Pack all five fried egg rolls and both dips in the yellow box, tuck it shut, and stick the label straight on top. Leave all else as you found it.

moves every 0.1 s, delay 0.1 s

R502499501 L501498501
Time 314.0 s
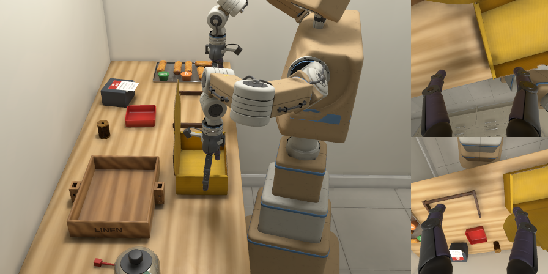C535 R516682598500600500474500404126t500426646i500574647e551603639 L510709501500600500527500596126t500575646i500426647e531622456

R501500509
R500502521500499501500e502494515
R498503537500497502500e503493530
R497504551500496502500e503497541
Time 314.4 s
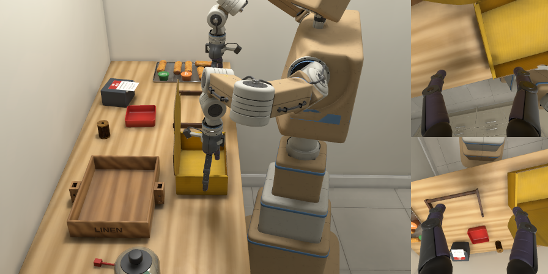C535 R515683606499600500476500403126t500426646i500574647e552601647 L510709501500600500527499596126t500575646i500426647e531621456

R497507558500496502500e505500546 L502499501
R497507561500495503500
R496506561501495503500
R496506561501496502500
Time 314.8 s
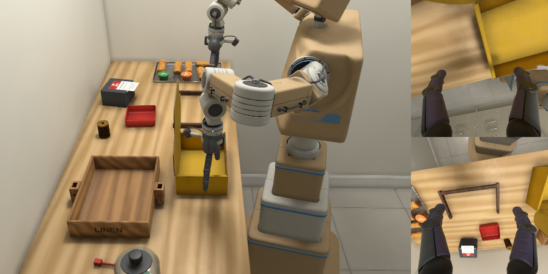C535 R513687633495600500483499402126t500426646i500574647e557601668 L510709501500600500527500596126t500575646i500426647e531622456

R496507561501496503500
R496507562501495503500
R496507562501495503500
R496507562501496503500
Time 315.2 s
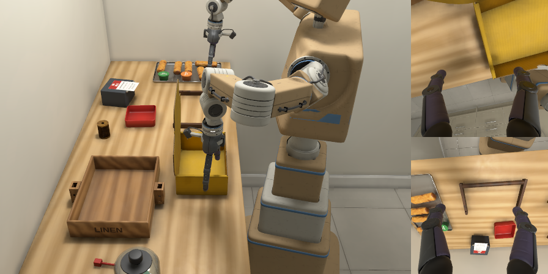C535 R511690660491600500490499401126t500426646i500574647e564605686 L510709501500600500527500596126t500575646i500426647e531622456

R496506561501496503500
R495506562501495503500
R495507561501495503500e510517521
R496507560501496503500e507519518
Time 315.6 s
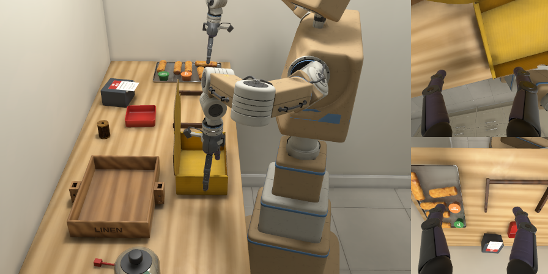C535 R509694687487599499497499400126t500426646i500574647e571611697 L510709501500600500527500596126t500575646i500426647e531622456

R496507560501496503500e504519514
R496506559501496503500e498517508
R496505551501496503500e495516504
R497503536501497502500e493513500
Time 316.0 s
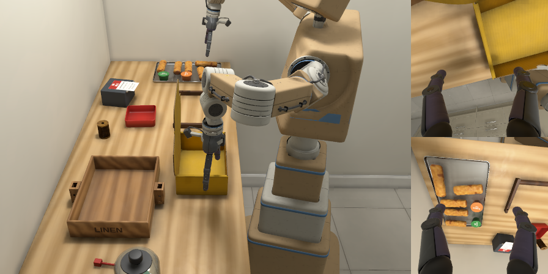C535 R508697713483599498503499400126t500426646i500574647e573618702 L510709501500600500527500596126t500575646i500426647e531622456

R498500519
R499499506
R501499500501500501500
hold
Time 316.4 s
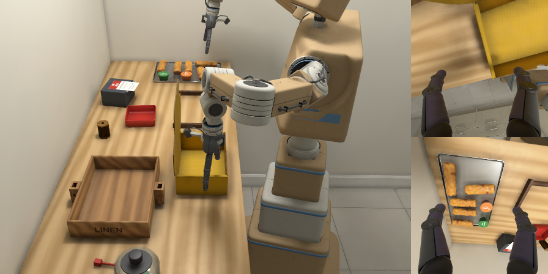C535 R507698718483598499505500400126t500426646i500574647e572620702 L510709501500600500527500596126t500575646i500426647e531622456

hold
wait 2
R501498499
R502498498
hold
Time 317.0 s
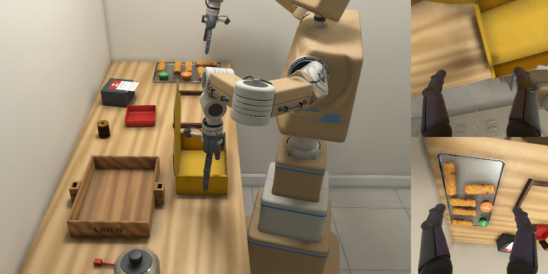C535 R507698718482598499505500400126t500426646i500574647e572620702 L510709501500600500527500596126t500575646i500426647e531622456

R502498499
hold
hold
R499511500500499500500
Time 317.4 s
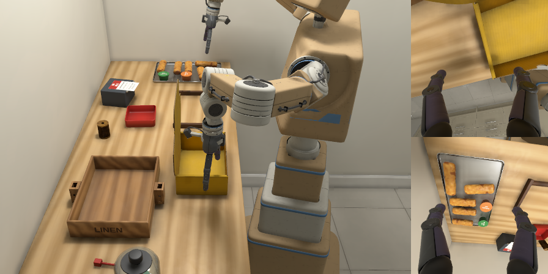C535 R508697717482598499505500400126t500426646i500574647e572620702 L510709501500600500527500596126t500575646i500426647e531622456

R496526500500497500500
R492541500500496500500
R490550500500495500500e481539495
R493551499500496500500
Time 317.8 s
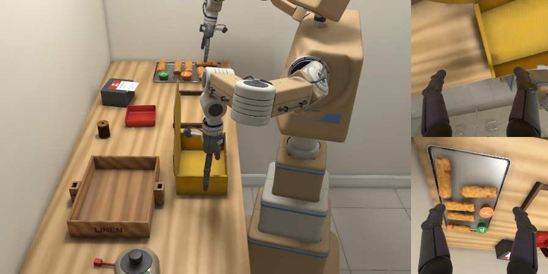C535 R504714717483599498511500401126t500426646i500574647e566631701 L510709501500600500527500596126t500575646i500426647e531622456

R497546500500497500500t500505500i500495500
R499537500
R501527500t500504500i500496500
R502513499t500504500i500496500
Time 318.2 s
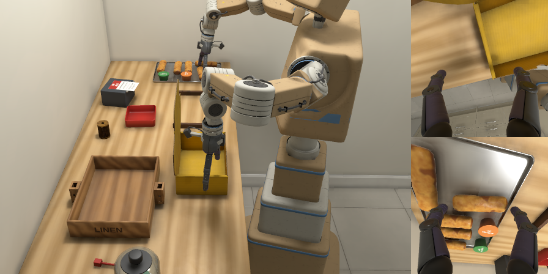C535 R502732718484599497513499401121t500431646i500569647e562642698 L510709501500600500527500596126t500575646i500426647e531622456

R502503499i500496500
Rt500503500i500496500
Rt500503500i500496500
Ri500496500
Rt500503500i500496500
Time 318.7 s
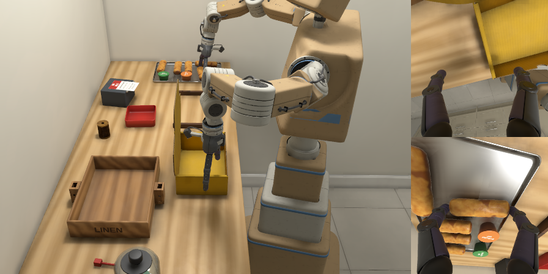C535 R503733717483599497513500401110t500436646i500563647e562643698 L510709501500600500527500596126t500575646i500426647e531622456

Rt500501500i500501500
Rt500502501i500496501
Rt500504501i500491502
hold
Rt500505501i500491501
Rt500506501
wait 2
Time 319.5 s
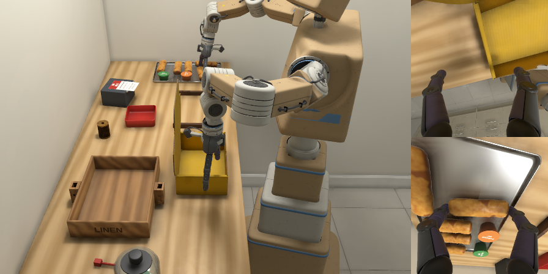C535 R503733718483599498513500401108t500437647i500561647e562643698 L510709501500600500527500596126t500575646i500426647e531622456

hold
hold
R502498500
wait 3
R502486500 L501495503502494499500t500488500i500512500
R503471498500501500500 L500491507504488497500
R507457492500504500500 L500487512507481496500t500489499i500511499
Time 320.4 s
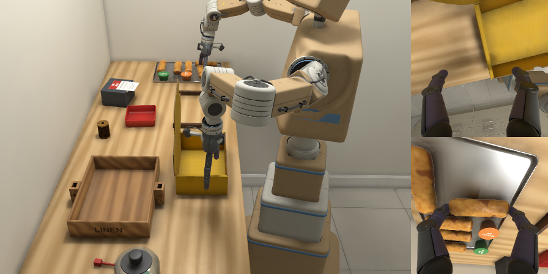C535 R503727718483599498513500401108t500437647i500561647e564639700 L510707503502600503518497598112t500565647i500436647e532622455

R512451483500509500500 L500485516509475495500t500493499i500510499
R521460468499517500500 L500484516510473494500t500494500i500512500
R528471455500525500500e523485514 L500483517511473493500t500495500i500512500
R531478449500528500500e516480506 L500482517511473493500t500494500i500513500
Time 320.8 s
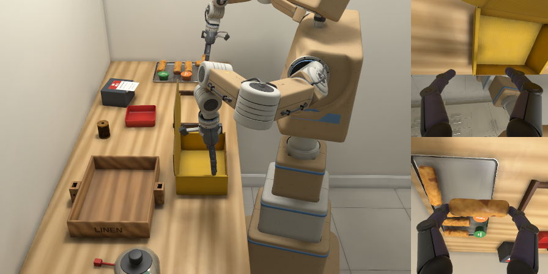C535 R510710705482598502488500401108t500437647i500561647e575629706 L510700510507598519478483596091t500556646i500449647e534623453

R532482448499529499500e506475497 L500483517510472494500t500493500i500512500
R532484450499528499500e498474490 L500484517510473494500t500492500i500512500
R530485452499527499500e493472485 L500483517510473493500t500492500i500512500
R525489462499522499500e491478485 L500483516510473493500t500492500i500512500
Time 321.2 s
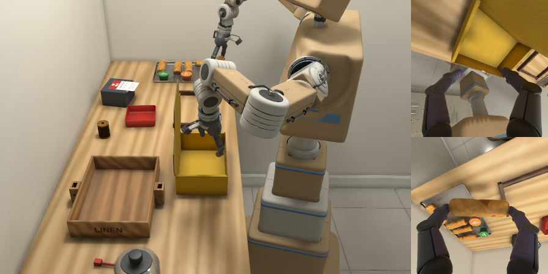C535 R522703683484598510448500414108t500437647i500561647e576618704 L509693518505593536439474575067t500547646i500463646e538626449

R518492474499515499500e492484487 L500483517511472494500t500492500i500512500
R510496487499507499500 L501484518510473494500t500491500i500512500
R504498496 L501484517509475494500t500488500i500506500
L501487514508480495500t500488500i500505500
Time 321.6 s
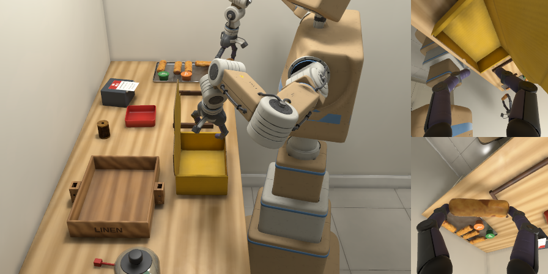C535 R527701675486598512437500422108t500437647i500561647e574613700 L509686526496587550412473540042t500535646i500477647e542630446

L501490510506485497500t500488500i500504500
R502499500 L501495505503492498500t500494500i500501500
Lt500493498i500514496
Lt500496500i500501500
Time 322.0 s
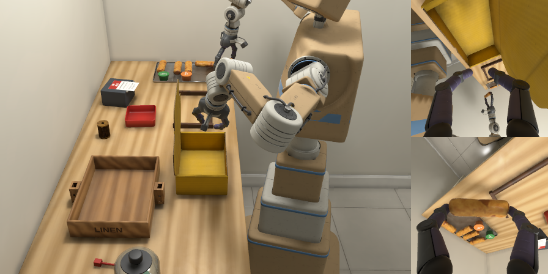C535 R527701675486598511437500422108t500437647i500561647e574613700 L509684529492584554407475525026t500524646i500482646e544631445

Lt500493498i500509497
L502498500t500485495i500518492
Lt500500501i500496502
hold
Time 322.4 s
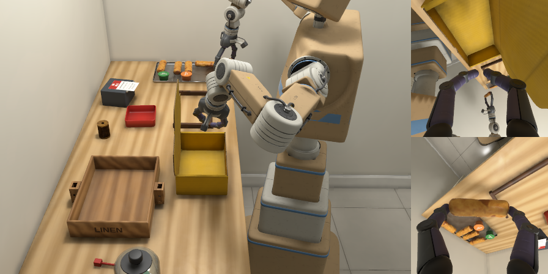C535 R527701675486598511437500422108t500437647i500561647e574613700 L509684529492584554407475526002t500513643i500494642e544631445

R501499501500501500500
Li500494501
R501499501500500500500
hold
hold
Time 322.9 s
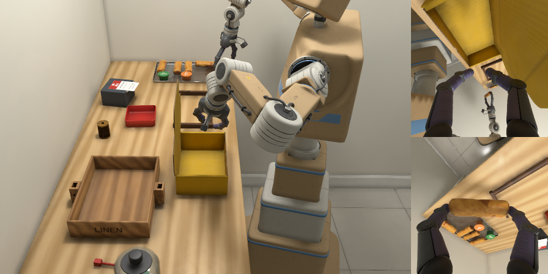C535 R527702676487598511437500423108t500437647i500561647e574613700 L509684529492584554407475526022t500520646i500481646e544631445

B499502503
B497508511
B493515523
B490523536
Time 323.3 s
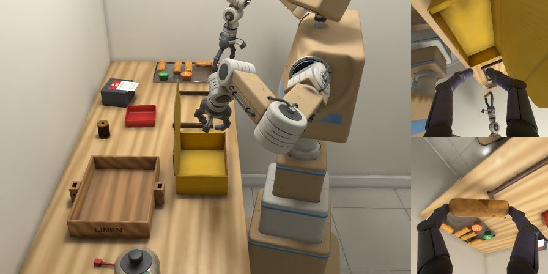C535 R524702670486599510439500420108t500437647i500561647e570613696 L511684523490584553406475522023t500520646i500481646e549631439

B486530547
B483536555
B480542564
B478544569
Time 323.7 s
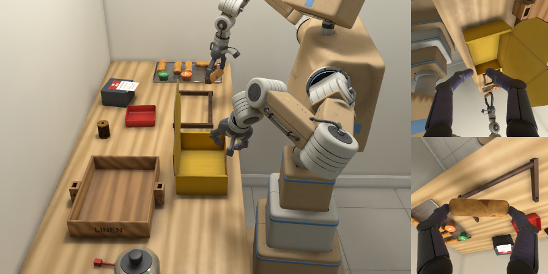C535 R513702639485598508453500412108t500437647i500561647e554613673 L525684492482584551403475507023t500520646i500481646e576631416

B476548575
B477548575
B477548575
B478545571
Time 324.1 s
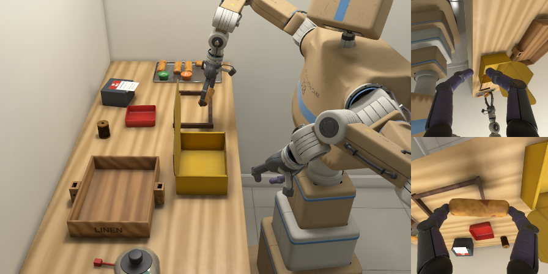C535 R506701594483598505475500403108t500437647i500561647e539613637 L552684453470584546405475484023t500520646i500481646e619631392

B479543566
B481538559
B484532550
B488527541
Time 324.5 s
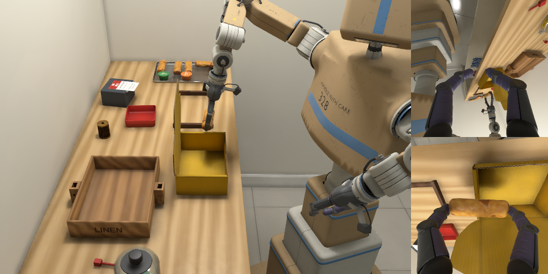C535 R509701558482598501493500400108t500437647i500561647e533614606 L580684428462584539409475467023t500520646i500481646e656631381

B492519529
B495511517
hold
hold
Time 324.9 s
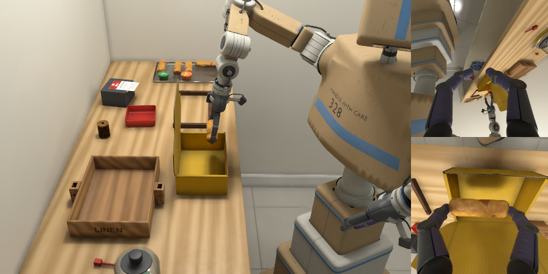C535 R511702547482598500499500400108t500437647i500561647e532614596 L589684421460584537411475462023t500520646i500481646e668631378

hold
hold
hold
R494506498
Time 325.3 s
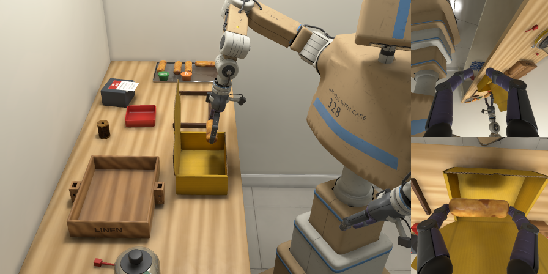C535 R511702547482598500499500400108t500437647i500561647e532613596 L589684421460584537411475462023t500520646i500481646e669631378

R485515495
R481525493
R482533494
R489537496
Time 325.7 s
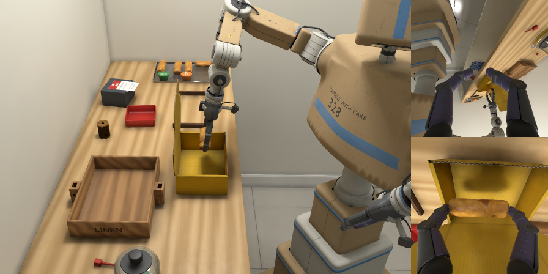C535 R503712545483599501499500400108t500437647i500561647e528620591 L589684421460584537411475462023t500520646i500481646e668631378

R496538499
R500534501
R501530501
R501522501e497519499
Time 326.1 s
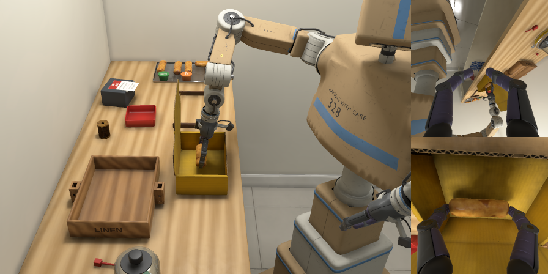C535 R502728544483598501499500400108t500437647i500561647e525630588 L589684422460584537411475462023t500520646i500481646e668631378

R502515501t500504501i500493501
R501506501t500501500i500498500
Rt500499500i500501500
Rt500497500i500503500
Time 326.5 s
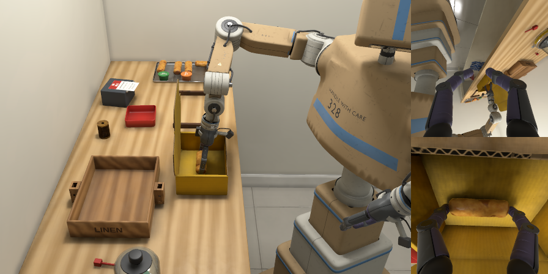C535 R502732544482598500499500400110t500436646i500562647e525634588 L589684421460584537411475462023t500520646i500481646e668632378

Rt500496500i500504500
hold
Ri500502500
hold
Ri500501500
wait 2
R501487501
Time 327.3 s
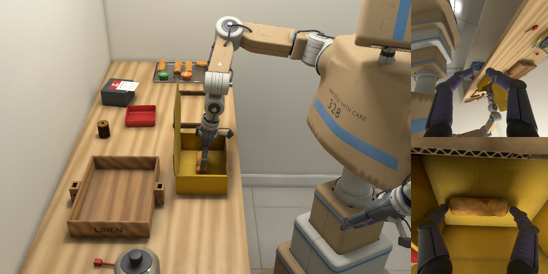C535 R502732544482598500499500400119t500432646i500567647e525634588 L589684421460584537411475462023t500520646i500481646e668632378

R501473501
R501458501
R502448503500499501500t500495500i500506500
R507447510500494504500t500494500
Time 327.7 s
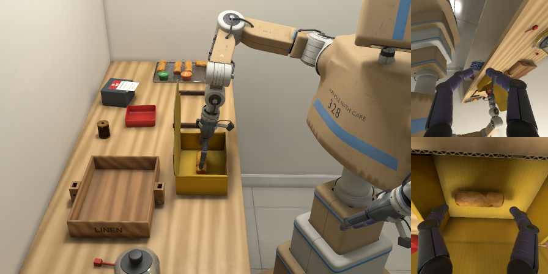C535 R502719544482598500499500400119t500431646i500568647e527625592 L589684421460584537411475462023t500520646i500481646e668632378

R511453517500490506500e514472526
R512469518499490507500e512484526
R510484516499491507500e509494523
R506495509500494504500
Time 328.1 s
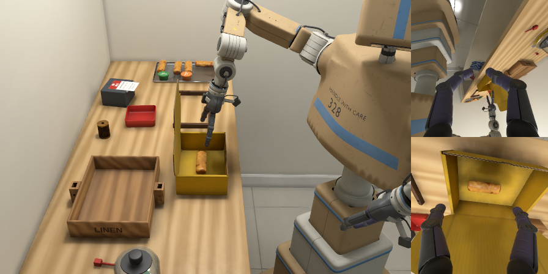C535 R506702550473596496512499401126t500426646i500573647e533617603 L589684422460584537411475462023t500520646i500481646e668631378

hold
R500499501
hold
hold
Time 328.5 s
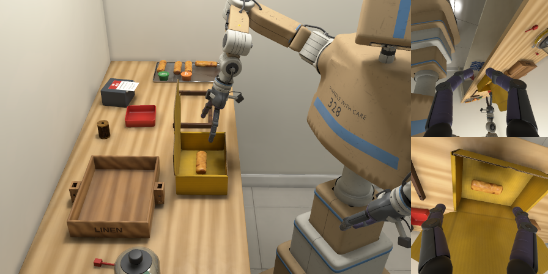C535 R507701551471595495516500401126t500426646i500573647e534617604 L589684421460584537411475462023t500520646i500481646e668631378

B500495498
B500486495
B500477491
B500468487
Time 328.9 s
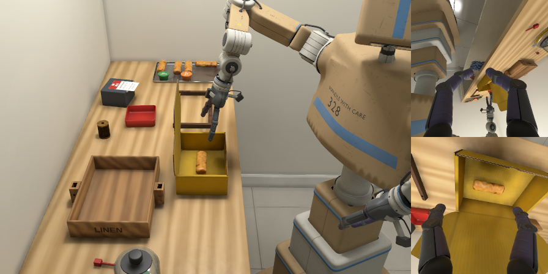C535 R506701556470595496515501401126t500426646i500573647e533617611 L586684425460584538411475463023t500520646i500481646e664631383

B500459484
B499452481
B499445478
R502498500 B499439475
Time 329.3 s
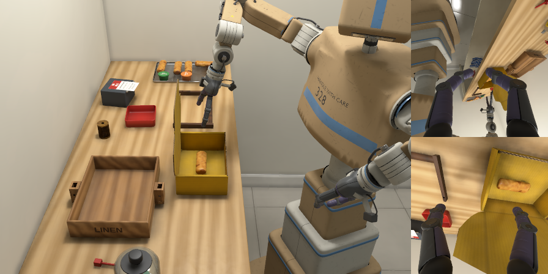C535 R501701581470596497510500400126t500426646i500573647e531617636 L574684446463584540409475468023t500520646i500481646e648631401

B499437474
B499432472
B499433473
B499433473
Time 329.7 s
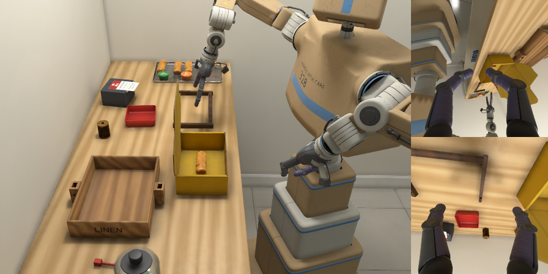C535 R496701618470596500502500400126t500426646i500573647e530617671 L558684477466584542406475475023t500520646i500481646e628631426

B499435474
B499439475
B499443477
B499449480
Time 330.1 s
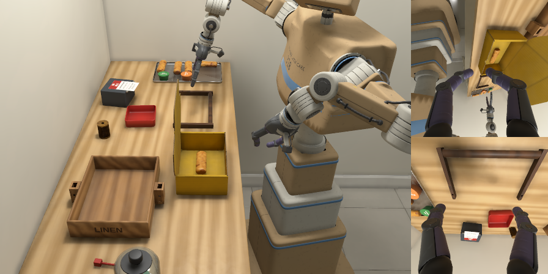C535 R494701655470596502494500400126t500426646i500573647e532617703 L545684510470584545405475483023t500520646i500481646e611631452

B500455482
B500463485
B500473489
B500482493
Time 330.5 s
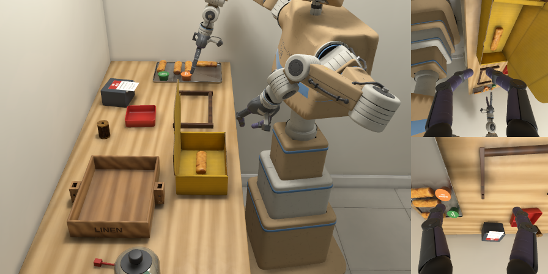C535 R494702679471596503489500401126t500426646i500573647e535617723 L538684531472584546404475488023t500520646i500481646e602631468

hold
hold
hold
hold
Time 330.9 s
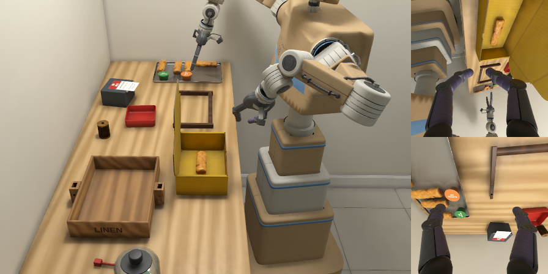C535 R495701682471595504488500401126t500426646i500573647e535617725 L537684534472584547404475488023t500520646i500481646e601631470

hold
R493502512
R484504524500499501500
R475507536
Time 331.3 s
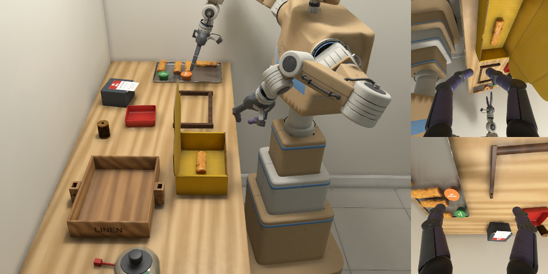C535 R492702685471595504488500401126t500426646i500573647e537619728 L537684534472584547404475488023t500520646i500481646e601631470

R468510546500498501500
R465511551500498502500
R464511551500498502500
R464510551501498502500
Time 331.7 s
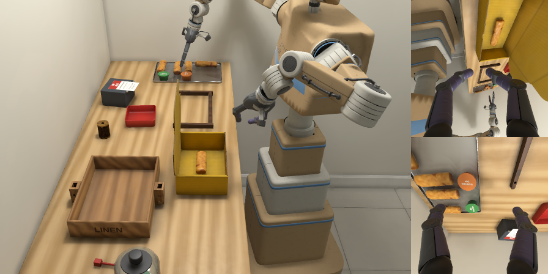C535 R478707705469595502491499400126t500426646i500573647e541626735 L537684534472584547404475488023t500520646i500481646e601631470

R464511552501499502500
R465511550500499503500
R466510547500498503500
R474511536
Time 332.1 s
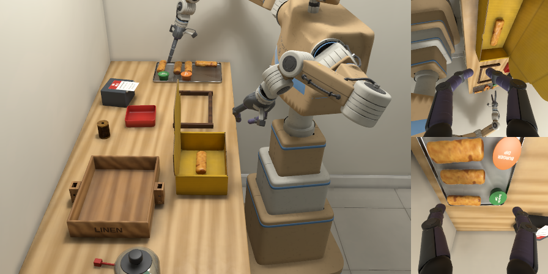C535 R463712728468595501493499400126t500426646i500573647e537631732 L537684534472584547404475488023t500520646i500481646e601631470

R484511522
R494506509501500502500
R499501502
hold
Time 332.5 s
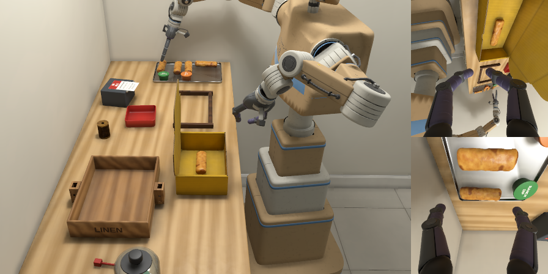C535 R457716737466594502494500400126t500426646i500573647e534635730 L537684534472584547404475488023t500520646i500481646e601631470

hold
hold
hold
hold
R502499498
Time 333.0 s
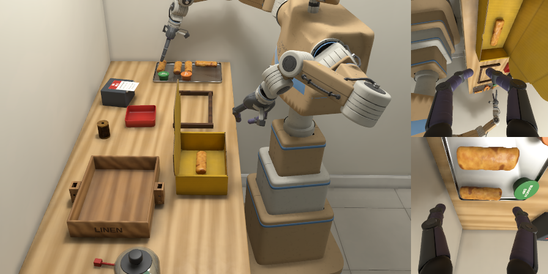C535 R457716736466594502494500400126t500426646i500573647e534635730 L537684534472584547404475488023t500520646i500481646e601631470

hold
R501498500
hold
hold
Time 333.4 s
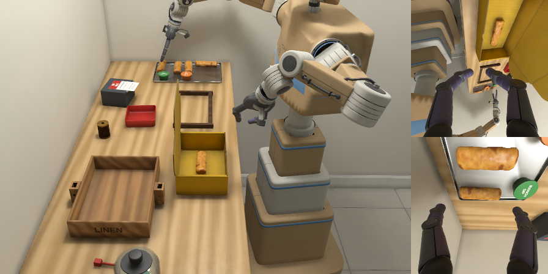C535 R456716736466594502494500400126t500426646i500573647e534635729 L537684534472584547404475488023t500520646i500481646e601631470

R497507499
R493516499500499499500
R493524499
R495528499t500505500i500495500
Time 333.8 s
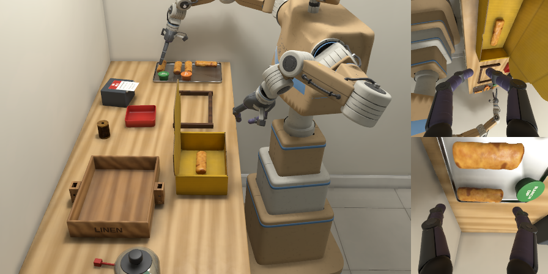C535 R454724736467594501495500400126t500426646i500573647e529640725 L537684534472584547404475488023t500520646i500481646e601631470

R498525499
R501519500501500501500i500495500
R502509500t500503500i500497500
R502502500t500502500i500496501
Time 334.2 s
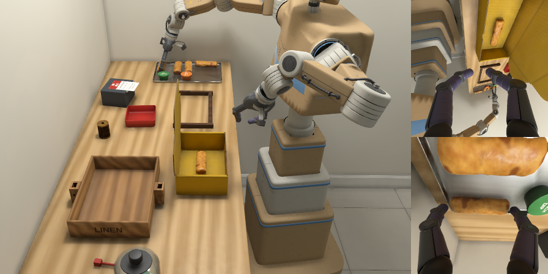C535 R453733736466594502495500400119t500431646i500567647e528646722 L537684534472584547404475488023t500520646i500481646e601631470

Rt500505501i500491502
Rt500499500i500498500
Rt500503501i500494501
Rt500504501i500494501
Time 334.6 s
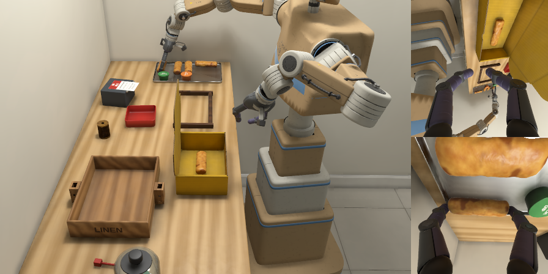C535 R453733736466594502495500400110t500434647i500561648e528646722 L537684534472584547404475488023t500520646i500481646e601631470

Rt500505501i500493501
Rt500505500
Ri500493500
Rt500505500
Rt500505501i500492501
R502498500t500506501i500491501
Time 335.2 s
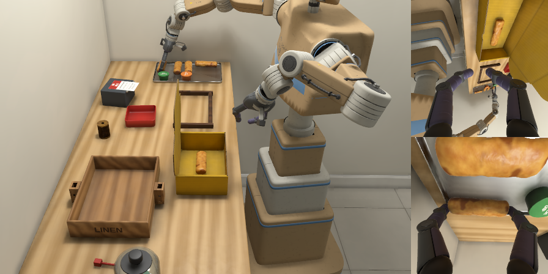C535 R453733736466594502495500400108t500436647i500560647e528646722 L537684534472584547404475488023t500520646i500481646e601631470

hold
hold
hold
R502497500
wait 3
R502484500
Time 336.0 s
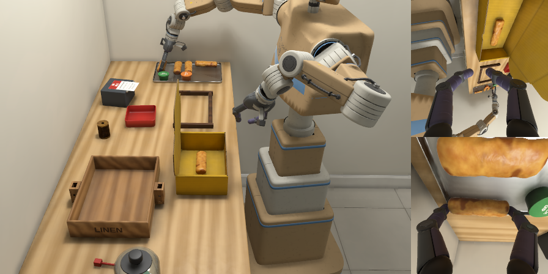C535 R453732736466594502495500400108t500436647i500560647e528645723 L537684534472584547404475488023t500520646i500481646e601631470

R503469498
R511457491500503500500
R521451483500506500500
R535462472499510499500
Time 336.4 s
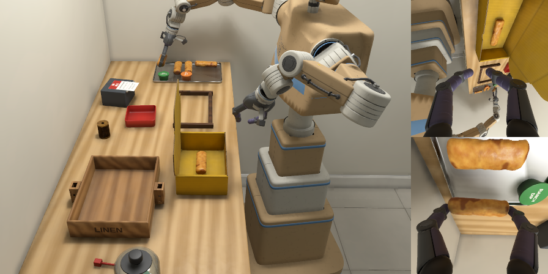C535 R456719734466594503492501400108t500436646i500560647e534635730 L537684534472584547404475488023t500520646i500481646e601631470

R545476462499513499500
R550483457500515500500
R551486455500516500500e506492504
R551487455499516499500e498480493
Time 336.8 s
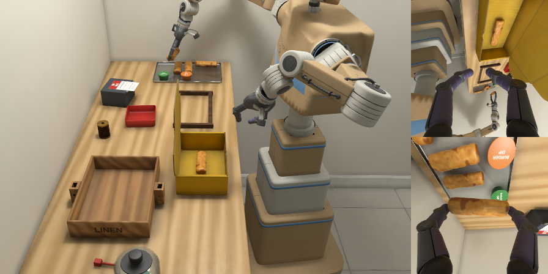C535 R474708717466594510473500404108t500436646i500560647e542630737 L537684534472584547404475488023t500520646i500481646e601631470

R550488456499515499500e492469483
R550488458499515499500e488465474
R548488460500514498500e485463467
R540491469500512498500e487466465
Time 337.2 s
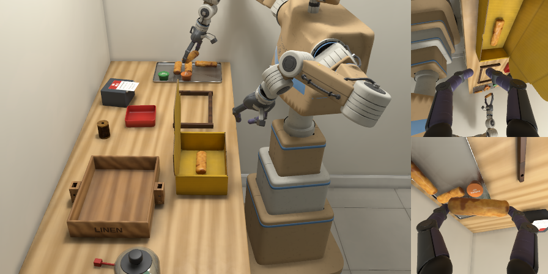C535 R495703697468593516452499412108t500436646i500560647e538616727 L537684534472584547404475488023t500520646i500481646e601631470

R529494479500509498500e492475472
R516497489
hold
hold
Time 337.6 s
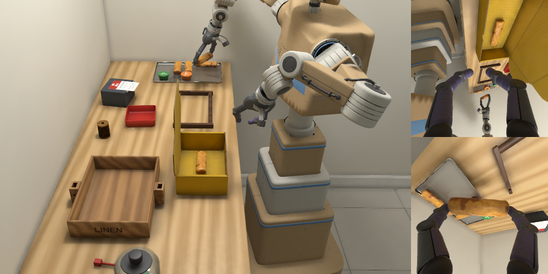C535 R505701689471594520443500418108t500436646i500560647e535609719 L537684534472584547404475488023t500520646i500481646e601631470

hold
hold
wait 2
R501500501
hold
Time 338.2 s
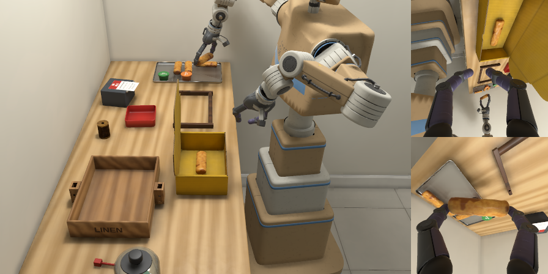C535 R504701689472594520443500418108t500436646i500560647e535609720 L537684534472584547404475488023t500520646i500481646e601631470

hold
hold
R501498500 B500502503
B500510512
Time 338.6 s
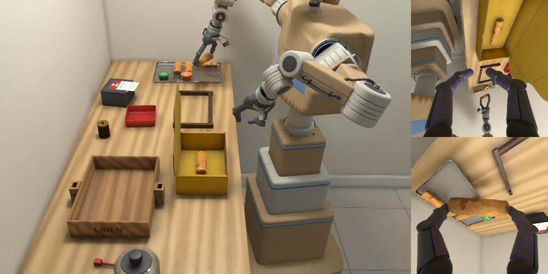C535 R504702689472594519443500418108t500436646i500560647e535609719 L537684534472584547404475488023t500520646i500481646e602631470

B500522525
B499534538
B498543549
B497550559
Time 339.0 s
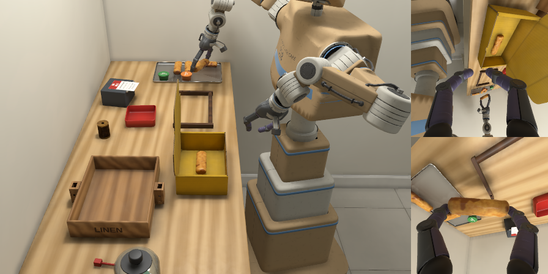C535 R499702664470594516453500412108t500436646i500560647e526609697 L548684513467584543406475477023t500520646i500481646e620632457

B497556565
B497561571
B496563573
B496563573
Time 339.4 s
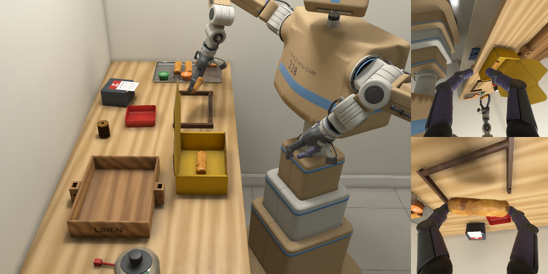C535 R496701616467594510472500404108t500436646i500560647e516609654 L576684479459584535413475458023t500520646i500481646e658631439

B496561571
B497555565
B497548556
B498542549
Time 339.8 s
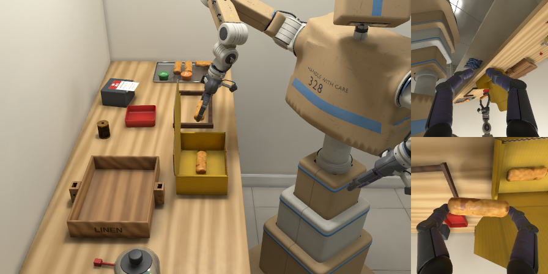C535 R504701570466594503492500400108t500436646i500560647e515609612 L609684452452584527423475442023t500520646i500481646e697631429

R499499502499500500500 B499531536
B499520523
R499500503 B500509510
hold
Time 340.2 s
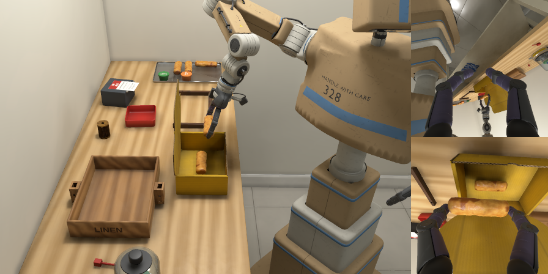C535 R509701553466594500500500400108t500436646i500560647e516610597 L623684443450584523428475436023t500520646i500481646e712630427

hold
hold
hold
hold
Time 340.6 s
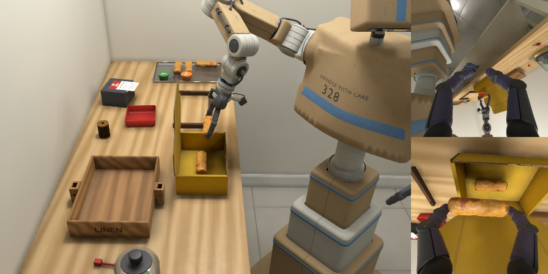C535 R508701553466594500500500400108t500436646i500560647e516609596 L623684444451584523428475436023t500520646i500481646e712631428

hold
hold
R489505495
R478512488
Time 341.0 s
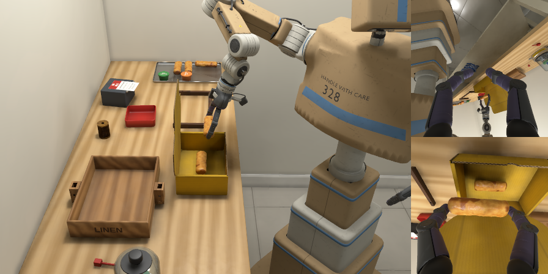C535 R506702552466594500500500400108t500436646i500560647e516610595 L623684444451584523428475436023t500520646i500481646e712631428

R469520482
R465528479
R474535485
R486538493e492532487
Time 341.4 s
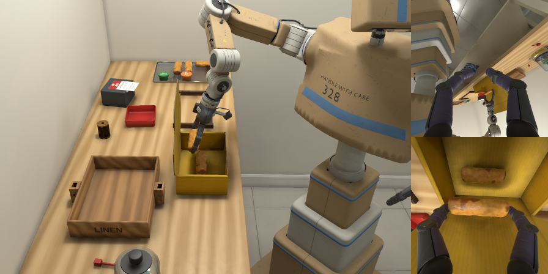C535 R493715545467594501499500400108t500436646i500560647e512620589 L623684444451584523428475436023t500520646i500481646e712631428

R495539498e493532491
R500537501e494533495
R501527502e496526497
R501518501t500505501i500494501e498517497
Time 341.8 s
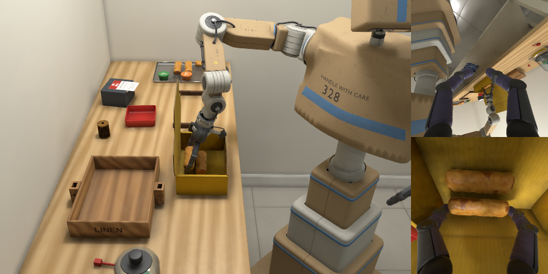C535 R492730544466594500499500400108t500436646i500560647e510633587 L623684444451584523428475436023t500520646i500481646e712631428

R501509501t500502500i500498500
Rt500499500i500501500
Rt500497500i500503500
Rt500496500i500504500
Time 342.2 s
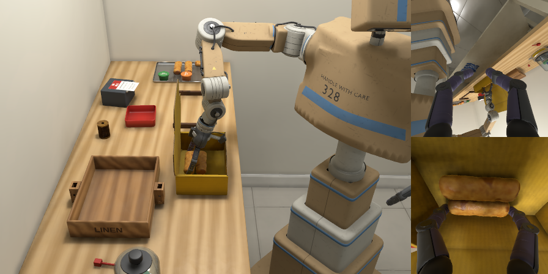C535 R492733544466594500500500400113t500434646i500563647e509635586 L623684444451584523428475436023t500520646i500481646e712631428

hold
Ri500502500
Ri500502500
hold
hold
Rt500501500
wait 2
R500487501
R500474501
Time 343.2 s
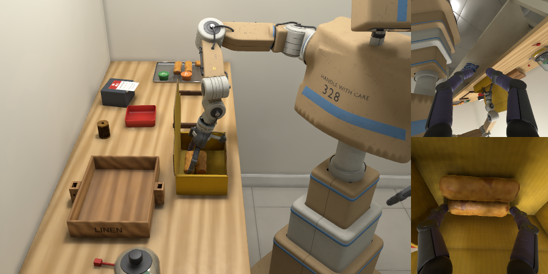C535 R492732544466594500500500400118t500432646i500567647e509634587 L623684444451584523427475436023t500520646i500481646e712631428

R501459502
R503449503501499500500t500494500i500506500
R510448509501493498500e507467518
R517452517501486495500e510465530
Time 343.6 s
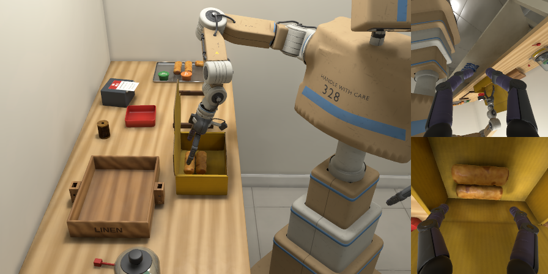C535 R493714544466594499502500400126t500428646i500571647e511622593 L623684444451584523427475436023t500520646i500481646e712631428

R524466523502480494500e508478537
R527482525502477493500e506493536
R522492521502481494500
R515496514502487496500
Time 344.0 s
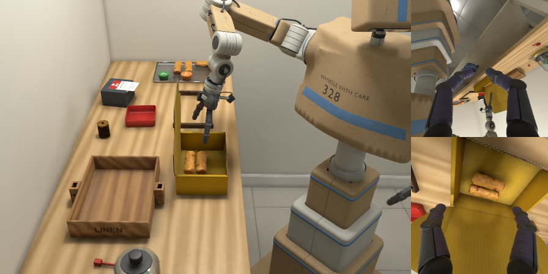C535 R503702553475597492531500405126t500426646i500573647e515616609 L623684444451584523427475436023t500520646i500481646e712631428

R508497508502493497500
R503498503
R501499501500500500500
hold
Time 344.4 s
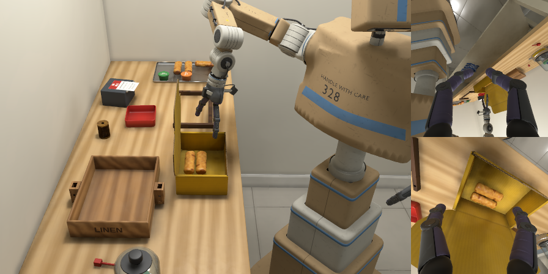C535 R506701556479597492539500408126t500426646i500573647e515617611 L623684444451584523427475436023t500520646i500481646e712631427

R501499501
hold
B500494493
B499484482
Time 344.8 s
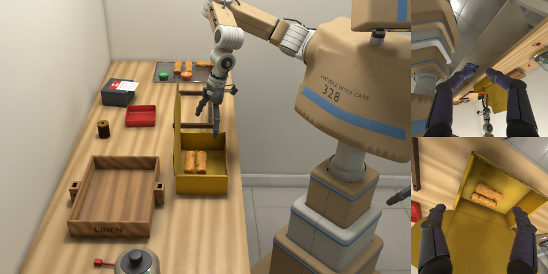C535 R506701557479597492539501408126t500426646i500573647e515617613 L622684444451584523427475436023t500520646i500481646e710631428

B499472469
B498461457
B497453447
B496446439
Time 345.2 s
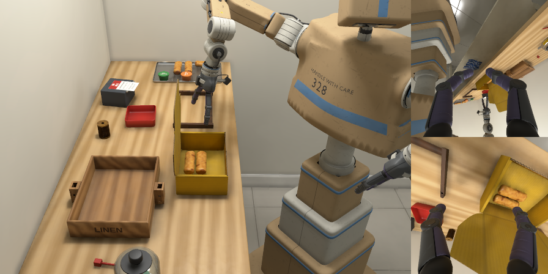C535 R498702586478597494526500404126t500426646i500573647e515617641 L598684460454584529419475446023t500520646i500481646e684630432

B496441433
B495438428
B495435425
B495437429
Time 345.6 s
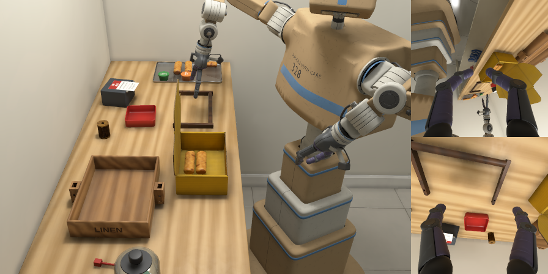C535 R495701637477597499505500400126t500426646i500573647e523617686 L565684492462584539410475465023t500520646i500481646e644631445

B495440433
B496444437
B497454448
B498463457
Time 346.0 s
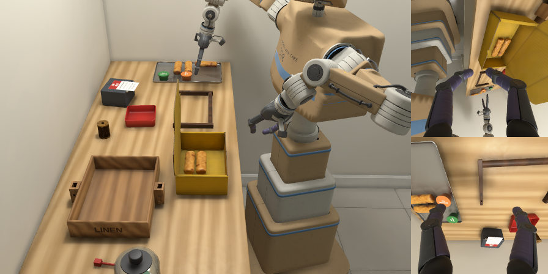C535 R500702682478597503486500401126t500426646i500573647e537617724 L543684526470584545405475483023t500520646i500481646e611631465

B498472468
B499484482
hold
hold
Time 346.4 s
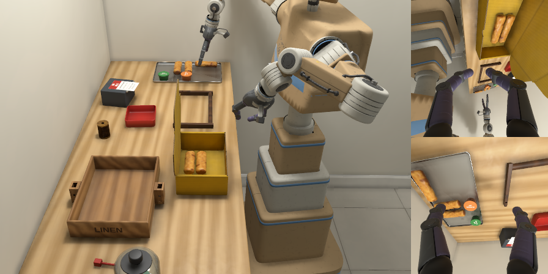C535 R504701696478597505480500402126t500426646i500573647e543616736 L536684538473584547404475489023t500520646i500481646e601631473

hold
hold
hold
hold
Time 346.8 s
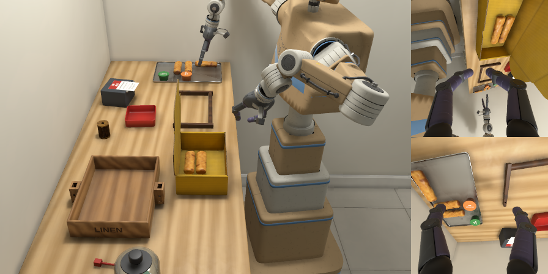C535 R504701695478597505480500402126t500426646i500573647e544617736 L537684537472584547404475489023t500520646i500481646e601631473

hold
hold
R494502509500499500500
R485505520500497499500
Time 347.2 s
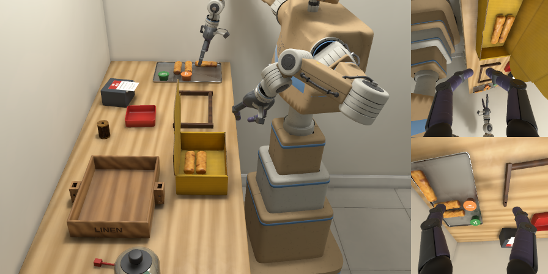C535 R503702696478597505481500402126t500426646i500573647e544618737 L537684537472584547404475488023t500520646i500481646e601631473

R476510532500496499500
R468513542500495499500
R465514546500494499500
R463514547500493499500
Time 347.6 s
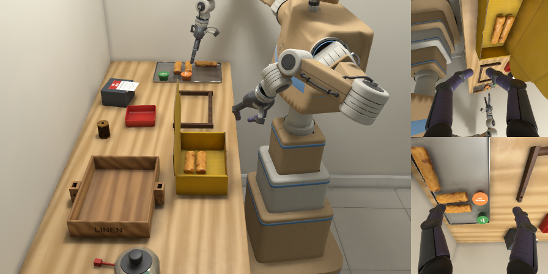C535 R490708713481598502488500401126t500426646i500573647e546624741 L537684537472584547404475488023t500520646i500481646e601631473

R464513545500494499500
R467513542500494499500e484514490
R475513532e485514490
R486513518501498501500e489511492
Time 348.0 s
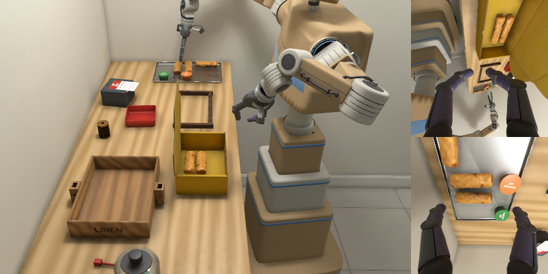C535 R477714731483599500496499400126t500426646i500573647e540629737 L536684537472584547404475488023t500520646i500481646e601631473

R495507508e494508496
hold
hold
hold
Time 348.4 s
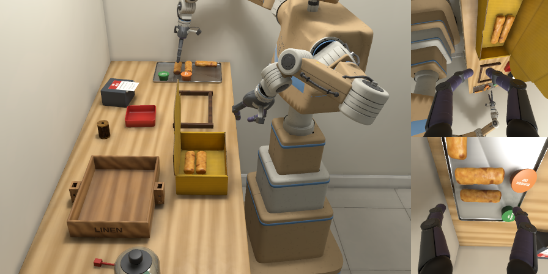C535 R475716733482598500498500400126t500426646i500573647e539631737 L537684537472584547404475489023t500520646i500481646e601631473

R498507499
R495517498
R496525498
R498529499t500505500i500495500
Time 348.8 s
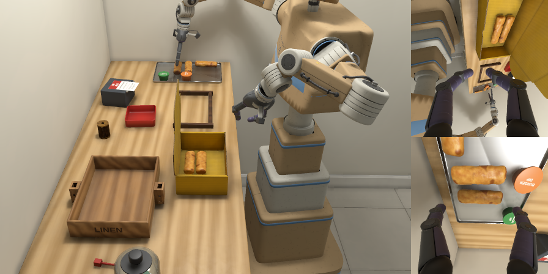C535 R473724733483598500497500400126t500426646i500573647e536635735 L536684537472584547404475489023t500520646i500481646e601631473

R499525499500500500500
R501518500t500504500
R502510500i500501500
Rt500503501i500494502
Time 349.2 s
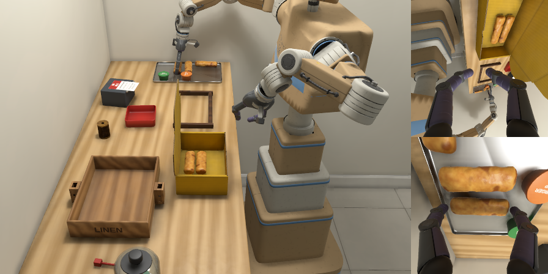C535 R473733733483599500497500400120t500432646i500569647e535640733 L537684537472584547404475489023t500520646i500481646e601631473

Rt500502500i500497500
Ri500496501
Rt500502499i500500498
Rt500503500i500498499
Rt500503500i500498499
Rt500503500i500496500
Rt500502500i500499500
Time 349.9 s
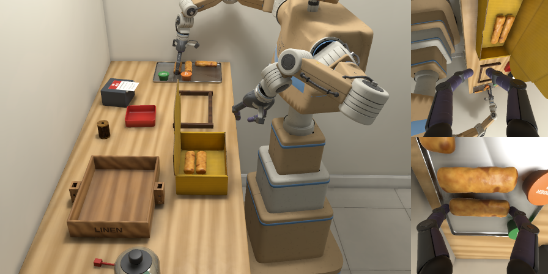C535 R473733733483598500497500400109t500437646i500562647e535640733 L537684537472584547404475489023t500520646i500481646e601631473

Ri500495501
Rt500504501i500491502
hold
Rt500506501i500491501
hold
Rt500507501
hold
R501497500
R501487500
R502474499
R505460494500502500500
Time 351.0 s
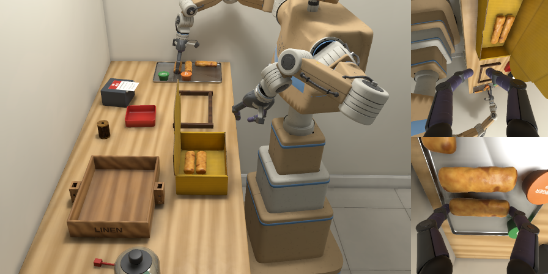C535 R473729733483598500497500400108t500437646i500562647e536637734 L536684537472584547404475489023t500520646i500481646e601631473

R509452486500505500500
R518459471500509500500e508478504
R526473458500513499500
R530480451500516499500
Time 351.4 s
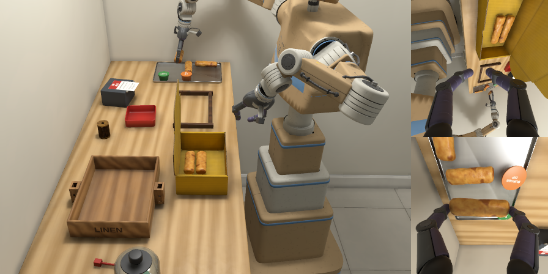C535 R478712723482598502487500401108t500437646i500562647e540629737 L537684537472584547404475489023t500520646i500481646e601631473

R531485450500517499500e494484489
R532486449500517499500e490477482
R532486449499517499500e488474476
R532487449499517499500e486474470
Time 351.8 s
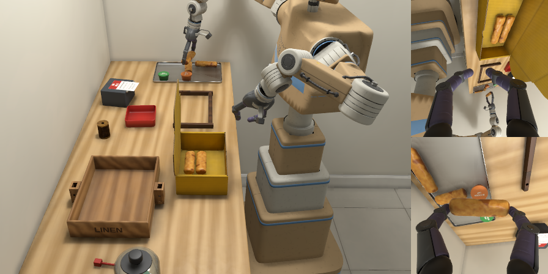C535 R490706701483598507463501407108t500438646i500562647e537620731 L536684537472584547404475489023t500520646i500481646e601631473

R529488454499516499500e486477467
R524490463500513499500e489479469
R517494476500508499500e493486478
R509497488499504499500e497493489
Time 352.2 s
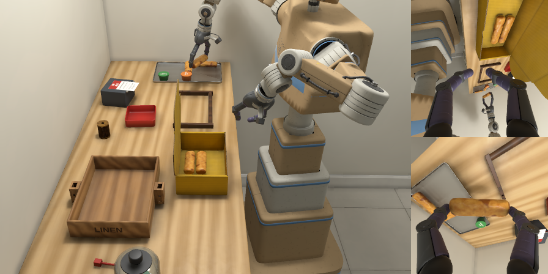C535 R501702683485598511444501417108t500438646i500562647e532611719 L537684537472584547404475489023t500520646i500481646e601631473

Re499499497
hold
R502499501
hold
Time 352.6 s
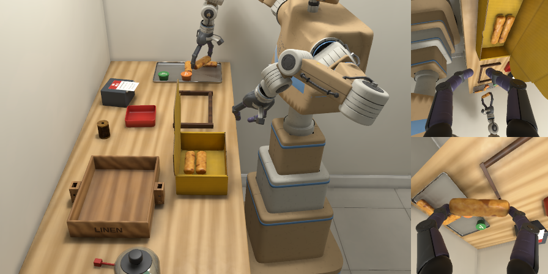C535 R502701681486598511442501418108t500438646i500562647e532611718 L537684537472584547404475489023t500520646i500481646e601631473

hold
B500506507
B500516519
B499527532
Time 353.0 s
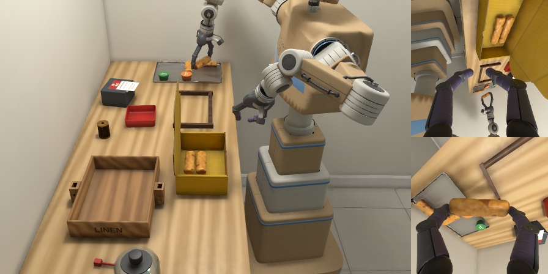C535 R501702679486599510444500417108t500438646i500562647e530611713 L538684535472584546404475487023t500520646i500481646e605631470

B498538544
R502497497 B497548556
B497554564
B496558569
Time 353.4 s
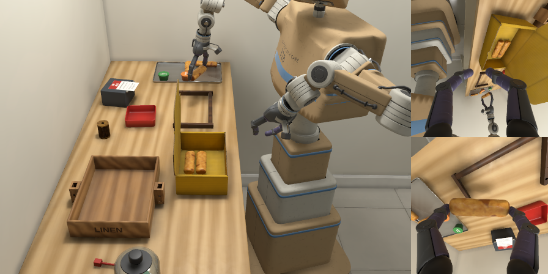C535 R497701644485599508457501410108t500438646i500562647e519611680 L554684508465584542407475473023t500520646i500481646e633632452

B496561572
B495564575
B496560571
B496557568
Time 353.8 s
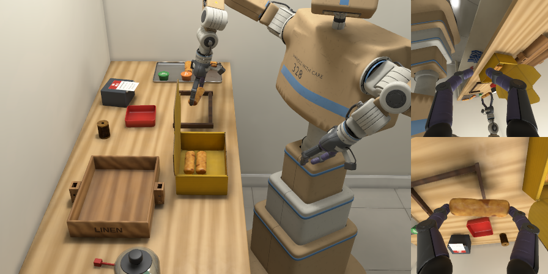C535 R499701594483599505478501403108t500438646i500562647e513611634 L586684473457584533415475453023t500520646i500481646e675631437

B496551561
B497546554
B499535541
B499525529
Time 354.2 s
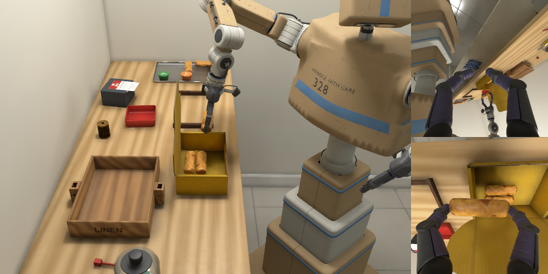C535 R510701555483598502495501400108t500438646i500562647e515611600 L616684451451584525425475439023t500520646i500481646e707631431

B499512515
hold
hold
hold
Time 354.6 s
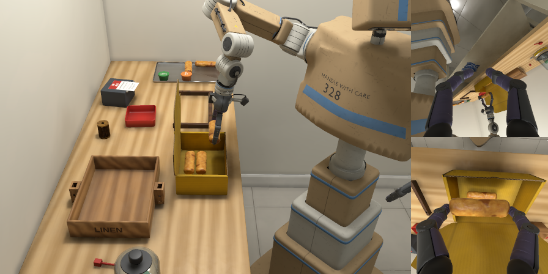C535 R512701547483599501499501400108t500438646i500562647e516611595 L623684448451584523428475436023t500520646i500481646e712630431

hold
hold
hold
hold
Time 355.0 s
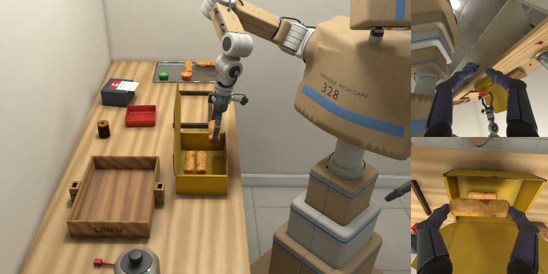C535 R513701546483598501499501400108t500438646i500562647e516611594 L623684447451584523428475436023t500520646i500481646e712631431

hold
R500512499
R501526497
R501541496
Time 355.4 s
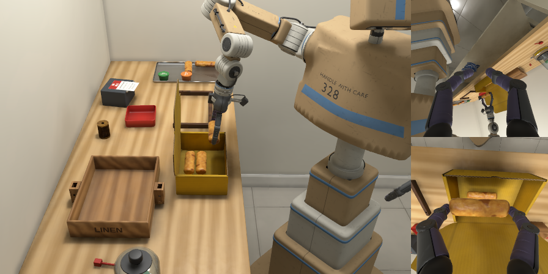C535 R512705546483598501499501400108t500438646i500562647e515614591 L623684448451584523428475436023t500520646i500481646e712631431

R501548495499499500500
R501548498
R501541501e494533491
R501529501e495526497
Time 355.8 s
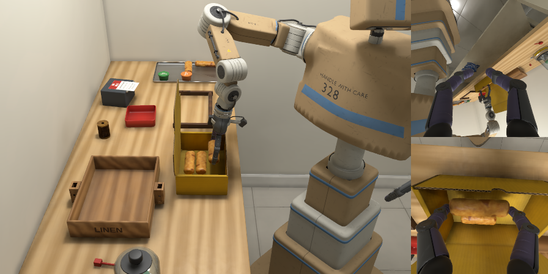C535 R513726544483599501500501400108t500438646i500562647e511628586 L623684447451584523427475436023t500520646i500481646e712631431

R500518501t500504501i500493501
R500507502t500501500i500498500
Rt500499500i500501500
Rt500497500i500503500
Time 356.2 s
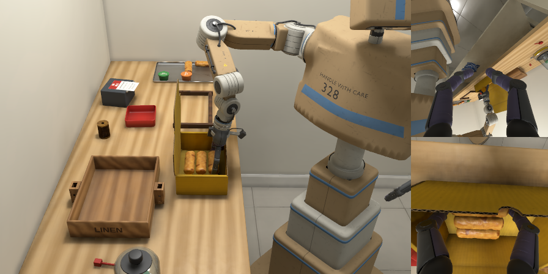C535 R513733544483599500500500400109t500437646i500562646e511633585 L623684447451584523427475436023t500520646i500481646e712631431

Rt500496500i500504500
hold
Rt500498500i500502500
hold
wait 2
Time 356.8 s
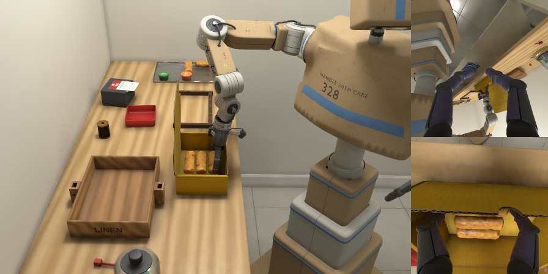C535 R513733544483599500500500400119t500432646i500567646e511633585 L623684447451584523427475436023t500520646i500481646e712631431

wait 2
R500486501
R500471501
R501455501500499500500
R501444502500497500500t500507500i500493500e507464513
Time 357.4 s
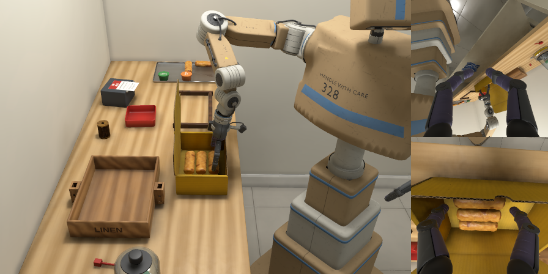C535 R512721544483598500501500400119t500432646i500567646e511625588 L623684447451584523427475436023t500520646i500481646e712631431

R502449504500488500500t500513500i500487500
R504461507500478500500t500512500i500488500
R504478508501473500500t500507500i500488500
R503490508501470500500t500504500i500487500
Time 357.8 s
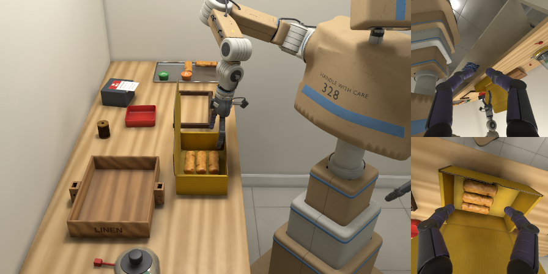C535 R514704546483598495529500404092t500445646i500554646e514615598 L623684447451584523427475436023t500520646i500481646e712631431

R503496508500471500500t500504500
R504496508500471500500t500506500i500495500
R505496508500470500500t500508500i500497500e501500519
R504496508500471499500t500498500i500496500
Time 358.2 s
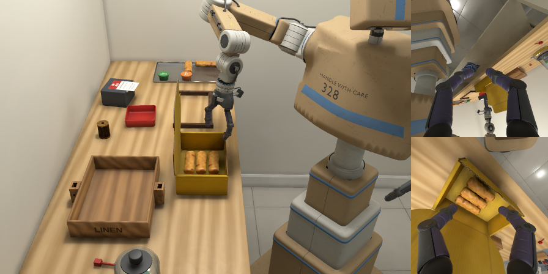C535 R516703549487598488568500427076t500452646i500544646e514616606 L623684447451584523427475436023t500520646i500481646e712631431

R504496508500471500500t500501500i500491500
R504496507500472500500t500503500i500500501
R503496506500478500500i500502500
R502497504500485500500t500500499i500502500
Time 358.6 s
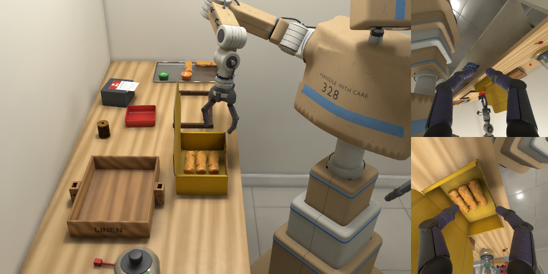C535 R517701551493598484591500459070t500454646i500541647e515618614 L623684448451584523427475436023t500520646i500481646e712631431

R501498503500492500500t500502500i500502500
hold
R501499501i500501500
hold
hold
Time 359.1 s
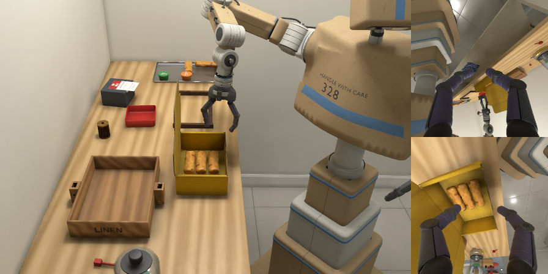C535 R517701552494598483594500466070t500456646i500543647e515618615 L623684447451584523427475436023t500520646i500481646e712631431

B500494493
B500484481
B499474468
B499464456
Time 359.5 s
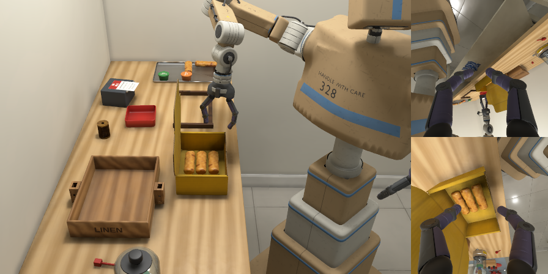C535 R514701563493598484592500460070t500456646i500543647e515619627 L613684452452584526424475440023t500520646i500481646e701631432

B498455447
B498448438
B497443431
B496440428
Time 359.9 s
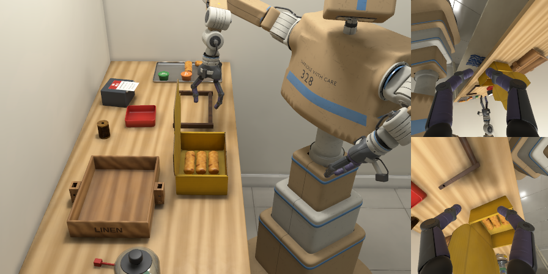C535 R505701603491598485583500444069t500456646i500543647e518619664 L582684476458584534414475455023t500520646i500481646e665631439

B496438425
B497441428
B497442430
B497449438
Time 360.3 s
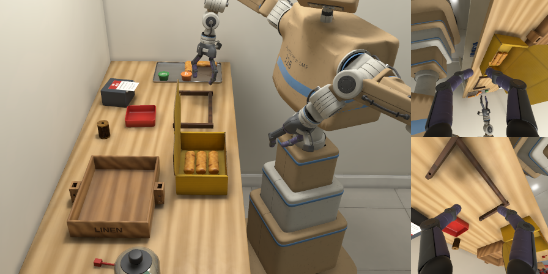C535 R504701651487598487569499427069t500456646i500543647e530618708 L552684511466584542406475475023t500520646i500481646e625631456

B498456447
B499465459
B499475470
B499486482
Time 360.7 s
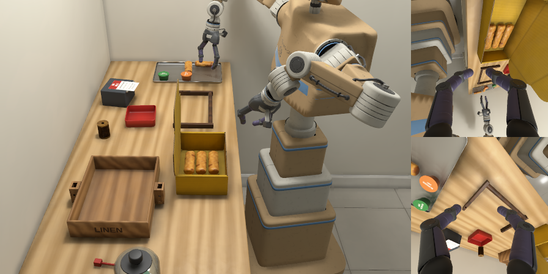C535 R509701680486598489558499419069t500456646i500543647e542618733 L538684535472584546404475488023t500520646i500481646e603631471

hold
hold
hold
hold
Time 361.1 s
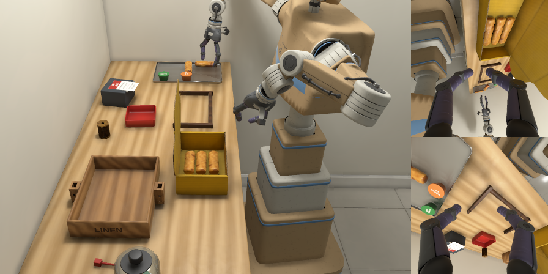C535 R510701681486598490557500418069t500456646i500543647e544618735 L537684535472584547404475489023t500520646i500481646e601631472

hold
hold
hold
hold
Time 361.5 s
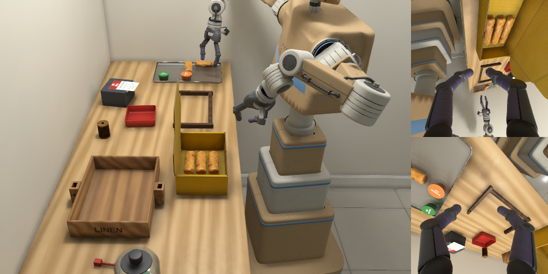C535 R510701682486598490557500418069t500456646i500543647e544618735 L537684536472584547404475489023t500520646i500481646e601631472

R492503510500495500500
R482508522500489500500
R471513534500482500500
R464517543500478501500
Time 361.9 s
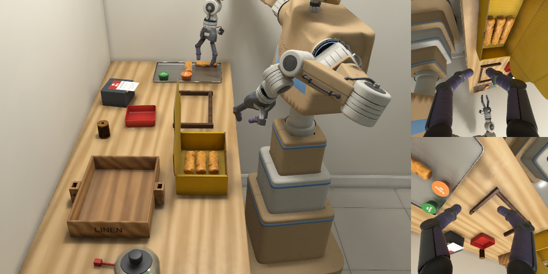C535 R502705690488599487570499428070t500456646i500543647e545623738 L537684536472584547404475489023t500520646i500481646e601631472

R460519547500476501500
R461519546501476501500
R471517534501482502500
R482514521501488502500e489512493
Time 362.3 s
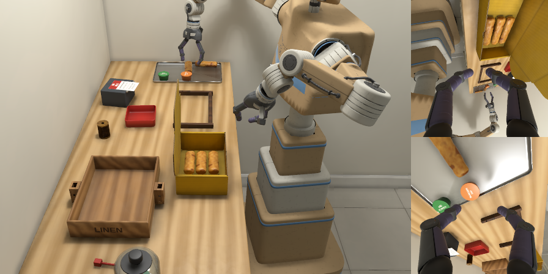C535 R487714709493598484589499455070t500456646i500543647e542627736 L537684536472584547404475489023t500520646i500481646e601631472

R492508510e493510496
Re497501497
hold
hold
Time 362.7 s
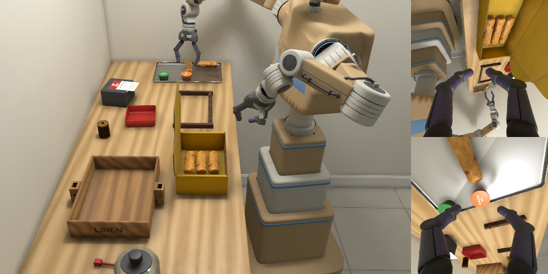C535 R485716711493598484591500459070t500456646i500543647e540629735 L537684536472584547404475489023t500520646i500481646e601631472

R500507497
R500517494
R500525495
R500528496t500505500i500495500
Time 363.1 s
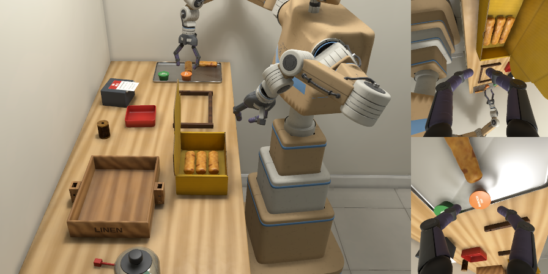C535 R484723710493599484591500459070t500456646i500543647e538632734 L537684536472584547404475489023t500520646i500481646e601631472

R501526498
R501519499t500505500i500495500e496515497
R501509500t500501500e498510499
Rt500505499i500492499e499504500
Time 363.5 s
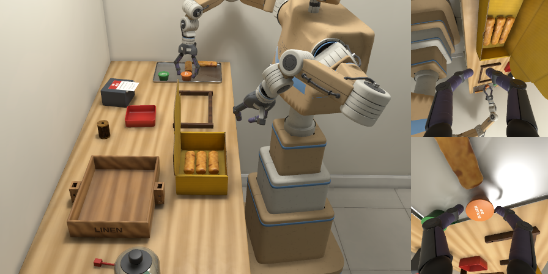C535 R484732709493598484591500459059t500462646i500538647e537638733 L537684536472584547404475489023t500520646i500481646e601631472

Rt500502500i500497500
Rt500506499i500493499
Rt500505500i500495500
Rt500505500
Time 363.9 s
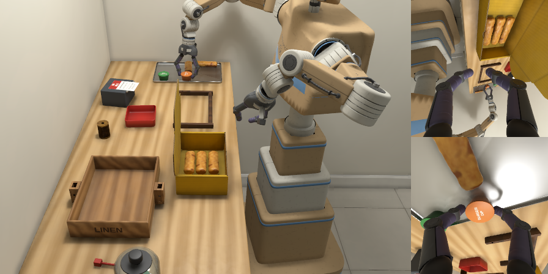C535 R484732709493598484591500459047t500467646i500531646e537638734 L537684536472584547404475489023t500520646i500481646e601631472

Rt500500501i500499500
Rt500503499i500494499
Rt500505499i500492498
Rt500506498i500491498
Rt500506499
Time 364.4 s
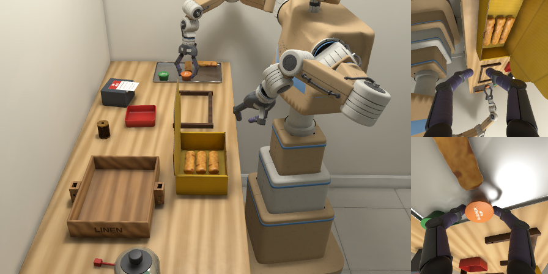C535 R484732709493598484591500459045t500469646i500530646e537638734 L537684536472584547404475489023t500520646i500481646e601631472

hold
hold
R501488500
R502475499
R504462495500502500500
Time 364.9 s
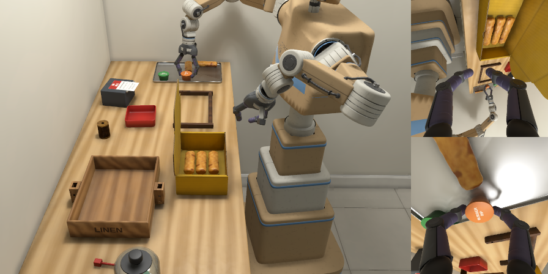C535 R484729709492598484591500459044t500469646i500530646e538636734 L537684536472584547404475489023t500520646i500481646e601631472

R507453488500506500500
R515459474500512499500
R521470460500518499500
R524477453500522499500e495489492
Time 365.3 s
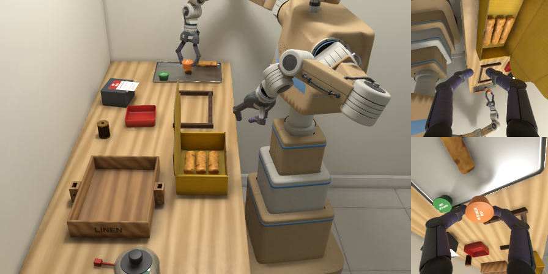C535 R488712701490598485585501447044t500469646i500530646e541630736 L537684536472584547404475489023t500520646i500481646e601631472

R525481450500523499500e490482484
R526483450500522499500e486480478
R525484453499521499500e485480474
R519488464499517499500e488480475
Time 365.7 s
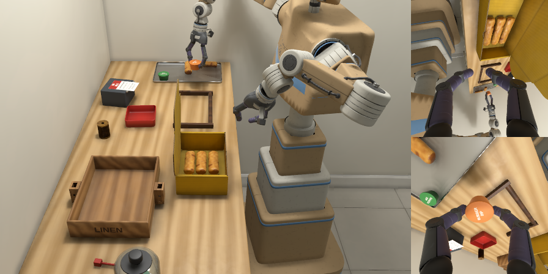C535 R498704679486599490563501422044t500469646i500530646e536621728 L537684536472584547404475489023t500520646i500481646e601631472

R513492475499512499500e491485480
R508495488
hold
R501499501
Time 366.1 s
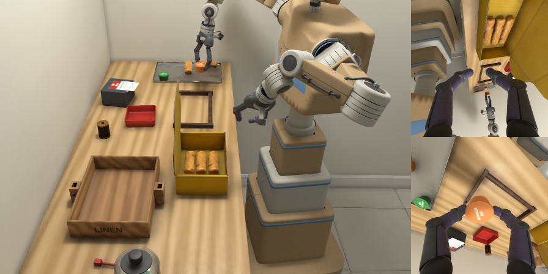C535 R502701670485599492551500414044t500469646i500530646e533617723 L537684536472584547404475489023t500520646i500481646e601631472

hold
hold
B500506507
B500517519
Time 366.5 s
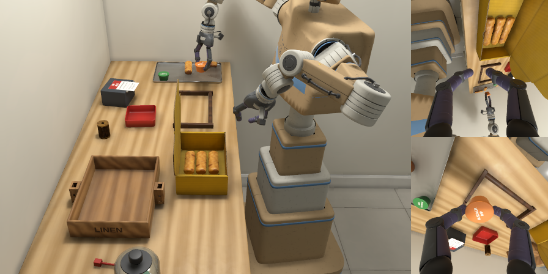C535 R502701670486599491551500414044t500469646i500530646e533617721 L537684536472584547404475488023t500520646i500481646e603631471

B500528533
B499538544
B498548555
B498555563
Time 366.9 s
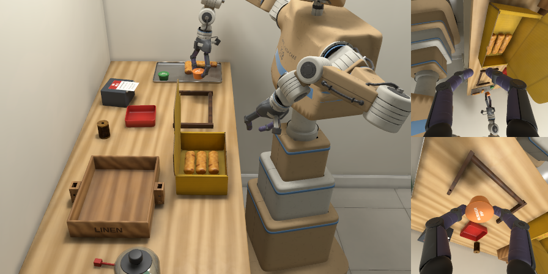C535 R499701644487599489560499420044t500469646i500530646e522617695 L549684515467584543406475478023t500520646i500481646e624631456

B497560569
B497563573
R502498500500501501500 B497563573
B496563573
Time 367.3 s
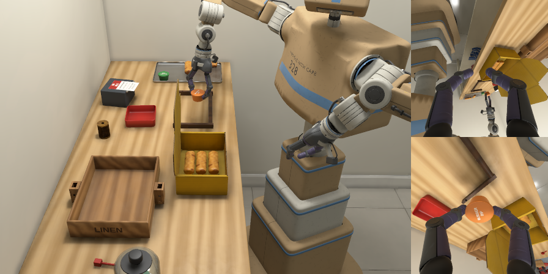C535 R500701595489599487576500435044t500469646i500530646e512617649 L577684479459584535413475458023t500520646i500481646e664631437

B497558568
B498553562
B498545552
B498535540
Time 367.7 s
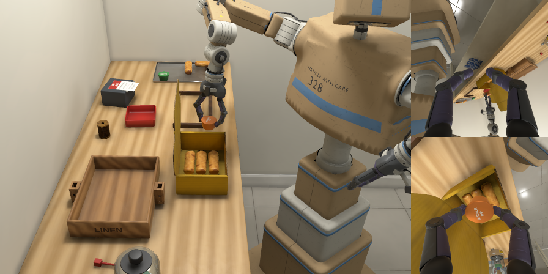C535 R512701550491599485587500451044t500469646i500530646e512617609 L609684452452584527423475442023t500520646i500481646e700631429

B499524528
B500512515
hold
hold
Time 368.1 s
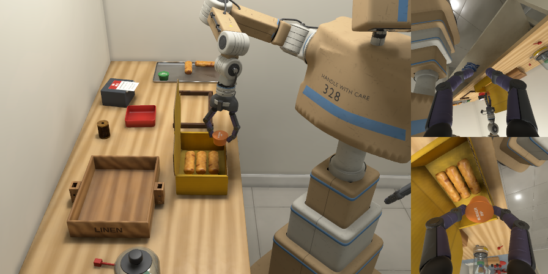C535 R518701535492598485590500457044t500469646i500530646e513618598 L622684445451584523427475436023t500520646i500481646e711630428

hold
hold
hold
hold
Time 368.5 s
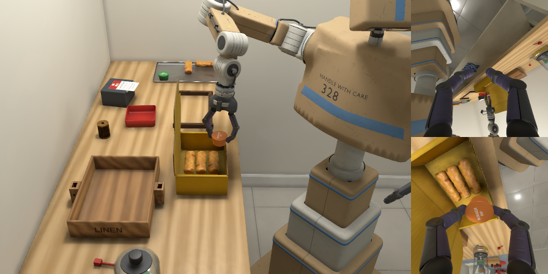C535 R517701536493598484590500457044t500469646i500530646e513617597 L622684445451584523427475436023t500520646i500481646e711631428

R500499502
hold
hold
R499500500
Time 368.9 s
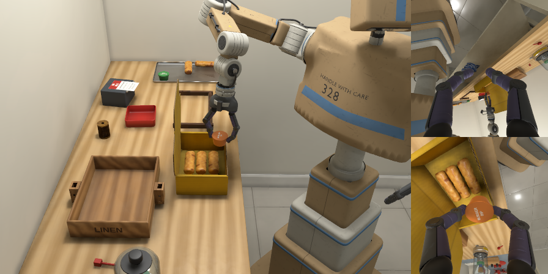C535 R517701536493598484590500457044t500469646i500530646e513617597 L622684445451584523427475436023t500520646i500481646e711631428

R492504492
R483510482
R474519472
R470527469
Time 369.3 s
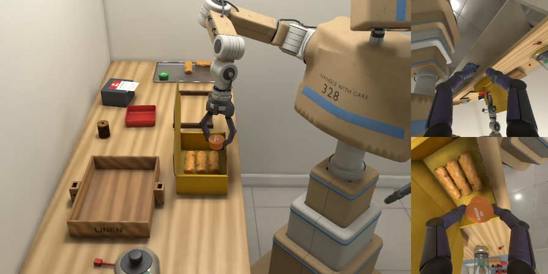C535 R512705530493599485590500457044t500469646i500530646e512621590 L622684445451584523427475436023t500520646i500481646e711631428

R477534477
R488538488
R496539496e498522489
R500536501e499521491
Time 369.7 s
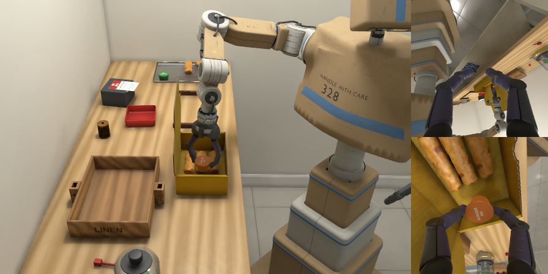C535 R503721521493599485590500457044t500469646i500530646e511631581 L622684445451584523427475436023t500520646i500481646e711631428

R500528502e499516495
R500519501t500503499i500494499
R501509501t500501500i500498500
Rt500499500i500501500
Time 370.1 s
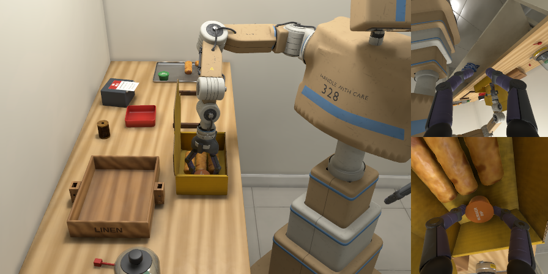C535 R503732521493599485590500457044t500469646i500530646e511636579 L622684445451584523427475436023t500520646i500481646e711631428

Rt500497500i500503500
Rt500495500i500505500
Rt500494500i500506500
Rt500496500
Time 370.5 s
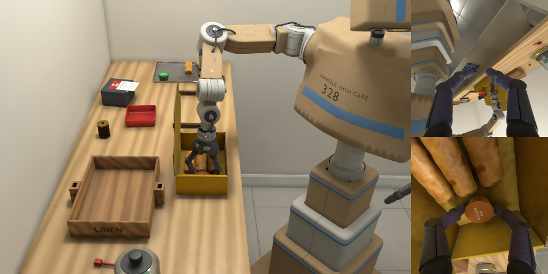C535 R503732521492598484590500457052t500465646i500534646e511636580 L622684445451584523427475436023t500520646i500481646e711631428

hold
hold
hold
R500484501
R500468502
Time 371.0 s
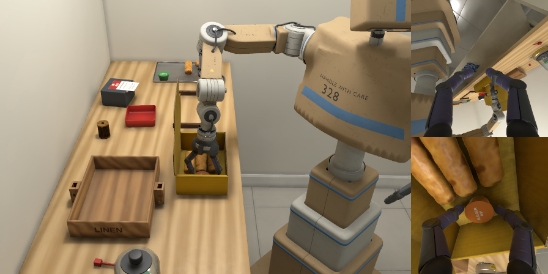C535 R503732522493599485590500457059t500462646i500537646e511634580 L622684445451584523427475436023t500520646i500481646e711631428

R501452504
R504443510500502500500t500494500i500506500
R509449528500506500500t500482500i500518500
R514462547501510499500t500472500i500529500e501479543
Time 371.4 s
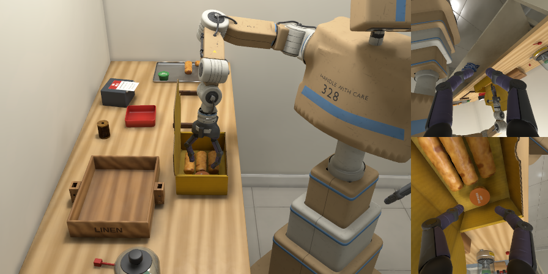C535 R504711525491598484589500455066t500458646i500540646e512623590 L622684445451584523427475436023t500520646i500481646e711631428

R517477558501512499500t500471500i500528500e502488549
R518487561501513500500t500482500i500520500e505492551
R515493550501511500500e506496541
R511496535501508499500i500503500e506498528
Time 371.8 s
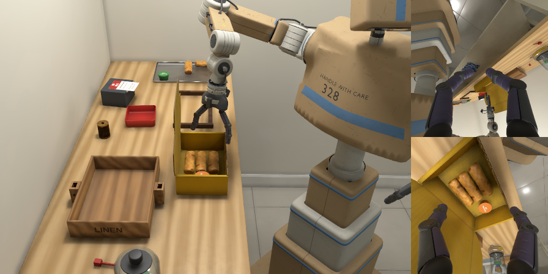C535 R511702548488598485580501440126t500426646i500573647e514619611 L622684445451584523427475436023t500520646i500481646e711631428

R506498518
hold
R501499501
hold
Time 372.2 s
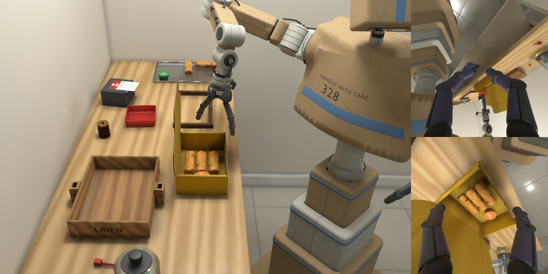C535 R513701554488598487577500436126t500426646i500574647e515619615 L622684445451584523427475436023t500520646i500481646e711631428

hold
B500496494
B501489483
B502481471
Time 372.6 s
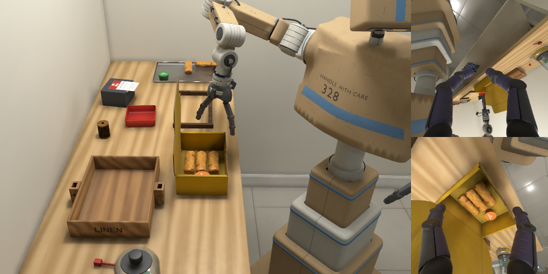C535 R513701557488598487576501435126t500426646i500574647e515618619 L620684446451584524426475437023t500520646i500481646e706631428

B502475461
B501468451
B501462442
B502458435
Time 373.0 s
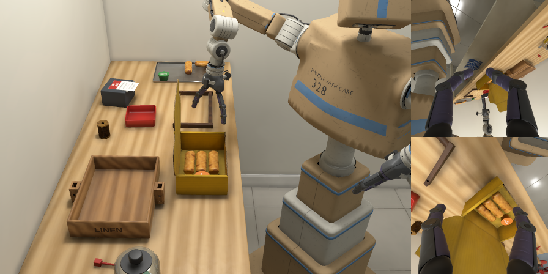C535 R507701582487599489567500425126t500426646i500574647e518619646 L598684458455584530419475448023t500520646i500481646e679631428

B502454428
B501452426
B501450423
B501450423
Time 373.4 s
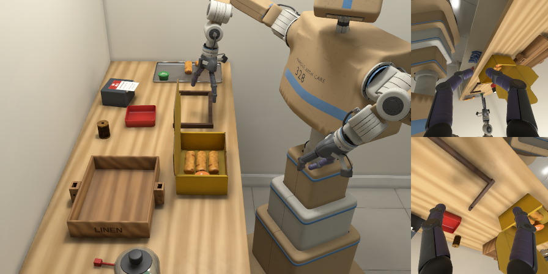C535 R504701624485598492549500413126t500426646i500574647e530619685 L566684483463584539409475467023t500520646i500481646e638631437

B502452426
B502454430
B501459437
B501464444
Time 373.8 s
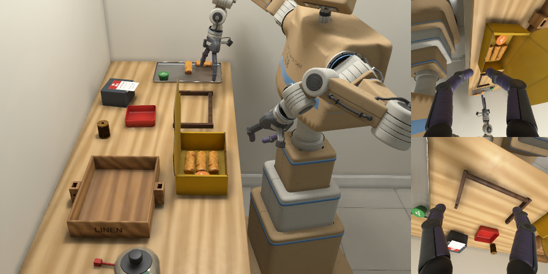C535 R511701667483598495528500404126t500426646i500574647e548619719 L540684516472584546404475488023t500520646i500481646e601631454

B501470453
B501477464
B501484475
B501491486
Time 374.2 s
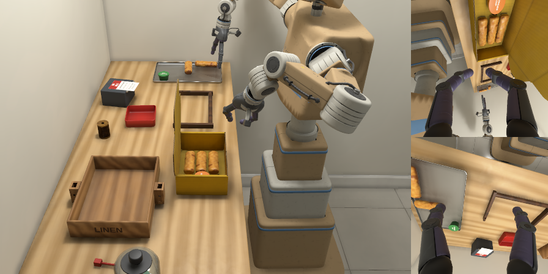C535 R520701691483598497515500401126t500426646i500574647e562618735 L528684537479584550403475501023t500520646i500481646e583631466

hold
hold
hold
hold
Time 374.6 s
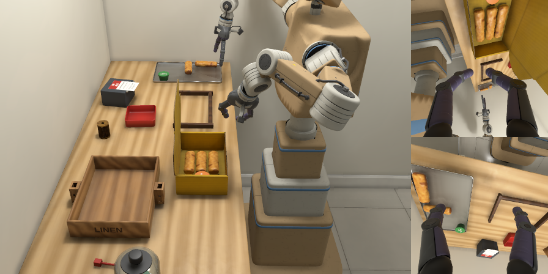C535 R521701693483598498514500401126t500426646i500574647e563619736 L527684539479584550403475502023t500520646i500481646e582631467

hold
R493502511500501500500
R483506522500502500500
R472510534500503500500
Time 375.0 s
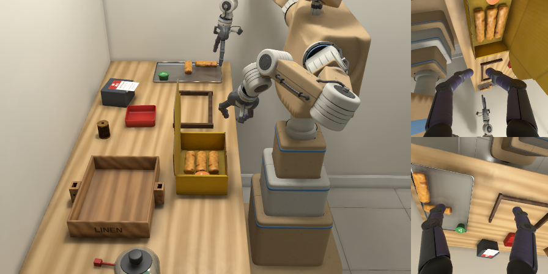C535 R518702696483599498513500401126t500426646i500574647e563620737 L527684539479584550403475502023t500520646i500481646e582631467

R464513544500503500500
R461514547500504501500
R461514549500504501500
R460513549501504501500
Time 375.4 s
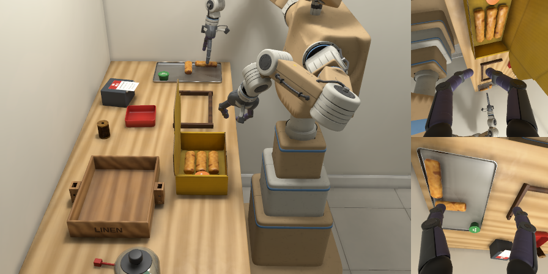C535 R503708715484599498508499400126t500426646i500574647e561626737 L527684539479584550403475502023t500520646i500481646e582631467

R463513544501504502500
R473514533501503502500
R483513521
R493507509501501501500
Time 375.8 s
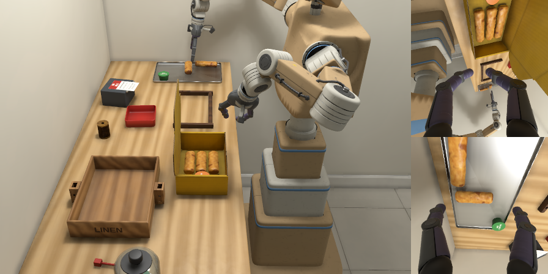C535 R489715732483599499503499400126t500426646i500574647e553630733 L527684539479584550403475502023t500520646i500481646e582631467

hold
hold
hold
R498507499
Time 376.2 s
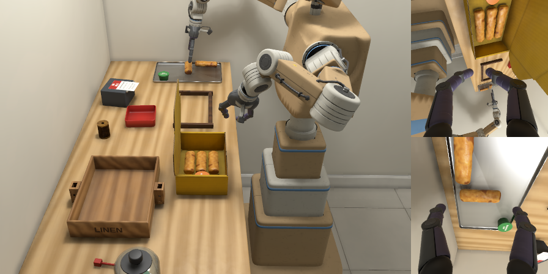C535 R488716734483598500502500400126t500426646i500574647e552630732 L527684539479584550403475502023t500520646i500481646e582631467

R496517499
R497525499
R498528499t500505500i500495500
R500525499
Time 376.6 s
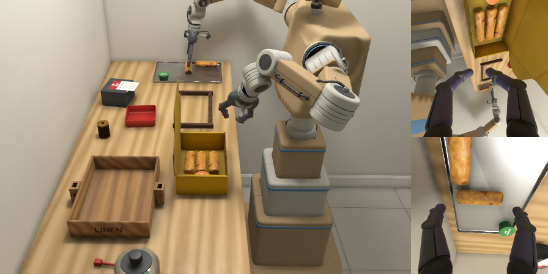C535 R486725734483599500502500400126t500426646i500573647e549636730 L527684539479584550403475502023t500520646i500481646e582631467

R501519500
R502510500t500503499i500497499
Rt500502501i500496501
Rt500502500i500498500
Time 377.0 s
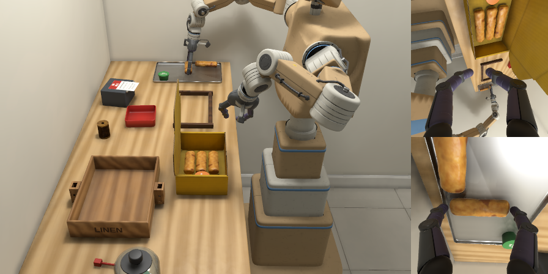C535 R486733734483598500502500400118t500432646i500567647e548639730 L527684539479584550403475502023t500520646i500481646e582631467

Rt500502501i500496501
Rt500503499i500497499
Rt500503499i500497499
Rt500503499i500497499
Rt500499500i500499500
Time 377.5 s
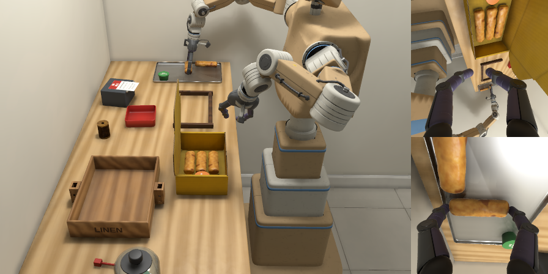C535 R486733734483598500502500400110t500436646i500563646e548639730 L527684539479584550403475502023t500520646i500481646e582631467

Rt500503501i500494501
Rt500505502i500491502
hold
Rt500507501i500490501
R501499500i500491501
hold
R501497500t500506501
R501486500
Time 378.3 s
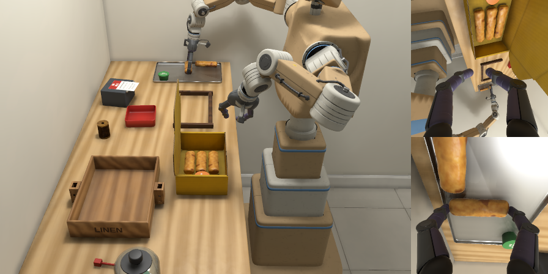C535 R486732734483598500502500400108t500437646i500561647e548639730 L527684539479584550403475502023t500520646i500481646e582631467

R502473498
R503459491
R503451481500501500500
R506458465500503500500
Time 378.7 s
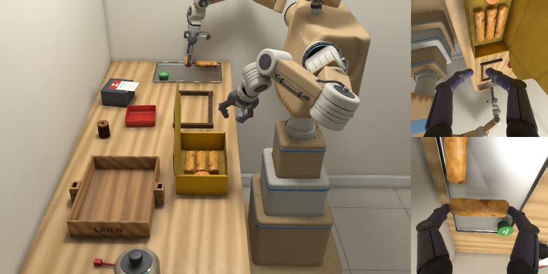C535 R486717730482598500502500400108t500437646i500561647e551631731 L527684539479584550403475502023t500520646i500481646e582631467

R508470449500504500500
R508479442500504499500
R508482441500504499500e485487480
R508483440500504499500e484481475
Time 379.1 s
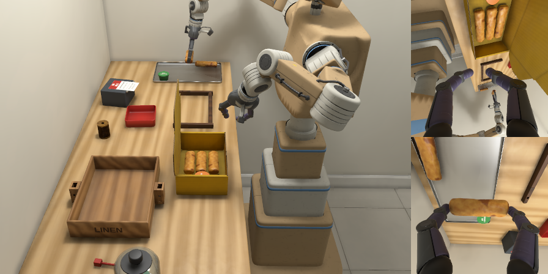C535 R489707706482598501495501400108t500437646i500561647e548625727 L527684539479584550403475502023t500520646i500481646e582631467

R509484443499504500500e484482473
R508488456499503500500e488485477
R506492470499502499500e491487480
R503495485
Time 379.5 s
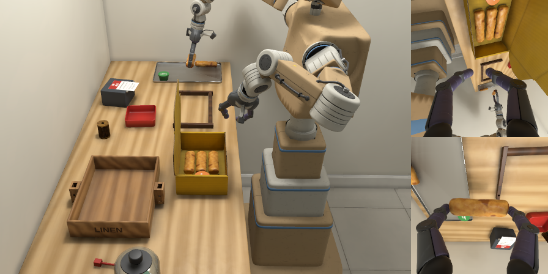C535 R491702686482598502490501400108t500437646i500561647e543618718 L527684539479584550403475502023t500520646i500481646e582631467

hold
hold
hold
hold
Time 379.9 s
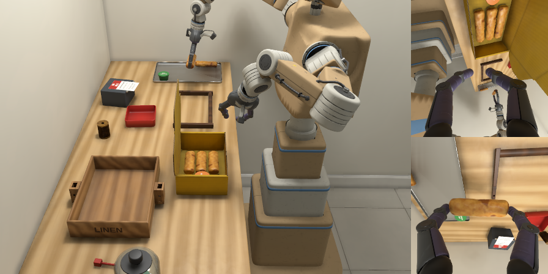C535 R491701685483599502491500400108t500437646i500561647e543617717 L527684539479584550403475502023t500520646i500481646e582631467

hold
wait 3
B500503501
B501513505
B502526510
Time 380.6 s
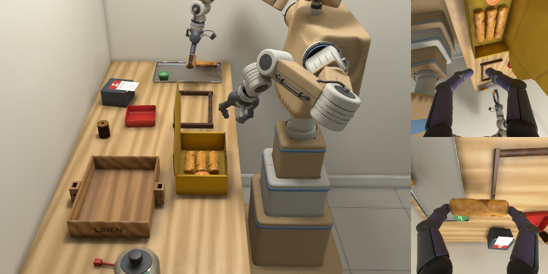C535 R490702683483599501491499400108t500437646i500561647e542617714 L528684537479584550403475501023t500520646i500481646e582631464

R501497496 B503539515
B504549519
B504556522
B504558523
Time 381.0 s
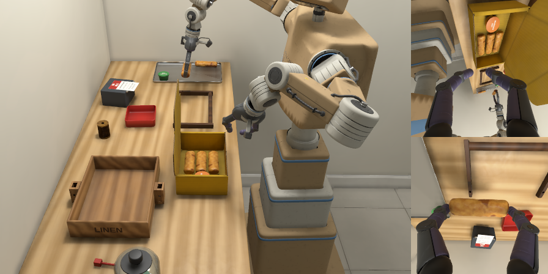C535 R484701655483599501497500400108t500437646i500561647e534617689 L530684511476584549403475496023t500520646i500481646e589632442

R502499503500501501500 B504558523
B504553521
R501498501500500500500 B503545518
B502535514
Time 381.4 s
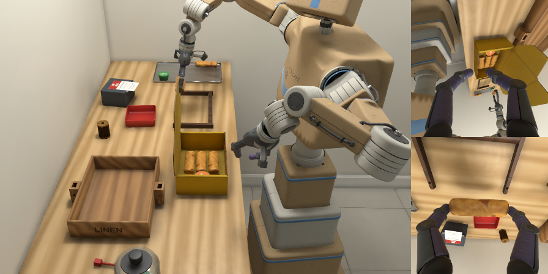C535 R480701623482598500503500400108t500437646i500561647e528617662 L534684483473584548404475490023t500520646i500481646e598631419

B502522509
B501509503
hold
hold
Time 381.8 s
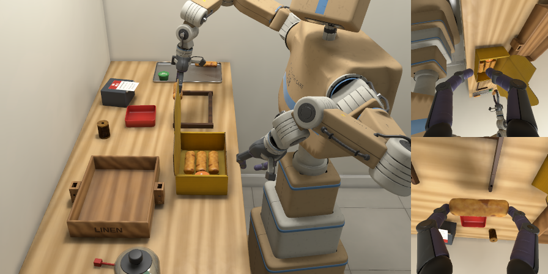C535 R479701617483598499504500400108t500437646i500561647e526617656 L536684477472584547404475488023t500520646i500481646e599631413

hold
hold
hold
hold
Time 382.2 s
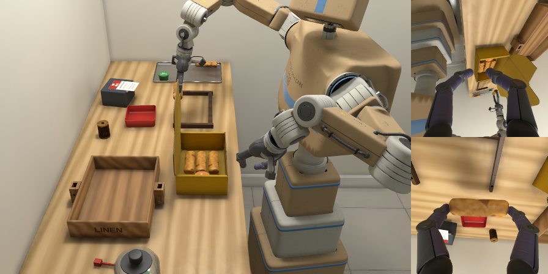C535 R479701616482598500504500400108t500437646i500561647e526617655 L536684477472584547404475488023t500520646i500481646e600631413

hold
R514499496
R528499488
R537498475500501500500e499493492
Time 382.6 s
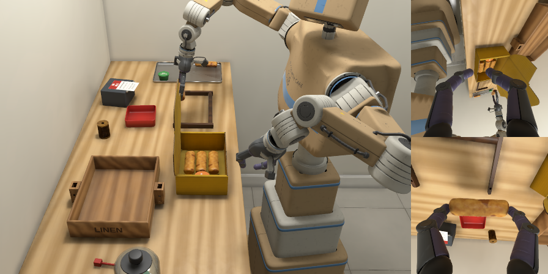C535 R485701614482598500504500400108t500437646i500561647e527617656 L536684477472584547404475488023t500520646i500481646e600631413

R540499462500502500500e496485476
R532500449e490488458
R519501439500501499500e486495445
R510502435499502499500e488500438
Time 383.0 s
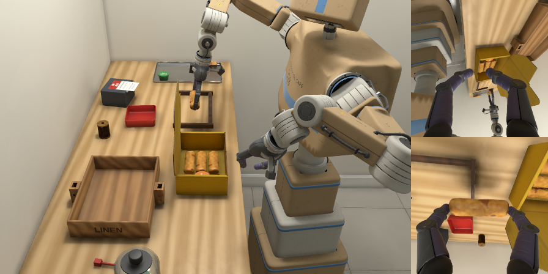C535 R497702592482598501502501400108t500437646i500561647e522612639 L536684477472584547404475488023t500520646i500481646e600631413

R505503436e493504438
R502502436499501500500e499506438
R501502436499501500500e504509436
R501505437e510512436
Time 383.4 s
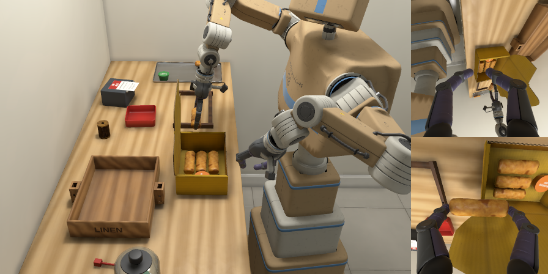C535 R497703563483599501499501400108t500437646i500561647e521614611 L536684477472584547404475488023t500520646i500481646e600631413

R501510443499501501500
R500521460
R500532480
R499537494
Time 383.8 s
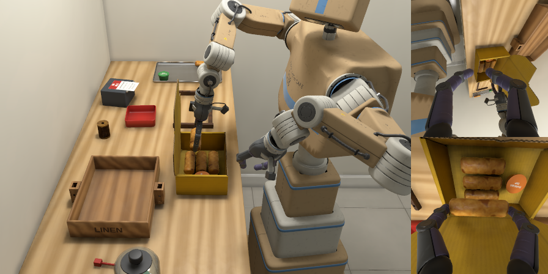C535 R497713544483599501498501400108t500437646i500561647e525624592 L536684476472584547404475488023t500520646i500481646e600631413

R500536500
R500527502
R501517502t500504501i500493501
R501508501t500501500i500498500
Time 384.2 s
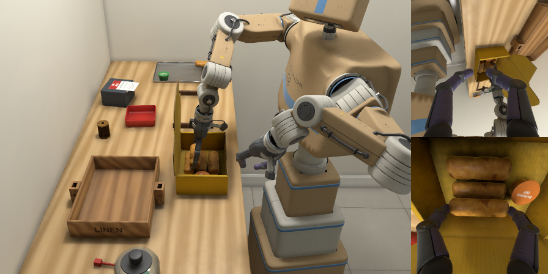C535 R497726544483598500498500400108t500437646i500561647e524632590 L536684477472584547404475488023t500520646i500481646e600631413

Rt500499500i500501500
R501500502t500497500i500503500
Rt500496500i500505500
hold
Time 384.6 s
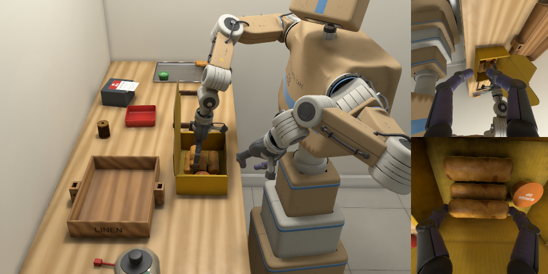C535 R497727544482598500498500400115t500433646i500564646e523633590 L536684477472584547404475488023t500520646i500481646e600631413

Rt500499500i500503500
hold
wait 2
R501485502
R501469503t500495500i500505500
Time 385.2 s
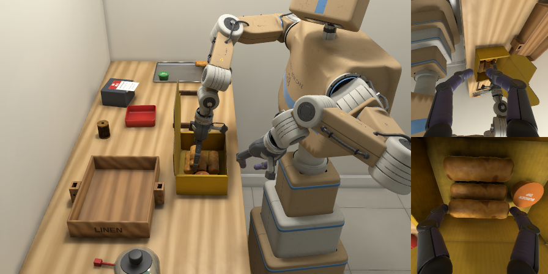C535 R497724544482598500498500400119t500432646i500567646e523631590 L536684477472584547404475488023t500520646i500481646e600631413

R501455509500502500500t500494500i500506500
R502449519500505500500
R504462538500509500500e496467533
R505481557501513501500e492475545
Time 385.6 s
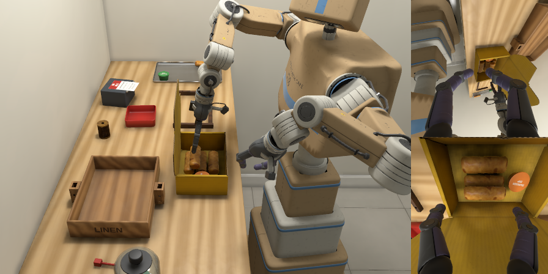C535 R497706552481598501491500400126t500426646i500574646e523618601 L536684477472584547404475488023t500520646i500481646e600631413

R505493566501516501500e494480548
R506498566501517501500e497485547
R506500566501516501500e498492548
R505501568501516501500e500496550
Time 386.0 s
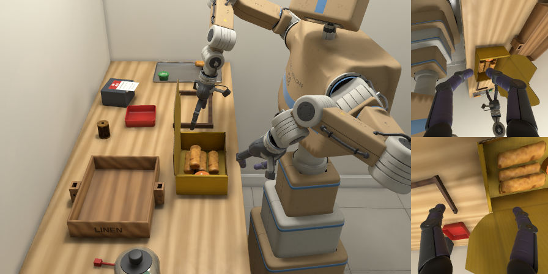C535 R500705580480598506468499405126t500426646i500574646e521611623 L536684477472584547404475488023t500520646i500481646e600631413

R504502568502517500500
R503502566502516500500
R503502565502516501500
R503503566502516501500
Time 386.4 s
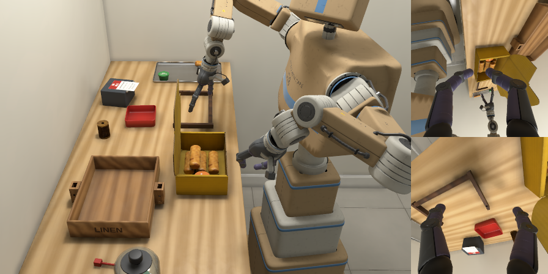C535 R502706610481597513445500416126t500426646i500574646e525612646 L536684477472584547404475488023t500520646i500481646e600631413

R502503565502516500500e517506546
R502503565502516500500e520507543
R502503565502516501500e523510543
R502503566503516501500e525512540
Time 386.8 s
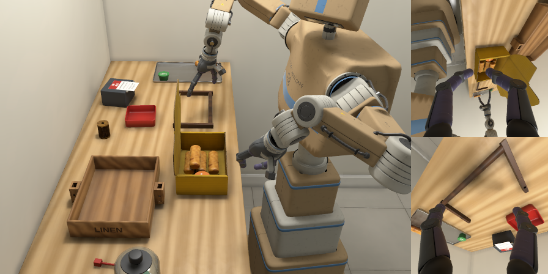C535 R503708638484597519427501432126t500426646i500574646e535616667 L536684477472584547404475488023t500520646i500481646e600631413

R502503566503516501500e527514537
R502502565502516501500e528516534
R501502565502516502500e528515529
R501502566503516502500e526516524
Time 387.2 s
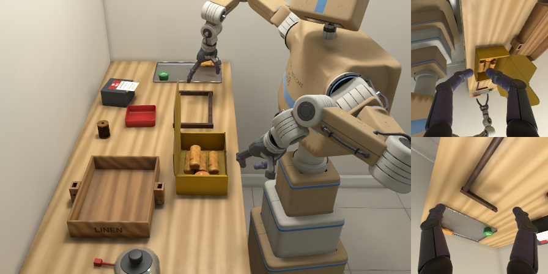C535 R505710667488596524412502452126t500426646i500574646e548623683 L536684477472584547404475488023t500520646i500481646e600631413

R501502565503516501500
R501502566503517501500
R501502566503516501500
R501501566503516502500
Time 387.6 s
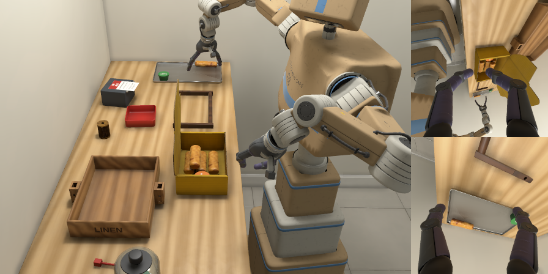C535 R506711696494596528403502474126t500426646i500574646e558630690 L536684477472584547404475488023t500520646i500481646e600631413

R500501566504516502500
R500501566504516501500
R500501565503516501500e484507493
R500501560503515502500e475509488
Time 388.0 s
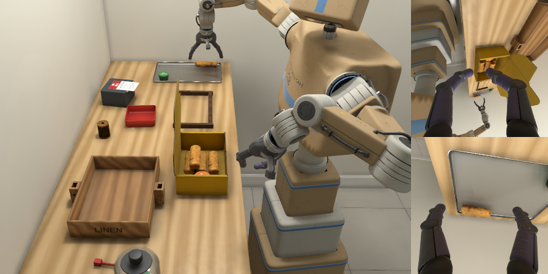C535 R507713725501595531400501499126t500426646i500574646e555633689 L536684477472584547404475488023t500520646i500481646e600631413

R500505546503511502500e474510486
R498507528503506501500e477512488
R498504512502502501500
hold
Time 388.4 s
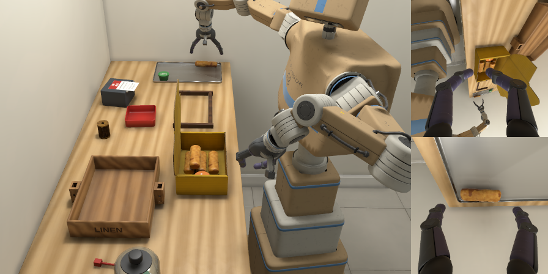C535 R508716739504594533401501511126t500426646i500574646e546637685 L535684477472584547404475488023t500520646i500481646e600631413

R499497499501500501500
hold
R500499500
R501505505500499500500
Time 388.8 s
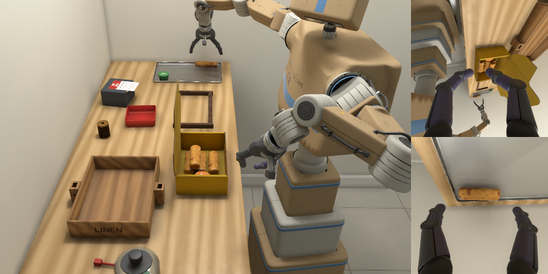C535 R507716739503594534401500511126t500426646i500574646e546638684 L536684477472584547404475488023t500520646i500481646e600631413

R501513511501498500500
R501523510
R502529507t500505500i500494500
R501527503
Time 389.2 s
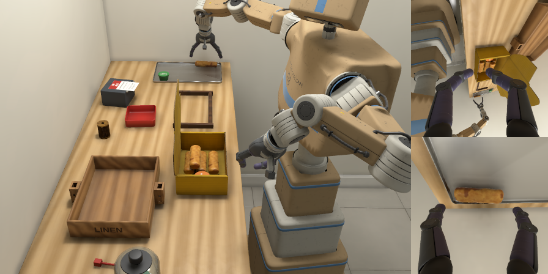C535 R508726744503594535400500509126t500427646i500572647e542646681 L536684477472584547404475488023t500520646i500481646e600631413

R501520500t500505500i500495500
R501509499i500499500
R501501499t500503501i500493502
Rt500502500i500499500
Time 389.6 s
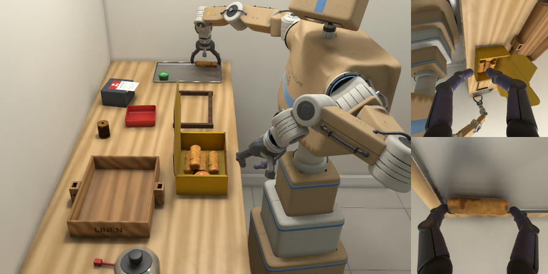C535 R508732744503594535400500509117t500432646i500566647e540651679 L536684477472584547404475488023t500520646i500481646e600631413

Rt500502501i500495501
Rt500503499i500498499
Rt500503499i500497499
Rt500503499i500497499
Rt500501501i500497501
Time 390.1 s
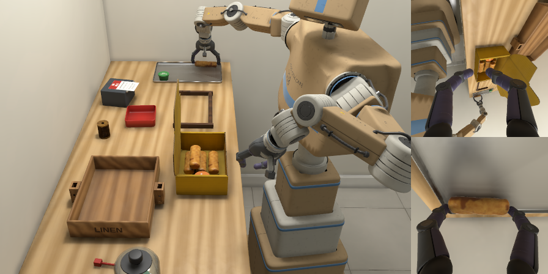C535 R508732744503594535400500509110t500436646i500562647e540651680 L536684477472584547404475488023t500520646i500481646e600631413

R502498499t500504502i500492502
Rt500505502
Rt500507501i500491501
hold
Ri500491501
hold
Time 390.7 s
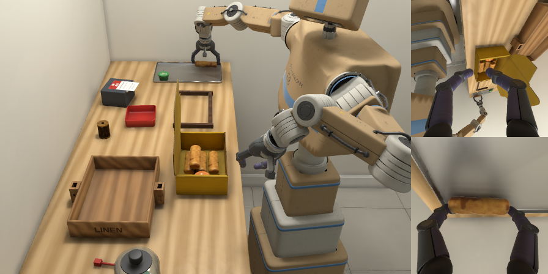C535 R508732744503594535400500509108t500437646i500561647e540651680 L536684477472584547404475488023t500520646i500481646e600631413

hold
hold
R501498498
R501497497
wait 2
R502498499500499500500
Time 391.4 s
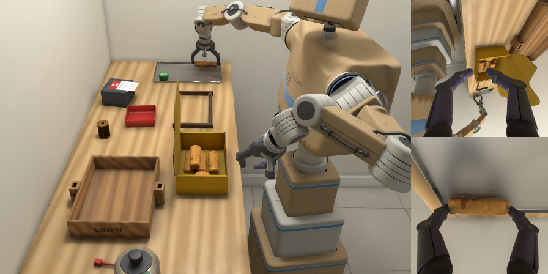C535 R507732743503594535400500509108t500437646i500561647e541650680 L536684477472584547404475488023t500520646i500481646e600631413

hold
R502492499
R502480498
R502468494
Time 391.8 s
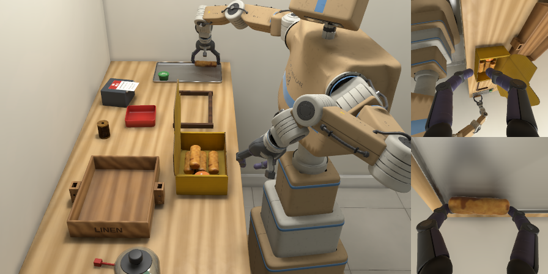C535 R508730743503594535400500508108t500437646i500561647e542647682 L536684477472584547404475488023t500520646i500481646e600631413

R502457482499497500500
R503458467499493499500
R503473450499488499500
R502486438499485499500
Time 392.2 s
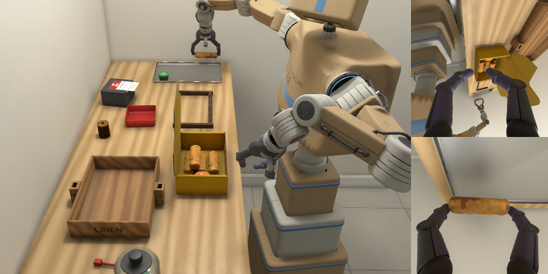C535 R508714733500594534400500500108t500437646i500561647e556636690 L536684477472584547404475488023t500520646i500481646e600631413

R502494436499485498500
R503497433498485498500
R505497432497485498500
R506497432497485498500
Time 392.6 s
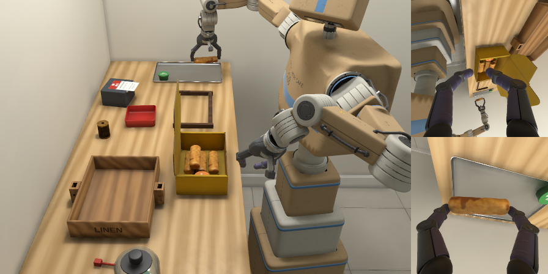C535 R507712705494594533403501477108t500437646i500561647e560632691 L535684477472584547404475488023t500520646i500481646e600631413

R505497433497484497500e483481488
R504497433497484497500e477478483
R504497433497485498500
R505498433497485498500
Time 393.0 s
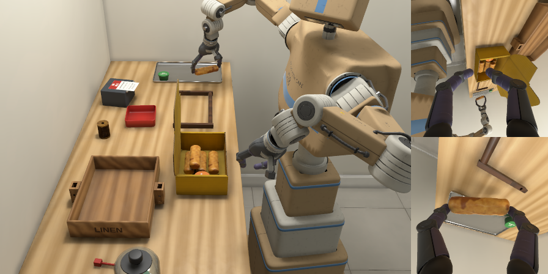C535 R507711676489595529411503455108t500437646i500561647e551624685 L536684477472584547404475488023t500520646i500481646e600631413

R505498434497485497500
R504498434497485497500e465482461
R504498434498484497500e466483457
R505498434498484497500e469486455
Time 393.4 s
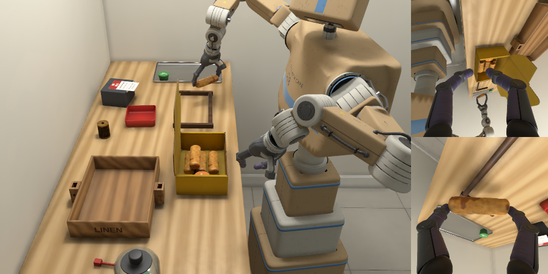C535 R507710647485596524424504435108t500437646i500561647e536616669 L536684477472584547404475488023t500520646i500481646e600631413

R505498434497485498500e473489452
R504498433497484498500e476492449
R504498435497484497500e481494448
R504498434498484497500
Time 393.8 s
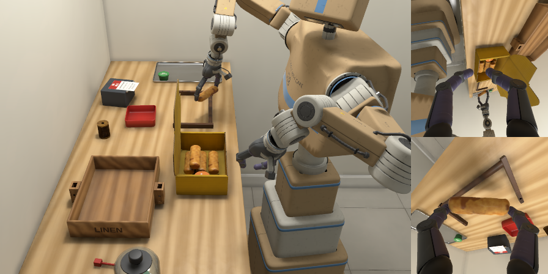C535 R507709619482597517441504419108t500437646i500561647e525612647 L536684477472584547404475488023t500520646i500481646e600631413

R504498434498485498500
R504498436497485499500
R503497436497484499500
R503497438498485498500e501501451
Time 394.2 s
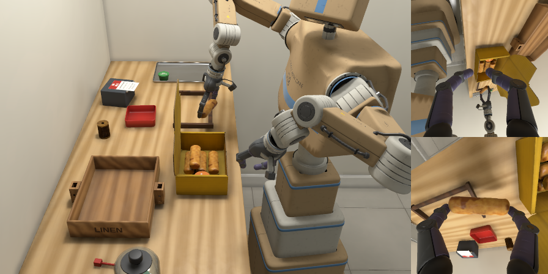C535 R507708589481598511462503408108t500437646i500561647e521612624 L536684477472584547404475488023t500520646i500481646e600631413

R503497436498484498500e505502449
R503496436497484499500e509504450
R502496437497485499500e510508454
R502497444498486499500e511511458
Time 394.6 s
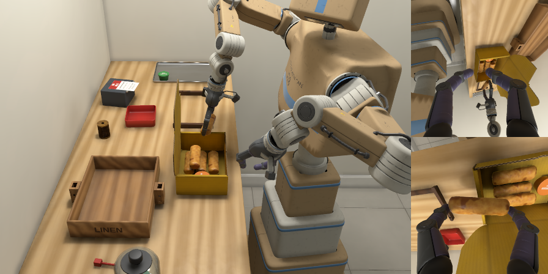C535 R507708561482598505485502401108t500437646i500561647e524613602 L536684477472584547404475488023t500520646i500481646e600631413

R502498458498489500500
R501497473498493500500
R501498489
R501499499499499501500
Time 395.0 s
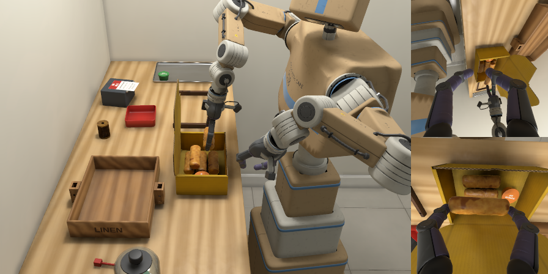C535 R507707543484599501499500400108t500437646i500561647e527616592 L536684477472584547404475488023t500520646i500481646e600631413

hold
hold
R501498501
R501499501
R500509502
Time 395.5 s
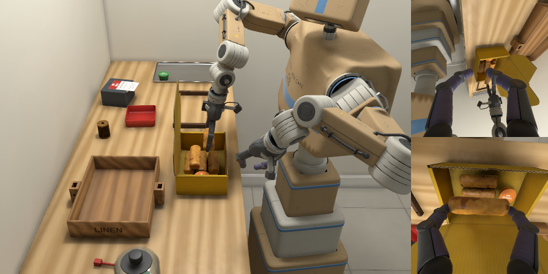C535 R507707543483598500499500400108t500437646i500561647e527616593 L536684477472584547404475488023t500520646i500481646e600631413

R500522502
R500532502500501500500
R501536502
R502530501
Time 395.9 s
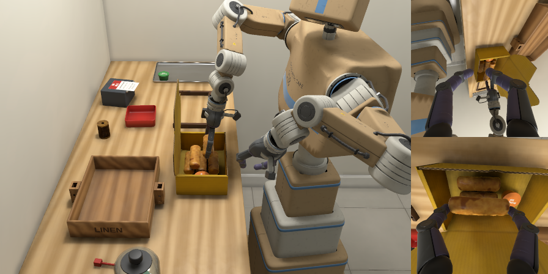C535 R507719544483599500498500400108t500437646i500561647e525625590 L536684477472584547404475488023t500520646i500481646e600631413

R501519502t500504500
R501509502t500502500i500496500
R501501501t500499500i500501500
Rt500498500i500503500
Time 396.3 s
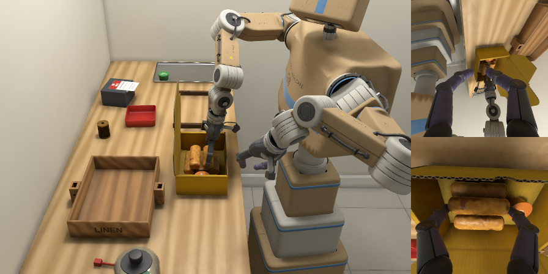C535 R507726544483599500498500400109t500436646i500561647e524629590 L536684477472584547404475488023t500520646i500481646e600631413

Rt500496500i500505500
hold
hold
Ri500501500
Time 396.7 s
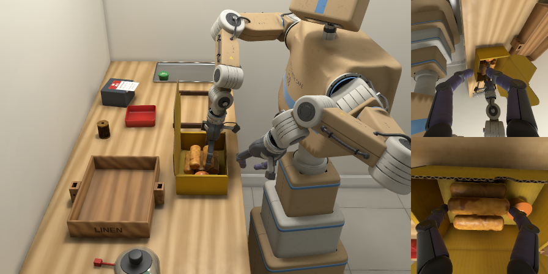C535 R507726544483599500498500400118t500431646i500566647e524629590 L536684477472584547404475488023t500520646i500481646e600631413

Ri500501500
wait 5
R501500503
hold
R501499503
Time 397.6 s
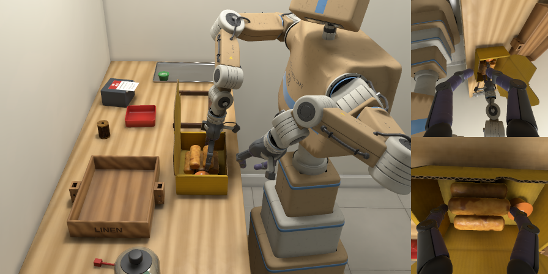C535 R507727544483599500498500400119t500431646i500567647e524629590 L536684477472584547404475488023t500520646i500481646e600631413

hold
hold
R501497501
R501485501
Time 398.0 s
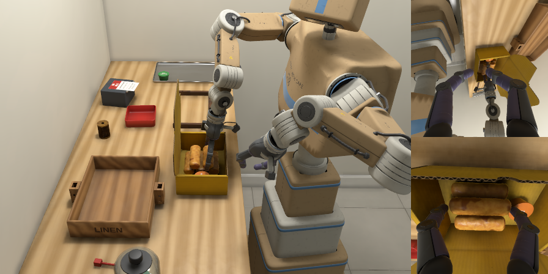C535 R507726544483599500498500400119t500431646i500567647e524629590 L536684477472584547404475488023t500520646i500481646e600631413

R501471502t500507500i500494500e504478503
R500456509t500513500i500488500
R498449519500502501500i500488500
R495462539500504502500t500507500i500488500
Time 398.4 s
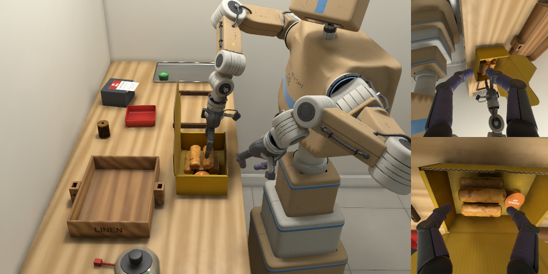C535 R507710548482598500497500400098t500443646i500557647e525617596 L536684477472584547404475488023t500520646i500481646e600631413

R492481557501506503500t500505500i500488500
R490493565501507504500t500504500i500489500e491489550
R489498566501507504500t500506500i500495500e494492551
R488501566501507503500t500508500i500496500e497496551
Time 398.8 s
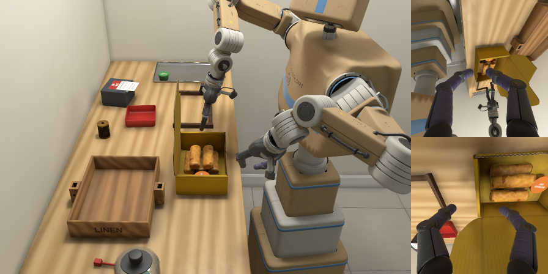C535 R503705574476597502488499401080t500449646i500545647e522611619 L536684477472584547404475488023t500520646i500481646e600631413

R487501563501506503500t500499500i500498500
R485502563502506504500t500500501i500491500
R482502564502507504500t500502500i500499500
R481503562502507504500t500505500
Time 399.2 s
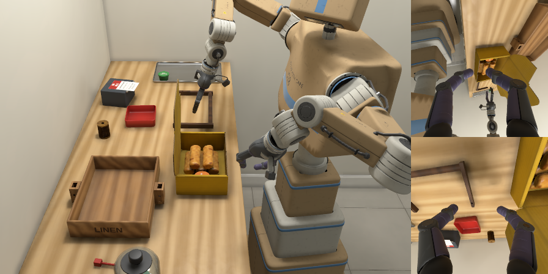C535 R496706602472596506478500402072t500452647i500540647e524612643 L536684477472584547404475488023t500520646i500481646e600631413

R481503562502507504500t500505500e513507546
R480503561502506504500t500503500e516507542
R479503561502506504500e517513541
R479504561502507504500e517521540
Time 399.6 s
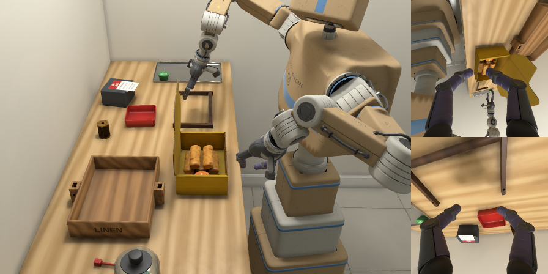C535 R487708629467594511469501405069t500456646i500542647e531616663 L536684477472584547404475488023t500520646i500481646e600631413

R480504562502507504500
R479504561502507504500e519522532
R479503560502507505500e518521526
R479503561502506505500e517521522
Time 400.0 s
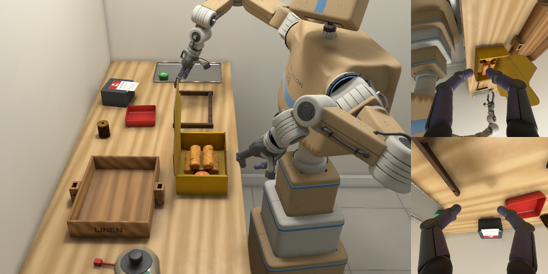C535 R478710657464592517459501409069t500456646i500542647e541626678 L536684477472584547404475488023t500520646i500481646e600631413

R479503559502506504500e513519516
R478503561502507505500e509517511
R478503559502507505500e505513506
R478503559502507505500
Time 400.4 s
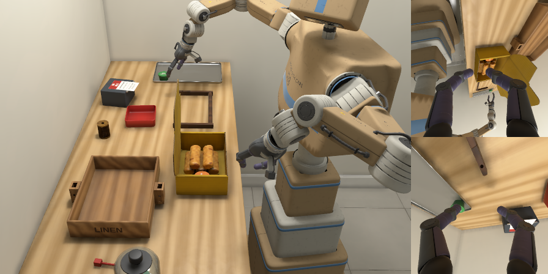C535 R469712685461589523450501413069t500456646i500542647e546633684 L536684477472584547404475488023t500520646i500481646e600631413

R480503555502506505500
R485505542502504504500
R490507524501502503500
R494504510501501502500
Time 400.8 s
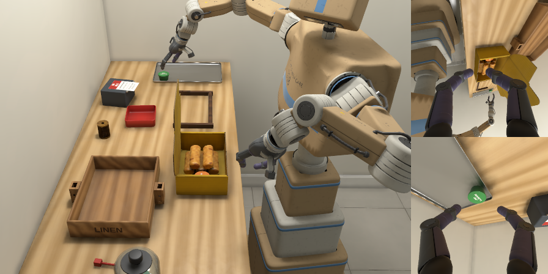C535 R463716704459587527445500417069t500456646i500542647e544637683 L536684477472584547404475488023t500520646i500481646e600631413

R498499501
hold
hold
hold
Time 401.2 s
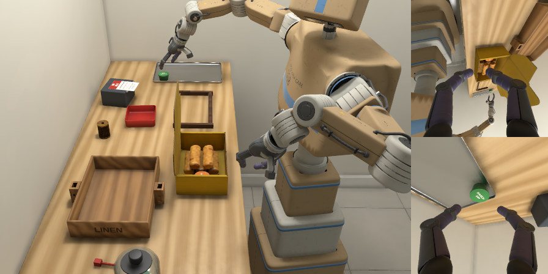C535 R463716705459587528444500417069t500456646i500542647e543637682 L536684477472584547404475488023t500520646i500481646e600631413

hold
R501499498
R501499497
hold
hold
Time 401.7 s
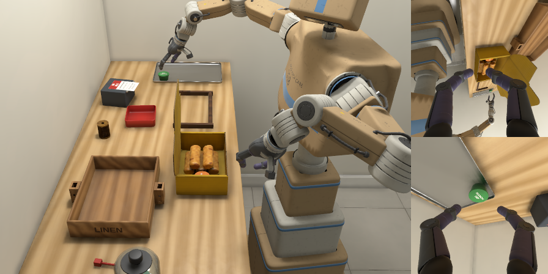C535 R462716704458587528444500417069t500456646i500542647e543637682 L536684477472584547404475488023t500520646i500481646e600631413

R494504504
R488512509500501500500
R489522508
R493529505t500505500i500495500
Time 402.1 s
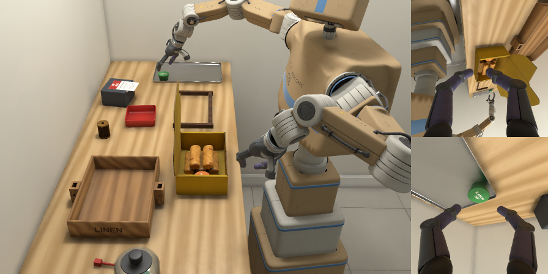C535 R458722707459587528444500417069t500456646i500542647e538641678 L535684477472584547404475488023t500520646i500481646e600631413

R498528503
R501521501t500505500i500495500
R502510500t500501500i500498500
R501502499t500505499i500492499
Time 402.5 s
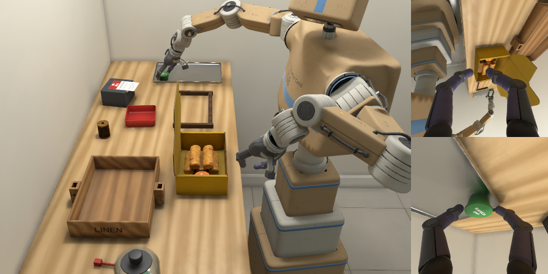C535 R457732708459587528444500417059t500462646i500538647e535647675 L536684477472584547404475488023t500520646i500481646e600631413

Rt500502500i500497500
Rt500505499i500493499
Rt500505500i500496500
Ri500496500
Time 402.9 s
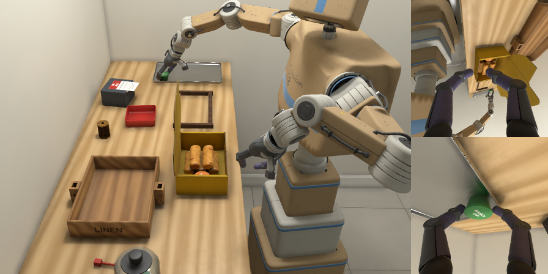C535 R457732708459587528444500417048t500467646i500531646e535647675 L536684477472584547404475488023t500520646i500481646e600631413

Rt500499501i500500501
Rt500502500i500495500
Rt500505499i500491498
Ri500492498
Rt500507499i500492499
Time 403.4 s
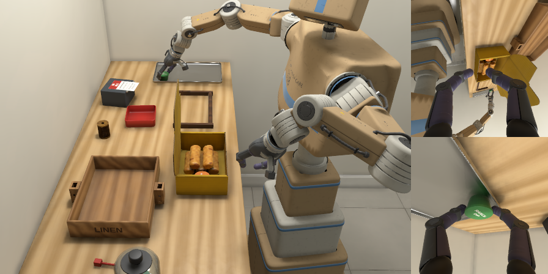C535 R457732708459587528444500417045t500468646i500529646e535647675 L536684477472584547404475488023t500520646i500481646e600631413

hold
Ri500492499
Rt500505499
hold
hold
R502498500
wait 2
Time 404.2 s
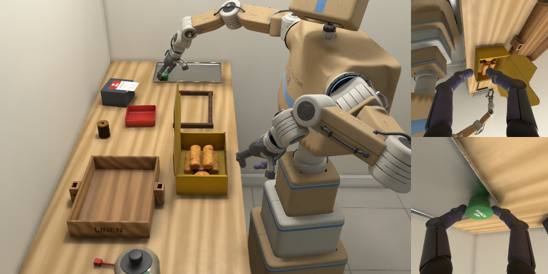C535 R457732708459587528444500417044t500469646i500530647e535647675 L536684477472584547404475488023t500520646i500481646e600631413

hold
R502484500
R502468499
R503452496499499500500
R505443490500497500500
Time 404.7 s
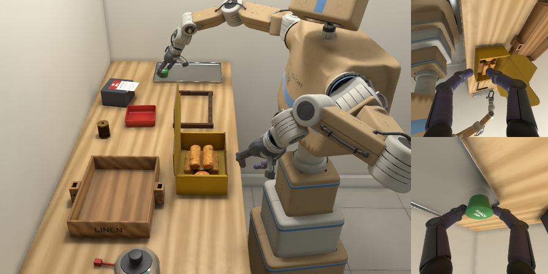C535 R458723708459587528444500417044t500469646i500530647e538641678 L536684477472584547404475488023t500520646i500481646e600631413

R512450473500493500500
R520465455500488500500
R524482444500485499500
R525493439500483499500
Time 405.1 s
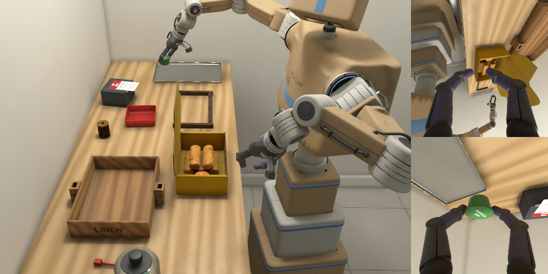C535 R463705693455586523455500411044t500469646i500530647e548634685 L536684477472584547404475488023t500520646i500481646e600631413

R525498438500483499500
R526499439499483499500e506496503
R526499438499482499500
R526499438499483499500
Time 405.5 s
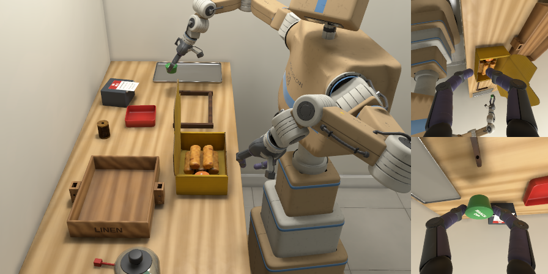C535 R473704666451586511479501402044t500469646i500530647e551633687 L536684477472584547404475488023t500520646i500481646e600631413

R526500439499483499500
R526500439499483499500
R526500439499483499500e481492485
R526500437499482499500e477489480
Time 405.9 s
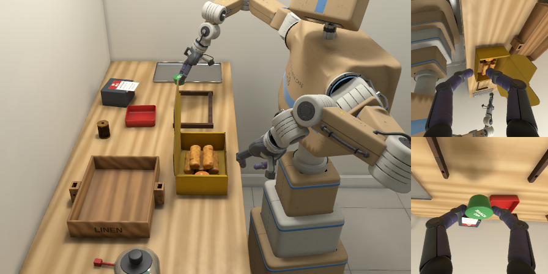C535 R483704639450586498504501400044t500469646i500529647e545631682 L536684477472584547404475488023t500520646i500481646e600631413

R526499437499482499500e473488473
R525500439499483499500e472489469
R524500437499482500500
R522499438499482500500
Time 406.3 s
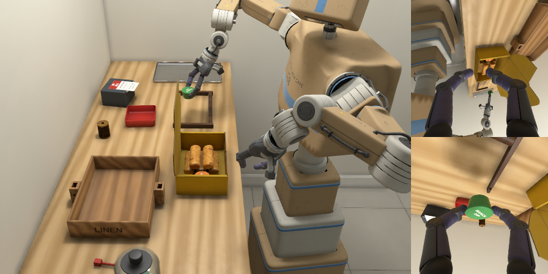C535 R492705611452587485530500405044t500469646i500529647e532625669 L536684477472584547404475488023t500520646i500481646e600631413

R520498438500483499500
R518499436500483499500
R514499437499483500500e481497451
R511499437499483500500e486498453
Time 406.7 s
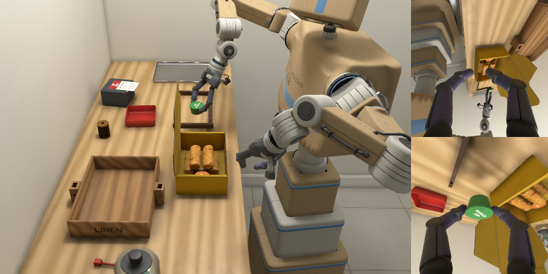C535 R499705583458587474554500416044t500469646i500529647e521623647 L536684477472584547404475488023t500520646i500481646e600631413

R509498436499482500500e489502453
R507498436499483500500e492506455
R504498437499483500500e495508457
R503498436499483500500e499507454
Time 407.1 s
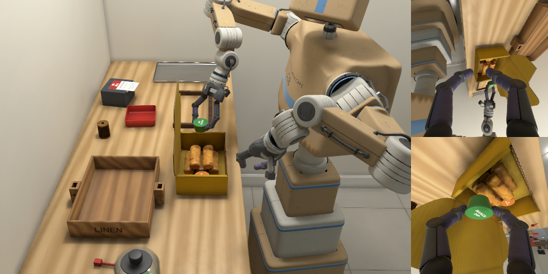C535 R502705553467587464574500432044t500469646i500529647e516624626 L536684477472584547404475488023t500520646i500481646e600631413

R503498437499483500500
R503499440499484500500
R502503455499488501500
R501506473499492501500
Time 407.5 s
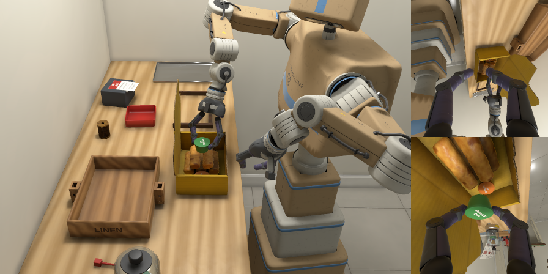C535 R503705526477587457588499452044t500469646i500529647e518628607 L536684477472584547404475488023t500520646i500481646e600631413

R499504490
R499501499
hold
hold
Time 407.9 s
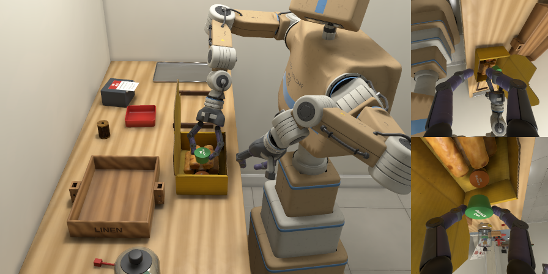C535 R503707521479587455590500456044t500469646i500529647e518629605 L536684477472584547404475488023t500520646i500481646e600631413

hold
hold
R501498503
hold
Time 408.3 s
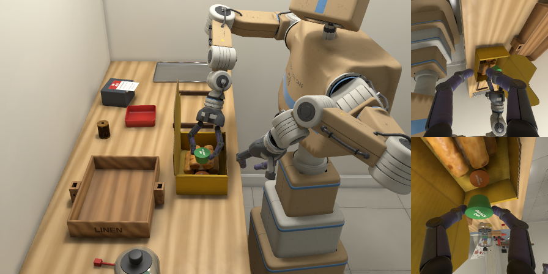C535 R503707521478587455590500456044t500469646i500529647e518629605 L536684477472584547404475488023t500520646i500481646e600631413

R500499503
R500499502
hold
hold
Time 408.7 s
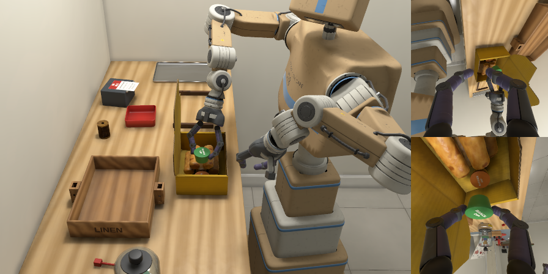C535 R503707522478587455590500456044t500469646i500529647e518629605 L536684477472584547404475488023t500520646i500481646e600631413

R502510501
R502523501
R501530502
R501532502499499501500e499519495
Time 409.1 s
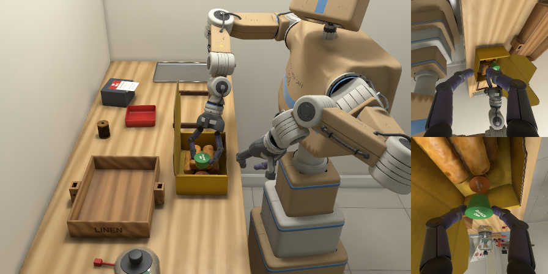C535 R503716522479587455590500456044t500469646i500529647e517635604 L536684477472584547404475488023t500520646i500481646e600631413

R501525501e499516496
R501516501t500504499i500493498
R502507502t500501500i500498500
Rt500499500i500501500
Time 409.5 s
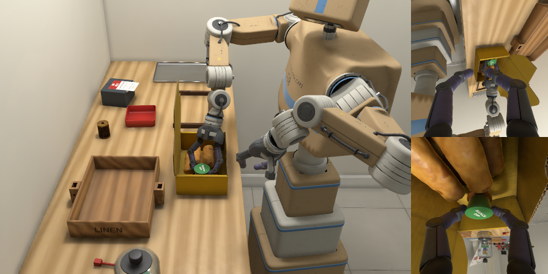C535 R503725522478586455590500457045t500468646i500530647e517641604 L536684477472584547404475488023t500520646i500481646e600631413

Rt500497500i500503500
Rt500495500i500505500
Rt500493500i500507500
Rt500496500i500505500
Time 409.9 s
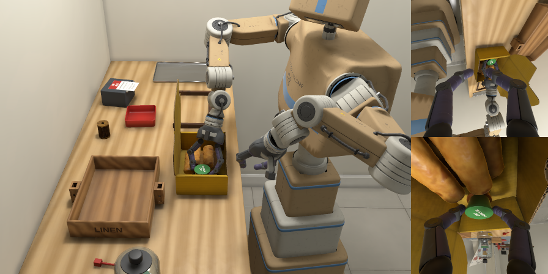C535 R503725522478586455590500457055t500463646i500535647e517641604 L536684477472584547404475488023t500520646i500481646e600631413

Rt500499500
R501499501
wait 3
R501486501 L490496502
R501472501t500506500i500494500 L476493503
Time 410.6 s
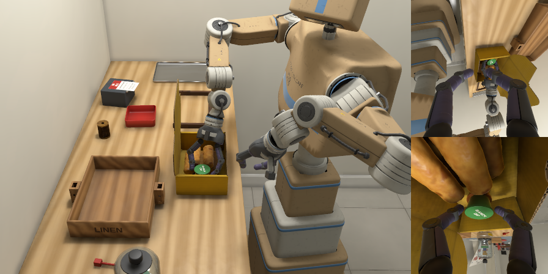C535 R503724522478586455590500457059t500462646i500537647e517639604 L535684477472584547404475488023t500520646i500481646e598630413

R500457503501499500500t500512500i500488500 L462490504
R502445505501498501500t500512500i500488500 L451487505
R505441510502496503500t500512500i500487500e507457507 L446486505
R507439514504494505500t500504499i500494499 L444485505e456477523
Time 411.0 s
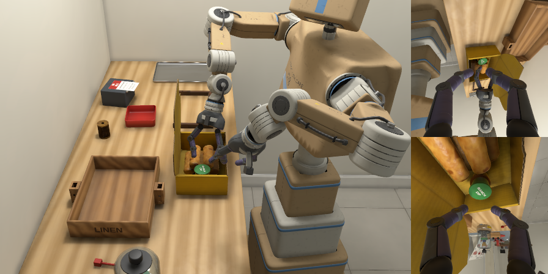C535 R503705523478586455591502459036t500474646i500526647e519624607 L517680478473584547404476489023t500520646i500481646e582619420

R508439517505493507500t500504500i500495500 L443484505e457480526
R508440518505492507500t500504499i500495498 L443485505500499502500e457484530
R506440518505491507500t500508498i500489497 L444486505
R502441518505491507500t500501500i500497500 L448486505
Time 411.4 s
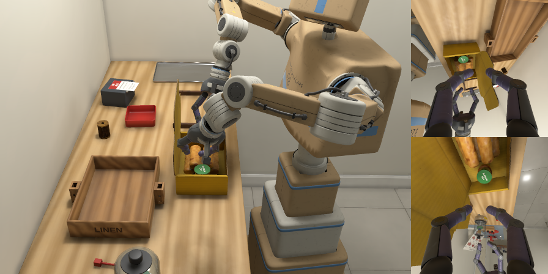C535 R506678530474587458594514470022t500480645i500519646e525605613 L491674481473584547404475489023t500520646i500481646e563611433

R490443518506490507500t500503499i500494499 L459488504
R477448517506489508500t500497502i500505502 L473491503
R464458515506489509500t500498501 L487494501
R453469513505490508500 L497497501
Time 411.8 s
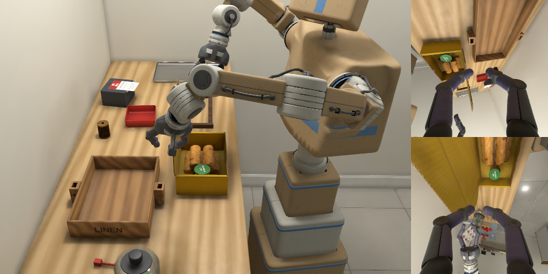C535 R499655537470587461595527486018t500481646i500516646e532594618 L475670483472584547404475489023t500520646i500481646e553610444

R445479511505491508500
R442486509505492508500
R442490509504493508500
R445491509504493507500
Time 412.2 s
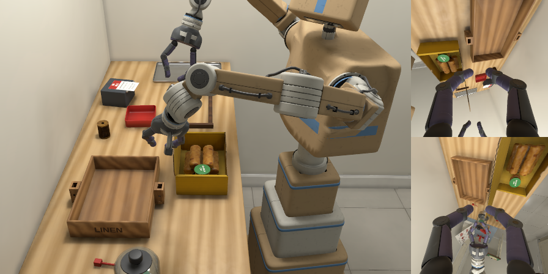C535 R475647542466587464593537502022t500480646i500519647e533595609 L474670482472584547404474488023t500520646i500481646e553610444

R457492507503494506500
R472493504502496506500e500515474
R486497503
hold
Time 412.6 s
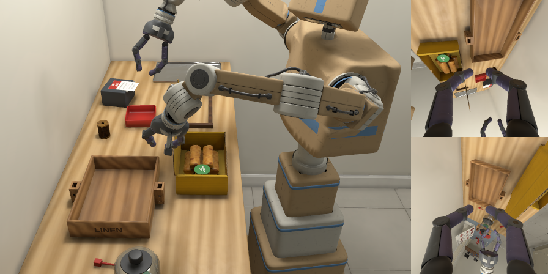C535 R458644545463586465590543511022t500480646i500519647e533601598 L474670482472584547404474488023t500520646i500481646e554610444

hold
hold
hold
hold
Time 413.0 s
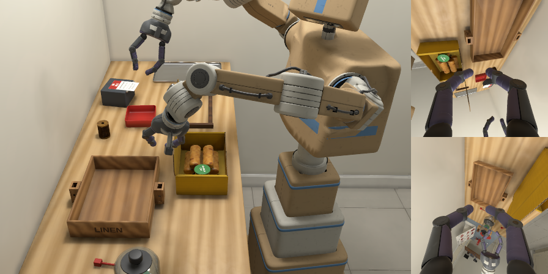C535 R457644545462586465589544511022t500480646i500519647e533601598 L475670482472584547404474488023t500520646i500481646e554610444

R503500502
R504500503 L503498502
hold
hold
hold
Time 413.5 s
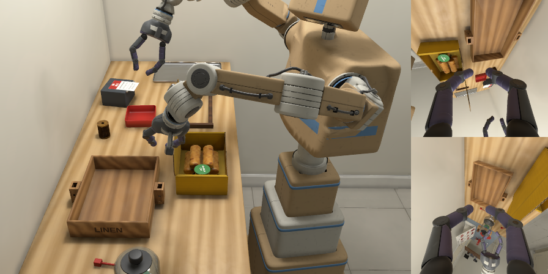C535 R457645545462586465589544511022t500480646i500519647e533600598 L475670482472584547404474488023t500520646i500481646e554610443

hold
B493504494
B480511484
B466518474
B458523468
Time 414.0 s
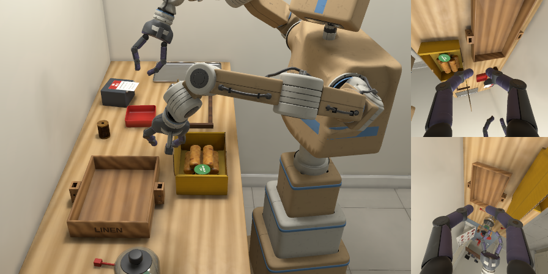C535 R462645547462586466590543508022t500480646i500519647e544600598 L477670485474584548404475491023t500520646i500481646e558610441

B457524466
B462521470
B474514479
B487507490
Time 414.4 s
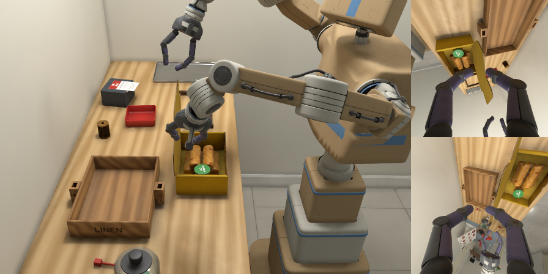C535 R483644552458586470590544499022t500480646i500519647e564601596 L492669488477583550404474500023t500520646i500481646e564610440

hold
hold
hold
hold
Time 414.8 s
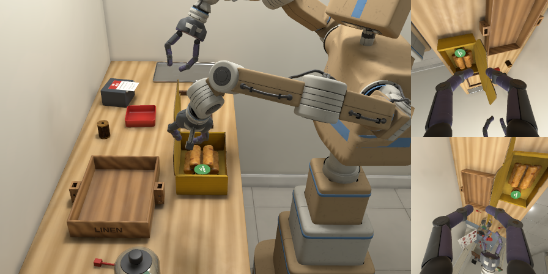C535 R482645553458586470590543498022t500480646i500519647e565601596 L491670489479584550403475501023t500520646i500481646e565610440

hold
hold
hold
hold
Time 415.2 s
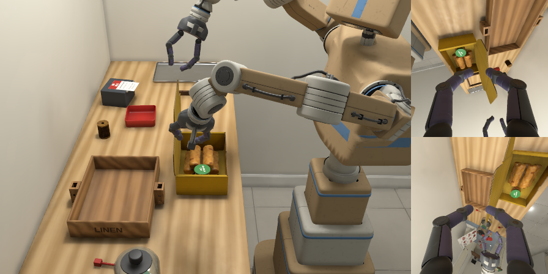C535 R483645552458586470590544498022t500480646i500519647e565600596 L492670488478584550403474501023t500520646i500481646e565610439

hold
R504513502 L496507502
R504528502 L489516503
R503536502 L486519505
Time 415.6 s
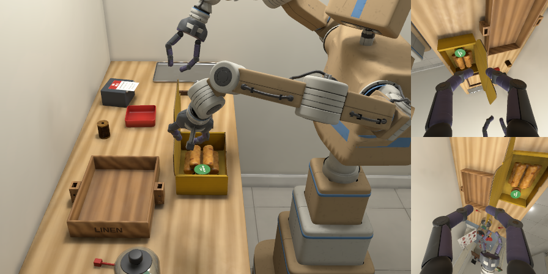C535 R483649552458586471590544498022t500480646i500519647e563601600 L490672489478584550403474501023t500520646i500481646e562612441

R503536502499499500500 L487517504
R504532501 L494510502
R503524501t500505500i500495500 L500502501
R503514501
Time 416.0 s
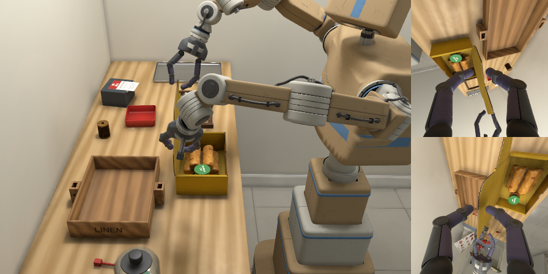C535 R484664553458586470590544499022t500480646i500519647e559606607 L485679490479584550403474501023t500520646i500481646e559615444

Rt500505500i500494500
Rt500505500i500494500
Rt500505500i500494500
Rt500505500i500494500
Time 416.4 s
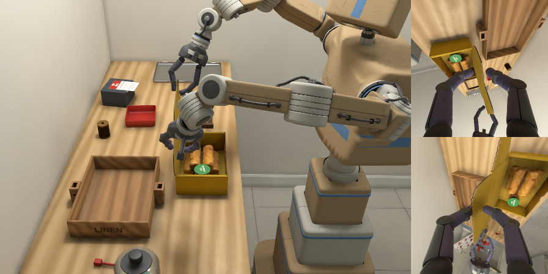C535 R484666553458586470590544499008t500487646i500512647e559607608 L485679490478584550403474501023t500520646i500481646e559615444

Rt500505500i500494500
Rt500501500i500498500
Rt500504498i500493497
Rt500508495i500487493
R503499501500500501500t500511494i500484491
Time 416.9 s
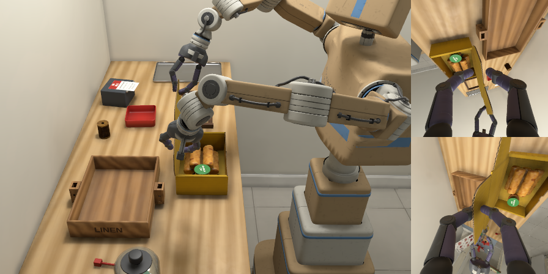C535 R484666553458586470590543499001t500490646i500508647e559607608 L485679490478584550403474501023t500520646i500481646e559615444

R505499502500500505500
R507499502500500510500
R510500502500500515500
R511500502500500518500
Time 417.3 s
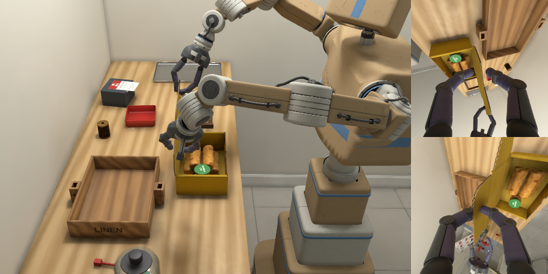C535 R485667553450581470585553499000t500491645i500508646e559605616 L485679490478584550403474501023t500520646i500481646e559615444

R511501502499500519500
R511501502499500519500
R511502501500500519500
R511503501500500520500
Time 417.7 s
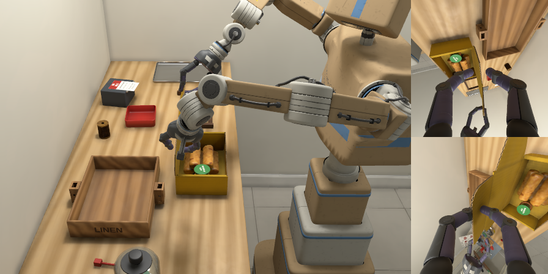C535 R489667553429564470568574499002t500490646i500509646e560605622 L485679490478584550403474501023t500520646i500481646e559616444

R514508501499500520500e496506495
R515513501499501520500
R514523501500500520500
R510532501500500518500t500512495i500486495
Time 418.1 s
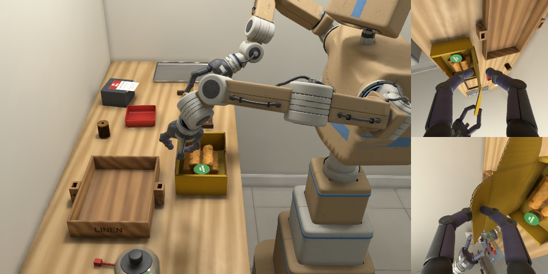C535 R495671552414541470543590499000t500489646i500506645e557609618 L486679490478584550403474501023t500520646i500481646e559616444

R504534501500500516500i500492498e486533477
R499529502501500512500t500511496i500497500e492523478
R498516502501501507500t500504499i500498499
Rt500499500i500499498
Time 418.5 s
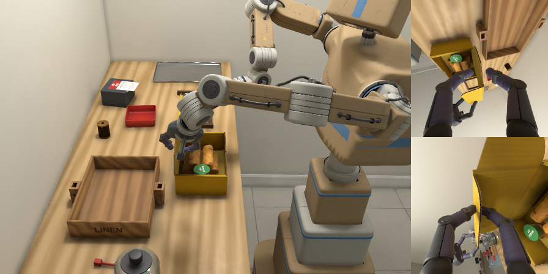C535 R495682552407522470523597499000t500487647i500504645e553620611 L485679490478584550403474501023t500520646i500481646e559616444

Rt500497500i500501498
R501501501500500499500t500496499i500503498
hold
Ri500503500
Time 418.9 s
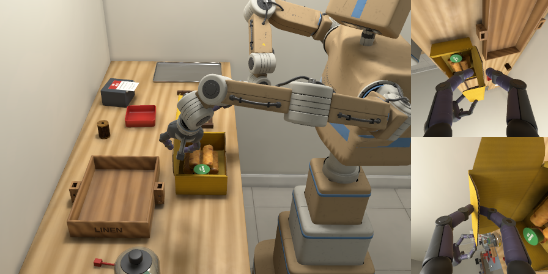C535 R495682552407520470522598499009t500480647i500505643e553620611 L485679490478584550403474501023t500520646i500481646e559616444

Rt500503499
R502499501501500498500t500501499i500507502
R509495502501500493500i500510503
R517489505500500487500t500502498i500510503
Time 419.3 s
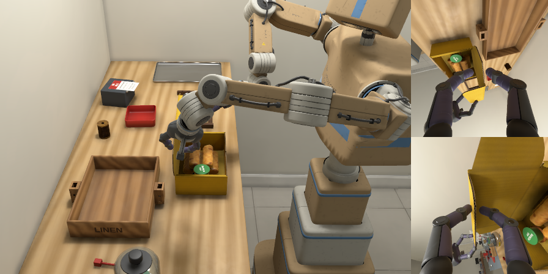C535 R496682552407523470524597500015t500478647i500510644e553620613 L485679490478584550403474501023t500520646i500481646e559616444

R523482516500500481500i500507502
R523477529500500476500i500504501e514476548
R510480540499499472500t500502499
R494486547497497470500
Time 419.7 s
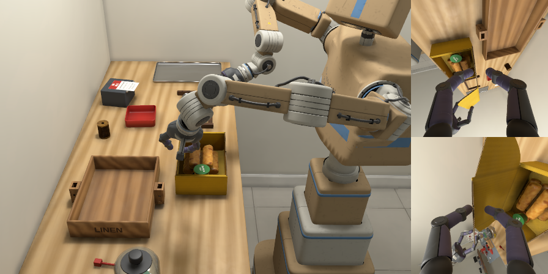C535 R505676561419550469553585499022t500479645i500518646e559612635 L485679490478584550403474501023t500520646i500481646e559615444

R482489551494495470500i500501500
R476491551493494470500t500501501
R472498541493494471500t500500501
R471506528493495473500e487503481
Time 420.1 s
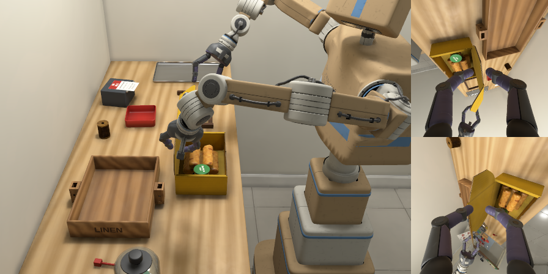C535 R497673583450576459584553497022t500480645i500519646e566616653 L485679490478584550403474501023t500520646i500481646e559616444

R474512512494496478500e479502464
R478513500496498485500
R488508497499499492500
R498501499500500498500
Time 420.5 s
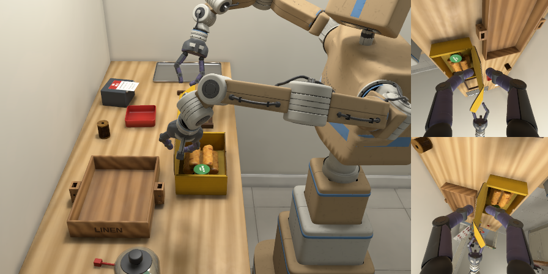C535 R487679587477584450597526499022t500480646i500519646e559617639 L485679490478584550403474501023t500520646i500481646e559615444

hold
hold
hold
hold
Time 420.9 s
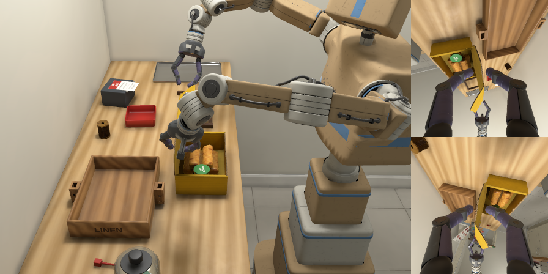C535 R487679587477584450597526499022t500480646i500519646e558617639 L485679490478584550403474501023t500520646i500481646e559615444

R501499500
R501498499
hold
hold
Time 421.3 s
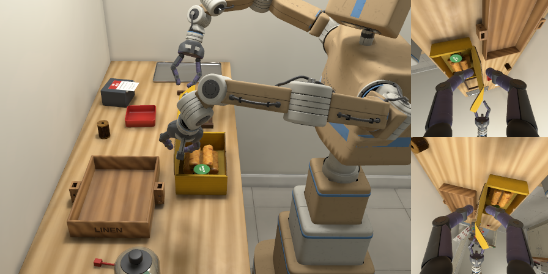C535 R486679587477584450597526499022t500480646i500519646e558617639 L485679490478584550403474501023t500520646i500481646e559615444

hold
R502506497500500501500 L501505504500500501500
R501514492500501502500 L499513508
R499518490 L497518511500500501500
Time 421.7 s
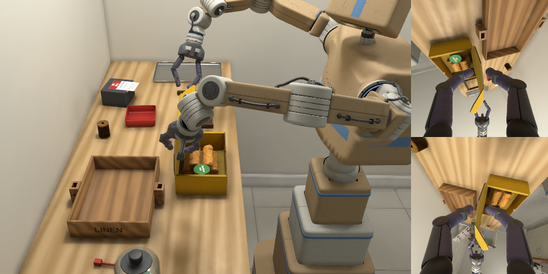C535 R486682585476584451596527498022t500480646i500519646e558619639 L485682492478584550404474501023t500520646i500481646e559617444

R498519488 L496519512
R497517489 L497517511
R498513491t500504500i500496500 L498513509t500495500i500505500
R500507495 L500506505
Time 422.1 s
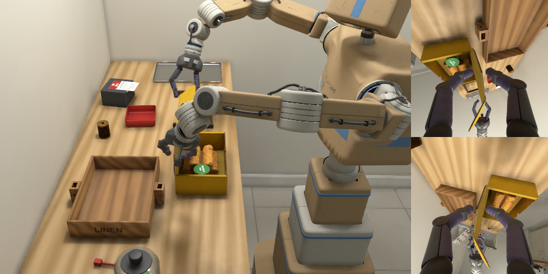C535 R484690580476583451596527498021t500481646i500519646e555624636 L483690496477583550404473501021t500519646i500482646e556622447

Rt500504500i500496500 L502501502t500495500
Rt500504500i500496500 Lt500495500i500505500
Rt500504500i500496500 Lt500495500i500505500
Rt500504500i500496500 Lt500495500i500505500
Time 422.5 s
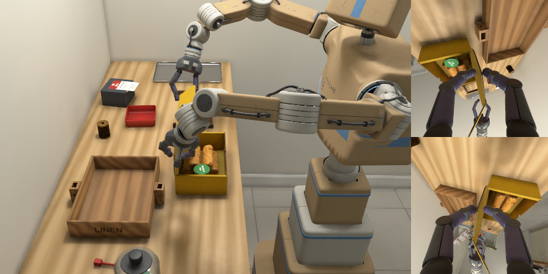C535 R484690580475583451596527498010t500487646i500513646e555624636 L483690497477583550404473501008t500512646i500488647e556622447

Rt500504500i500495500 Lt500495500i500505500
Rt500504500i500495500 Lt500495500i500505500
Rt500504500i500495500 Lt500499500i500505500
Rt500504500i500495500 Lt500496498i500506497
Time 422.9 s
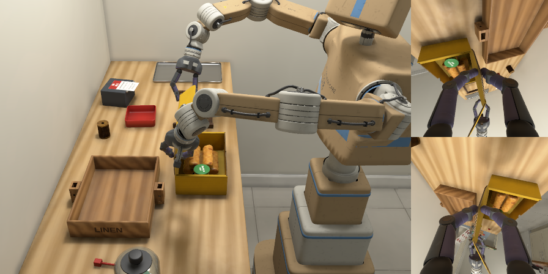C535 R484690580475583451596527498001t500491646i500509647e555624636 L483690497477583550404473501001t500509647i500491647e556622447

Rt500503499i500495498 Lt500492496i500511494
Rt500507496i500489494 Lt500488494i500515492
Rt500510494i500484491
R504499500500504499500i500485492 L504498501500496499500i500515493
R507498500500509498500t500510495i500485493 L507498501500491498500
R510498500500513497500 L510498501500487497500
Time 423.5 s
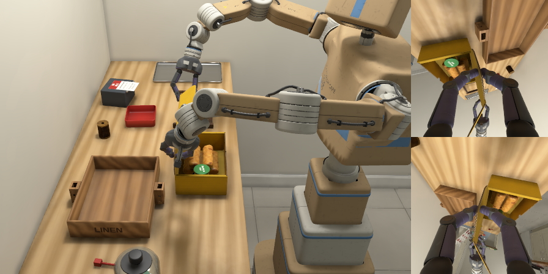C535 R485691580474584452596526494000t500492645i500507646e555624637 L483690497476584549403474497000t500507646i500492646e556622445

R512498499500515496500 L512498502500485496500
R512498498499517495500 L512498504500484496500
R512498496499517496500 L512498505501484496500
R512499495499516496500 L512499506502483495500
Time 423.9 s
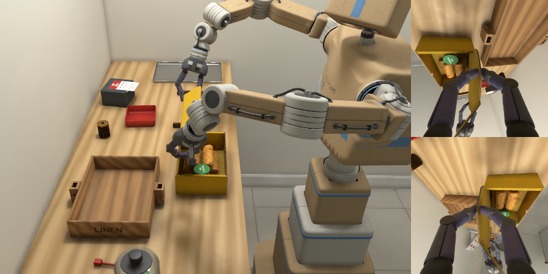C535 R489691579469585458594520471000t500492645i500507646e557624641 L487690497470585543405480475000t500507646i500493646e559621441

R512499494498516496500 L511499507502483495500
R511499492497516496500 L511499509502484496500
R511498491497516496500 L511498510503484497500
R511499490496517496500 L511499510504484497500
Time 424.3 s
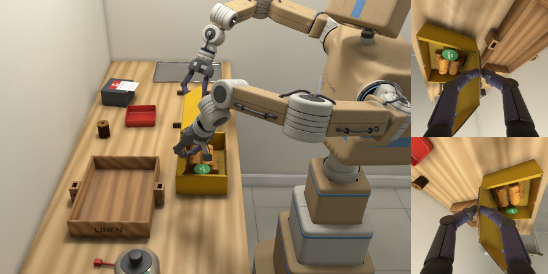C535 R493691577464586464584514448000t500492645i500506646e557625641 L491691499465586537414486451000t500507646i500493646e559622439

R510499490496516497500 L510499510504484497500
R510500490496516497500 L509499511505483497500e497500505
R510500491495516497500 L509499511505484497500e498499504
R509500491495516498500 L508500510505484498500
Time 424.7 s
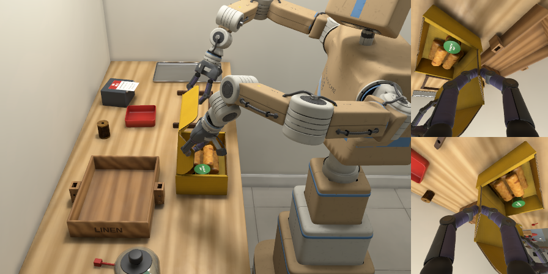C535 R496691574459586469568506427000t500492645i500506646e556626639 L495691502460586533429494430000t500507646i500493646e559622440

R508500490495516499500 L508500510505484499500
R508500490494516499500 L507500511506484499500
R508500490494516499500 L507500511506484500500
R507501490494516500500e496500487 L507500511506484501500
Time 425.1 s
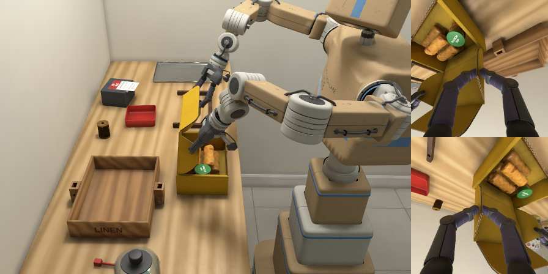C535 R498692570453584473548499412000t500492645i500506646e555627637 L497691506454584529449501414000t500507645i500493646e558623441

R507501490494516501500 L506501511506484501500
R507502490493516502500 L506502511507484501500
R508503490492514503500 L507503510508486503500
R511507494491508506500 L511507508509492507500
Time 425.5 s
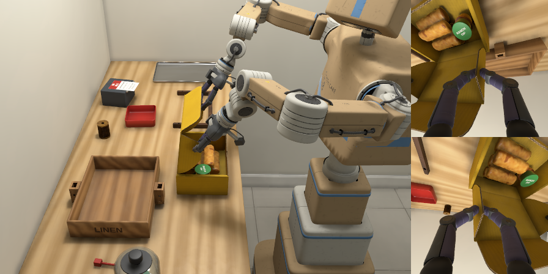C535 R500692567445580477526490404000t500492645i500507646e553628633 L499692509446581525471509405000t500507645i500493646e557624443

R515512497491501510500 L515511505509499510500
R518515499492496513500 L517515502508504513500
R519518500494494515500 L518518501506506515500e513532472
R518519502498491514500 L517519498502509514500e518535471
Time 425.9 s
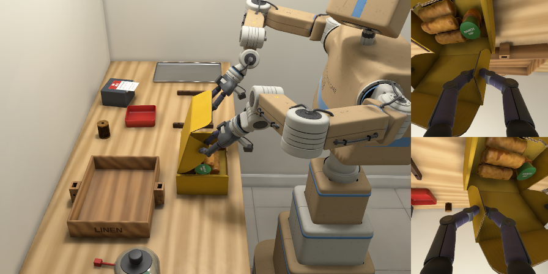C535 R506697565432567469527483405000t500493645i500507646e555638641 L505697511434567534469517406000t500506645i500492647e560635433

R514518504502490513500 L514517497498510513500
R511514504503491511500 L510514496496509511500
R508511504504493508500 L507510497496508508500t500494498i500513494
R504506503503495504500 L504505499498505505500t500498499i500505498
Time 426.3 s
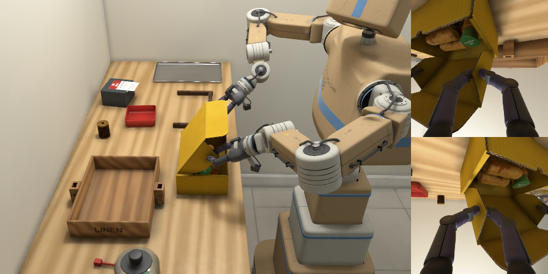C535 R511703566426555462541492409000t500493644i500508647e560649651 L510703509428556541456508411000t500506645i500492647e567647424

Rt500508497i500484491 L502502500t500501500i500499500
Lt500503500i500497500
Lt500505500i500495500
Lt500509500i500493499
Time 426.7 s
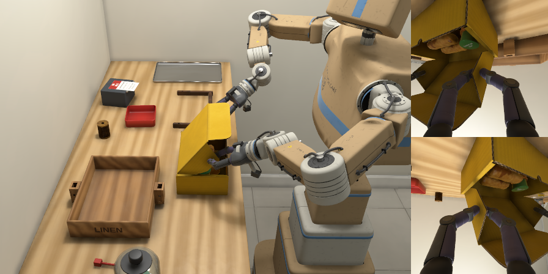C535 R511704567425554461543494410000t500493644i500508646e561650652 L511704509427554543453506412003t500509645i500489647e569649423

Lt500509501i500495500
Lt500504501
L503500500
L512504499
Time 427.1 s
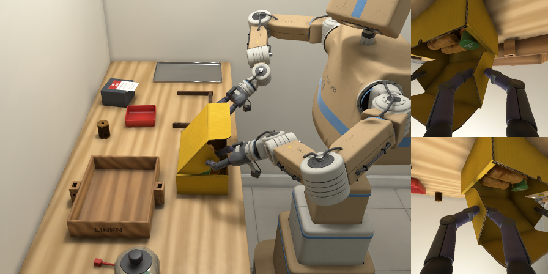C535 R511704567425554460543494410000t500493644i500508646e561650652 L511704509427554543453506412017t500517646i500484647e569649423

L522506496500500499500
L523503486501501494500
L517497477502502488500
L501487469503503480500
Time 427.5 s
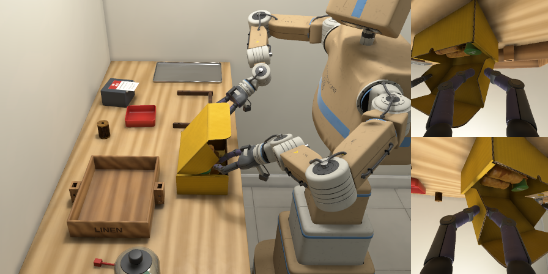C535 R511704567425554460543494410000t500493645i500508646e561650652 L518706505431558544452510413016t500517646i500484647e575647417

L484479466503504473500
L468474476503504470500e487461513
L456470492504503470500
L458472503503502475500
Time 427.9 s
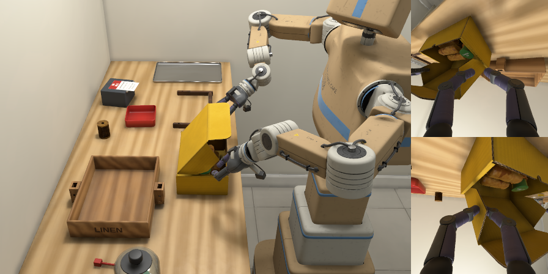C535 R511704567425554461543494410000t500493645i500508646e561650652 L510699494460577550455531416016t500517646i500484647e571632421

L466477508503502479500
L472482508502502482500e465481554
L475484515502502485500
L483488531502502488500
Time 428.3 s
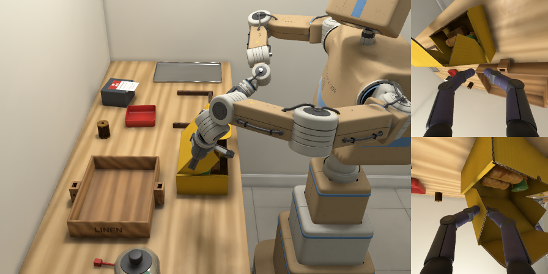C535 R511704567426554461543494410000t500493644i500508646e561650652 L495690498488583554465547419016t500517646i500484647e556624444

L493495544501501491500
Rt500507498i500482491 L502501548501500495500
L510506537501500498500
L515510520
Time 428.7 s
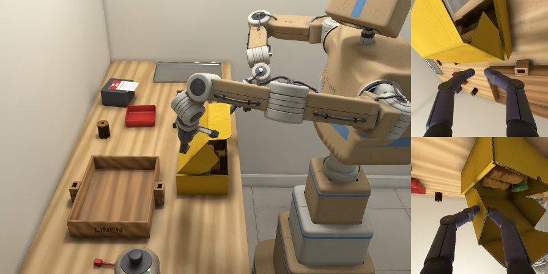C535 R512704567426554460544494410000t500493645i500508646e561650652 L493689516499583556469553421016t500517646i500484647e551625461

R501500498t500504499i500489495 L514509506
Rt500501499i500498499 L509504500
Rt500498500i500502500 L504500500500500500500
Rt500496500i500504500
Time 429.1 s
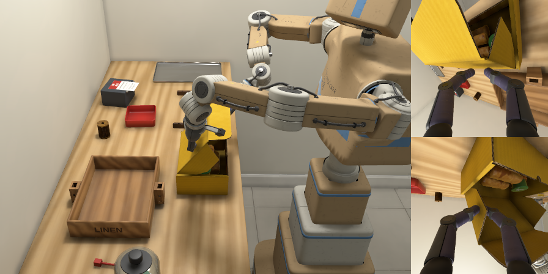C535 R512704567426554460544494410000t500493645i500509647e561650652 L498693519499583556469553421016t500517646i500484647e551627457

Rt500493500i500507499
Rt500492501i500506500
hold
Rt500498500
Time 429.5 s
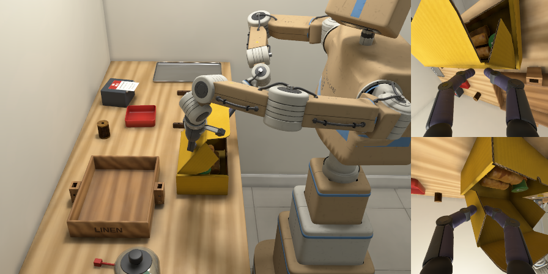C535 R511705567426554460544494410014t500484646i500515646e561650652 L498693519499583556469553421016t500516646i500484647e551627457

R506500500
R516504501t500501500e502505502 L503499499
R524506506t500504501i500495500e506507508 L504500499
R526503516500500499500e512504518
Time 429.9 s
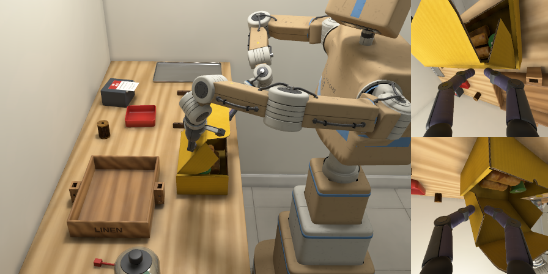C535 R516706567426554460544494410015t500484646i500516647e562652654 L498693519499583556469553421016t500516646i500484647e551627457

R522492526500499497500t500505500i500495500e516488525 L504500500
R514474535501498495500t500506500i500495500e518460527
R507458533502497493500t500505500i500495500e518437521
R502445515502498491500t500505500i500494500
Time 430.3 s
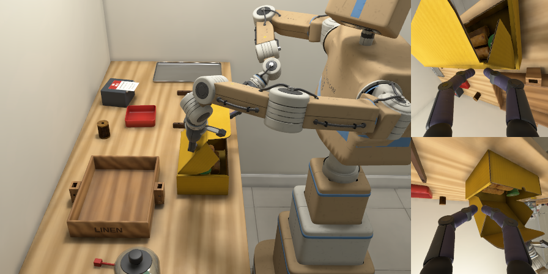C535 R524700579430558458546492412002t500491646i500510647e570637665 L498693519499583556469553421016t500516646i500484647e551627456

R499441493503499490500t500502499i500497499 Lt500501501
R498446473504499490500t500506497i500492496
R498458457503499491500t500510495i500486493
R500479444502499494500t500506498i500492497e481469441 L502500500
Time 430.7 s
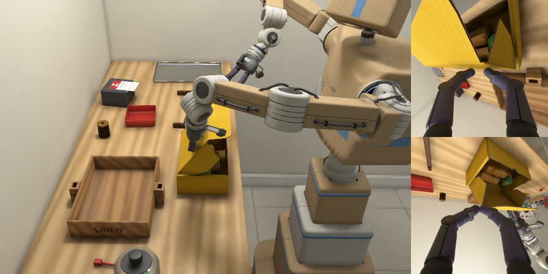C535 R524677574440568458547488413000t500494646i500506646e568611651 L498693519499583556469553421016t500516646i500484647e551627456

R501494436501499496500t500503499i500495498e478481433
R502502436501499497500i500496498e482491433 Lt500502500
R502502441500499498500
R502501456500499498500t500503499
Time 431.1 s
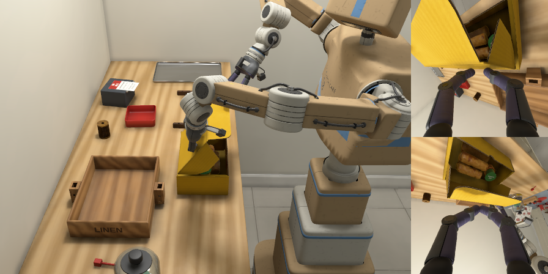C535 R523676547445573459548487413000t500494646i500507646e560605623 L498693519499583556469553421015t500516646i500484647e551627457

R502500473
R502500489
R501499498t500502498
Lt500502501
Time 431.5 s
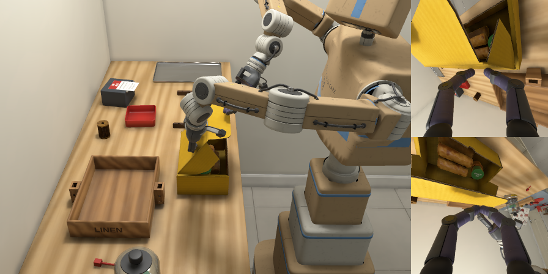C535 R523676536447574459548486413000t500494646i500507646e559606616 L498693519499583556469553421016t500516646i500484647e551627457

Lt500502501
hold
hold
R502498502
hold
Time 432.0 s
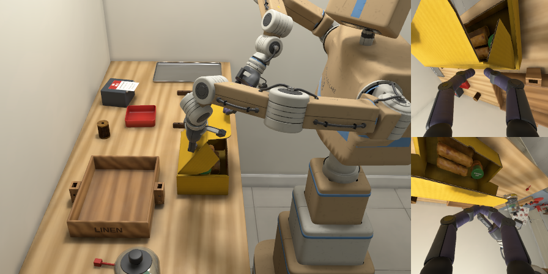C535 R523676536447574459548486413000t500493645i500506646e559606616 L498693519499583556469553421016t500516646i500484647e551627457

hold
hold
R501504501 Lt500503501
R502510501
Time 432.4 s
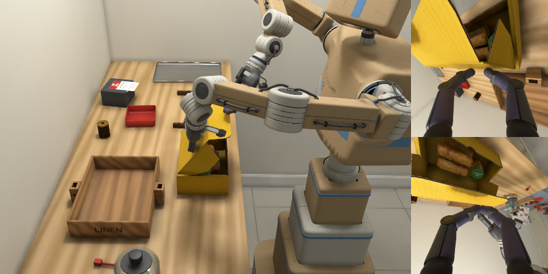C535 R523677537447574459548486413000t500493645i500506646e559606616 L498693519499583556469553421016t500516646i500484647e551627457

R502511500i500497498
R503512500 L503499501
R508520501t500502499i500497499 L507500501
R512529501 L511502501500499500500
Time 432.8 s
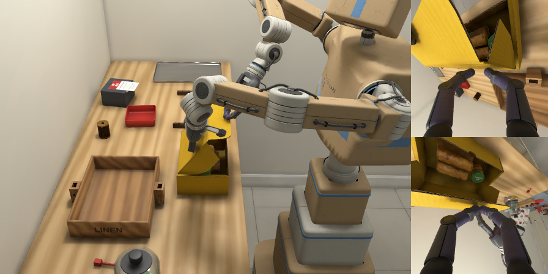C535 R524684537447574459548486413000t500494645i500507646e557610615 L499693519499583556469553421017t500518646i500484647e551627456

R510528500e493516492 L510502501t500501500
R504523500 L507501500
R500522501 L506501501t500499500
R498520501t500506497i500489495 L505501501t500498500
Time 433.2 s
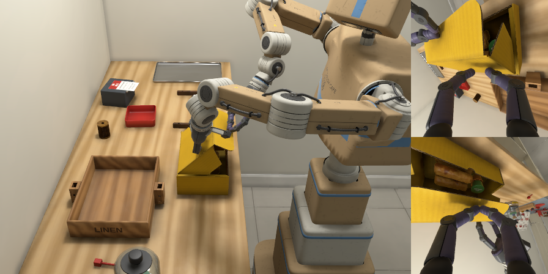C535 R526696536446574459548486413000t500494645i500507646e554617612 L502695519499583556470553421018t500519647i500484647e552628452

R498519501t500517491i500474484 L506502501
R498518501t500520488i500469479 L508503501
R499516501t500513493i500478487 L508504501
R499513501t500505497i500487494 L507504501
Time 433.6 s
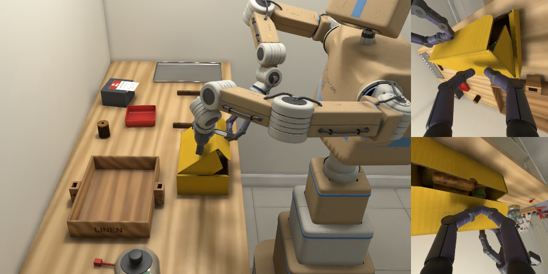C535 R525704537447574459548486413000t500496643i500506645e552624612 L504696519499583556470553421016t500517647i500484647e553629450

R499511501t500498500i500497499 L507505501
R500511501t500497501i500499500 L507505500
R500510501t500497501i500499499 L507505501
R500509501t500502499i500492496e499506500 L507505501
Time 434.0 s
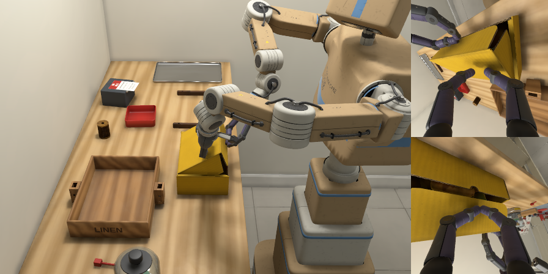C535 R525709536447574459548486413000t500495643i500508646e551628612 L507699519499583556470553421016t500517647i500484647e553631448

R500508501t500513492i500476484 L507506501
R501506501t500522484i500464471 L508507501t500500499
R503504501t500520486i500467474 L508508501
R505502501t500512491i500475483 L508508501t500501500
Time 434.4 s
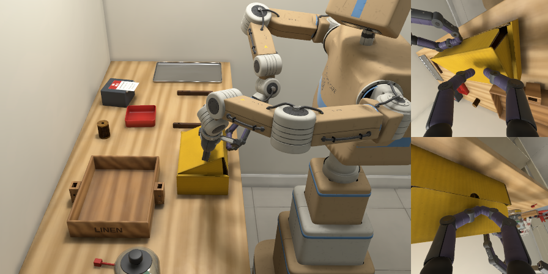C535 R525713537447574459548486413000t500497641i500506644e550630611 L509702519498583556470553421013t500514644i500484647e554633445

R509500501t500488504i500506503 L509509502
R513498502t500486504i500508504 L509510502t500506503
R515494504t500487504 L508512502t500509505
R515490508i500503501 L507514502t500513506
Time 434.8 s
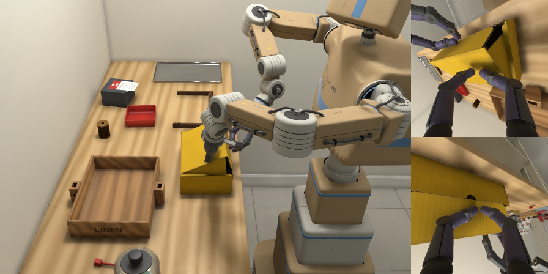C535 R530712537446574459548486413011t500485644i500512647e550630609 L510704519498583556470553421006t500507641i500484647e554635444

R514484513t500496501i500498500 L509518502t500516507
R511481519t500494501i500510500 L510520503t500522509
R500488523503498503500i500510500 L511523503t500526511
R487496525506495507500t500498500e501496523 L512527504t500530512i500501500
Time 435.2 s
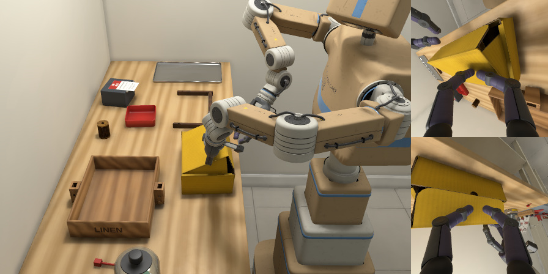C535 R534706544446573459550489414024t500478646i500519648e551624614 L511706519497582558469554422003t500501638i500482646e555636443

R475500534509492511500i500503499e501502534 L511530503t500534513
R506499493498502497500t500501500i500500499 L500499501500500500500t500538513
Rt500498502i500499500 Lt500542514i500504501
Ri500499500 Lt500541510
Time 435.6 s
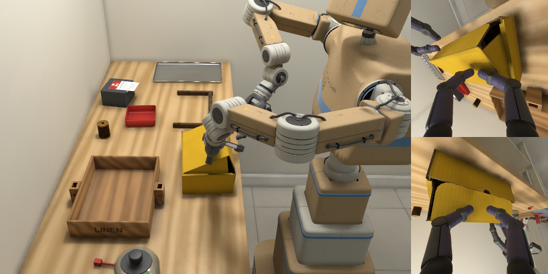C535 R533706546445573460550490414025t500479646i500521647e552624615 L510703519496580559469555423013t500513644i500483647e555636442

Lt500534506i500501500
Ri500499500
L504509498i500499500
Rt500501500i500499500 L503508498
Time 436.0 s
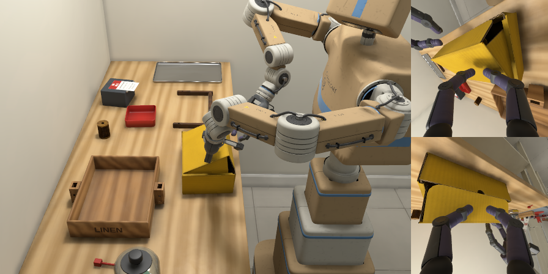C535 R533706546445573459550490414024t500480646i500520647e552624615 L510703520496581559469555423014t500515645i500484647e555636442

hold
L503507497
L503507497t500529505
L504506497t500528504
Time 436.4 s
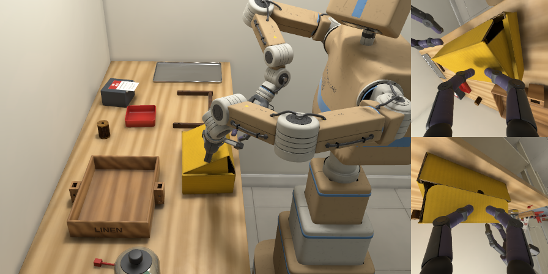C535 R533706545445573459550490414022t500480646i500520647e552624615 L510702520496581559469555423018t500518646i500483647e555636442

L503506497t500526504
L503506497t500524503
L503505498t500522503
Lt500520503
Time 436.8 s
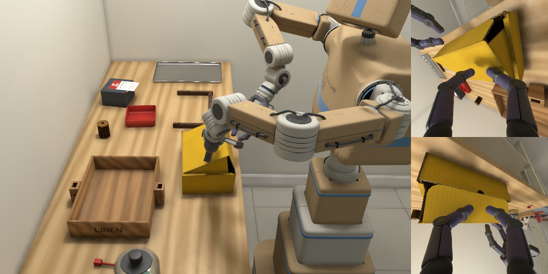C535 R533706545445573459550490414022t500480646i500520647e552624615 L510702520496581559469555422022t500522647i500483647e555635442

R503501495499499500500 Lt500517503
R504504488498499499500 Lt500515503
R503506483498498499500 Lt500514502
R503507481499498499500 Lt500513502
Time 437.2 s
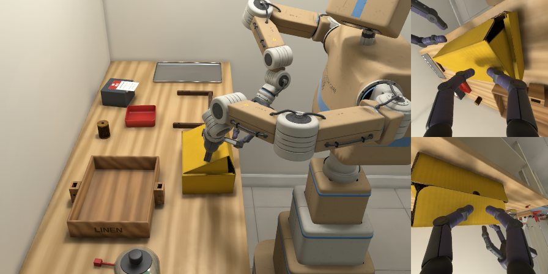C535 R534708541447573457552488415022t500480646i500520647e551627613 L510702520496581559469555422022t500522647i500483647e555635442

R500506485499498499500 Lt500512502
R496505492499499499500 Lt500511503
R495501498 L503504498497498497500t500510503
R496498500 L502503498496495495500t500509503
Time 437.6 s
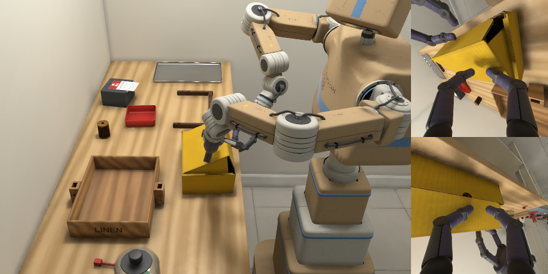C535 R532711537449573456553486416022t500481646i500520647e550630612 L510702520496582558470554421020t500520646i500483647e555635443

R495497500 L501502498496496496500
R493499500 Lt500508502
R493501499t500497501 L503503498t500507502
R496502499t500495502 L505505499
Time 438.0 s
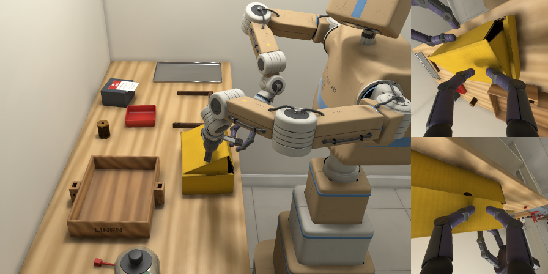C535 R530711537449574455553486416018t500485644i500520647e550631613 L509702519496584555474552419020t500520647i500483647e554634445

R498503499 L506508500t500506502
R500504499t500492503 L508511500t500505502
R501505500t500491504 L510513501500500498500
R502505501t500489504 L512515502t500506503
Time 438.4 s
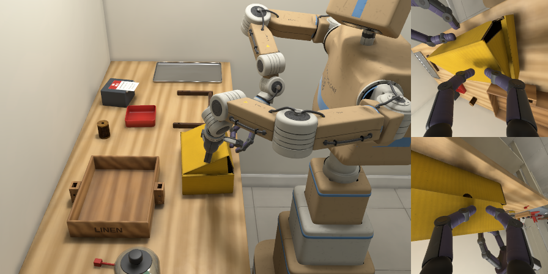C535 R530712536449573455553486416017t500486644i500520647e550632613 L509703518494583555474552419016t500516645i500483647e554635444

R503504501t500488504 L514516503t500508503
R502504501t500487504 L512517504
R500504501t500487504 L511516505t500513505
Rt500487504 L511515505t500515507
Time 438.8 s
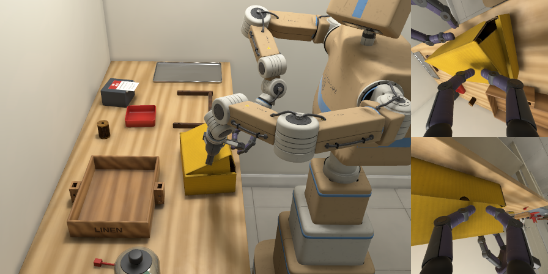C535 R532714536449573455553486416019t500484645i500520647e550633612 L510705518494583555474552418010t500510642i500483647e555636443

Rt500486504 Lt500517507
Rt500485504 Lt500518508
Lt500520508
R502499499t500484505 L511510504t500521508
R509495496t500484505 L509505502t500522508
R511494485t500486504e503494478 L508504500t500522508
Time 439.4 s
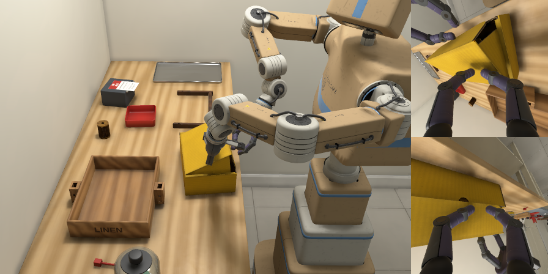C535 R533713535449573455553486416024t500479647i500519647e550633610 L511704518495583555474552419011t500511643i500483647e555635443

R511496472e505497467 Lt500522507
R507499466t500497500e505504467
R502502468t500501499e505507473
R498502480t500504499e503505485 L500498500t500503500
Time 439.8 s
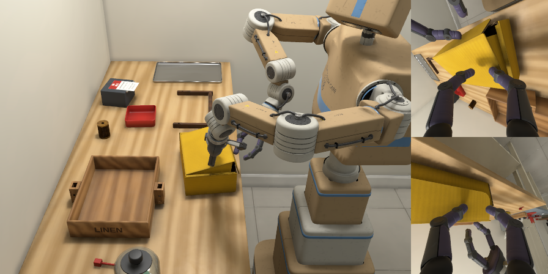C535 R536713524449573456553486416034t500469649i500519647e552633596 L512705518497584555475552419030t500530650i500483647e555636442

R496501492t500505499 L499497501t500497499
R496497500t500506499 L498494502t500491498
R497492501t500505499 L498493501t500488497
R496488500t500504499 L498492501t500489497
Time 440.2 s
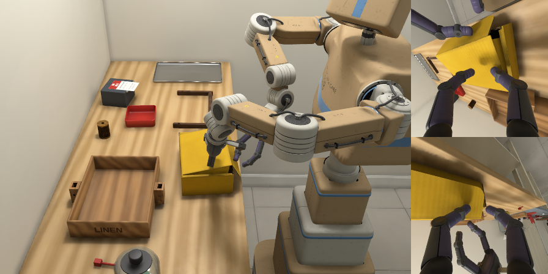C535 R534713520449573456553486416026t500477647i500519647e552632595 L511704518497584555475552419026t500526649i500483647e555635443

R495488500t500503499 L498493500
R495492500 L499495500
R495495500 L500496501t500499499
R495497500
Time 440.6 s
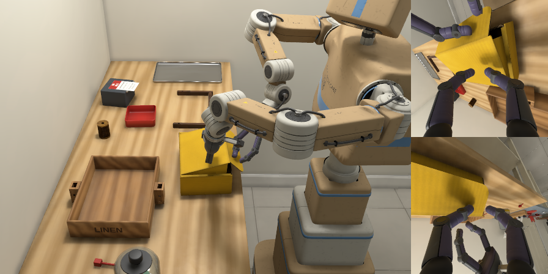C535 R532709520449573455553486416021t500482646i500519647e552630597 L510702517497584555475552419017t500517647i500483647e554634444

R496498501
L501499501
R500499501t500497501
Rt500496501 L501499501
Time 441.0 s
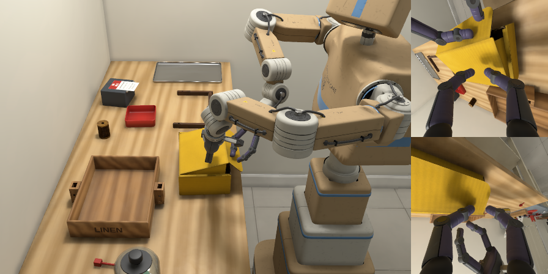C535 R530708519449573455553486416020t500483645i500519647e552630597 L510702518497584555475552419017t500517646i500483647e554634444

hold
Rt500495501
R503494503 L499495505
R507486505t500495502 L495491511
R509478507t500498501 L492487516500500501500
R509474509t500500501e503480507 L491485519501499502500
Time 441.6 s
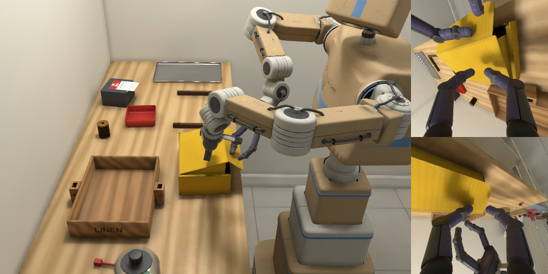C535 R531705521449573455553486416025t500478647i500519647e553627598 L508700520497584555475552419017t500517646i500483647e553632448

R506472510t500502500e504477510 L491486518
R503472510t500502499 L492489516
R499474509 L495493511500500500500
R497477507
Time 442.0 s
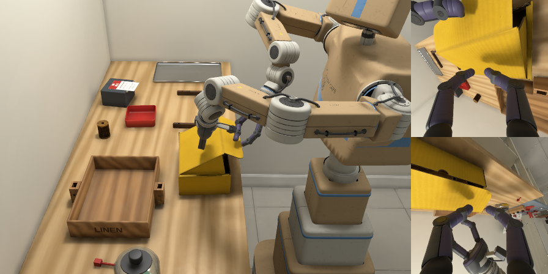C535 R533693524449573455553486416023t500480646i500519647e555617603 L504695528495583556475553419017t500517646i500483647e551630455

R498484504
hold
hold
R501499501
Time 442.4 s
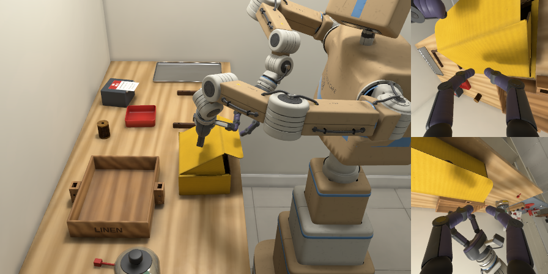C535 R532688526449573455553486416023t500480646i500519647e555615605 L503695528496583556475553419017t500517646i500483647e551630455

hold
R505505502 L506503503500501500500
R511514502 L513510505
R514521503 L514513505500501500500
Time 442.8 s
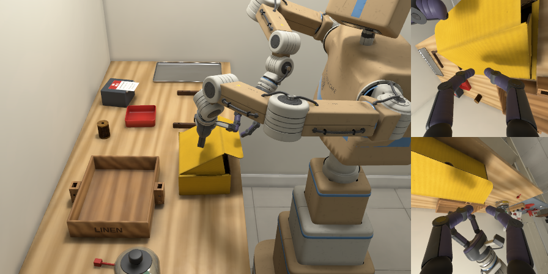C535 R534691526449573455553486416023t500480646i500519647e555617604 L506697529496583556474553419017t500517646i500483647e551632454

R515525504 L510510503
R511524503 L506506502
R503518502 L503501501
R498514501
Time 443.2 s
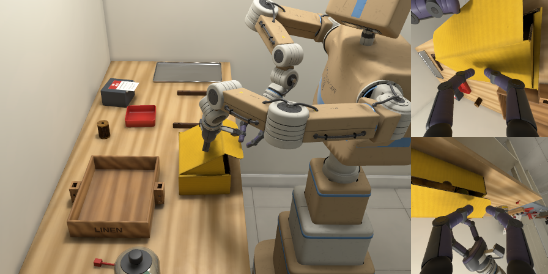C535 R537701527449573455553486416023t500480646i500519647e553623601 L508700529496583556474553419017t500517646i500483647e551634452

R497513501e497510501
R495512501
R493511501
R491510501
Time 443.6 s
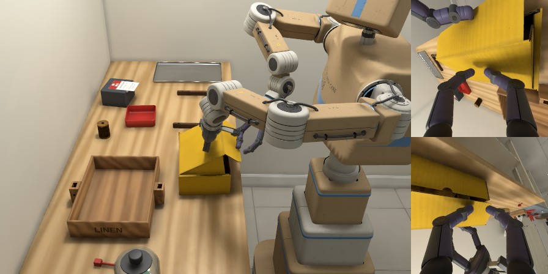C535 R534707527449573455553486416022t500481645i500519647e552628601 L508700529496583556474553419017t500517646i500483647e551634452

R490508500
R489506500t500499501
R490504501500500500500
R490503500
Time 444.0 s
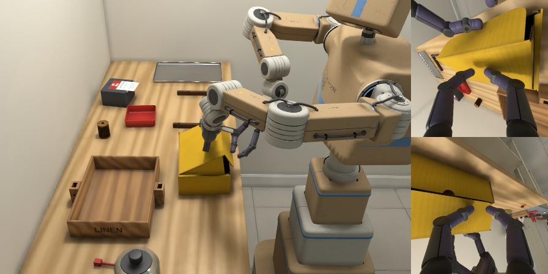C535 R530710527449574456553486416020t500483645i500519647e551631604 L508700529496583556474553419017t500517646i500483647e551634452

R491502500t500497502
R492500500t500496502
R494499501
R496499501t500495501
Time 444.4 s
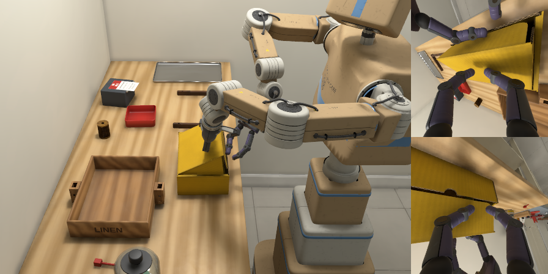C535 R526711526449574456553486416020t500483646i500519647e550633605 L508700529496583556474553419017t500517646i500483647e551634452

R498498501
Rt500494501
Lt500501501
hold
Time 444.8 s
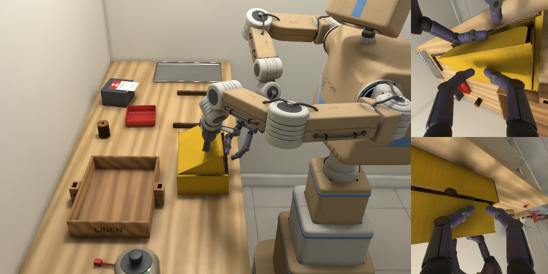C535 R526711526449574455553486416021t500482646i500519647e550633605 L508700529496583556474553419017t500516646i500483647e551634452

L503501501
R499499502t500494502 L504504501
R500500501 L505506501
R500501501t500495501 L506507502
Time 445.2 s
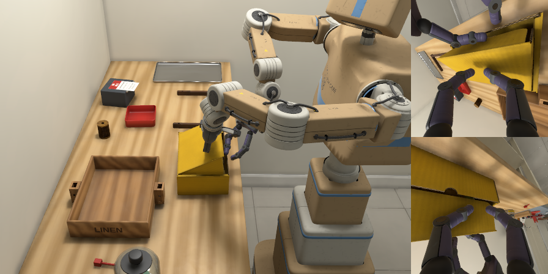C535 R526712526449574455553486416023t500480647i500519647e550633605 L509701529496583556474553419016t500516646i500483647e551635452

R501501501 L506507502
R502501502 L506507502t500502501
R503501502 L506506502t500503501
R503501501t500497501 L505506501
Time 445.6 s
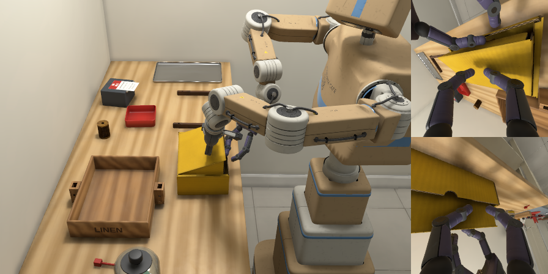C535 R526713527449574456553486416024t500479646i500519647e550634605 L510704529496583556473553419016t500516646i500483647e551636451

R503499501t500498501 L504505501
hold
hold
R505497501t500499500 L504503501t500504501
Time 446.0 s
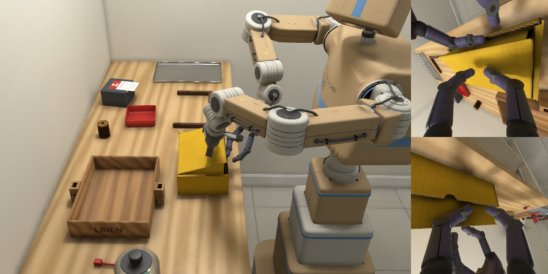C535 R527714527449574456553486416024t500479647i500519647e550635605 L511705529496583556473553419016t500516646i500483647e551637451

R510496502 L505505501e500500501
R513492505e501492498 L505506501
R516489509t500501500 L504506501
R515484515t500502500 L504507501
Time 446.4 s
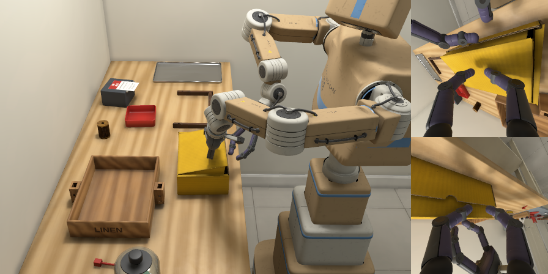C535 R532711528449573455553486416024t500478647i500519647e551631604 L512708529496583556474553419017t500517646i500483647e551637450

R512482522501500500500 L504510501
R500487526503499502500 L504510501
R488495530506497506500 L503510501
R479500541509495510500 L502509501t500502500
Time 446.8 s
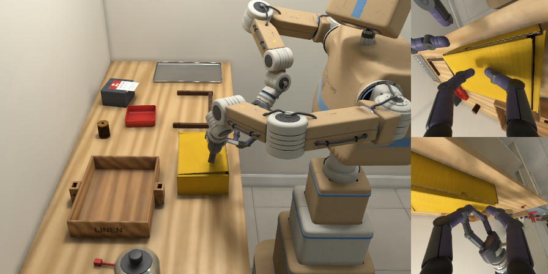C535 R532707539447573458555492417023t500480646i500519647e551627612 L513712529496583556474553419018t500518646i500483647e551640450

R472500552511494512500e502497545 L502507501
R469500558513493513500 L502504501
R469499557513493514500
R469500558513493514500
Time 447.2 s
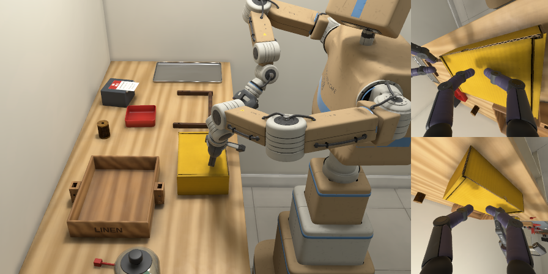C535 R518707564437569465562519424023t500480646i500519647e554627635 L513714529496583556474553419016t500516645i500483647e551641450

R469501558513493514500e520513558 L502498501t500503502
R469500557513493514500 L502487501
R469499557513493514500e530524554 L501476500500502501500t500503502
R469500557514492514500e534529549 L497472494500511506500t500499500
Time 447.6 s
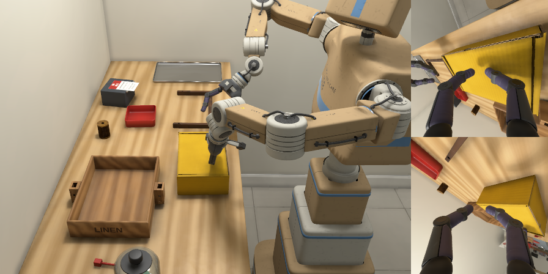C535 R505707590427562471563545437023t500480646i500519647e566634659 L513710529496583556472553420019t500519647i500483647e552638450

R468500558514492515500e533526540 L493476488501519511500
R467500559514493515500e531520530 L491483484501524514500t500498499
R468500558513493515500e526519521 L491490483501526515500
R469500556513492515500e519517514 L490493483501525515500
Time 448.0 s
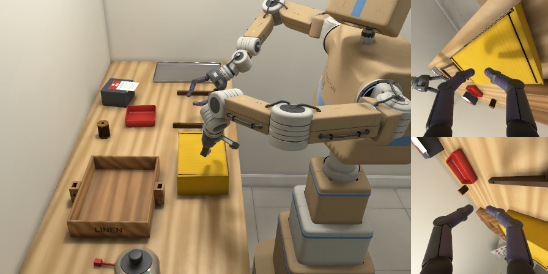C535 R490708616418552475557569455023t500480646i500519647e580643673 L509702524500582558438545436017t500517646i500483647e553632448

R468500556514492515500e512513508 L490493483500525515500
R469499555513493514500e502511501 L491492484500525515500
R470500553512493514500e496510496 L491492483501526515500
R477499541510495511500 L491493483501526515500
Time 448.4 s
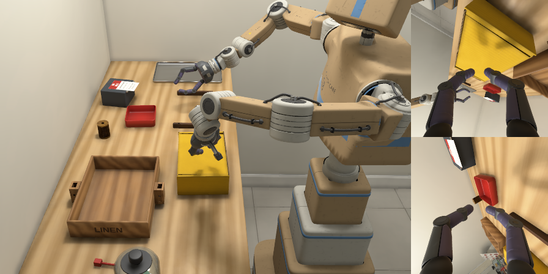C535 R476708642412539475545586477023t500480646i500519647e583648675 L504699517504581558410528467017t500517646i500483647e553628450

R485499527507497508500 L491493484500525515500
R493499514504498504500 L491492483500525515500
R498498503 L492493484500524514500
L495494488501519511500
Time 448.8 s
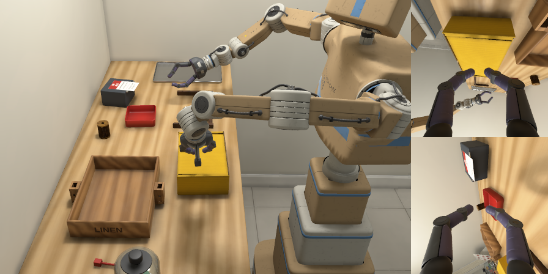C535 R472708650410535474540591485023t500480646i500519647e581650674 L499697510508582557400507504017t500517646i500483647e552625455

L497496491501513508500
hold
L501498498500502501500
hold
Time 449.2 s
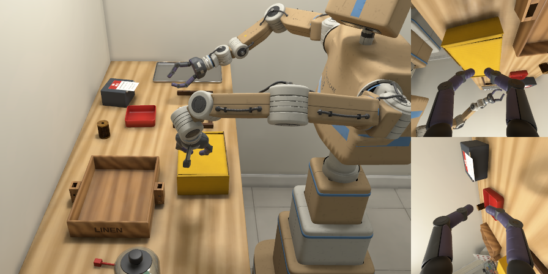C535 R472709650410535474540591485023t500480646i500519647e581650674 L498696508509582557401500516017t500517646i500483647e552624456

hold
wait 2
R501498498 L502499498
R501497497 L502499497
hold
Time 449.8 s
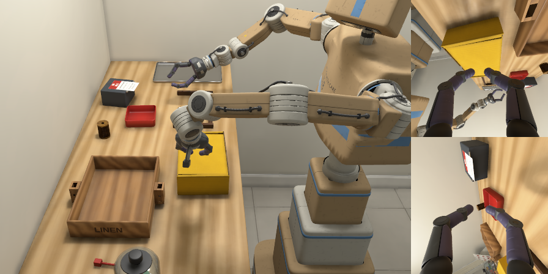C535 R472709649410535474540591485023t500480646i500519647e581650674 L498696507509582557401500516017t500517646i500483647e552624456

hold
hold
B500498501
B502490506
B504476515
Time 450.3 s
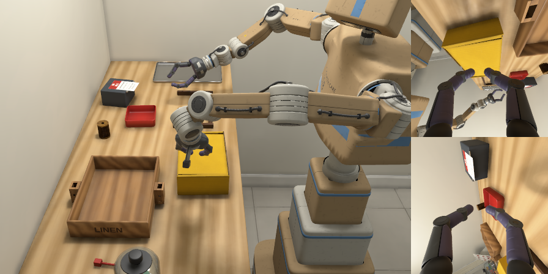C535 R472708649410535474540591485023t500480646i500519647e580650675 L498696507509582557401500516017t500517646i500483647e552624457

B506462523
B508452529
R501500503 B510446532
B510444534
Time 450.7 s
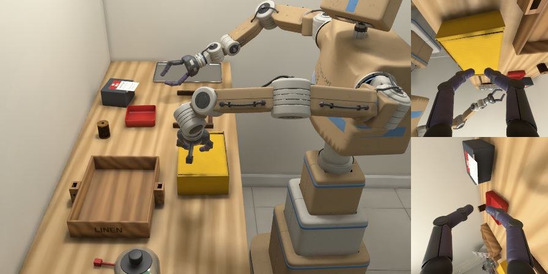C535 R461708655412535467541591488023t500480646i500519647e566651690 L498696516505582557400500508017t500517646i500483647e556624471

B509450531
B507459525
B505470518
B503485509
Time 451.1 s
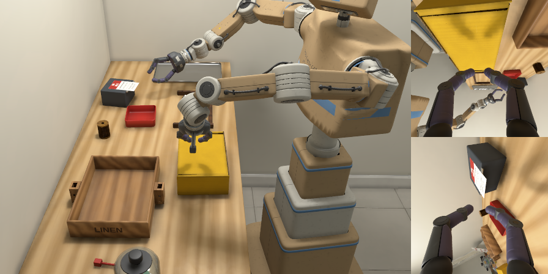C535 R448709661416535460542590491023t500480646i500519647e551650704 L497696525500582557400500499017t500517646i500483647e559624484

hold
hold
hold
hold
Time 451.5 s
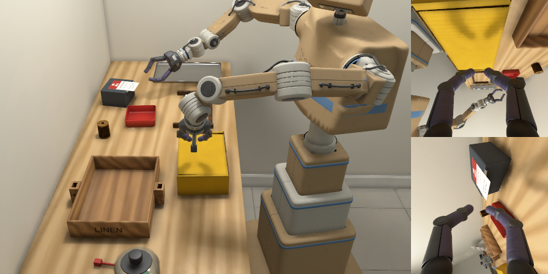C535 R447708661416535459542591492023t500480646i500519647e550650704 L497696525499582558400500499017t500517646i500483647e559624484

hold
hold
hold
R496507500
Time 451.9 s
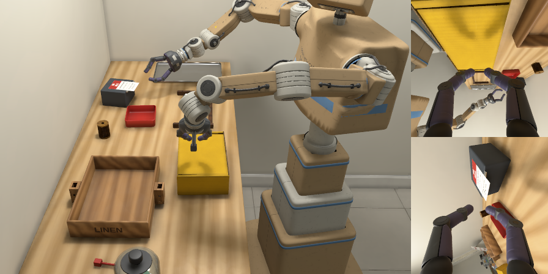C535 R447708662416535459542591492023t500480646i500519647e550650704 L497696526499582557400500499017t500517646i500483647e559624485

R491517501500499500500
R486523501500498500500
R483522499500498501500
R482514494
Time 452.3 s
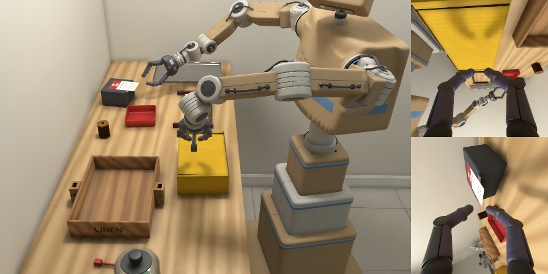C535 R441717662417535457542590493023t500480646i500519647e545660696 L497696526499582557400500499017t500517646i500483647e559624485

R483504490
R485500490
R487499491
R492497494
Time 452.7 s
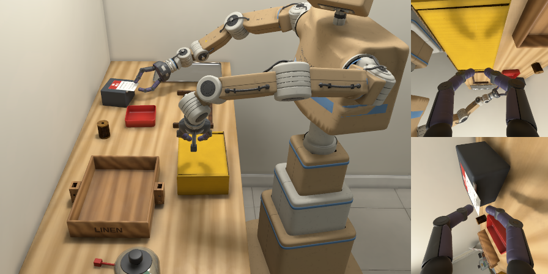C535 R433720659417535456542591493023t500480646i500519647e540666685 L497696526499582557400500499017t500517646i500483647e559624485

hold
hold
Rt500506500i500495500
hold
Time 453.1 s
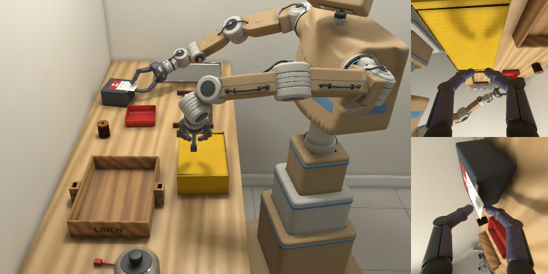C535 R431720658417535457541591493022t500480646i500519647e540667684 L497696526499582557400500499017t500517646i500483647e559624485

Rt500506500i500494500 L502499500
Rt500506500i500494500
Rt500506500i500494500
Rt500506500i500494500
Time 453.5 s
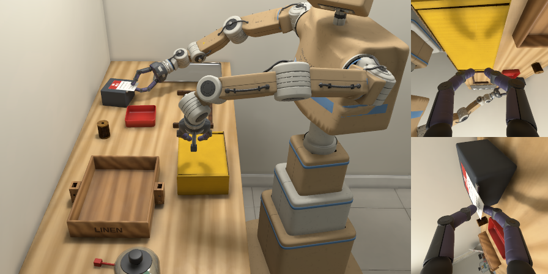C535 R431720658417535457541591493007t500489647i500512647e540667684 L497696526499582557400500499017t500517646i500483647e559624485

Rt500505500i500494500
Rt500502499i500496499
Rt500504497i500494497
Rt500508496i500490495
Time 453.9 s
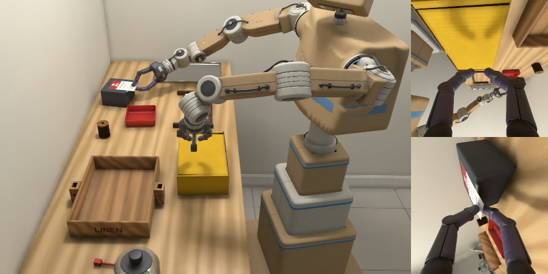C535 R431720658417535457541591493000t500492647i500509647e540667684 L497696526499582557400500499017t500517646i500483647e559624485

Rt500509496i500489495
Ri500489495
hold
hold
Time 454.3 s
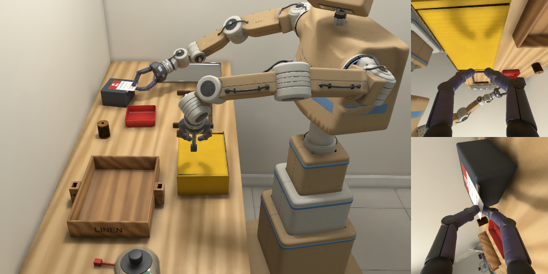C535 R431720658417534457541591493000t500493646i500507646e540667684 L497696526499582557400500499017t500517646i500483647e559624485

R504485500t500509496i500489495
R505472500
R506462500i500489494
R508457498t500507497i500490495
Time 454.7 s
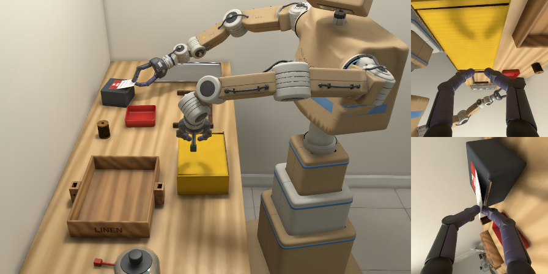C535 R432711658417534457541591493000t500494646i500507646e541657691 L497696526499582557400500499017t500517646i500483647e559624484

R514461488499499499500i500489495
R521470475499498498500t500508497i500488495
R529481461500497498500t500507497i500489495
R536491451500497497500t500508496i500488494
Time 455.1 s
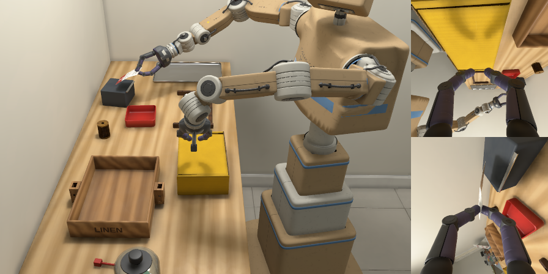C535 R440698648418536455543590493000t500495646i500507646e545646699 L497696526499582557400500499017t500517646i500483647e559624485

R538496447500497497500t500505498i500492497
R538497446500497497500t500504498i500493497
R538497446500497497500t500503499i500495498
R538496446500497497500
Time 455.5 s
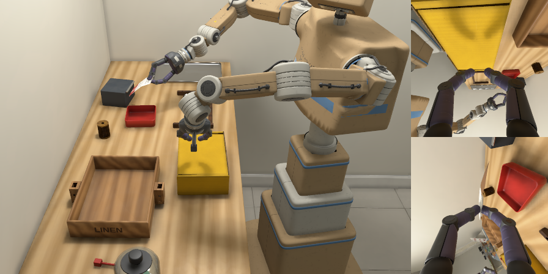C535 R456697624422539452548588494000t500494646i500507646e544643698 L497696526499582557400500499017t500517646i500483647e559624485

R538496447500497497500e486496480
R538496447499497497500e485496477
R538497448500497497500e484499473
R538497448500497498500e483499467
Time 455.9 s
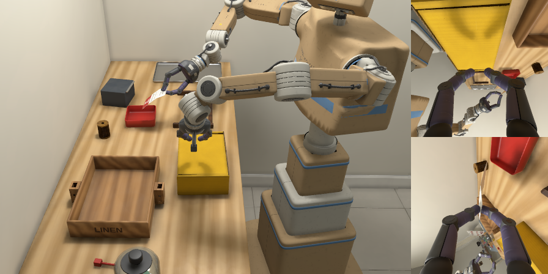C535 R472696601425543449551586496000t500494646i500507647e538642689 L497696526499582558400500499017t500517646i500483647e559624485

R538498447500497497500e482497461
R538498447500497497500e483497456
R538498448500497497500e485499453
R538497448500497497500e489500448
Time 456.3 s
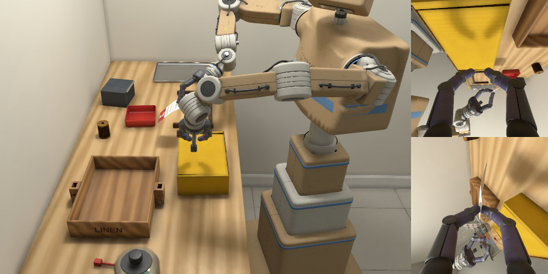C535 R488696577429545445555583498000t500494646i500507647e530641670 L497696526499582558400500499017t500517646i500483647e559624485

R538497448500497497500
R537497449500498497500
R538497449500498497500
R536497452500498498500
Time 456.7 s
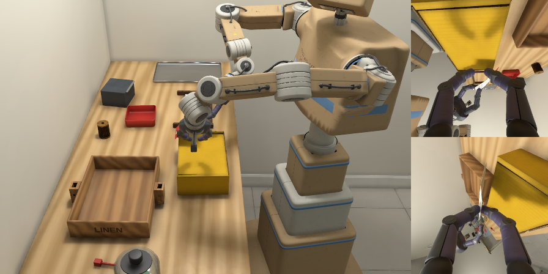C535 R504695553434548442559581500000t500494646i500507647e528644645 L497696526499582558400500499017t500517646i500483647e559624485

R528497464500498498500
R521498475
R511498488
R504498498
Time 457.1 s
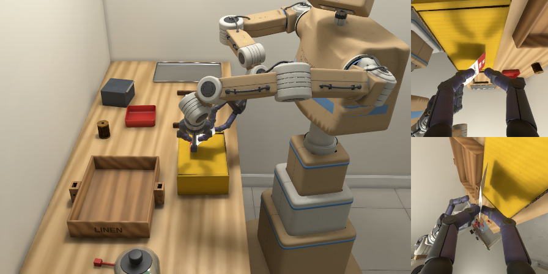C535 R512695540436549441560580501000t500494646i500507647e531648631 L497696526499582558400500499017t500517646i500483647e559624485

hold
hold
hold
hold
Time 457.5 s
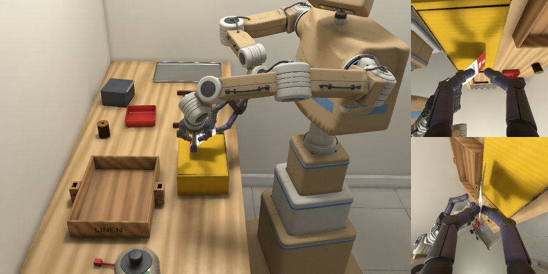C535 R512695540436549441560580501000t500494646i500507647e531648631 L497696526499582558400500499017t500517646i500483647e559624485

R501498502
R501498504
hold
hold
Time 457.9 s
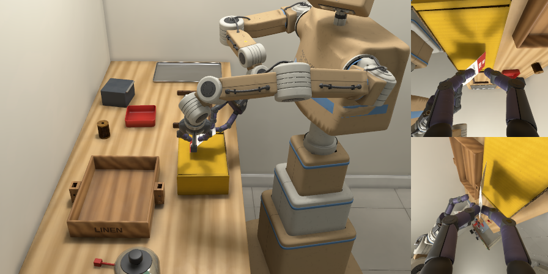C535 R512695541436549441560580501000t500494646i500507647e531648632 L497696526499582558400500499017t500517646i500483647e559624485

R502499502
hold
R501500501t500502499i500496498 L502500503
R501505501500499499500t500501500i500499500 L501506511
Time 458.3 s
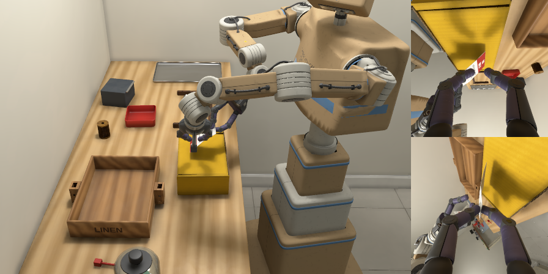C535 R512695541436549441560580501000t500494646i500508647e531648632 L497696526499582558400500499017t500517646i500483647e559624485

R502512501500499498500t500499500i500501500 L500513519
R501516502500500498500t500496500i500503500 L500517523
R501518502500500497500t500493500i500505500 L500518523499499500500
R501519501500500496500t500492500i500509500e500502501 L501521518
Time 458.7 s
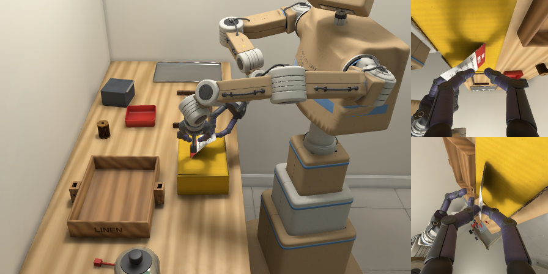C535 R512703541438552441563578502003t500490646i500510647e531650633 L496704535499582557400500498017t500517646i500483647e556629488

R501520501500500496500i500509500 L501522513
R501519501500500497500i500507500 L501522506
R501516502500500497500 L501519502
R501508501 L501514501
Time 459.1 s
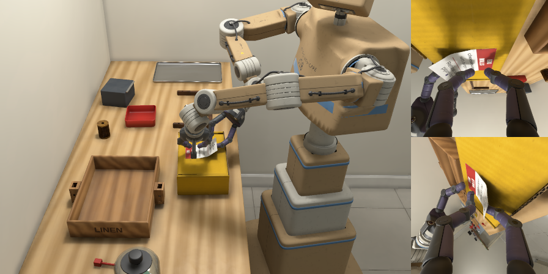C535 R512711541440555441567574502017t500485646i500519647e531652633 L496714538499582557400501498017t500517646i500483647e555635490

R502501501 L501509501
R504498501i500500499 L502504501
R504498501i500499500
R504497501i500497499
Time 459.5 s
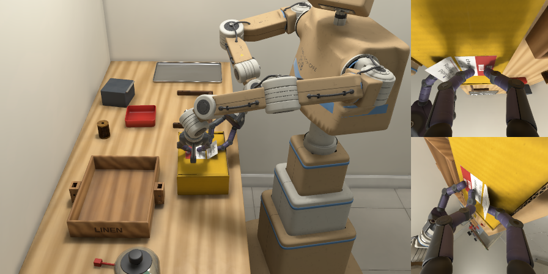C535 R512712541441555441567574502019t500485646i500520647e531653633 L496716538498582557400499498016t500516645i500483647e554636491

R505497501i500496499
Ri500496499 Lt500502501
R504496501i500496499
R504496501i500496499 Li500501499
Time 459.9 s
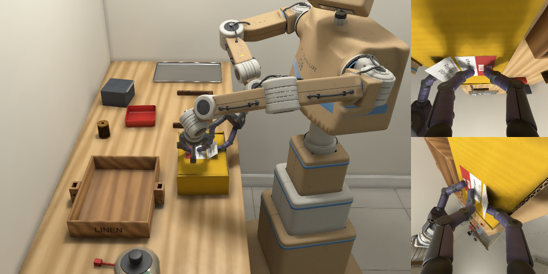C535 R513712541441555441567574502017t500485646i500518647e531653633 L496716538498582557400499498016t500516645i500483647e555636490

Ri500496498 Lt500502502
Ri500496498 Lt500503502
R503497501
R504497501 Li500499501
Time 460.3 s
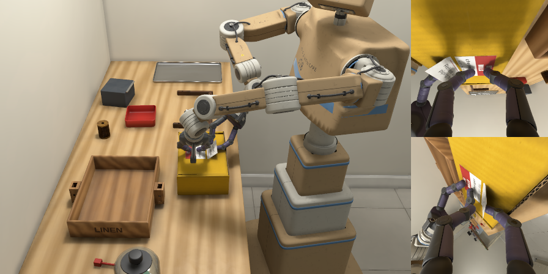C535 R513712541441555441567574502015t500485646i500517647e532653633 L496716538498582557400499498015t500516646i500484646e555636490

hold
Lt500504502
hold
Ri500500501
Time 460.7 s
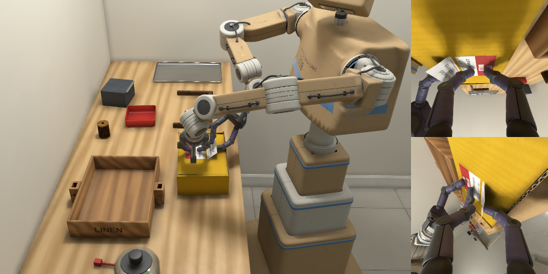C535 R514712541441555441567574502013t500485646i500514646e532653633 L496715538498582557400499498017t500516646i500483647e555636490

Lt500504501
hold
hold
R500498501
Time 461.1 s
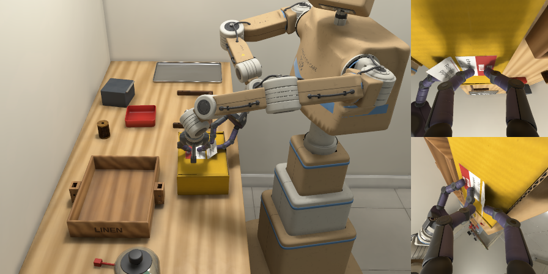C535 R514712541441555441567574502013t500485646i500515647e532653633 L496716538498582557400499498017t500516646i500483647e555637490

hold
Lt500505502
hold
hold
R511499501
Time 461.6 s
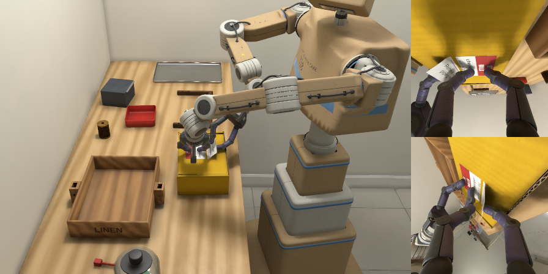C535 R514712541441555441567574502013t500485646i500515647e531653633 L496716538498582557400499498017t500516646i500483647e555637490

R521497504t500494500i500505500 L503501501
R522490515t500482500i500517500 L506492501
R516481528t500483500i500517500 L511483501
R509474540e494500521 L520482503t500499500
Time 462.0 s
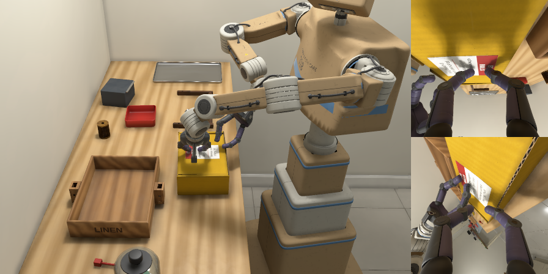C535 R521709545441555441567574502034t500473646i500524647e532657635 L497714538499582557400500498021t500520647i500483647e556634488

R505469546500500500500e492477518 L529488503500500500500t500497499
R503473538e492464511 L530497502t500496499
R501481526e495465507 L524505501t500498499
R500489515 L515511501
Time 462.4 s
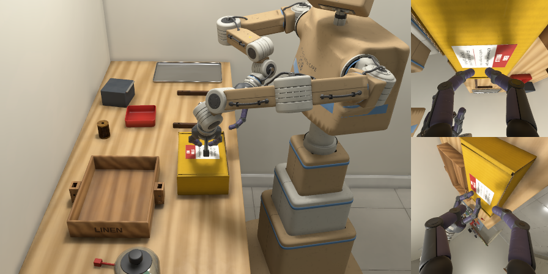C535 R523698561442554440567574502049t500466646i500533647e529645641 L508711538498582557400499498018t500518647i500483647e561630478

L505513501
L502512501
L501508501
L501504501
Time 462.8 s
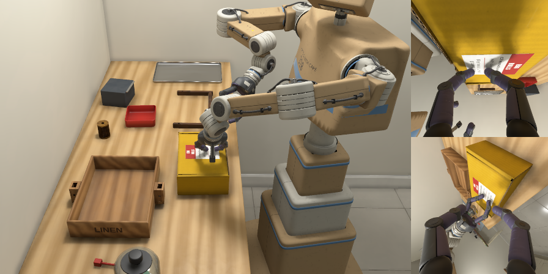C535 R523697564441555441567574502050t500466646i500533647e529643641 L510716538498582557400500498017t500517646i500483647e561633477

hold
hold
hold
Li500501500
R503499501 Lt500502501
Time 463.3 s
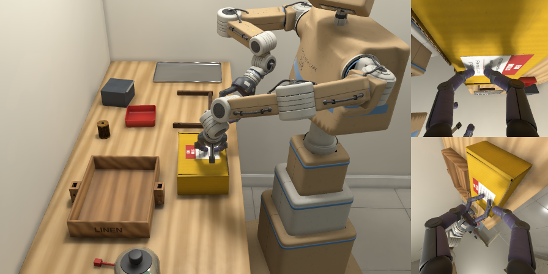C535 R523697564441555441567574502050t500466646i500533647e529643641 L510716538498582558400499498016t500516645i500483647e561633477

R504499501
Li500501499
hold
Lt500503502
hold
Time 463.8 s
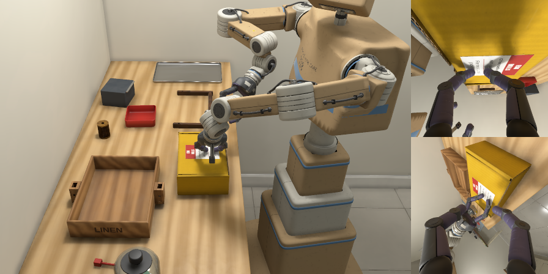C535 R523697564441555441567574502050t500466646i500533647e529643641 L510716538498582558400499498015t500516645i500484646e561633477

L503495500i500499501
L503482500
L503466492t500513500i500488501
L507456477t500521499i500479500
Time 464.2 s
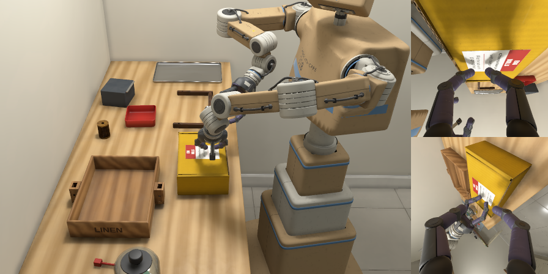C535 R523697564441555441567574502050t500466646i500533647e529643640 L510709536498582557400500498024t500522647i500481647e563629476

L509452463t500517499
R503498501 L510454455
L509463458
L507472468
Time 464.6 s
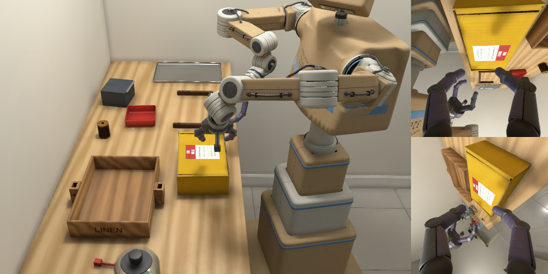C535 R523697563441555441567574502050t500466646i500533647e529643640 L513690518498582557400499497059t500538646i500463647e573618468

L505483482i500499500
L503492493
hold
hold
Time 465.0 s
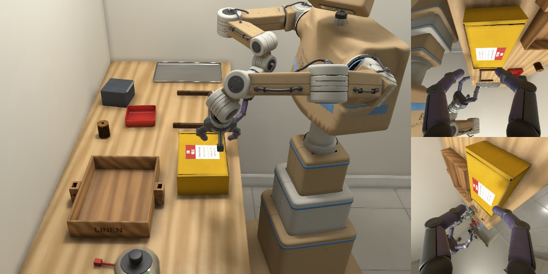C535 R523697564441555441567574502050t500466646i500533647e529643641 L514686513499582557400500498060t500539646i500462647e575615467

hold
hold
L501498503
L500498504
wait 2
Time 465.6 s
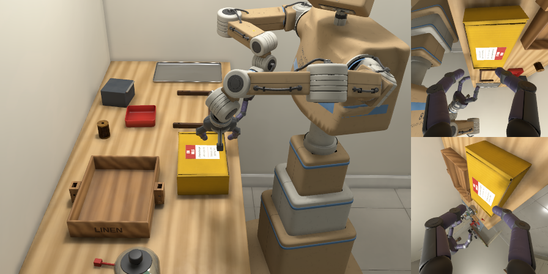C535 R523697563441555441567574502050t500466646i500533647e529643640 L514686514499582557400500498060t500539646i500462647e574615467

hold
hold
hold
hold
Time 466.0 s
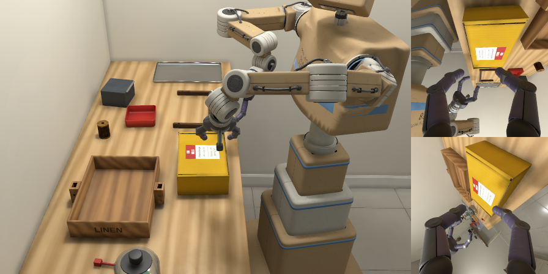C535 R523697563441555441567574502050t500466646i500533647e529643640 L514686514499582557400500498060t500539646i500462647e574615467

hold
hold
hold
hold
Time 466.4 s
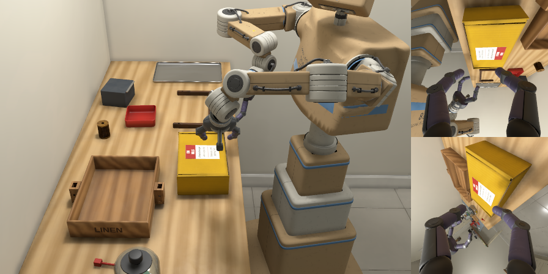C535 R523697563441555441567574502050t500466646i500533647e529643640 L514686514499582557400500498060t500539646i500462647e574615467

done
